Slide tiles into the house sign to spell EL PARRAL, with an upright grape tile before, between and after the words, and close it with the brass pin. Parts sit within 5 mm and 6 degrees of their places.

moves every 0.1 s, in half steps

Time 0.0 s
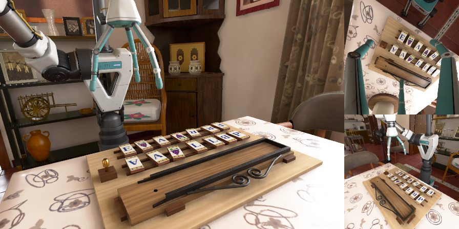C517 R472519382500600500588500547175t500404700i583548700m417548700e383447381

R500498503
hold
hold
hold
R502498503
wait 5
B500505500
B500518500
B500534500
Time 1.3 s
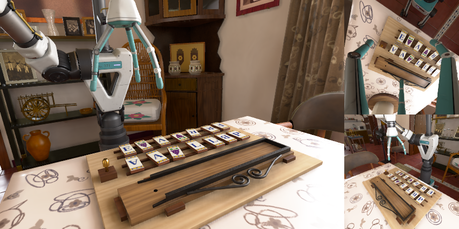C517 R473519383501600501588499547175t500404700i583548700m417548700e386447382

B500546500
B500548500
B500540500
B500523500
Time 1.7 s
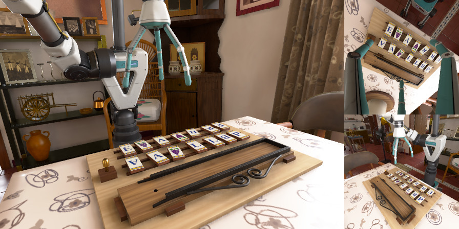C517 R493519393499600500588501547175t500404700i583548700m417548700e404447391

hold
hold
hold
hold
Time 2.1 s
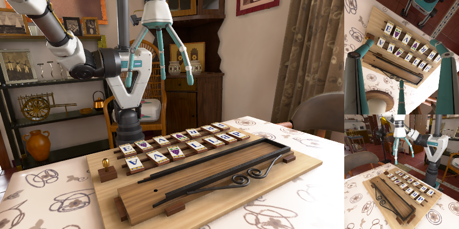C517 R491519392500600500589500547175t500404700i583548700m417548700e401448391

hold
hold
hold
hold
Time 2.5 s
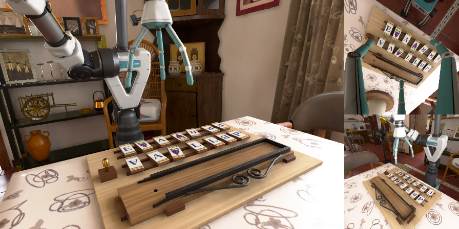C517 R492519393500600500588500547175t500404700i583548700m417548700e403447391

hold
hold
R501498504t500503500i498499500m502499500 B500500500
R504500505t500508500i493496500m507496500
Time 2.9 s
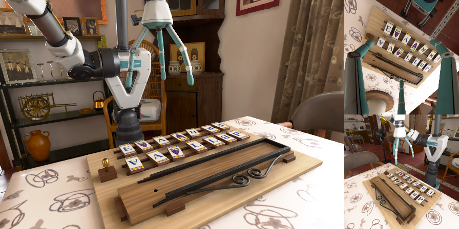C517 R492519393500600500588500547175t500405700i583548700m417548700e403447391

R507504510t500512500i490494500m510494500
R511512514t500511500i490495500m510495500
R515524521t500511500i491495500m509495500
R519536526500498500500t500511500i491495500m509495500
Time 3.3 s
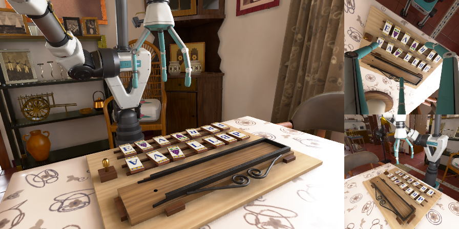C517 R494521394500600500588500547148t500420700i570540700m430540700e405448391

R522546526t500511500i491494500m509494500
R521552529t500511500i491494500m509494500
R520554527t500511500i491494500m509494500
R521554529t500511500i490495500m510495500
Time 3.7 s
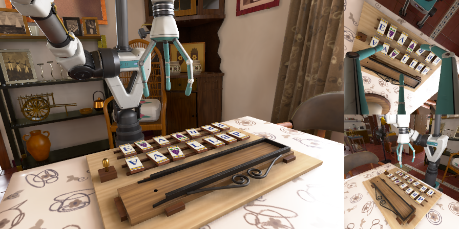C517 R497528398500600500588500547119t500435700i558533700m442533700e408449390

R521556529500498500500t500511500i490495500m510495500
R521556529t500511500i490495500m510495500
R523556528t500511500i490494500m510494500
R523556528t500512500i490494500m510494500
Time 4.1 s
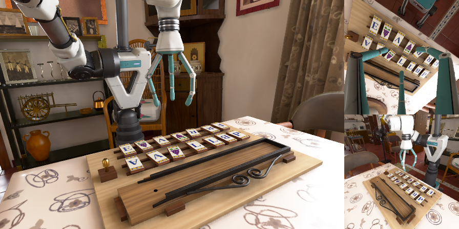C517 R500537402500600500588500548090t500450700i545526700m455526700e413452389

R521556529500498500500t500512500i490494500m510494500
R521554529t500511500i490494500m510494500
R521554529t500505500i496497500m504497500
R523554528499498498500t500503500i495497500m505497500
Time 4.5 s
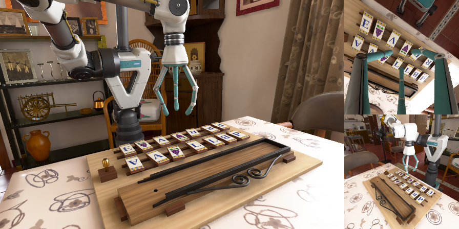C517 R504547406500600500587500549063t500464700i533519700m467519700e419455388

R520556527t500506499i493496499m507496499
R519556526t500501500i498499500m502499500e536518498
R515552521
R512546516i502501500m498501500
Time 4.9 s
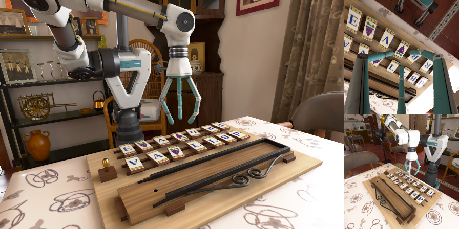C517 R507556410500600500587500549056t500466700i530517700m470517700e425457388

R508536511
R503528508
R502520503
R501514504
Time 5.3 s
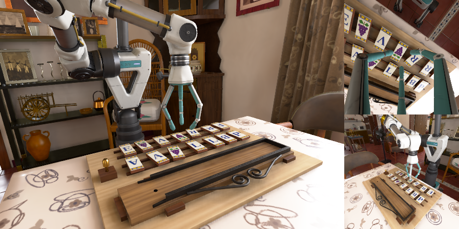C517 R508561411500600500587500549057t500465700i531517699m469517699e427459387

R500510503
R500506503
hold
hold
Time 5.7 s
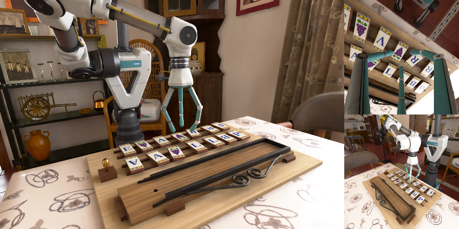C517 R508562411500600500587500549057t500465700i531517699m469517699e427459387

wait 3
R501496504
hold
hold
R501504504t500498500i501501500m499501500
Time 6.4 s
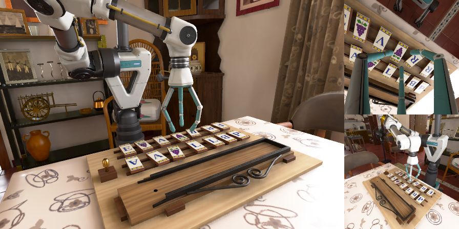C517 R508562411500600500587500549058t500465700i531517699m469518699e427459387

R500512503
R497528502
R497540502
R498540501
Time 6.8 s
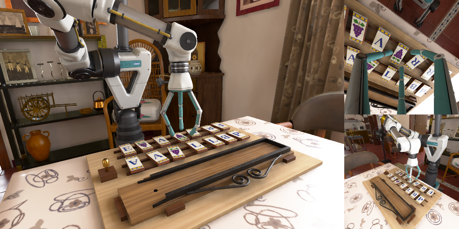C517 R507567412500600500587500549060t500463700i531518699m469518699e428461386

R501532502
R501518502
hold
hold
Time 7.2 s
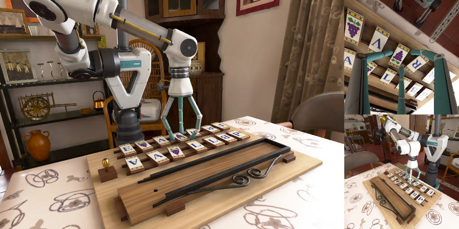C517 R507570412500600500587500549060t500463700i531518699m469518699e429463385

hold
Rt500506500i496497500m505497500
Rt500512500i491495500m509494500
R500500503498500501500t500513500i490494500m510494500
Rt500501499i490494500m504498500
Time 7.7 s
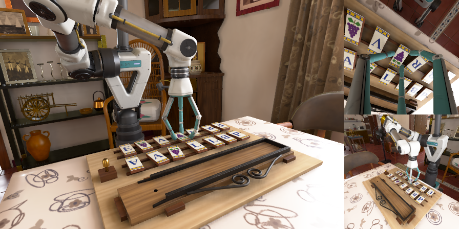C517 R507570412500600500587500549047t500471700i527516699m474515700e429463385

Rt500504498i496497499m504497498
Rt500509497i493495498m509493497
R500498500t500511498m508493497
R501494502t500511498i494494498m507492498
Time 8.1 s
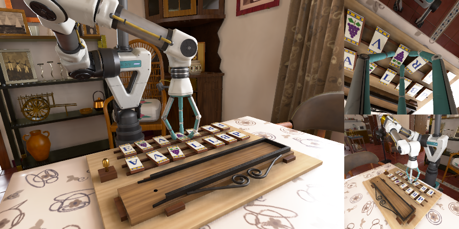C517 R507570412500600500587500549043t500471699i524515699m477515699e429463386

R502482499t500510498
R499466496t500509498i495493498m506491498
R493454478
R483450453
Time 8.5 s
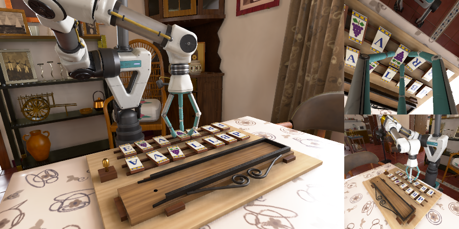C517 R507566410500600500587500549040t500471699i522515698m480514698e428461386

R472458419i499493499m502492499
R463470386i495495499m504496499
R455484362
R449492346
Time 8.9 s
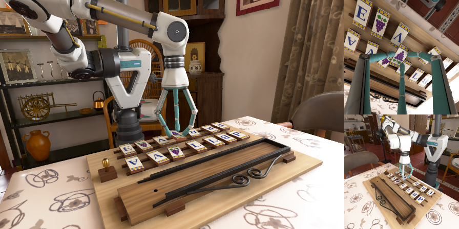C517 R502561395500600500587500549038t500472699i520514698m481514699e417462383

R447496340
R447496340
R447498340498502501500e454534482
R447498340e465530486
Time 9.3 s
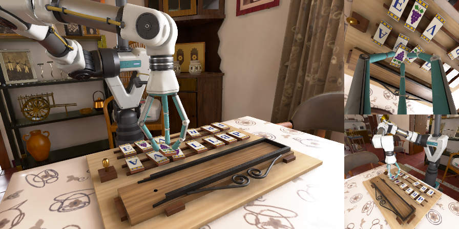C517 R494561369500600500587500549036t500473699i518514698m482514698e407468379

R445498342
R448496345
R452500364
R461504387
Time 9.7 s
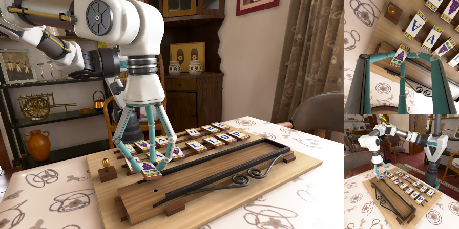C517 R485561345500600500587500549036t500472699i518514698m482514698e403473377

R473506420
R484506455
R492508479
R498506494
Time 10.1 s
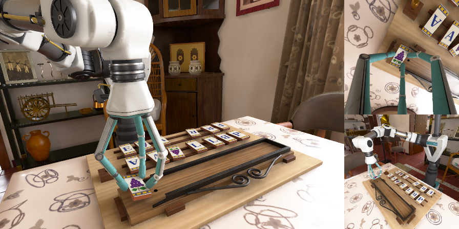C517 R482563334500600500587500549036t500473699i518514698m482514698e403476376

hold
R501500502
hold
hold
hold
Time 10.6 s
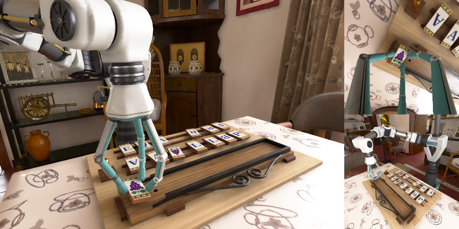C517 R482563334500600500587500549036t500473699i518514698m482514698e404476376

R503498500500502500500
R504502499
R504508499
R504512502
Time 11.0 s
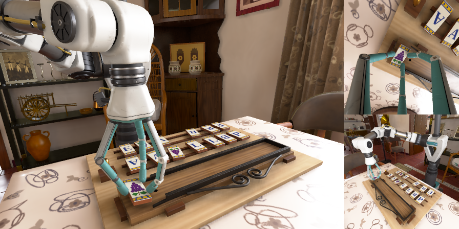C517 R482564333500600500588500548036t500473699i518514698m482514698e404477376

R502516503
R501512502
R501510502
hold
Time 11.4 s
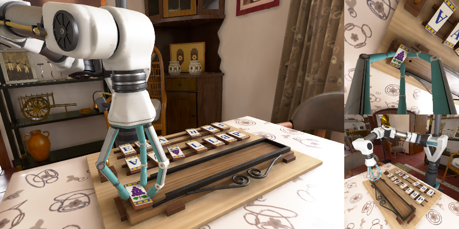C517 R482566333500600500588500548036t500472699i518514698m483514698e404478375

hold
hold
Rt500507498i499496499
R500498503t500502499i504499500m496498500
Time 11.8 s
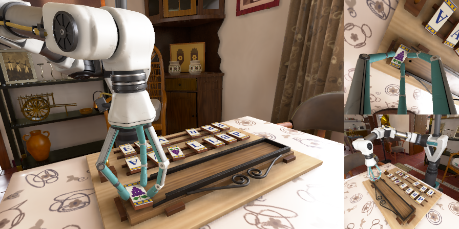C517 R482567333500600500588500548036t500472699i518514698m483514698e405478375

R502498503t500496500i509501501m490501501
R505500504502500499500t500495501i510503502m488502502
R505500504504500492500t500495501i509503502m489503502
R502498503508500484500i504502501m495502501
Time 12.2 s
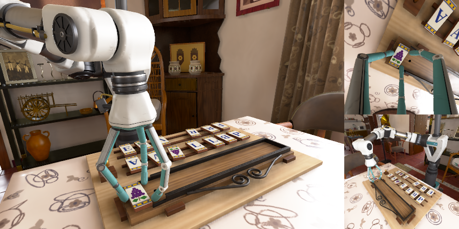C517 R483567333502600501588498548054t500466700i529517700m470517700e405479375

R496494501514500472500t500499500i501500500m499501500
R496490501520500463500
R504490505518500467500t500501500
R520488513514500475500m501500500
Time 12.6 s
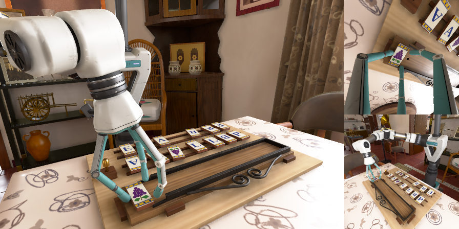C517 R484566334519598510586479547055t500466700i529517700m470517700e395484374

R538492524
R550494530
R553496531500500497500
R547498527
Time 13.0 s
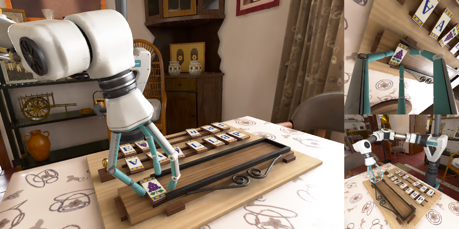C517 R491565338522597512585474546054t500467700i529517700m471517700e397485374

R534498519
R522498513
hold
hold
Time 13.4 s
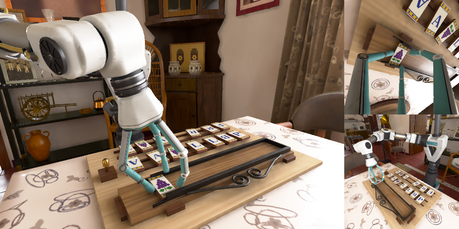C517 R495565340523597512585474546054t500467700i529517700m471517700e400485373

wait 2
R501494504498500504500
R502492506496500508500
R501484512490500520500e539466509
R498480521484500529500
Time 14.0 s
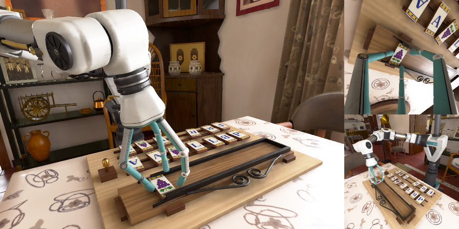C517 R495565340519598511586478547054t500467700i529517700m471517700e402483374

R484476546482500533500
R469478575481500531500
R444484606487500522500
R429488629492500513500
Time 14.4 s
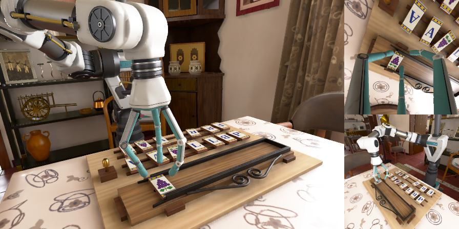C517 R490562349503600501588497548054t500467700i529517700m471517700e404473377

R417494643
R412496650e409468522
R411498653
R415498647501500502500
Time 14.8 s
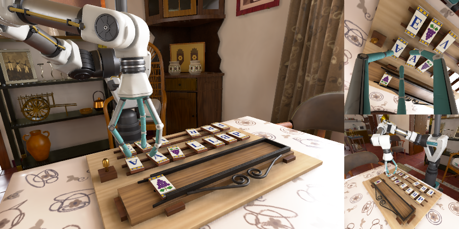C517 R477561371501600499588500548054t500467700i529517700m471517700e390466381

R426504629
R443512604
R464520569
R480522540
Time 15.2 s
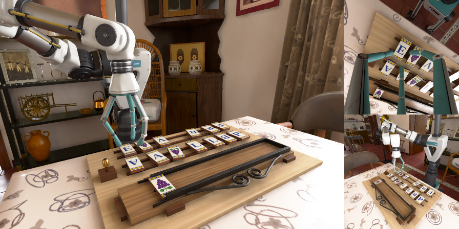C517 R466563388501600499588500548054t500467700i529517700m471517700e381465383

R491518519
R497514510
hold
hold
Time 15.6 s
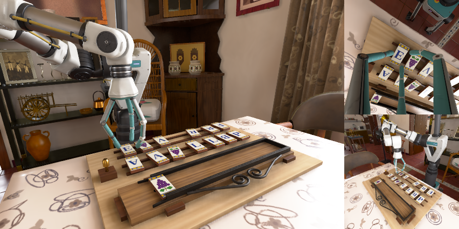C517 R465566391500600500588500548054t500467700i529517700m471517700e381466383

hold
R501498502
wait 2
R500506500t500496500i503502500m497501500
R500514500
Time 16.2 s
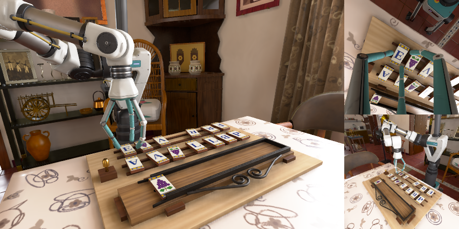C517 R465567390500600500588500548058t500465700i531518700m470517700e381466383

R500522500
R500524500
hold
R500508503
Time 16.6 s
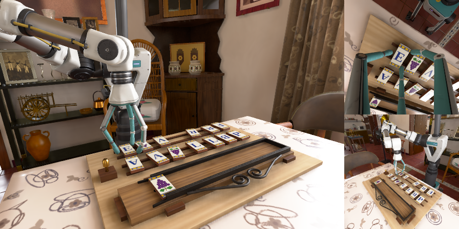C517 R465570390500600500588500548061t500463700i532518700m468518700e381468382

hold
hold
hold
R501498502t500503500i497499500m503498500
Rt500509500i493496500m508496500
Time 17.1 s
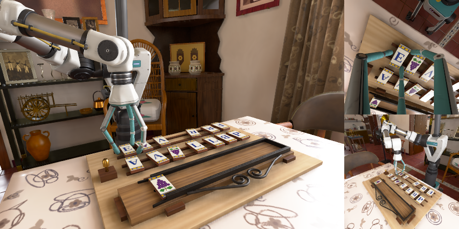C517 R465570390500600500588500548057t500465700i530518700m470517700e381468382

Rt500512500i490494500m511494500
R501498502500498500500t500512500i490494500m510495500
Rt500502499i494497498m506497498
Rt500505497i488494496m512494496
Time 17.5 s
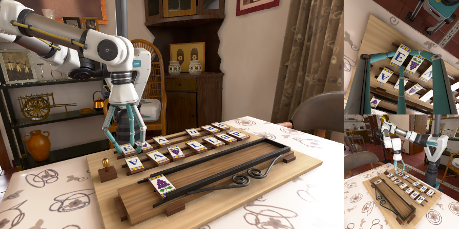C517 R465570390500600500588500548049t500471700i528516700m473515700e381468382

Rt500506497i487493496
R500492503t500507498i488493497
R500484503e496492505
R501464502500498500500
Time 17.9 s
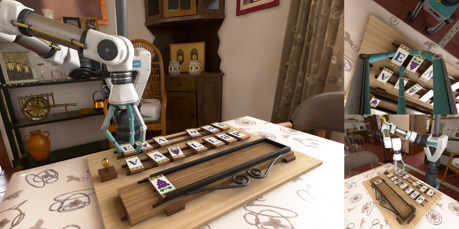C517 R465570390500600500588500548045t500471699i525516699m475515700e381468382

R502446499500492500500
R505438486500474500500t500507498i496495499m504493498
R507442470500452500500i498495499m502492498
R514458448500418500500
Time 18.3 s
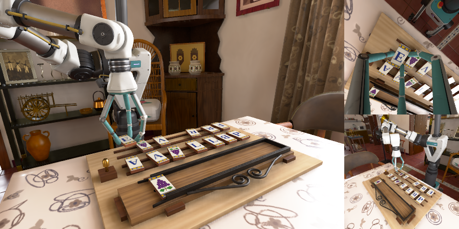C517 R466561387500600500579500561042t500471699i522514699m478514699e380465383

R519474429500390500500e505526486
R523488416498368501500t500508499i499494499m503493499e513534480
R524494408498358501500e519536479
R524496408497352500500i500494499m502492499e519540476
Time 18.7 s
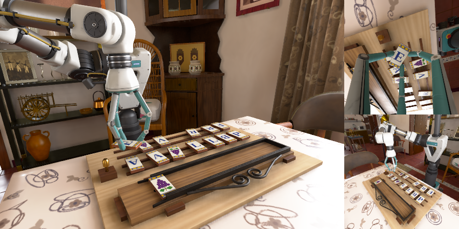C517 R469559374500600501522500598042t500470699i522513698m478513699e381470381

R523498406499350498500e523542478
R522498405500350500500e529540479
R523498403500350500500e533536481
R524498405497350500500t500509498i501495500m501493499e536536481
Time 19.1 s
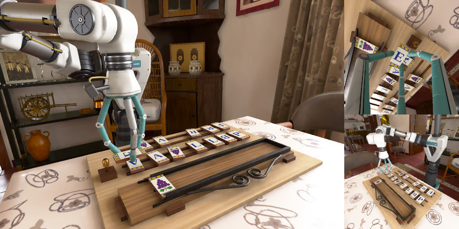C517 R472559358500600501444499583042t500469699i522513698m478513699e385475378

R524496405499348498500e537536483
R523498406499348498500e543532484
R523498406499350498500
R522498409499354498500i494497498m507496498
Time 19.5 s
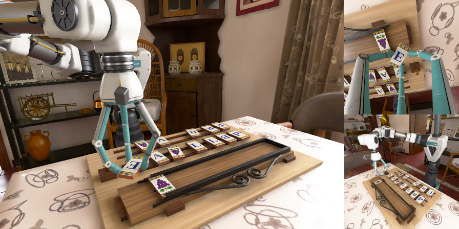C517 R476559343500600501401500517042t500469699i523513699m478513699e392480375

R521500415497364500500
R517510433497388500500
R513522451497416500500i496495498m506494498
R509536471499450498500
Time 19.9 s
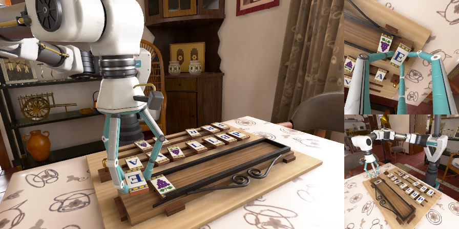C517 R479561332500600500409500459041t500470699i521514698m479514698e399485374

R505542486499474498500
R502538496i497494499m505493498
R500526500
R500514503
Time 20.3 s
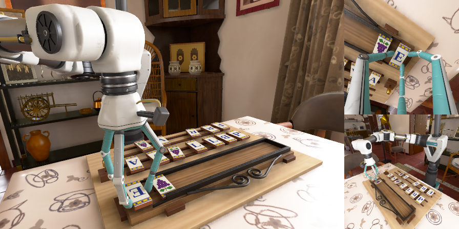C517 R479567331500600500412500452041t500470699i522514698m479514698e400488373

hold
hold
hold
Rm504492498
hold
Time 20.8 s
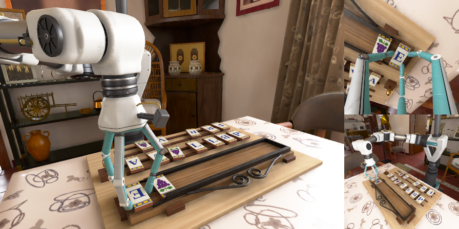C517 R479568331500600500412500452041t500470699i522514698m479514698e399489373

Rt500506499i498496500m503494499
R504494505t500502500i499499500m501498500
R508492507t500499500i501500500m500501500
R518492514i501501500m499501500
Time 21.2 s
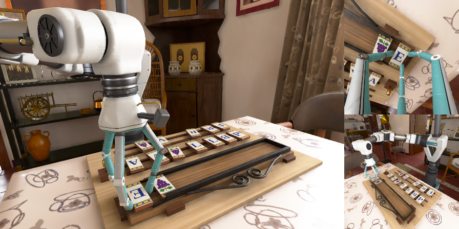C517 R479568331500600500412500452043t500469699i522514698m478514699e400488373

R530494520t500499500i502501500m498501500
R542496526t500498500i502501500m498501500
R550498530e543498501
R553498531
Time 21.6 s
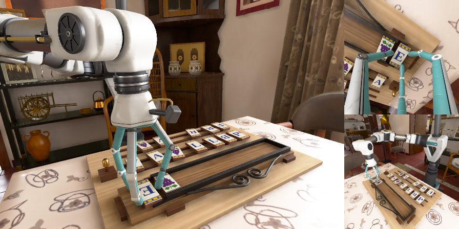C517 R485567334500600500412500452047t500467699i524515698m476516699e404488373

R547498527
R535498521
R522498516
Rt500501500
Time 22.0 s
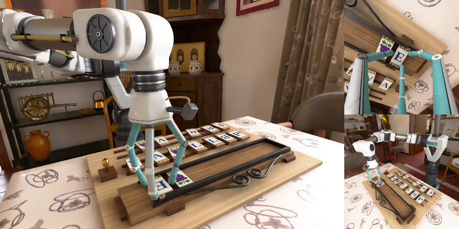C517 R491567337500600500412500452048t500466699i524515698m476516699e409487373

R505498506
hold
hold
R501494502
R501490504
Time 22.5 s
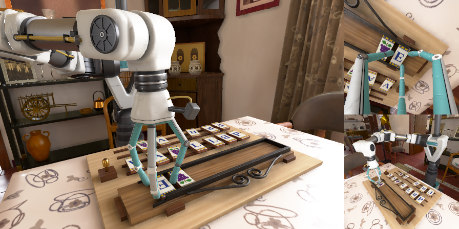C517 R491567338500600500412500452047t500467699i524515698m476516699e409487373

R503480508i502501500m498501500
R506472518i503501500m497501500
R519466543i503501501m496501501
R532468571t500499500i503500501
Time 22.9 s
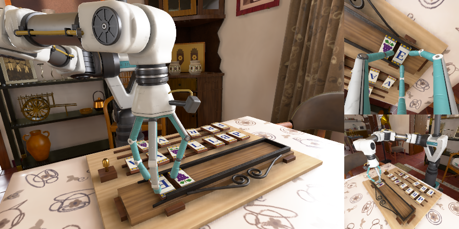C517 R492564340500600500412500452051t500467699i527516699m473517699e409486373

R548476606500502500500
R560486632i501500500m499500500
R569492651500504500500e544480510
R572496658e557476513
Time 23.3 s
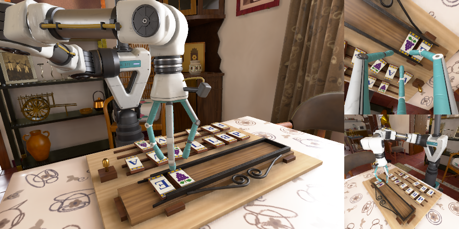C517 R501561358500600500412500453054t500467699i529516699m472517699e413482375

R570498659501504502500e563480515
R567500652501504502500
R557504632
R546512606
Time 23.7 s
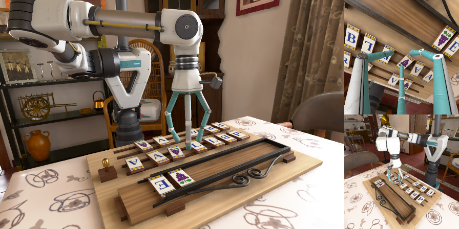C517 R512561381500600500411500455054t500466699i529516699m471517699e423479377

R528520569500502500500
R516524538
R507520517
R503514508
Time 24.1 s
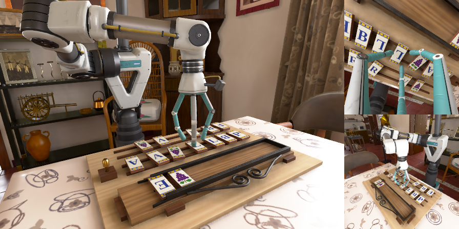C517 R515565390500600500410499456054t500466699i529516699m471517699e428480378

hold
hold
hold
hold
R500508503t500497500i503502500m497501500
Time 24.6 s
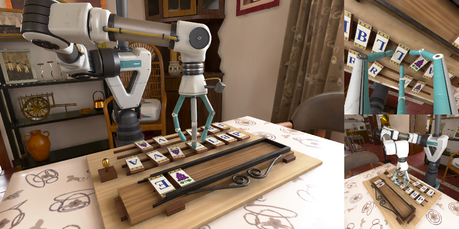C517 R515566390500600500410500456054t500466699i529517699m471517699e428480378

R498516504
R498524504
R500524503t500499500
R500518503
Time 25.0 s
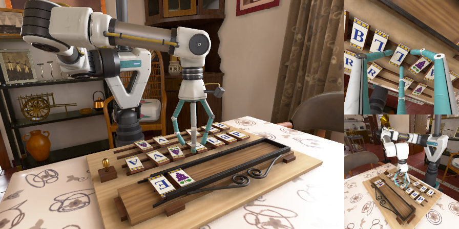C517 R515570390500600500410500456060t500464699i532518699m469518699e428482378

hold
hold
hold
R502500503502500499500t500502500i498499500m502499500
Rt500508500i493496500m507496500
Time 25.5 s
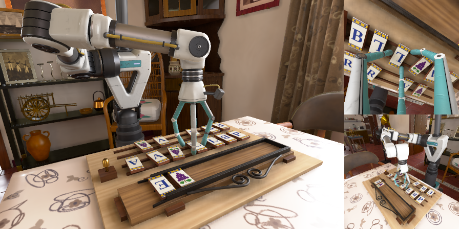C517 R515571390500600500410500456060t500464699i532518699m469518699e428482377

Rt500512500i490494500m510494500
Rt500512500i501500500m510494500
R501500504t500500499i496497499m503498499
Rt500503498i489494497m507495497
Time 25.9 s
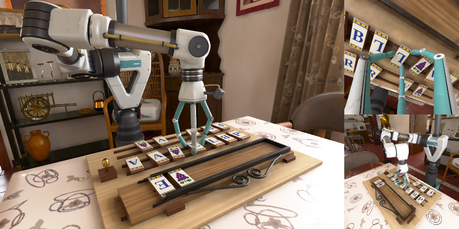C517 R515570390500600500410500456050t500472700i532519699m475516700e428483377

R500500503t500504498i487492498m508493497
R501496504t500507499i486492498m509494498
R501490504i487493498m509494498
R500476503500502500500
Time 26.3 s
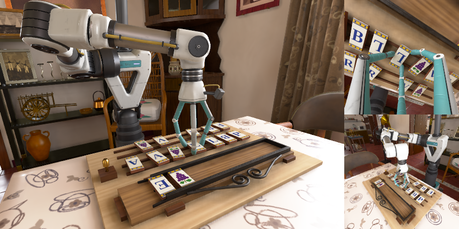C517 R515570390500600500410500456049t500472699i531518700m475515699e428483377

R497460500500510500500
R489448486500530500500
R481450467500554500500t500508498i499497500m506492498e474472502
R468464447500584500500e462474499
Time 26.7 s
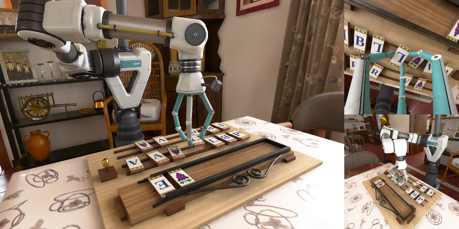C517 R513563387500600500404500472042t500471699i523515699m478515699e426479378

R459476431500610500500e453476497
R453486420500628500500t500507498i500496499m505491497
R451494414500638500500
R450496412500642500500i499496499m504490498
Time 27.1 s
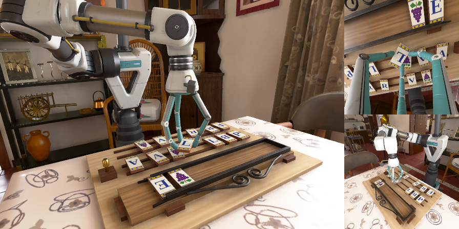C517 R506562374501600500408500539043t500470699i524514698m478514698e418476377

R447498412500642500500
R447498412498642501500e460496497
R447496412498642501500i501497500m503491498e467492499
R449498411500644503500e474490502
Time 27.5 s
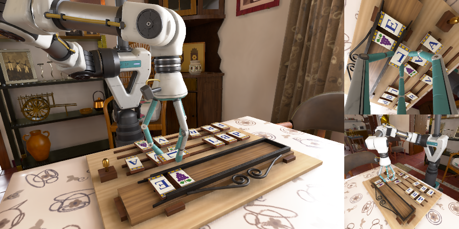C517 R498562360500600500461500592043t500470699i524514698m477513699e411475377

R449498411500644500500
R449498411500644500500
R447498412500642500500i501496500m504492498
R450498415498638501500
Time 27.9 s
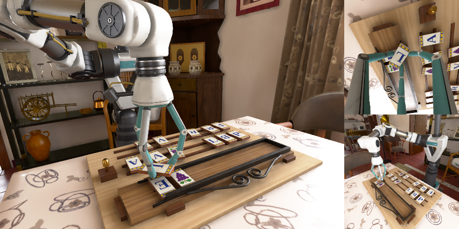C517 R490562346500600500537499593043t500470699i524514699m477513699e407473377

R453500420498632501500e484518495
R460508432498612501500e490528490
R469516448498588501500i502496500e493530490
R481526467500556500500e498528491
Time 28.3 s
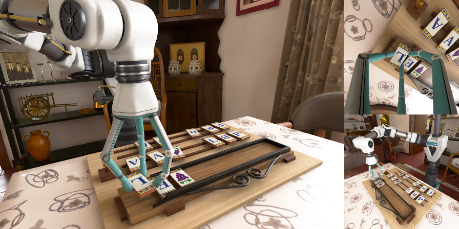C517 R483564335500600500583500556043t500470699i525514699m478513698e405476376

R490528483500532500500
R496524495i494497498m507496498
R498518501
hold
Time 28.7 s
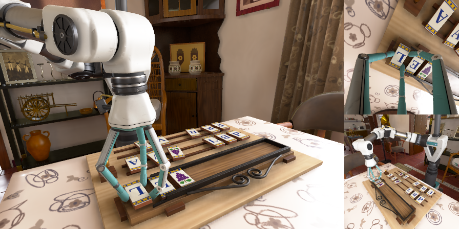C517 R483568333500600500588500548042t500471699i523514698m479515698e405478375

Ri496496499m506493498
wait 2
R504496505t500504499i499498499m503496499
R506492505t500501500i500500499m500501500
R505490504502500493500t500499500i501501500m499501500
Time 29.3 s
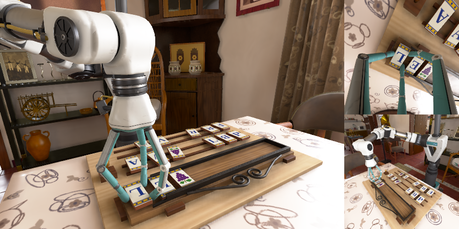C517 R483568333500600500588500548043t500470699i523515698m479515698e405478375

R502488503507500485500t500498500i501501500m498501500
R496488501514500472500t500498500i502501501m498500500
R494486499520500463500
R504488505519500466500i502501500m497501500
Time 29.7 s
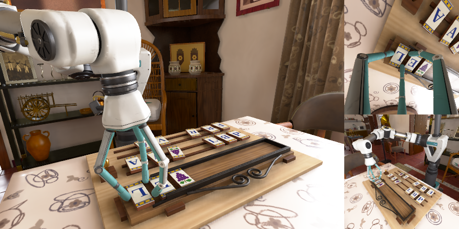C517 R484566334511599506587487548047t500468699i525516698m476516699e398481374

R518490511514500475500i502500500m496501500
R537492523507500485500
R549494529
R550496530
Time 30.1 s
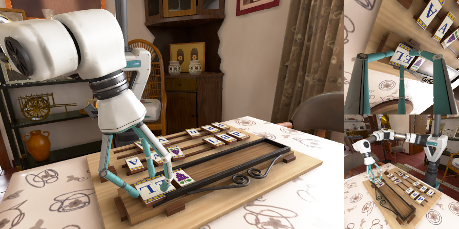C517 R488565336523597512585474546051t500467699i527516698m473517699e395485374

R546496528
R534498522
R522498513
R512498509
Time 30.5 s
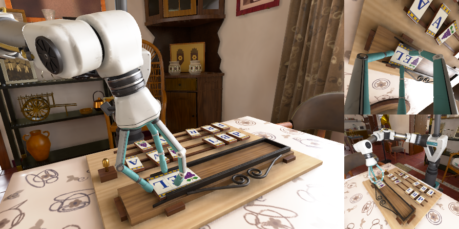C517 R494565340523597512585474546051t500467699i527516698m473517699e399485374

hold
hold
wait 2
R501496502500500503500
R502492503496500508500
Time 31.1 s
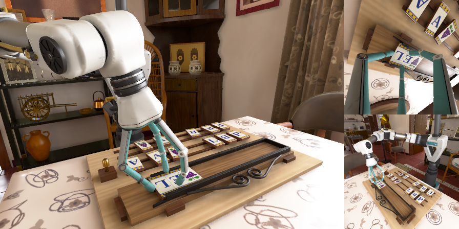C517 R495565340523597512585474546051t500467699i527516698m473517699e400485374

R506486511491500519500
R511480522484502529500
R518478551482506533500i502501501m499500501
R522480581482512533500t500499501e569436523
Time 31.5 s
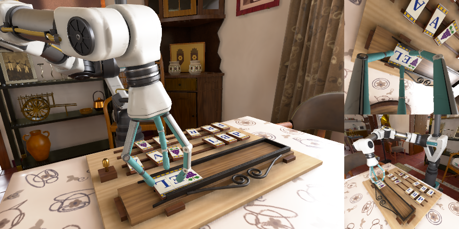C517 R495563342511599506587487547052t500467699i527516699m472517699e407479375

R527484617488518524500
R529488640492522516500
R531494656498524507500
R530498659500526503500
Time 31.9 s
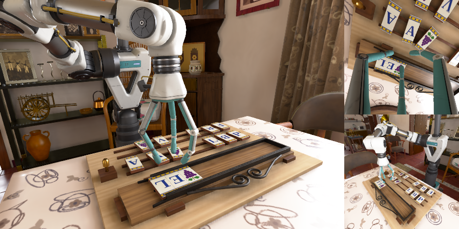C517 R499562361500600500593500538054t500466700i528517699m472517700e413469379

R528506639501522502500
R523512612500518500500
R513518572502512499500
R506522542
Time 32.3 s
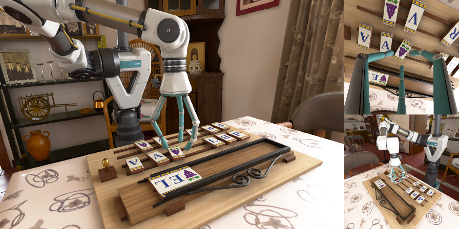C517 R503563380500600499596500528054t500466700i528517699m472517700e417465382

R501518519
R502514509
hold
hold
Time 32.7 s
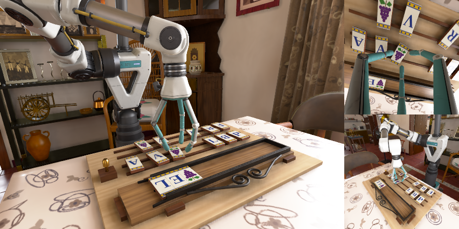C517 R503566382501600500597499526054t500466700i528517699m472517700e418466381

hold
R501508502t500498500i503501500m497501500
R501516502t500497500i504502500
R500524503500500503500m497501500
R500526503
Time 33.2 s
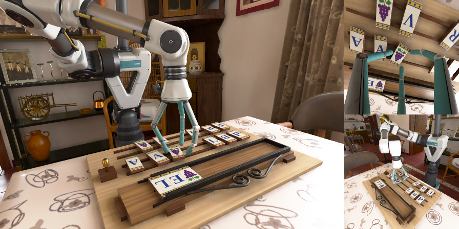C517 R503568382500600500596500526060t500464700i532518699m469518699e418467381

R501520504
R502510503
Ri500500501
hold
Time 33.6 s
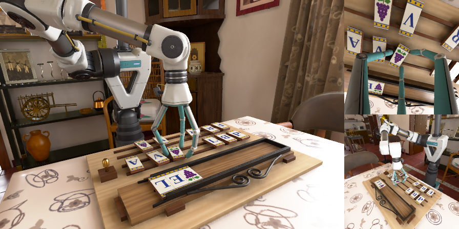C517 R503570382500600500597500526060t500464700i532518699m468518699e419468380

hold
Rt500503500i498500501m502499500
Rt500509500i494497501m507496500
Rt500513500i490495501m510494500
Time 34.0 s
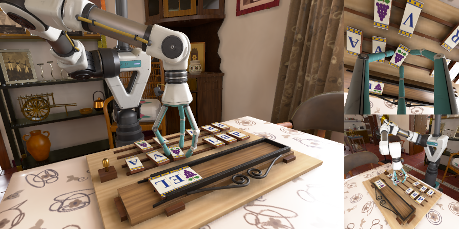C517 R504570383500600501596500526052t500470700i531517699m473516700e419468380

Rt500511500m510494500
Rt500500499i489495500m499500500
Rt500504499i497499500m502497499
Rt500509497i493496498m508494497
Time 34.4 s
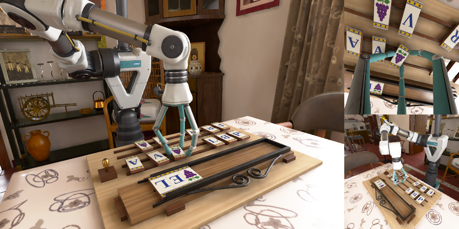C517 R504570383500600501596500526048t500471700i528516700m474516700e419468380

Rt500514497i491495498m513491496
Ri490494498
R500498500t500511497i490493498m509490497
R500490500497500500500
R499476498497496500500e496486505
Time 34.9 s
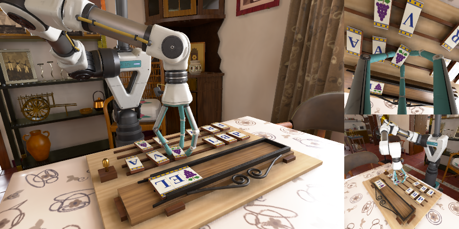C517 R503570382500600501596500526044t500473699i526516699m477516699e419468380

R496458495497486500500
R490448483500462500500t500511498i495493499m508489497
R483452467500432500500
R475466449500400500500
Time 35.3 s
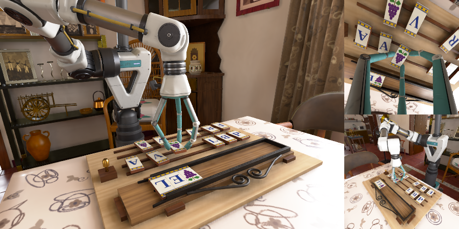C517 R502564380500600500591500542044t500472700i526516699m477516699e416466381

R470480435500376500500
R465490429498362501500
R464496425498354501500e460544480
R461498424498350501500i496493499m507489498e464542482
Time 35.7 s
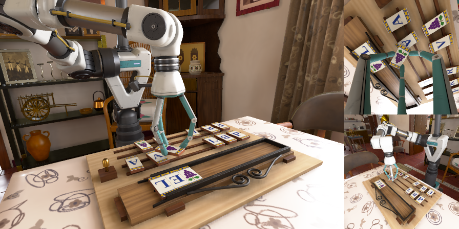C517 R497562369500600500543500590044t500472700i526515699m477516699e410472378

R463496423500348500500e468540484
R463498423500348500500e472538486
R462496421498348501500
R461498424498348501500
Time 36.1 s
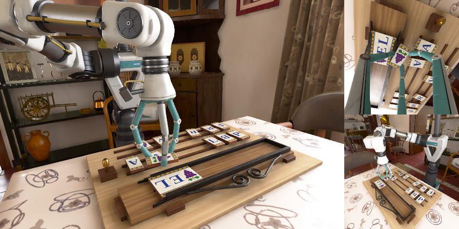C517 R491561356500600500464500593044t500472700i526515699m477515699e404477376

R461498424498348501500
R463498423500348500500i497494498
R463498423500350500500
R464498425500352500500e488530494
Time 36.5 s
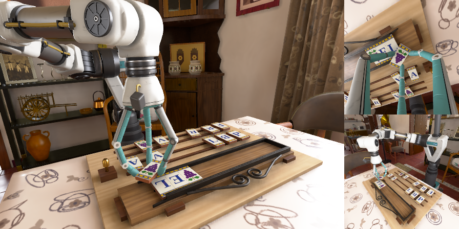C517 R485561344500600501407500537044t500472700i526515699m477515699e401483374

R465500429498356501500e494524495
R469506438498374501500i498493499e495522496
R474514452498398501500e501524494
R485524469499432498500e501524494
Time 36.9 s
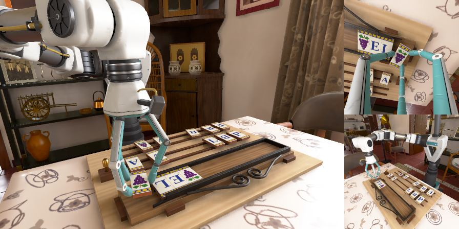C517 R480563333500600500405500468044t500472700i526514699m477515699e400486373

R493530483499462498500
R496528495500482500500
R499520498
hold
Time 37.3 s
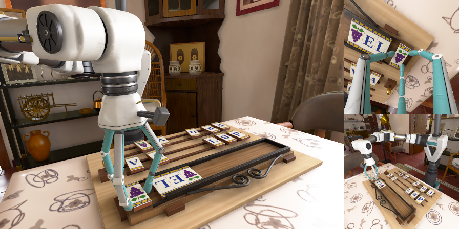C517 R479567331500600500412500452044t500472700i527514699m477515699e400488373

hold
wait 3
R501500504
R499500506500502500500
R498500507500504500500
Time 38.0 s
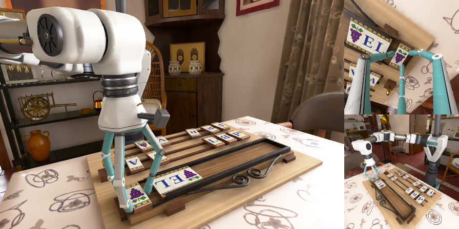C517 R479568331500600500412500452044t500472700i527514699m477515699e400489373

R498500507
R498500507498504501500
R499500506498502501500
hold
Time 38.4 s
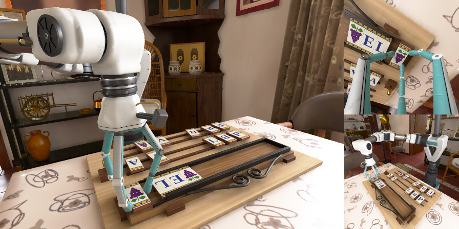C517 R479568331500600500411500454044t500472700i527514699m477515699e399489373

hold
R504498505t500509498i498495500m505492498
R508496507t500503500i499498500m502497500
R520496513t500499500i501500500m499500500
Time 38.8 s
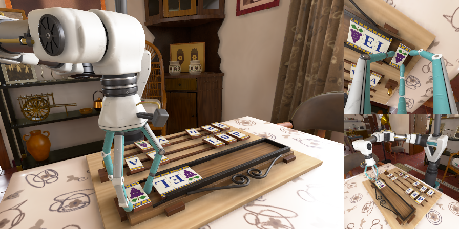C517 R479568331500600500411500454046t500471700i527515699m477516700e399489373

R531496519t500498500i501500500m499500500
R543498525t500498500i502501500m498500500
R550498530t500498500i503501500m498501500
R553498531t500497500i503502500m497501500
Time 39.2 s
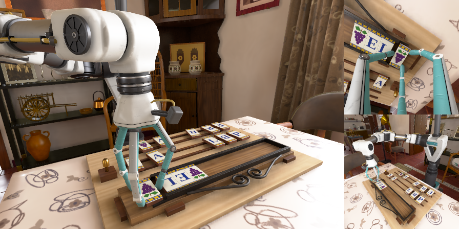C517 R485568335500600500411500454050t500469700i529516699m475517700e404488373

R549498529
R535498521t500497500
R523498515
hold
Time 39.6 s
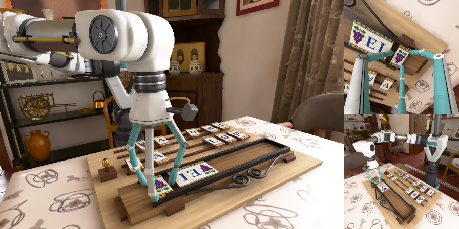C517 R491568338500600500411500454054t500466700i530517699m473518700e408488373

hold
Ri500499500
Ri499499500
hold
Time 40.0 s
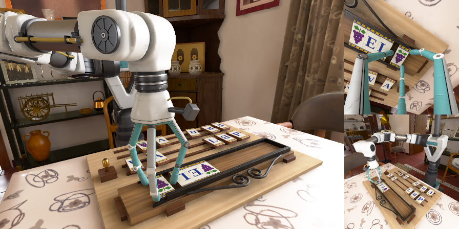C517 R491568338500600500411500454054t500466700i530516699m473518700e409488373

hold
R500494503i499499500
R501490504
R505480506
R511472514t500501500
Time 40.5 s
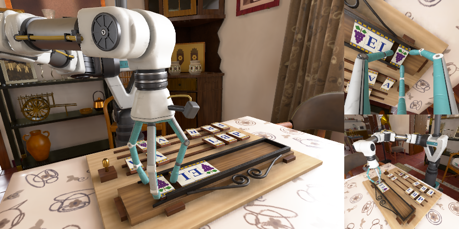C517 R491566338500600500411500454053t500466700i529516699m473517700e409488373

R527468533t500500499m499500500
R546468556500498500500i499500500m498500500
R571476582i500501500
R592484604t500501500e568484512
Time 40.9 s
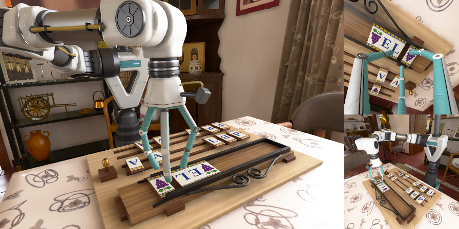C517 R499562347500600500412500453054t500466699i529516699m471517700e412486374

R606492620500498500500m500499500
R611496627500498500500m500499500
R612498631
R612498631500498500500
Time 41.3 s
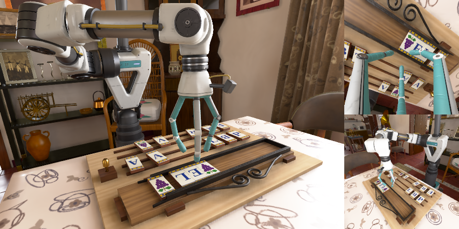C517 R516562366500600500412499452054t500467699i529516699m471517700e426483377

R613498633500496500500
R613498633
R613498630e610498551
R612498631502498499500
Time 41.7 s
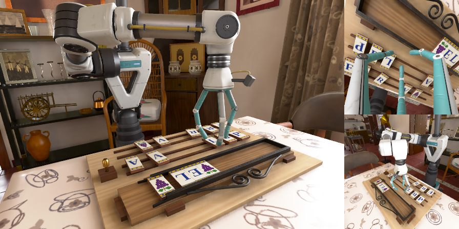C517 R534562386499600500413499451054t500467699i529516699m471517700e443483383

R609498628
R605502622
R589508603499498498500
R569514581
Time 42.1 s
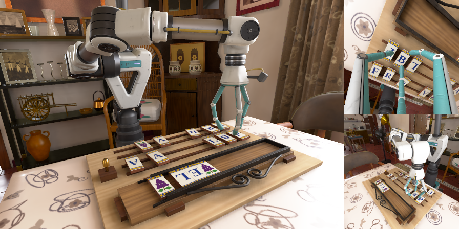C517 R550562404499600500413499450054t500467699i529516699m471517700e460483393

R544518552499498498500
R524520529
R510518513
R502512506
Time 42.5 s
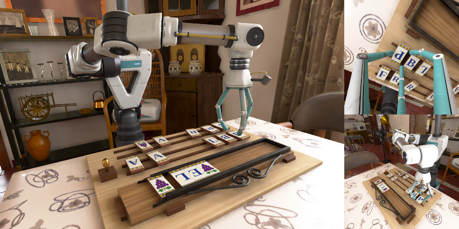C517 R554566409500600500414500450054t500467699i529516699m471517700e466485397

hold
hold
hold
R500508503t500498501i502501501m498501500
R500518503500498500500
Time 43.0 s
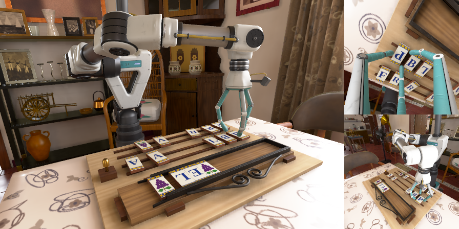C517 R554566409500600500414500450055t500466699i529517699m471517700e466486397

R500526503t500498500i501501500
R500526503
R500518503
R500510503500500500500
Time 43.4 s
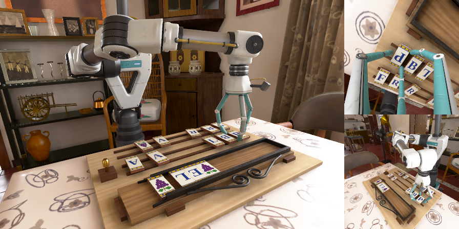C517 R554570409500600500414500449058t500464699i530517699m470518699e466488397

hold
hold
hold
Rt500505500i495497500m504497501
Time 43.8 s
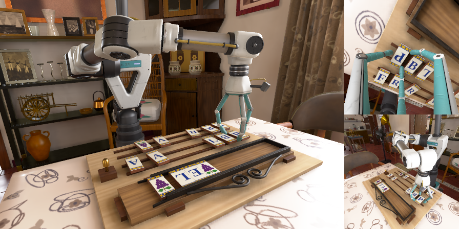C517 R554570409499600500414500449057t500464699i530517699m470517699e466488397

Rt500511500i490495500m509495501
Rt500512500i490494500m509494501
Rt500499500i500499500m510494500
Rt500503499i494496498m504497499
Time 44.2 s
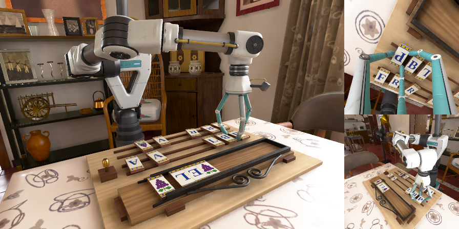C517 R554570410499600501414500449047t500469700i526515700m474516700e466488397

Rt500508497i489493496m507495497
R501502502t500511497i488493496m506496498
R501498502m507495499
R498486501499502498500i490492497
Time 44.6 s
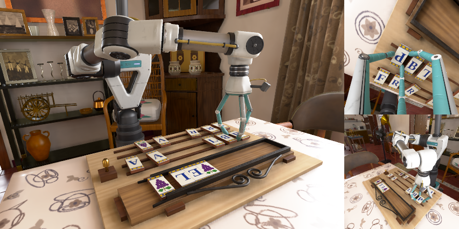C517 R554570409500600500414500449044t500472699i524515699m475516698e466488397

R496470498499506498500m506494499
R484456485500522500500i490491497
R465448466500544500500
R442456441500574500500
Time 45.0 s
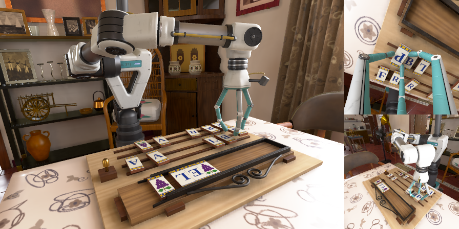C517 R551564406500600500408500461043t500471699i522515699m476515699e464485395

R418470416500602500500i493490498m504494499
R402482398500622500500e403474442
R392492388500636500500e394476444
R389496383500642500500e393476450
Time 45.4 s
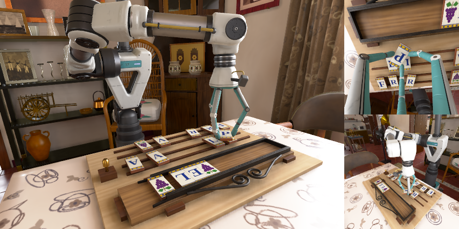C517 R536562390501600500403501525043t500471699i523514699m476515699e449480387

R386498383501644502500e394480457
R386498383501646502500
R388498382501646502500i494490498m503495499
R388498382501646502500
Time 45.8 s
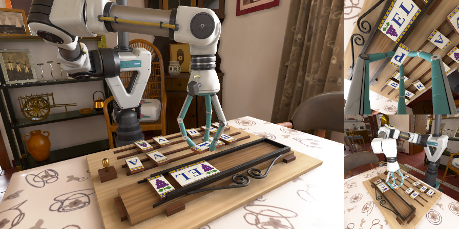C517 R518562371500600501450500586043t500471699i523514699m476515699e432477380

R388498382500644503500
R388498382500644503500
R387498384498644501500e419494488
R390498385498644501500e427494492
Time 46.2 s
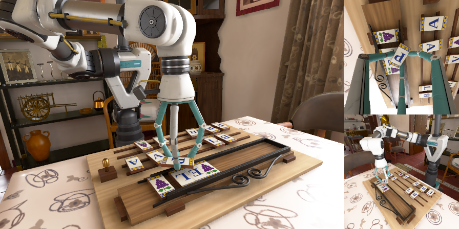C517 R501562352500600501525499597043t500471699i523514699m476515699e417475377

R391498386498640501500i493490497m502494499
R402504398498626501500
R421512417498604501500
R443520443498574501500e473526490
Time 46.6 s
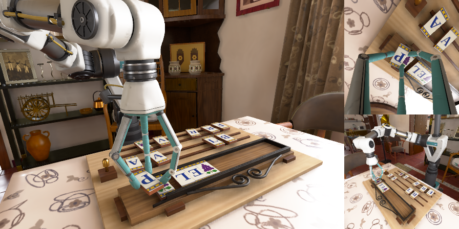C517 R486563336500600500580500560043t500471699i523514699m476514699e407475376

R466528468498544501500i491494497m507496498e482536489
R484530485498522501500
R495524496
hold
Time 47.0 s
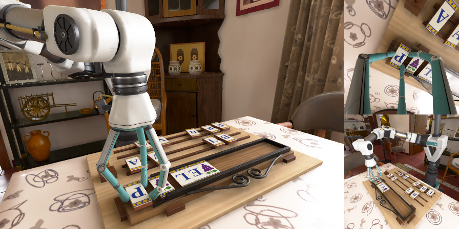C517 R483568333500600500588500548041t500471699i521515699m478514698e405479375

Ri494491498m504495499
R501500504500500500500
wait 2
R504498505t500505499i497496499m502497499
R505494506502500499500t500501500i500501500m500501500
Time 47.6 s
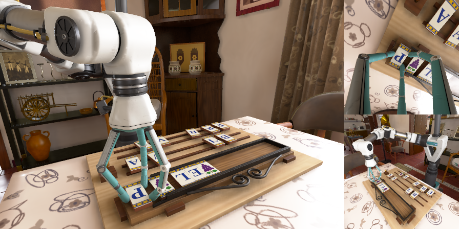C517 R483568333500600500588500548041t500471699i521515699m478514698e405479375

R504492505504500492500t500499500i501501500m499501500
R501490504508500484500t500498500i501500500m498501500
R496486501514500472500t500498500i502500500
R494484502520500463500t500498500i502501500m498501500
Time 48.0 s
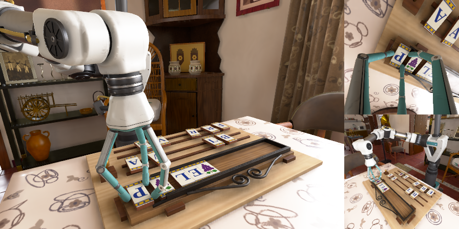C517 R483567334506600504587493548045t500468699i522516699m476516698e401481374

R504486505519500466500i502501500m498501500
R518488511514500475500i504501500m497501500
R535492521508500487500
R549494529
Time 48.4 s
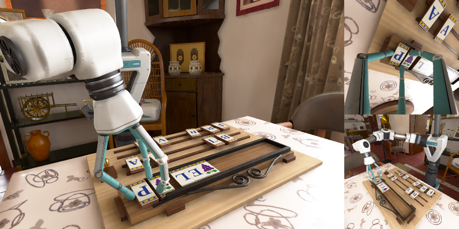C517 R486565335522597512585475547051t500467699i527517699m473517699e394486374

R550498530
R546498528
R535498521
R523498515t500501500
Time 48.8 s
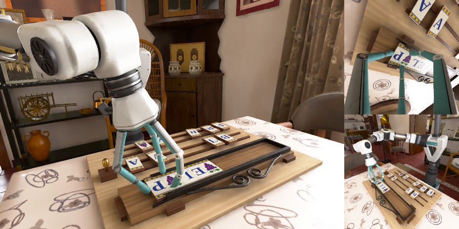C517 R493565339522597513585474547052t500466699i527517699m473517699e399486373

hold
hold
Rt500501500
Rt500501500
hold
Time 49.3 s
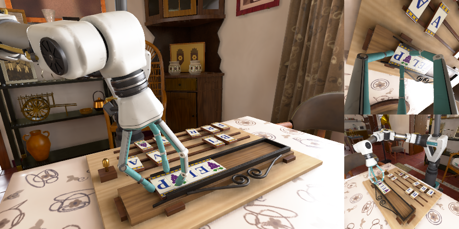C517 R495565340522597513585474547052t500467699i527517699m473517699e400486373

Rt500501500
R500496503
R501494504498500504500
R502490506494500509500
R501486514488500521500
R496480525484502529500
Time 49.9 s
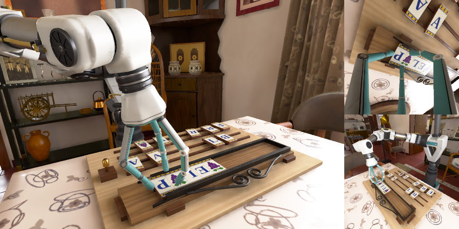C517 R494564341517598510586481547051t500468699i527517699m473517699e402484374

R478478551482504533500t500499500i501500500m499500500
R457478579483506530500m498500501e500434520
R432484607487506522500i501499501
R417490621492508513500
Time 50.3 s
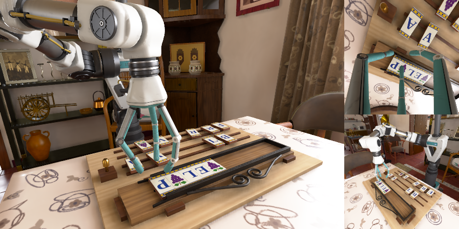C517 R487562352502600500589498546053t500467699i528517699m471517699e403474377

R416502619
R428510605501506502500
R450518574501504502500
R472522546
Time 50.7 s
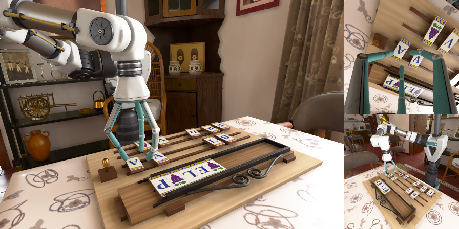C517 R476564367500600499590500543053t500467699i528516700m471517699e390470379

R489520523
R496514511
R499506506
hold
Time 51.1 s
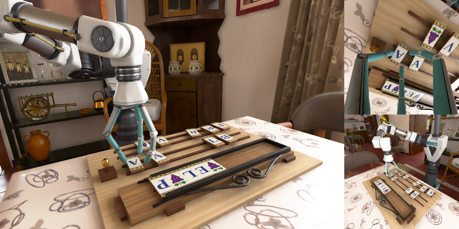C517 R475566369500600500590500543053t500467699i528516700m471517699e389470379

hold
hold
R501506502t500497500i503502500m498501500
R500516503500502500500t500496500i504502500m497501500
R500524503
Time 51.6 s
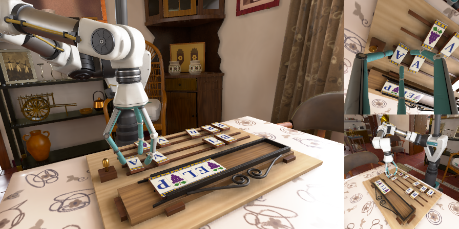C517 R475568369500600500591500542059t500464699i531518700m469518699e389471379

R500524503
R501516502
hold
hold
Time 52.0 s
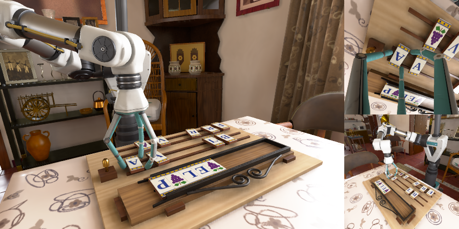C517 R475570369500600500591500542060t500463699i532518700m469518699e390472378

Rm499501500
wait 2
Rt500505500i495497500m505498500
Rt500511500i490494500m510495500
Rt500511500i489494500m510494500
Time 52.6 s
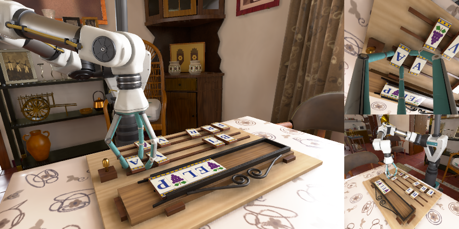C517 R475570368500600500591500542050t500470699i526515700m470517700e390472378

Rt500510500i499500500m505497500
Rt500502499i494497498m506497498
Rt500505498i489493496m512493497
Ri488491496m513493496
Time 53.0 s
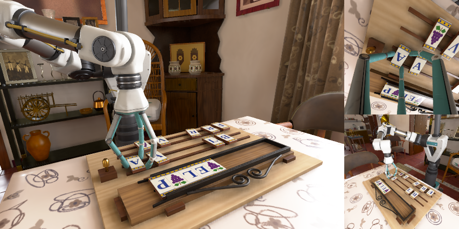C517 R475570368500600500591500542049t500472699i525515699m470517700e389472378

R500494503t500506498i490492497m513494497
R498484501i490493497m512495497
R499470498m512494497
R503456483500498500500e498486504
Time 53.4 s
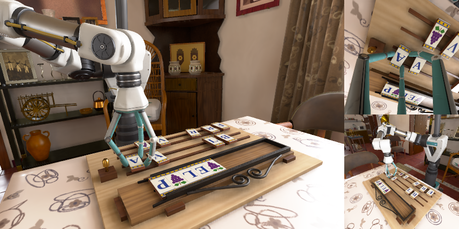C517 R475568368500600500591500542043t500471699i523515699m477515698e389472378

R510448460t500507499m503496500
R518454427500496500500i494492498m499497500
R527468398500494500500
R530482376500492500500t500508498i496491499
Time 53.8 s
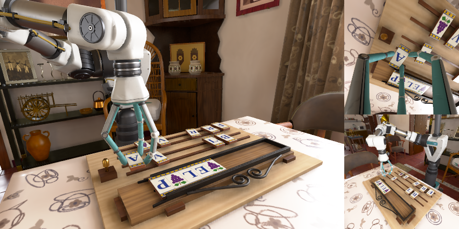C517 R477562356500600501590500544043t500471699i522515699m476514698e392471379

R531492367500492500500
R529504377498492501500i497490498m500496500
R524514398
R517522428497496500500
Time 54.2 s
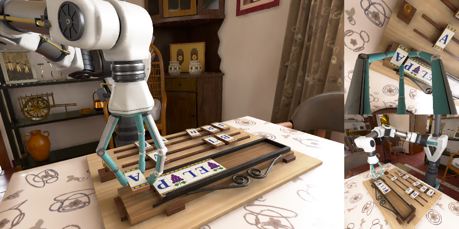C517 R482563337499600501588500547043t500470699i522514699m476514698e401476376

R511526457
R506526481t500508498i497491498m498496500
R504520495
R501512502
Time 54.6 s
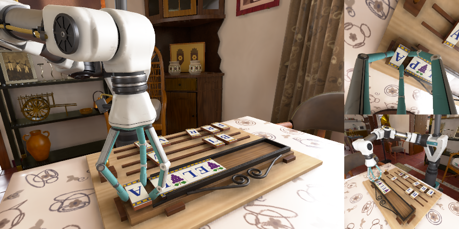C517 R483567333500600501588500548043t500469699i522513699m476513699e404480375

hold
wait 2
R502496503t500507499i498494499m499497500
R505492504t500502500i499498500m500499500
R505490504504500495500t500499500i501500500m499500500
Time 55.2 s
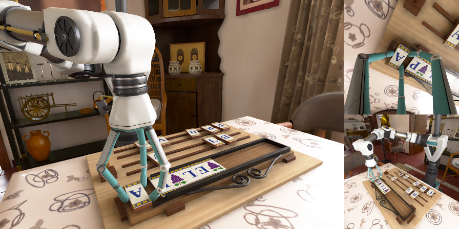C517 R483568333500600500588500548044t500469699i522513699m476513699e404480375

R502488503509500486500t500499500i501500500m498501500
R496486501516500471500t500499500i502501500
R493486500520500463500t500499500m498501500e434538491
R504486505518500464500
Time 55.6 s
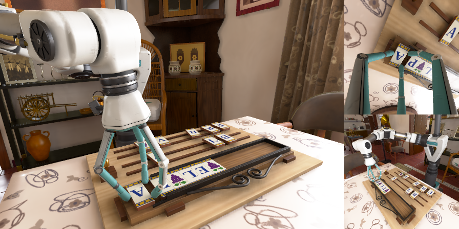C517 R484566334512599507587487548048t500467699i524515699m474514699e398483374

R520490513514500475500i504502500m498502500
R538492521t500501500
R549494529
R550496530
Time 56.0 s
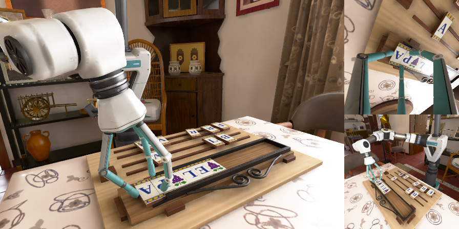C517 R488565336522597513585474546052t500466699i528517699m472516699e396485374

R546498528
R534498522
R522498516
R512498509
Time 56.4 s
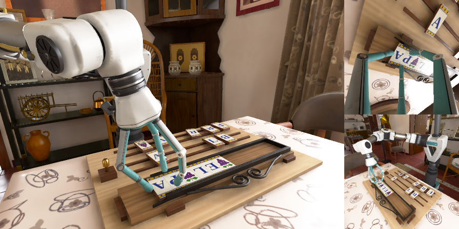C517 R494565340522597513585474546052t500467699i528517699m472516699e400485373

hold
Rt500501500
hold
hold
R502496503497500502500t500501500
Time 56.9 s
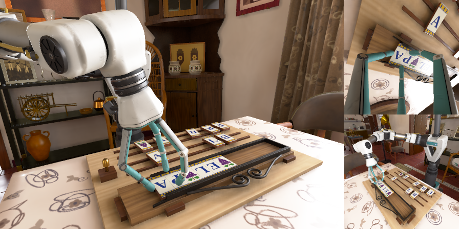C517 R495565340522597513585474546052t500467699i528517699m472516699e400485373

R504492505495500506500
R506486511489496518500
R510482520483486527500
R518478541478464531500t500499500m499500501
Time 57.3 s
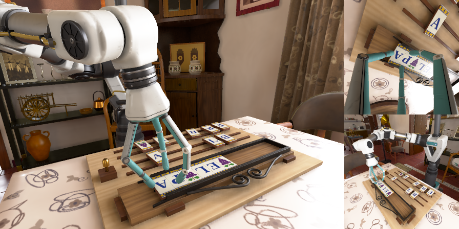C517 R495564341513599508585485551052t500468699i528517699m472516699e404482374

R524480567477436529500
R530484595481406519500e551464515
R532490618488380511500i501500500m500501500
R535494631494364505500
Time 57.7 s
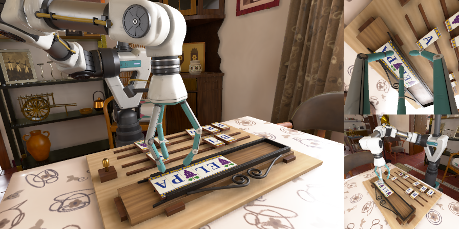C517 R499562355501600500550499587053t500467699i528517699m471517700e412475377

R536496640498356501500
R537498641500354500500
R537496641500354500500
R537496641500352500500e538504504
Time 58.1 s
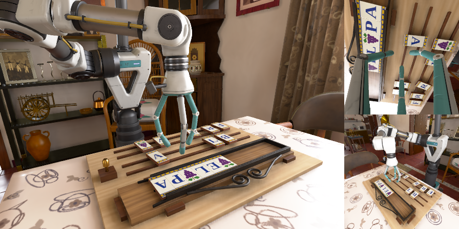C517 R505561376500600500473500596054t500467699i529517699m471517700e416475377

R538496643500352500500
R537498641500352500500
R537498641500352500500
R536498640503356500500
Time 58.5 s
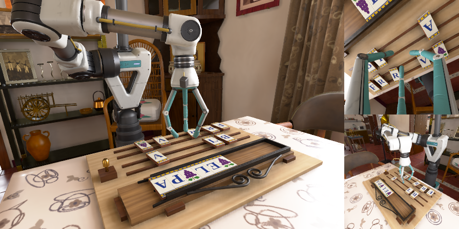C517 R511561398500600499412500548054t500467699i529517699m471517700e424475379

R534500634503362500500e565512514
R530506615501382502500e559514513
R523512592500404500500
R515518561500438500500
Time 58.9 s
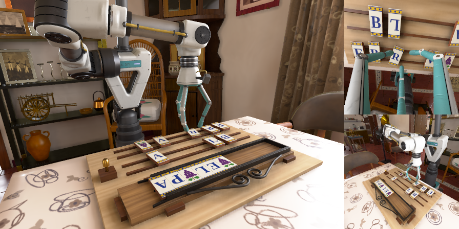C517 R515563416500600500401500486054t500467699i529517699m471517700e434477381

R509522536502464499500
R505518516
R502512506
hold
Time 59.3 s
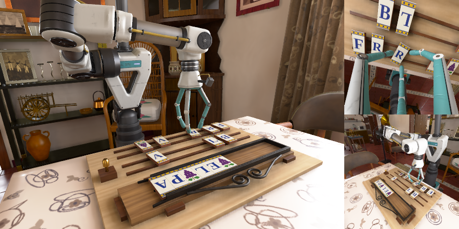C517 R516566419500600500403500476054t500467699i529517699m471517700e436479381

R500502503
hold
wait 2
R500508503t500496500i503502500m497501500
R498516501
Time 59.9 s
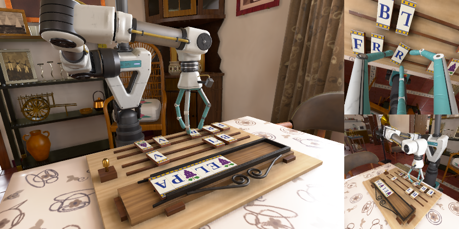C517 R516566419500600501403500476057t500465699i530517699m470517699e436480381

R498524501
R498526501m499501500
hold
R500510503498500501500
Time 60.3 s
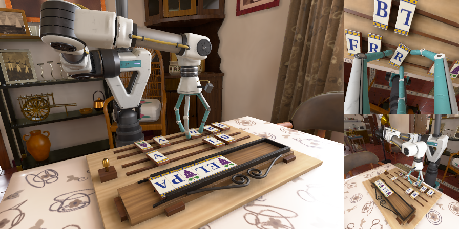C517 R515570418500600501403500476060t500463699i531518699m468518699e436482380

hold
Ri501500501
hold
hold
Rt500505500i496498501m505497500
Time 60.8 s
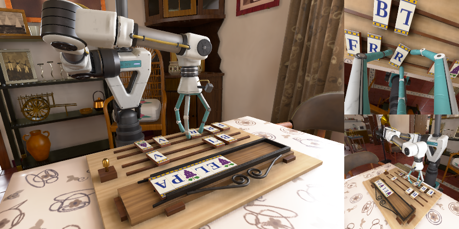C517 R515570418500600500403500476060t500463699i531518699m468518699e437481381

Rt500511500i491495501m510494500
Rt500512500i490494500m510494500
Rt500510500i490494500m504497500
Rt500502499i498498499m503497499
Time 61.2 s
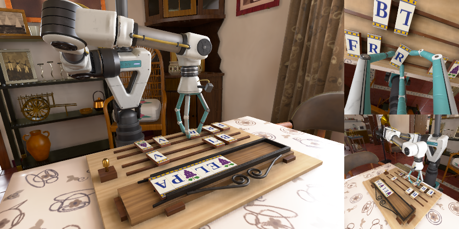C517 R515570418500600499403500476046t500472700i527516700m475516700e437481381

Rt500506498i494496498m508493497
Rt500508497i491494497m511491496
Rt500509498
R500498503t500510498i493494499
R500494503t500509498i495495499m508491498
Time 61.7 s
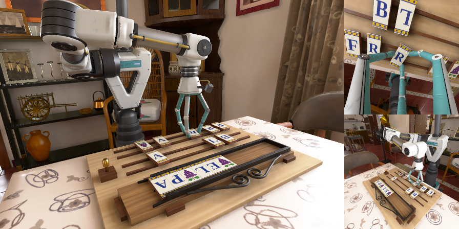C517 R515570418500600500403500476043t500472699i524515698m478515699e437482381

R500484500i495494499m507491498
R498468497
R492456479500498500500
R481450454500496500500i496494499m507490497
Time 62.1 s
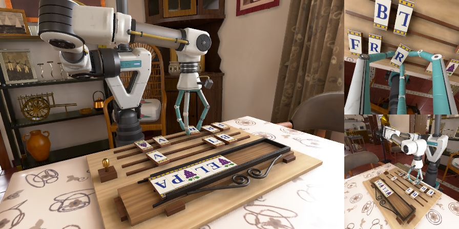C517 R515566417500600500403500475043t500471699i524515698m478515699e436480381

R467458422500494500500
R454470390500490500500
R443482366500488500500i497495499m506490498e405512473
R436492353500488500500e402516475
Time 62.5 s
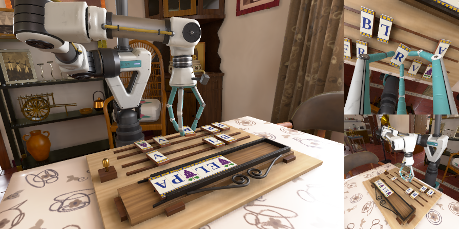C517 R508561399500600500404500470043t500471699i524515699m478514699e424480377

R434496347500488500500e406516480
R433498345498488501500
R433498345498486501500
R433498345498486501500i498495500
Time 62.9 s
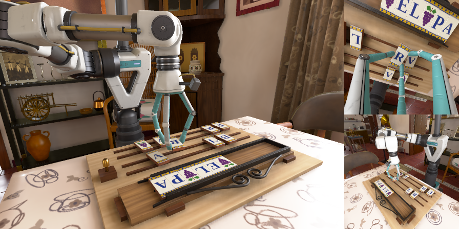C517 R497561375500600501407500464043t500471699i524515699m477514699e410482374

R435498344498486501500
R435498344498486501500
R434498347498486501500
R435498351497488500500i498494499
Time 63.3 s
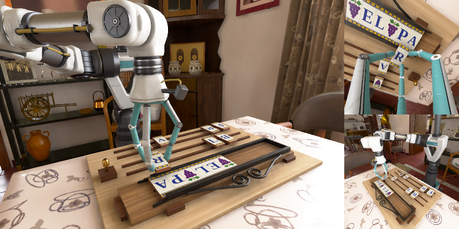C517 R487561350500600501410500457043t500471699i524515699m478514699e401486373

R441504367497488500500
R452512391
R467522425498494501500
R481528457498496501500i492496497m509494497
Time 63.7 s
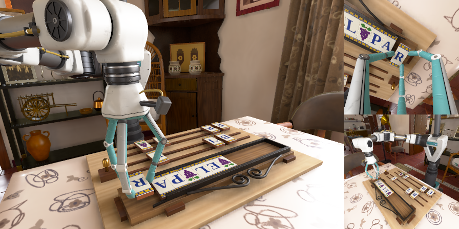C517 R479564333500600501412500453043t500471699i525514699m478514699e399489373

R492528479e502514499
R498520494
R500512500i497495499m507491498
hold
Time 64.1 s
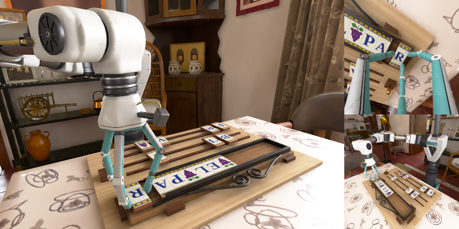C517 R479567331500600500412500452041t500471699i522514698m480515699e399491372

hold
hold
Rm506490497
hold
hold
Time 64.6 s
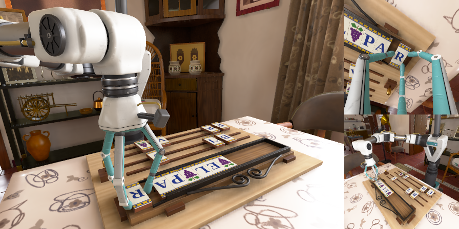C517 R479568331500600500412500452041t500471699i522514698m480514699e399491372

R504496505t500505499i499498500m503495499
R508492507t500501500i501500500m500501500
R518492511t500499500m499501500
R530494517t500499500i502501500m499501500
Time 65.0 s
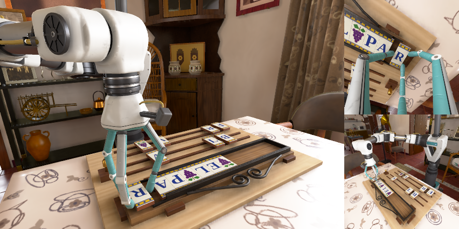C517 R480567332500600500412500452044t500469699i523515698m479516699e400490372

R543496525t500498500i502501500m498500500
R550498530t500497500i503501500m497500500
R551498532i502501500m497500500
R547498530t500497500
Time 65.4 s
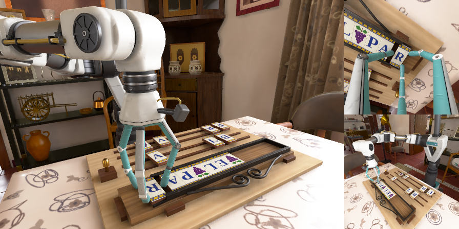C517 R487567336499600500412499452049t500467699i526516698m476517699e405490372

R535498521t500498500
R523498515t500498500
hold
hold
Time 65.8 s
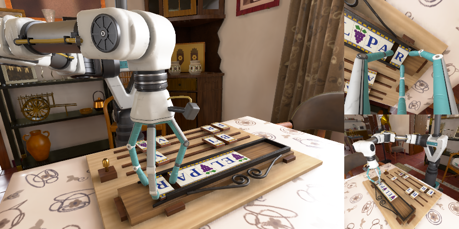C517 R491567338499600500412499452050t500466699i526516698m475517699e409490372

hold
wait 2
R502494503
R502490503
R503482508
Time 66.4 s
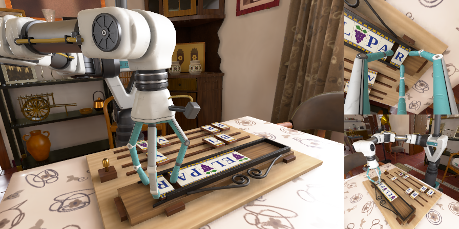C517 R491567338500600500412500452050t500466699i526516698m475517699e409490372

R507472517
R518468541t500501500m498501500
R531468569t500502500i502500501m497501500
R549476603500498500500m497500500e519482506
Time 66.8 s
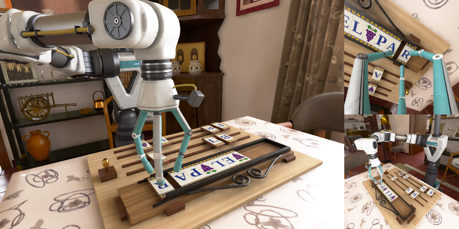C517 R494562344500600500412500452052t500467699i527516699m473518699e410488373

R561484629i502500501e530480507
R568492646
R572496655i501500500
R574498657
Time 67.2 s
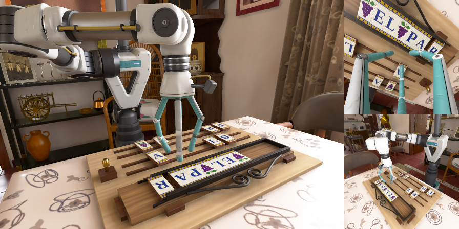C517 R505561366500600499413499451053t500467699i528516699m472517699e415485374

R575498659m499500500
R573498660502498499500
R573498660e585488524
R573498660
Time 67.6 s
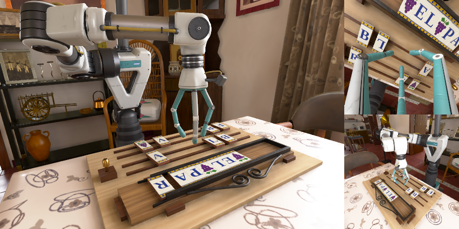C517 R517561391500600500413500451053t500467699i529516699m471517699e427483377

R574498657
R572498655
R568500649500498500500
R557506627
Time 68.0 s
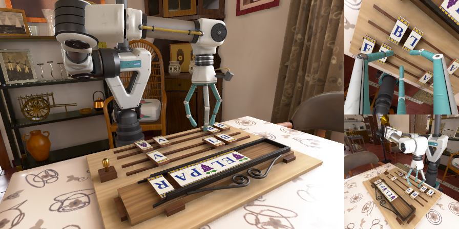C517 R528561415500600500413500450053t500467699i529516699m471517699e443480384

R546512600
R530520565
R517522537
R507520517
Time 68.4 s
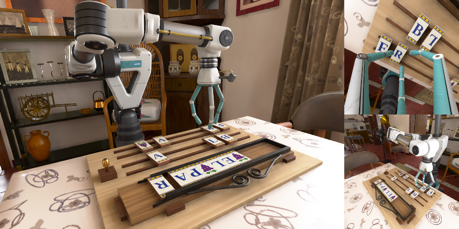C517 R533565425500600500413500450053t500467699i529516699m471517699e452481388

R500514507
hold
R500502503
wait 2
R498508501t500496500i503502500m497502500
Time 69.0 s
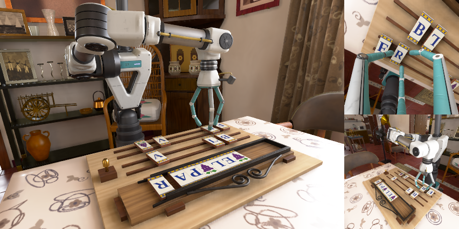C517 R533566425500600500413500450053t500467699i529516699m471517699e453482388

R496516501
R496524501
R498526501
hold
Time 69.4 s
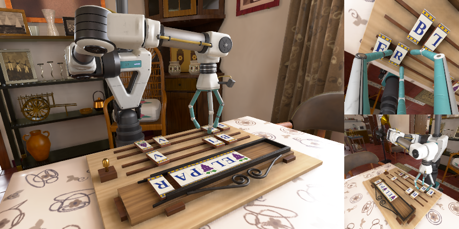C517 R532569425500600500413500450060t500463699i531518699m468519699e452484388

R501510502500500500500
hold
Rm499500501
hold
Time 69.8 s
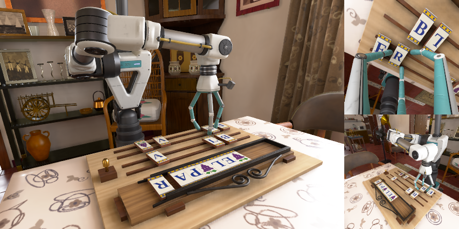C517 R532570425500600500413500450060t500463699i531518699m468519699e453485388

hold
Rt500505500i495497500m504497501
Rt500511500i491495500m508495500
Rt500512500i490494500m510494500
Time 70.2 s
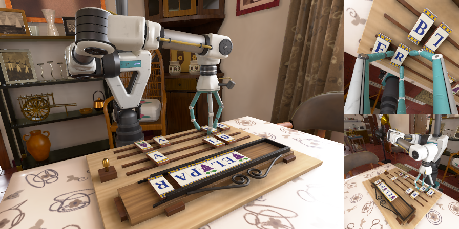C517 R532570425500600501413500450049t500470699i526515699m471517699e453485388

Rt500510500i496498500m510494500
Rt500501500i499498500m501499500
R500504500t500505498i494495498m505496499
Rt500509497i488491496m509493497
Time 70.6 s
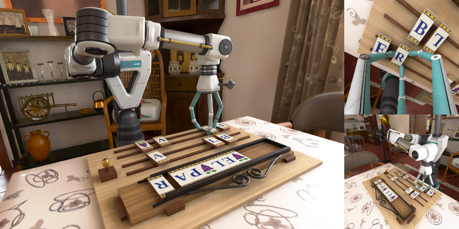C517 R532570425500600501413500450046t500472699i524515699m473517699e453485388

Ri489492497
R501500502i491492498
R501496502i492491498
R499484498m507495499
R496468495e490482500
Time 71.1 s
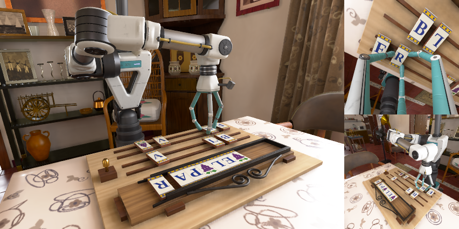C517 R532570425500600500413500450042t500472699i522515699m476515698e453485388

R487454480i493490497m504495499e475474493
R475450459
R457458428
R441470397i494490497m503494499
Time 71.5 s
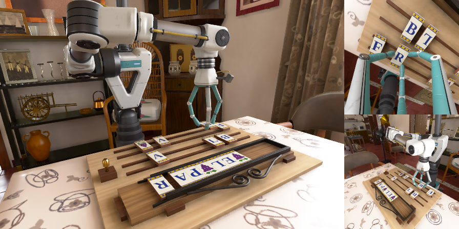C517 R529563419500600500413500450042t500471699i522514699m477515698e447481386

R427482375
R421490362500502500500
R417496357
R415498354i495490498m502495500
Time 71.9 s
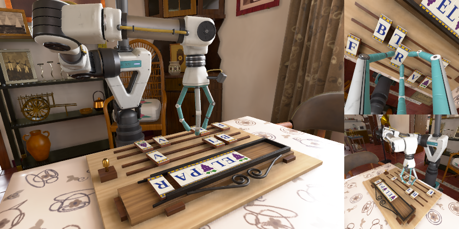C517 R517561399501600500413501451042t500471699i522514699m476515698e430482378

R415500354e401512474
R416500353
R416498353
R418498355498502501500
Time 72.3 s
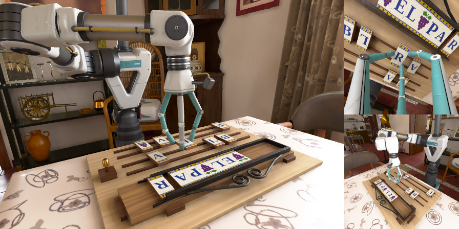C517 R504561375501600501413501451043t500471699i523514699m476515699e415484374

R415498354
R415498354m501494499
R416498356
R417498360
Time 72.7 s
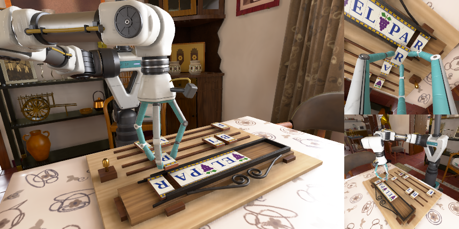C517 R491561352500600501413501451043t500471699i522514699m476514699e404487373

R426504376498502501500
R440512398e483516497
R458522429e493516498
R476528458
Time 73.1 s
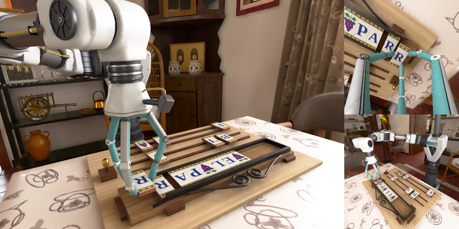C517 R480563334500600501412500452043t500471699i522514699m476514699e400489373

R490528483
R496522495
hold
R501504502m500494499
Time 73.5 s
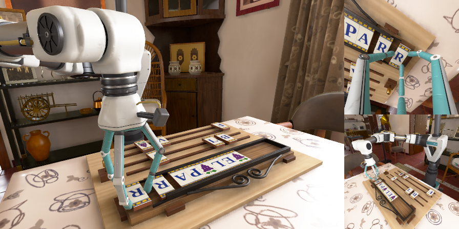C517 R479568331500600500412500452043t500471699i522514699m476514699e399491372

hold
hold
hold
R504496505t500508498i496493498m501496499
R508494507t500503500i499498500m500499500
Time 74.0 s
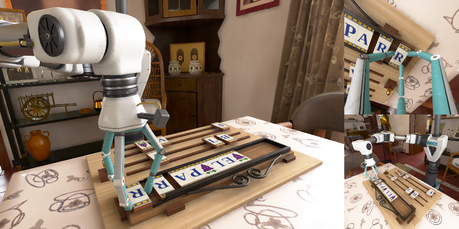C517 R479568331500600500412500452043t500470699i522514699m475514699e399491372

R518494511t500499500i501500500m499500500
R530494517t500499500i501501500m499501500
R543494525t500499500i502501500m498501500
R550496530t500498500i503501500m497501500
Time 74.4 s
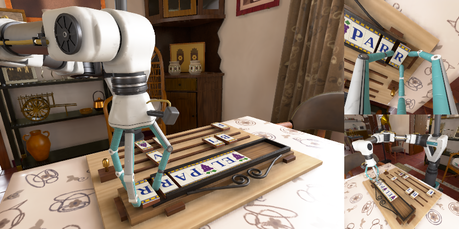C517 R483567333500600500412500452047t500468700i524515699m474515699e402491372

R551496532m497501500
R547498530t500497500
R537498523
R523498515t500497500
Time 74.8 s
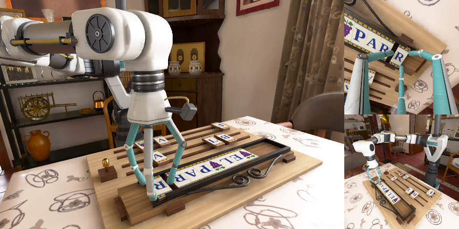C517 R490567337500600500412500452051t500467699i526516699m472516699e408491372

R512498509
hold
Rt500498500
R502498503
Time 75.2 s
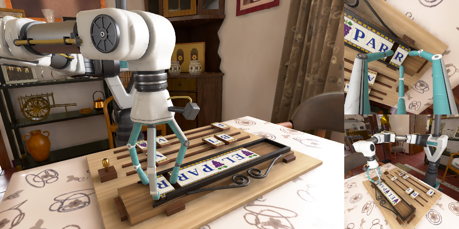C517 R491567338500600500412500452052t500466699i526516699m472516699e409491372

hold
Rt500499500
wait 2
R500494503
R501488504
R499480508t500500501
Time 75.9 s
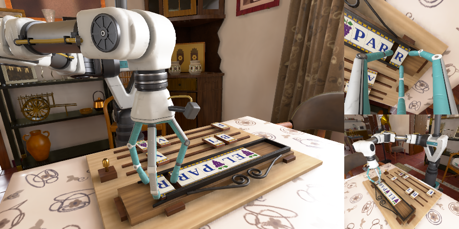C517 R491567338500600500412500452053t500465699i526516699m471516699e409491372

R497472522500498500500t500501500i502501500
R493468548500496500500t500502500
R488470578500492500500i502501500m500501500
R484478609500490500500e455478503
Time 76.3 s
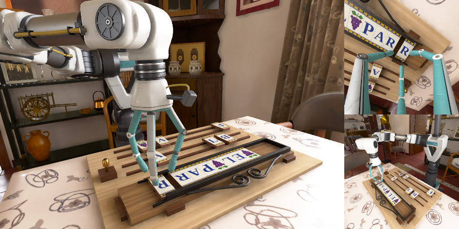C517 R490562345500600500413500450053t500467699i528517699m472516699e406488373

R479486630500488500500i501500500
R477494641500488500500
R479500633501490502500
R482508610501492502500
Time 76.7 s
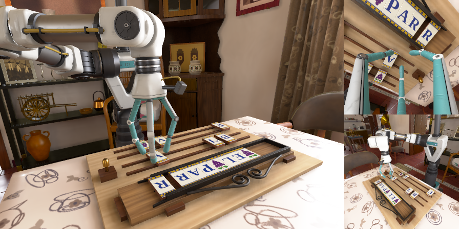C517 R487562366500600499417500445053t500467699i528517699m472517699e398485373

R488516581503494500500
R492520550
R496520525
R498516511
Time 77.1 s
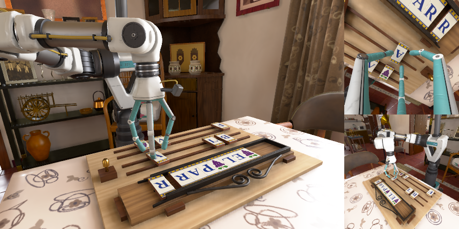C517 R486565374500600500418500443053t500467699i528517699m472517699e397486373

R501510504
hold
hold
hold
R501508502t500498500i503501500m497501500
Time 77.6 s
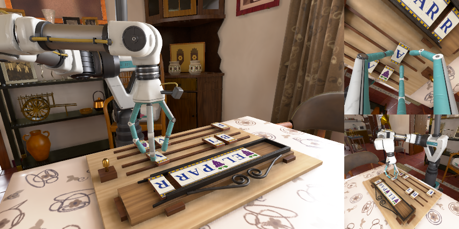C517 R486566374500600501418500443053t500467699i528517699m471517699e397487373

R502516503498500501500t500497500i504502500m496502500
R501524502t500497500
R501524502
R501518502
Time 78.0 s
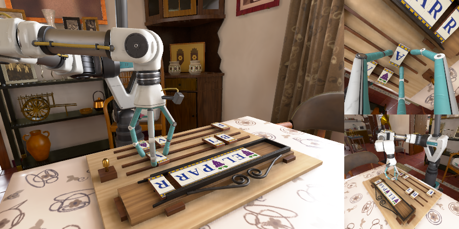C517 R486570374500600500418500443061t500463699i532519699m468518699e397488373

hold
hold
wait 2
Rt500505500i496497500m504498500
Rt500511500i491495500m509495500
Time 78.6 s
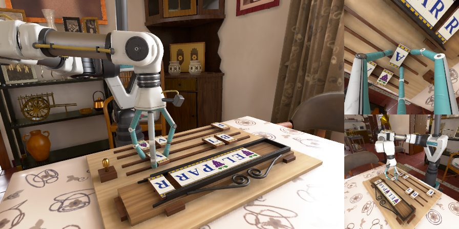C517 R486571374500600500418500443059t500465699i531518699m469518699e397489373

Rt500512500i490494500m510494500
Rt500500499i498499500m501499500
Rt500502498i493496497m507496498
Rt500504498i491495497m509495497
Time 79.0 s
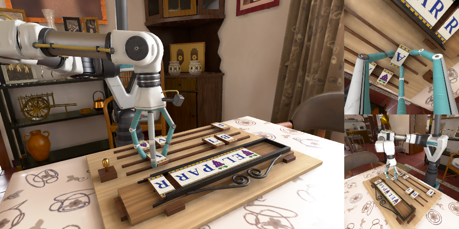C517 R486571374500600500418500443051t500470699i528516700m471516699e397489373

R501496504t500506499i490495498
R501492504t500507499i490495499m511495498
R501480502500502500500i490494498
R500464500500506500500e495482504
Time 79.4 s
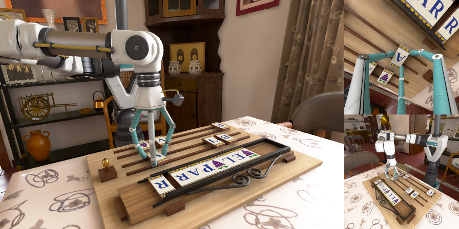C517 R486570374500600500418500443049t500472699i528516700m472516699e397488373

R500452493500522500500i489493497
R500450483500546500500t500508499i495494499m503495499
R499458468500578500500i497494499m501494499
R497470455500606500500
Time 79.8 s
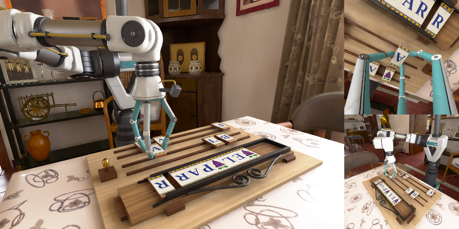C517 R486563371500600500408500461043t500471699i523515699m477515698e397485374

R495482446500626500500e498486504
R494492442498638501500t500507498i497493499m502494499
R495496439497644500500
R498496440497646500500i498492499m501494499
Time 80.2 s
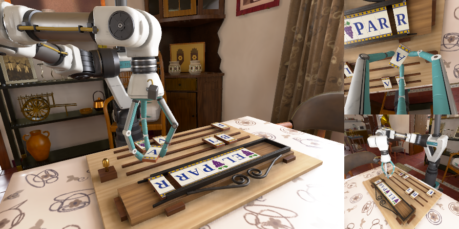C517 R485561362500600500405500530043t500470699i523514699m477514698e397482374

R496498438497648500500
R496496438499648498500e508492501
R495496439499648498500
R495496439499646498500i499494499m500494499
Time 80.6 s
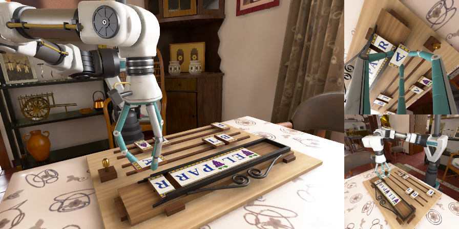C517 R484561352500600500455500589043t500470699i524513699m477513698e398481375

R495496439498646501500
R496496438500646500500
R496498441500646500500e523496501
R496498441499644498500
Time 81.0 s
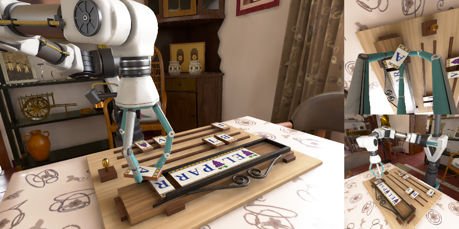C517 R483561342500600500532500595043t500470699i524514699m476513698e400480375

R496504448497630500500
R498512457497608500500
R497522470500576500500
R497528482500546500500
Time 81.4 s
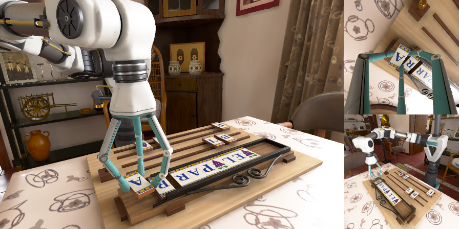C517 R483563334500600500582500557043t500470699i524514699m476513698e403480375

R500526493500524500500
R500522500
R501514502
hold
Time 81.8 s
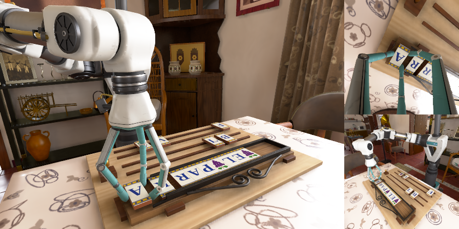C517 R483567333500600500588500548043t500470699i524514699m476513698e403482374

hold
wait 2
R504494505t500504499i500497500m500497500
R505492506t500499500i500500501m500500501
R505490506502500493500i501500500m499501500
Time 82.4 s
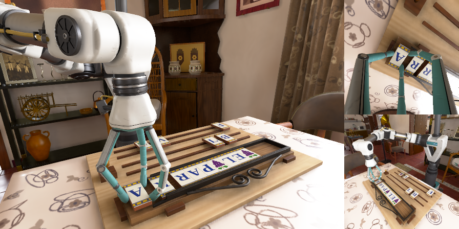C517 R483568333500600500588500548045t500469699i524514699m476513699e404482374

R501488504508500487500t500499500i502501500m498501500
R496486501515500474500t500499500
R494486499520500463500m498500500
R505486504518500464500i502501500m498501500
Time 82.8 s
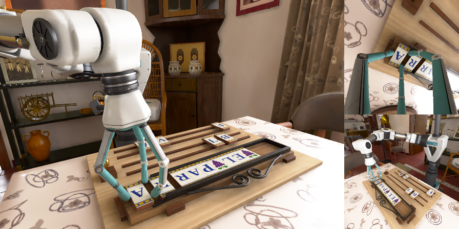C517 R484566334511599506587487548048t500467699i526515699m474514699e398485374

R518490511514500475500i502501500
R537492523507500485500
R549496529
R550498530
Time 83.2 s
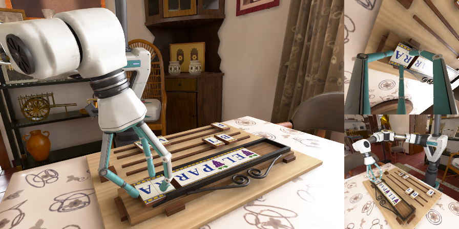C517 R488565336522597512585475547051t500467699i527516699m473515699e395488373

R546498528502500499500
R535498521
R523498515
Rt500502500
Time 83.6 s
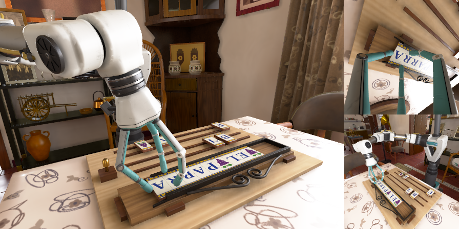C517 R494565340522597513585474547052t500466699i527516699m473515699e399489373

hold
hold
hold
R501494504498500504500
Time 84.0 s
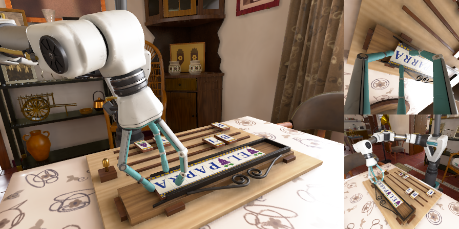C517 R495565340523597513585474547051t500467699i527516699m473515699e399489373

R504492505494500509500
R508486511489500518500
R517482520483500527500
R530478545482500533500m499501500e579448516
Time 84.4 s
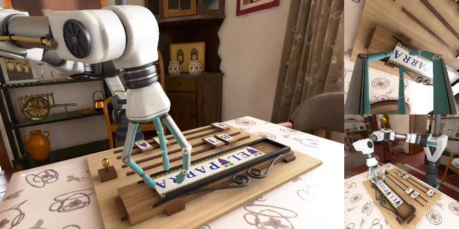C517 R496564341513599507587485548050t500468699i527516699m473515699e404485373

R549480570482500533500t500499500i501501500e593448521
R566484600488500524500m499501501e591454522
R580490622491500514500m499501501
R588494639
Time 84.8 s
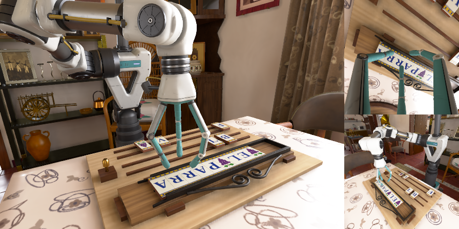C517 R505562355500600500588500548053t500467699i528517699m471516700e417477377

R593496646
R595496649500498500500
R595498649
R592500648
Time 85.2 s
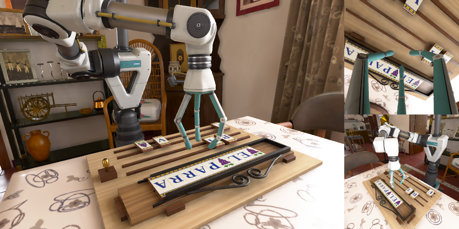C517 R520561378500600499587501549053t500467699i528517699m471517700e430473381

R589500641
R577506622
R561512596
R540520565
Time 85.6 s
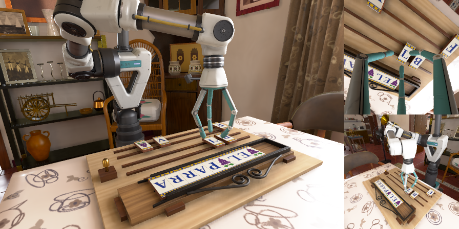C517 R532563397500600499587501549053t500467699i528517699m471517700e444473387

R522522536
R507518517
R503512508
R501506504
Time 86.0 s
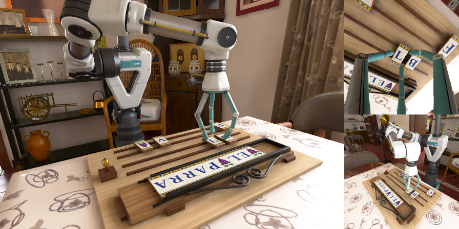C517 R533566400500600500587500549053t500467699i528517699m471517700e447474388

hold
hold
hold
R501508502t500497500i503502500m497501500
R503516500t500496500i504502500m497502500
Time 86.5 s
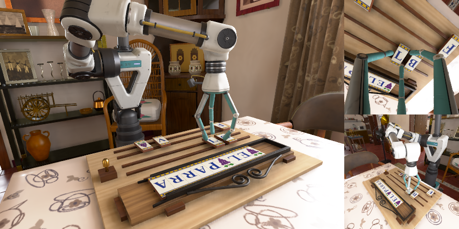C517 R534567400500600500587500549057t500465699i530518699m470517700e447475388

R503524500
R501526502
R500518503
R500510503
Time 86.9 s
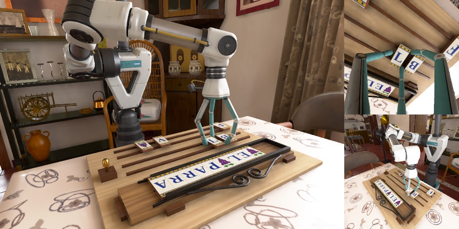C517 R534570399500600500587500549061t500463699i532519699m469518700e448477387

hold
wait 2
Rt500502500i498499500m502498500
Rt500508500i493496500m507496500
Rt500512500i490494500m505497500
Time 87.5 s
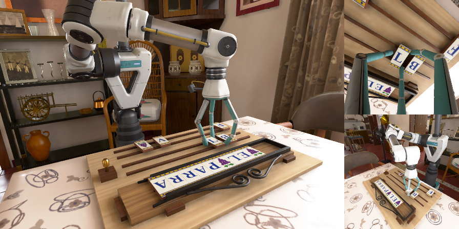C517 R534571399500600500587500549056t500466699i530517699m470517700e448477387

Rt500512500i490494500m499501500
Rt500500499i497498499m505497498
Rt500502498i492495497m512493497
Rt500504498i490493497m514492497
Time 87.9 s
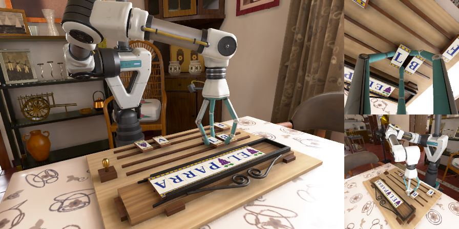C517 R534571399500600500587500549050t500471699i527516699m471517699e448477387

R501496502t500507499
R498490501t500507499
R497476500500496500500
R494460495500490500500
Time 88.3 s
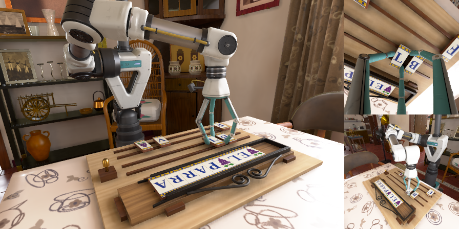C517 R534569399500600500587500550044t500471699i524515699m476515699e447477387

R482450479500470500500
R466450461500446500500t500508498i495494498m502495499
R447464435500414500500e440504470
R431476417500388500500t500507498i497493498m501494499e425512463
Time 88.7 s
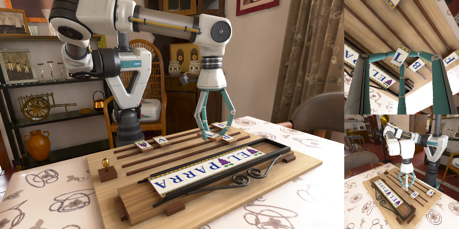C517 R528562392500600500567500574042t500471699i523515698m477515698e441475385

R422488404500370500500
R417494397498362501500
R414498394498358501500i498493499
R413498393498356501500
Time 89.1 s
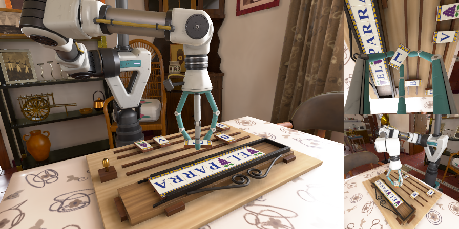C517 R515562376500600500500500600043t500470699i523514698m477514698e428478379

R413498393498354501500i499493499m501494499
R413496393498354501500
R414496394498354501500i499493499m500494500
R412498394498354501500e432526485
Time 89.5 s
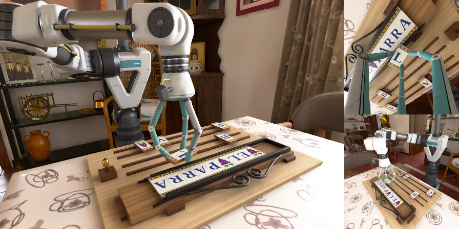C517 R501561358500600500429500571043t500470699i524513698m477513698e415483375

R413498395500354500500e439524488
R412498394498356501500
R416498396498360501500
R420500402498366501500
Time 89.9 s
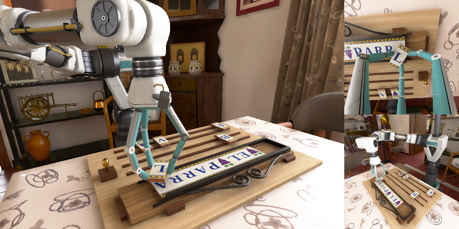C517 R488562341500600500400500501043t500470699i524513698m477513699e405487373

R432508418498386501500
R448516436498410501500
R467526462498442501500
R482528479498466501500
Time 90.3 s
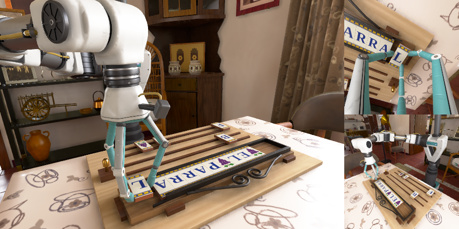C517 R480565331500600500410500456043t500470699i524513698m477513699e400490372

R492524493
R499518498500494500500
hold
hold
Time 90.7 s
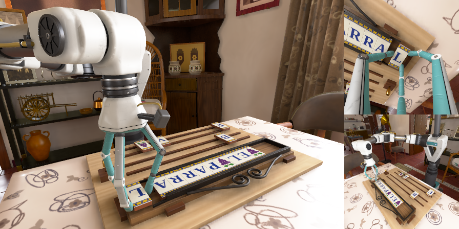C517 R479568330500600500412500452043t500470699i524513698m477513699e400492372

hold
R505496506t500507499i499495500m500496500
R507492510t500502500i500498500m500499500
R517492517t500499500i501500500m499500500
R528492521t500499500i501501500m499501500
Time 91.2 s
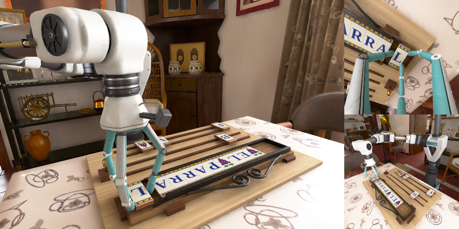C517 R480568331500600500412500452045t500468699i524514699m477514699e400492372

R541496529t500499500i502501500m498501500
R550496530t500498500
R551498532m498500500e543498501
R547498530
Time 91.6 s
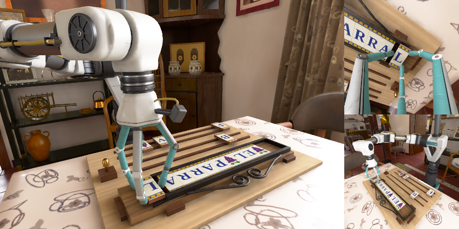C517 R486567335499600500412499452050t500468699i526518699m475517699e405492372

R538498524t500498500
R531496522i500493499
Rt500498500i499491499m501491499
Ri498489498m501489499
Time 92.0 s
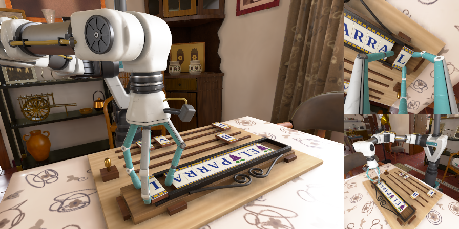C517 R489568337499600500412499452056t500468699i526525699m475525699e408491372

Rt500497500i498488498m501488498
Ri498487498m501487498
R512494509i498486498m501486498
Rt500500501i498485498m501485498
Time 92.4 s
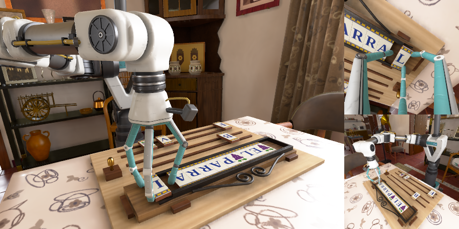C517 R490568337499600500412499452055t500465699i526521698m475521699e409491372

Rt500502500i499484498m500484499
Rt500503500i499483498m500484499
Rm500485499
Ri499486498
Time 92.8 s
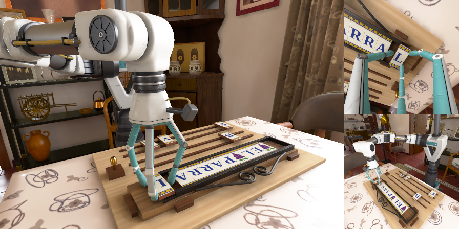C517 R490568337499600500412499452047t500468699i526514698m475514699e409491372

Rm499488499
Rm499490499
R508496507i499491499
Rt500502500i499493499m499493499
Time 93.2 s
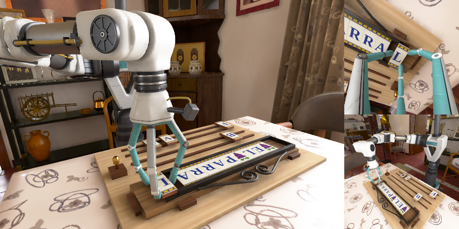C517 R491568337499600500412499452046t500466699i526511698m475511698e409491372

Rm499494499
Rt500503499i499494499
Rt500504499i499495499m498495499
Ri499496500m498496500
Ri499497500m498497500
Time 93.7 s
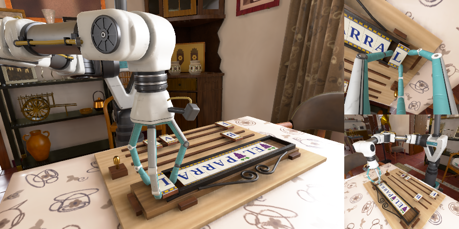C517 R491568338499600500412499452047t500467699i526511698m475511698e409491372

Rt500500499i504500500m493500500
R500498503t500499500i506501500m491502500
R498498501t500498501i507502501m491503501
R497498500t500497501i506503501m494503501
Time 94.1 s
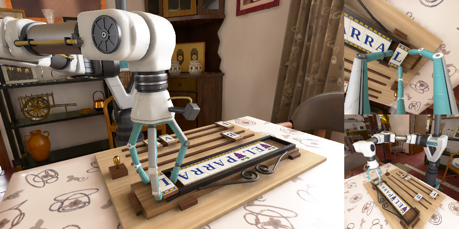C517 R491568338500600500412500452056t500465699i531513699m467514699e409491372

R496500498i503504501m499504501
Ri500504500m502504500
Ri499503500m503502500
Ri499502500m503501500
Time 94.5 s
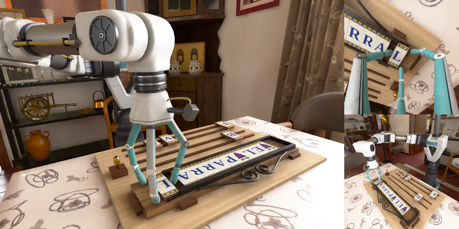C517 R491568337500600500412500452062t500463699i533518699m467518699e408491372

Rm502501500
hold
hold
Rt500503500i497498500m503498500
R500496503i496498500m504497500
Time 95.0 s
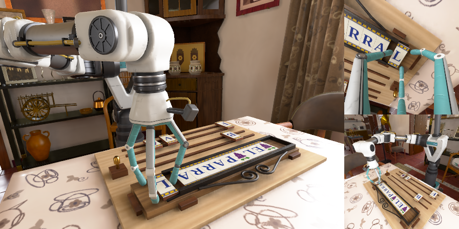C517 R491568337500600500412500452058t500465699i531518699m469518699e408491372

R502494503t500508498i490495498m510494498
R504494505t500509498i489494498m511494498
R508494507t500499501i502501501m498501501
R510496510m494503502
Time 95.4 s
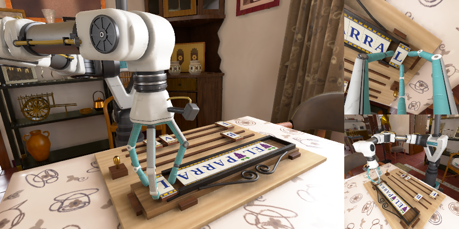C517 R491567338500600500412500452048t500468699i526515699m475515699e408491372

R509496508t500497501i507503501m493503501
R508498507t500499500i502501500m498501500
hold
hold
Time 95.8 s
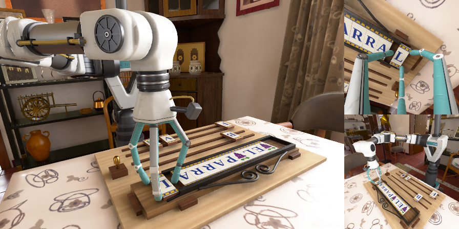C517 R492567338500600500412500452055t500466700i530517699m470517700e409491372

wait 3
R502496503
R506496505
R510496507
R512496509
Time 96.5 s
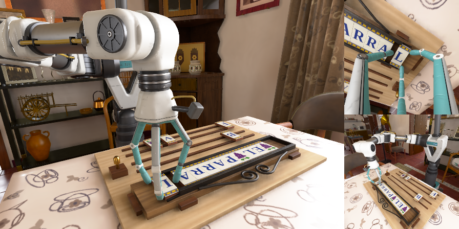C517 R493567339500600500412500452055t500467699i530517699m470517700e410491372

R513496510
R514498509
R516498511
R516498511t500499500
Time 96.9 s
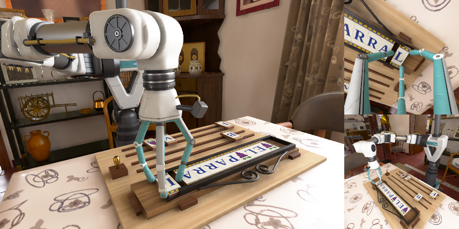C517 R495567340500600500412500452054t500467699i530517699m471517700e412491373

R516498511
R516498511
R516498511
R512498509
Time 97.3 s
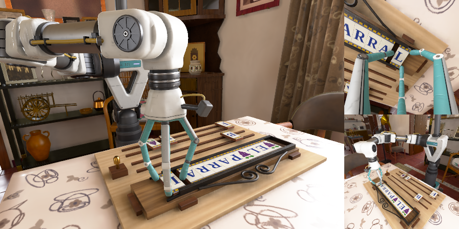C517 R497567341500600500412500452054t500468699i530517699m471517700e413491373

R508498507t500498501
hold
R504498505t500497501
hold
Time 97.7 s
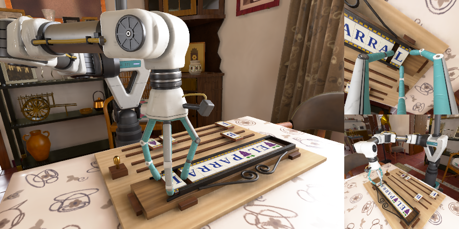C517 R498567341500600500412500452054t500468700i530517699m471517700e414491373

R502498503t500496500
hold
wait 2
R501494502
R501490504t500499500
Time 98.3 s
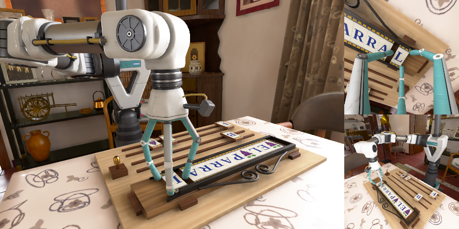C517 R498567341500600500412500452056t500465700i530517699m471517700e414491373

R499480508
R495472521t500501500
R486468548500498500500
R474470579t500502500
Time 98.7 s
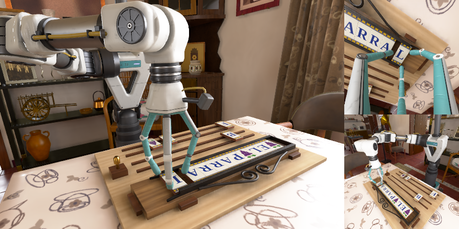C517 R498564344500600500412500452056t500466700i530517699m471517700e413489373

R461478616500496500500
R454484643e431482501
R447492661500496500500e432484503
R446496669503496500500e436484505
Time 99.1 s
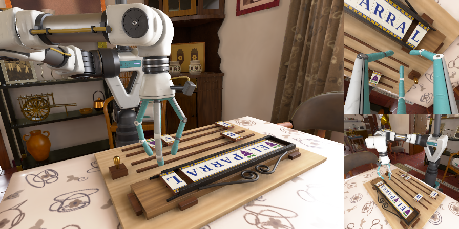C517 R491561363500600499413500450055t500467700i530517699m471517700e402486373

R446498669503494500500
R447500664
R453504642501496502500
R461512616
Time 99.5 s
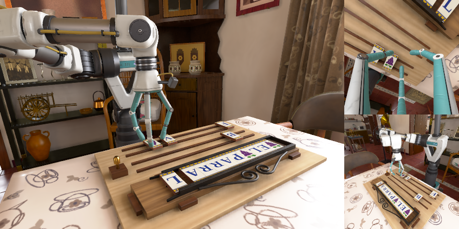C517 R483562388501600499415500448055t500467700i530517699m471517700e395484374

R475520578501498502500
R486522545503498500500
R495520521
R499514508
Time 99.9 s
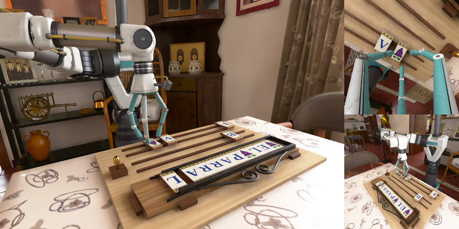C517 R479565398500600500415500447055t500467700i530517699m471517700e394485374

hold
hold
hold
hold
R501498502t500496500i502501500m497501500
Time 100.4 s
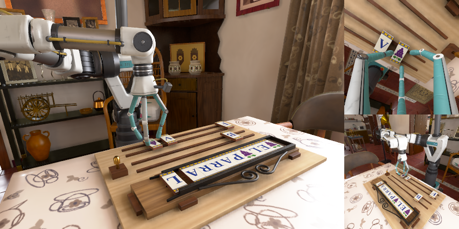C517 R479566398500600500415500447055t500467700i530517699m471517700e394485374

R503500500498498501500
R504508499498496501500i502501500m498501500
R504516499498494501500
R504524499e500510497
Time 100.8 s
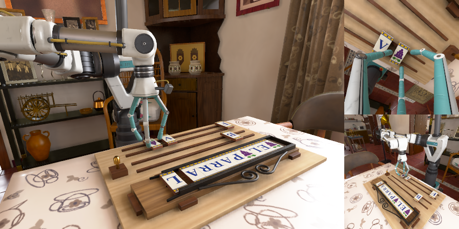C517 R480568398500600500416500445060t500463699i531518699m468518700e395486373

R503524500
R501518502
hold
hold
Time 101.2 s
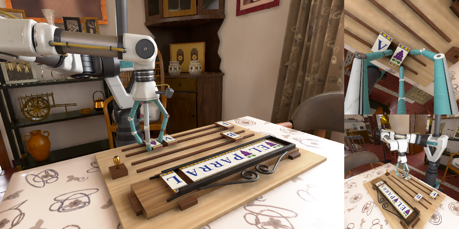C517 R480570398500600500417499444060t500463699i531518699m469518699e396487373

hold
Rt500503500i498499500m502499501
Rt500508500i493496500m507496501
Rt500512500i490494500m510494501
Rt500512500i490494500m510494500
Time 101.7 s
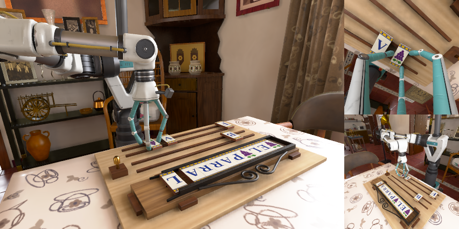C517 R480570398499600500417499444049t500470700i526515700m471517700e396487373

Rt500500499i501500500m511493500
Rt500504498i495496498m504497498
Rt500509497i489493496m509494497
Rt500511498i488492497
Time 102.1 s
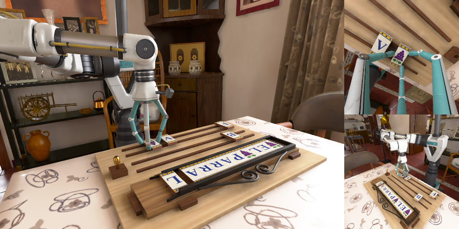C517 R480570398499600500417499444046t500471699i524515699m474516699e396487373

Ri490492497
R502498503t500509498m507494499
R501490502
R503476500500504500500
R502460496500512500500
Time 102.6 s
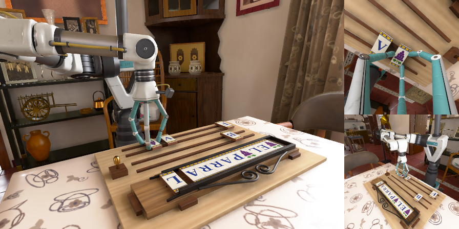C517 R480570398499600500417499445043t500472699i523515699m476516699e396486373

R503450480499534498500i493491498m505494499
R505452464499560498500
R509464441500592500500e486482505
R511478424500616500500e491484504
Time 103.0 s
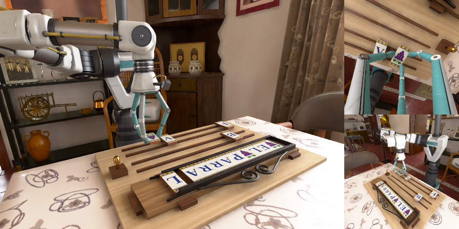C517 R481563393500600500405500468043t500472699i523515699m476515699e394483374

R513488413500634500500i493490497m504494498e495488504
R514492408499642498500e497492502
R514496408499644498500e506496501
R516498407497646500500e510496500
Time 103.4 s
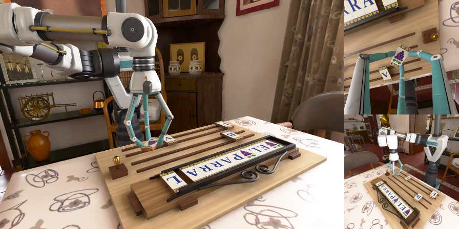C517 R483561379500600500409500541043t500471699i523514699m476515699e394481375

R516498407498646501500i494490498m503495499e517496500
R516496407498646501500e522498499
R514496408497646500500e524496499
R513498406497648500500e524498499
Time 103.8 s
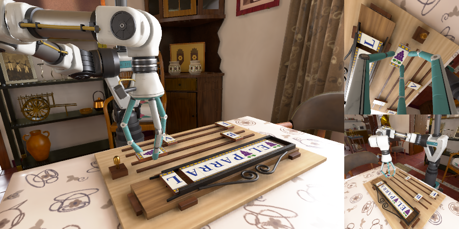C517 R485561363499600500465500594043t500471699i523514699m476515699e397480375

R514498405497648500500m502494499e530496500
R514496405499646498500
R515498409499644498500
R513500413499636498500
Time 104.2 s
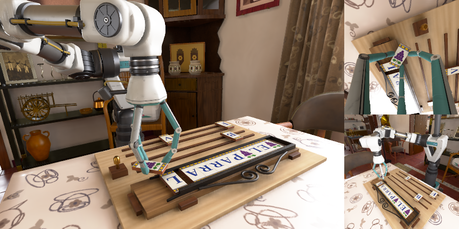C517 R487561348500600500542500591043t500471699i523514699m475515699e402480375

R511508427497618500500
R509516441498592501500
R505524464498562501500m501494500
R503530480
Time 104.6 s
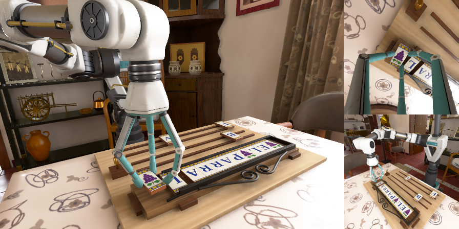C517 R489564337500600500584500554043t500471699i523514699m475514699e408481374

R501526494499516498500
R502518499
R501508502
hold
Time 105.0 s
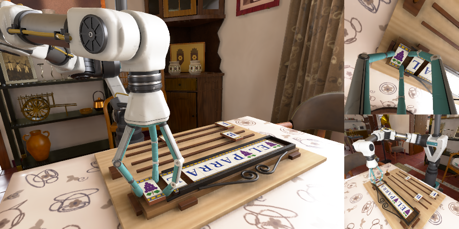C517 R489567336500600500588500548044t500471699i523514699m475514699e408483374

hold
hold
R502496503t500508498i496493498m501496499
R505494506t500503500i499498500m500499500
R505492506504500495500t500499500i501500500m499500500
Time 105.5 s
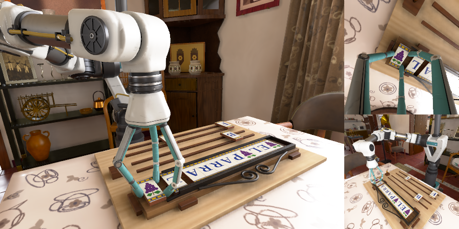C517 R489568336500600500588500548045t500470700i523514699m474514699e408483374

R501490504508500487500t500499500i501500500m499501500
R496486501515500474500t500499500i502501500m498501500
R493484498520500463500t500498500i502501500m497501500
R501486502518500464500i502501500
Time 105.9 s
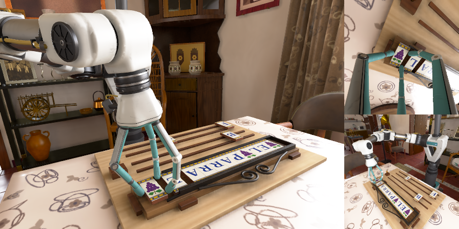C517 R490566337514599508587484547050t500467700i525515699m472516699e402486373

R514490509513500473500t500499500i504501500m499501500
R530494520i503501500
R543494525e522504499
R550496530502500499500e534502499
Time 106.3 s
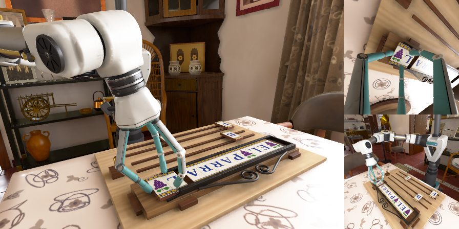C517 R495565339522597512585475546053t500466700i528516699m472516699e398489373

R551498529e540498500
R546498528
R541498525
R530498520
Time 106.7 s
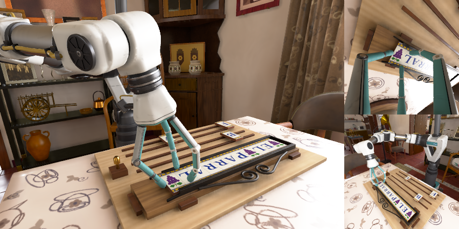C517 R502565343522597512585475546054t500466700i528516699m472516699e404488373

R520498513t500502500
hold
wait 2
Rt500502499
hold
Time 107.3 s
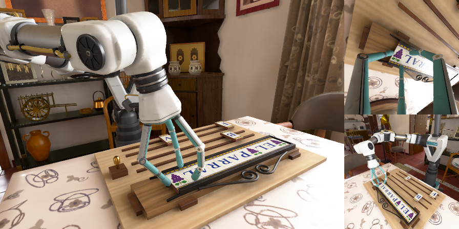C517 R503565344522597512585475546053t500467699i528516699m472516699e406488373

hold
R500496503
R497494502498500501500
R494486499496500508500
R493474500492500516500t500501500
R491460504486500525500t500499501
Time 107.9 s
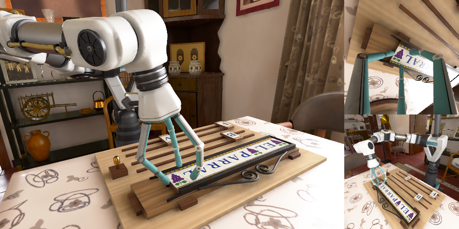C517 R502564344519598511586478547052t500468699i528516699m472516699e407487373

R484450512481500531500i501500500
R459454525481500531500
R430462539485500526500
R396476552
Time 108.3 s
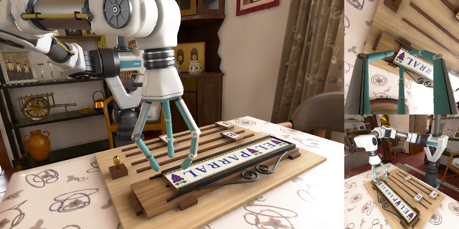C517 R496557346504600502588496548053t500467700i529516699m472516699e409477376

R372486559
R362492565
R363496567e364492518
R385500560
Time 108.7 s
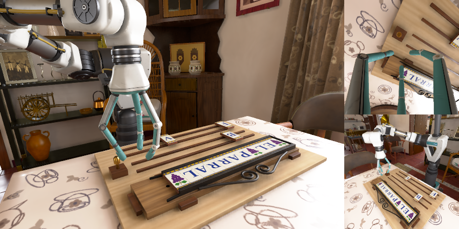C517 R476556355501600499588499548053t500467700i529516699m472516699e389474378

R411504548
R447506532
R470508517
R489506508
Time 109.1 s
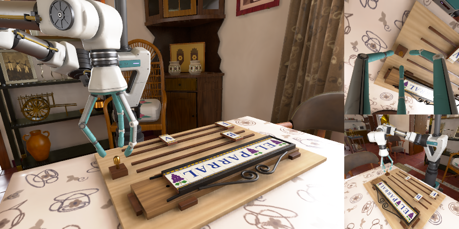C517 R464557361501600500588499548053t500467700i529516699m472516699e377474380

R498502504500500503500
R500500503
hold
hold
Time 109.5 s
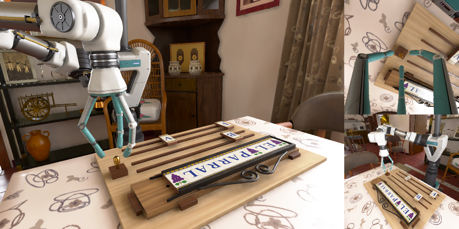C517 R463558361500600500588500548053t500467700i529516699m472516699e377474380

R498502501t500503500i498499500m502499500
R500510500t500509500i493496500m507496500
R497522500t500502500i499500500m501500500
R497532500t500505499i493496499m507496499
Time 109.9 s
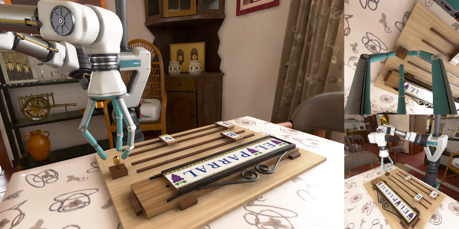C517 R463560361500600500588501548044t500472700i525514699m475514699e377475380

R498532501t500503500i498499500m502499500
R500526500t500505500i496498500m504498500
R501514502t500504501i497498501m503498501
Rt500503499i496498499m504498499
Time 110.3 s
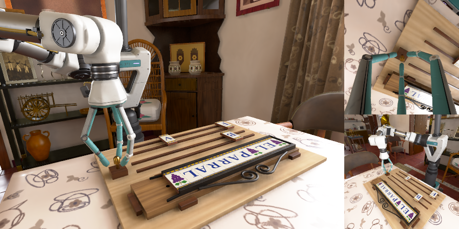C517 R463564360500600500588500548032t500478700i520511700m480511700e377477379

Rt500508497i490494497m510494497
Rt500500499i499500500m501500500
Rt500498501
hold
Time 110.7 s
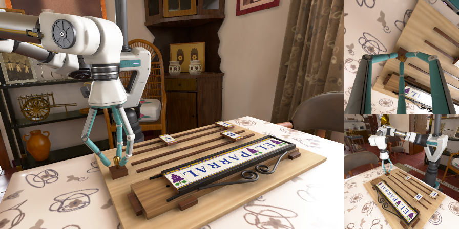C517 R463564360500600500588500548029t500479699i518511699m483511699e377477379

Rt500500501i499499501m501499501
Rt500504500i496498500m503497500
Rt500505500i496497500m504497500
Rt500505500i496497500m504497500
Rt500504500i496497500m504498500
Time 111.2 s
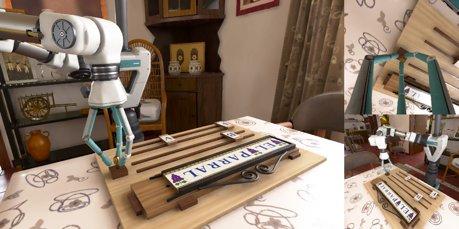C517 R463564360500600500588500548019t500484699i514508699m486507699e377477379

Rt500505500i496498500m504498500
Rt500505500i495498500m505498500
Rt500504500i499500500m501500500
Rt500502499i495497498m505497498
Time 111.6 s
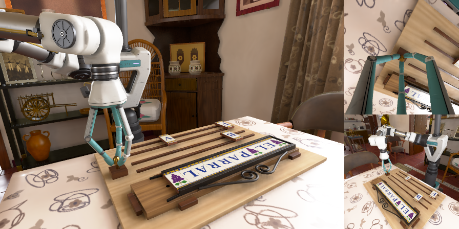C517 R463564360500600500588500548013t500488700i512507700m488507700e377477379

Rt500507497i488493495m512493495
Rt500512495i482489492m518489492
Rt500513495i482490492m518490492
hold
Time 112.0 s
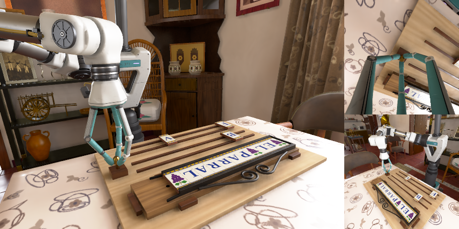C517 R463564360500600500588500548010t500489699i511506699m489506699e377477379

hold
R500494503
R500490503
R500478503
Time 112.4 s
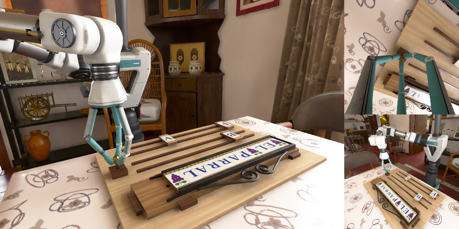C517 R463564360500600500588500548010t500490699i511506699m489506699e377477379

R503466500
R512458496
R528456487
R558464467
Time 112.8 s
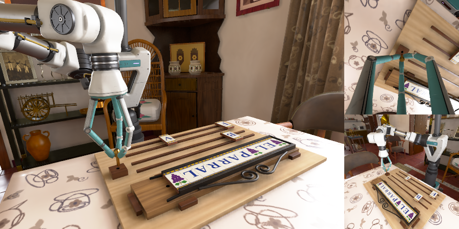C517 R465558359500600500588500548010t500490699i511506699m489506699e378475380

R588474450
R615486433e625498480
R630494424
R629498425
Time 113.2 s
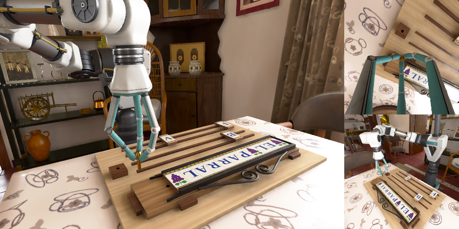C517 R482556348499600500588501548010t500490699i511506699m489506699e395474377

R616498434
R583500454
R551504472
R525506487
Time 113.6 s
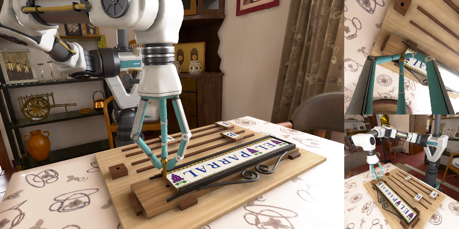C517 R495556341499600500588501548010t500490699i511506699m489506699e413477376

R512508496
R504508499t500511496m518491492
hold
hold
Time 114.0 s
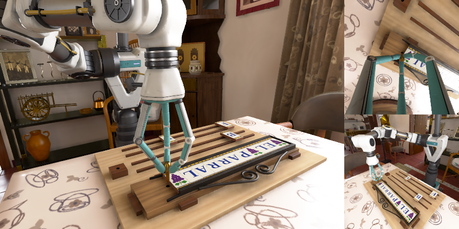C517 R496558340500600500588500548010t500490699i511506699m490506699e414478376

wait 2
R501498504
R501500504
R499502506
R499506506
R499510506
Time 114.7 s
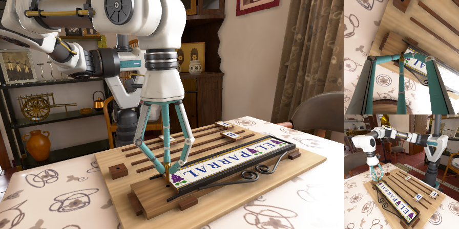C517 R496559340500600500588500548010t500490699i511506699m490506699e414478376

R501514504
R502514503
R501514502
hold
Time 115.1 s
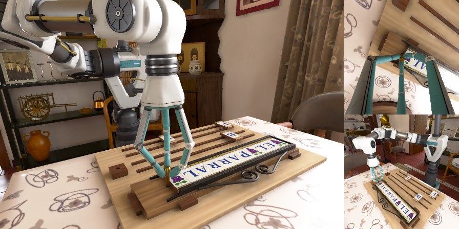C517 R496561340500600500588500548010t500490699i511506699m490506699e414479376

R500504503
R500502503
hold
hold
Rt500518493i473486487m526486488
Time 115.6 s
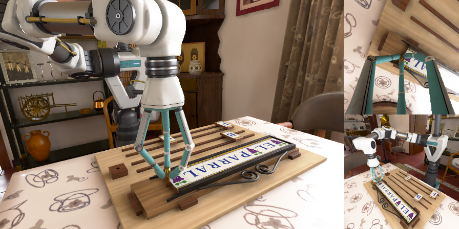C517 R496562340500600499588500548010t500489699i511506699m490506699e414480375

R500504503t500523490i468483483m531483484
R500508503i467483483m532483483
R500512503
R500518503m532482483
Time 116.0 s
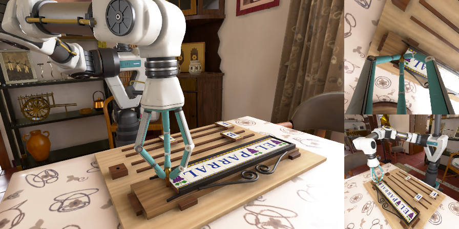C517 R496562340500600499588500548009t500491698i510506699m490506699e414480375

R500524503
R501526502
R502526503
R502524503
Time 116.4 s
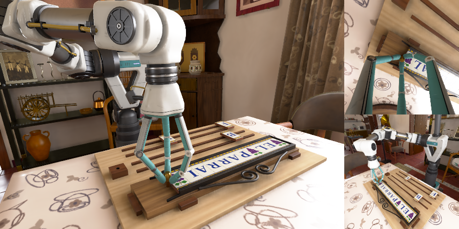C517 R496565340500600499588500548009t500490698i510506699m490506699e414481375

R501526504
R500526503
R500526503t500523490i469482484m531482484
hold
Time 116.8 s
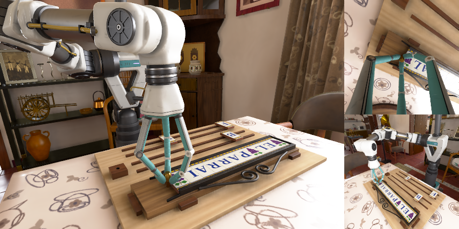C517 R496565341501600499588500548009t500490697i510505698m490505698e414482375

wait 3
R498522501
R498516501
R498508501
R498502501
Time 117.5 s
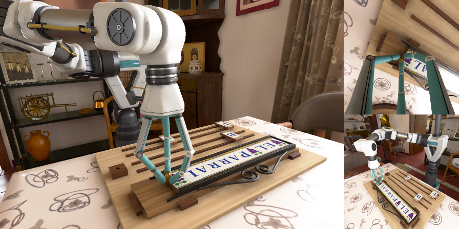C517 R496565340500600499588500548009t500489697i510505698m490505698e414482375

R498496501
R498494501
R498494501
R498494501500500500500
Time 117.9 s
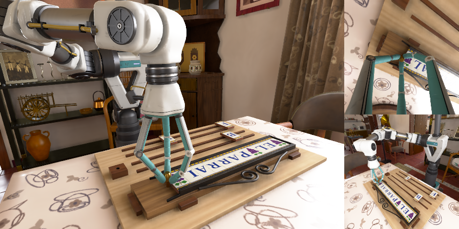C517 R496565340500600500588500548009t500490697i510505698m490505698e414482375

hold
R500494503
hold
hold
R501500502t500512496i483491493m516491493
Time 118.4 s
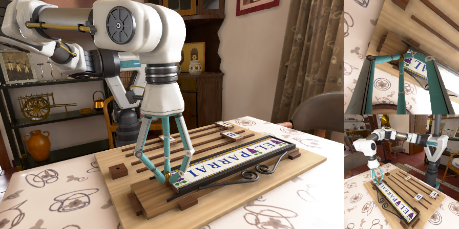C517 R496565340500600500588500548009t500490697i510505699m490505699e414481375

R501502502t500501500i500500501m501500500
R500504503t500499500i501500500m499500500
Rt500499500i501500500m499501500
Rt500498499i501501499m499501499
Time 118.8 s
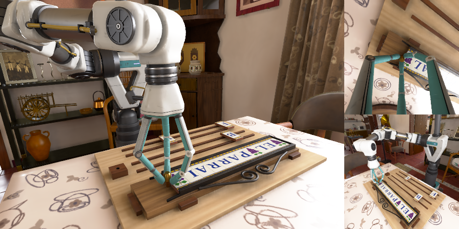C517 R496565340500600500588500548014t500488698i513506699m488507699e414481375

Rt500497500i502501500m498501500
R501496502t500490501i509506500m490505500
R501486502t500484502i513508501m486508501
R500466503t500480501i515510500m484509500
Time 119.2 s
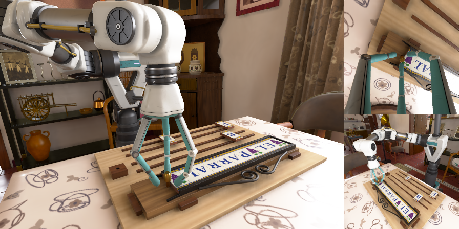C517 R496564340500600500588500548041t500473699i523513700m477513699e414482375

R494444502t500481501i515509500m485509500
R478424497t500486501i512507500m488507500
R460412490
R445410486t500498500
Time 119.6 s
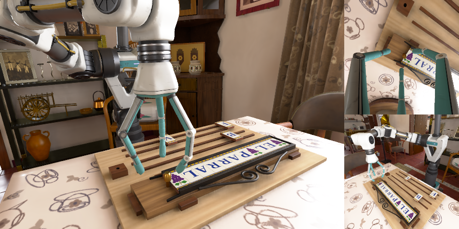C517 R492553339500600500588500548073t500456700i537521700m463521699e411477376

R439418485m499501500
R449438488
R464460492
R482478496
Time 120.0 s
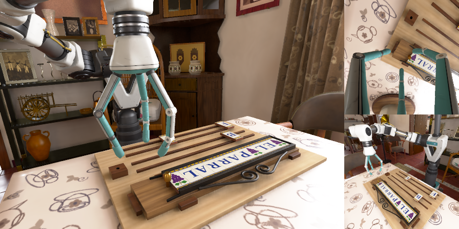C517 R485544337500600500588500548074t500456700i537522700m462522699e404473377

R492490499
hold
hold
hold
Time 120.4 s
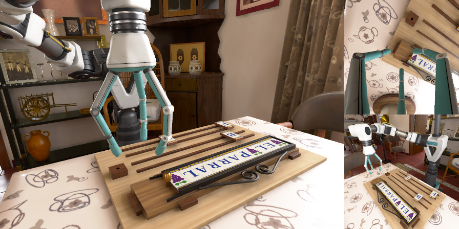C517 R484543336500600500588500548074t500456700i537522700m462522699e404473377

hold
hold
hold
hold
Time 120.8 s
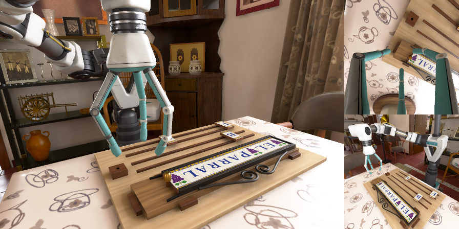C517 R484543336500600500588500548074t500456700i537522700m462522699e404473377

hold
hold
hold
hold
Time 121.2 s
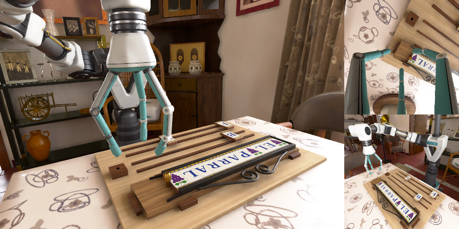C517 R484543336500600500588500548074t500456700i537522700m462522699e404473377

done
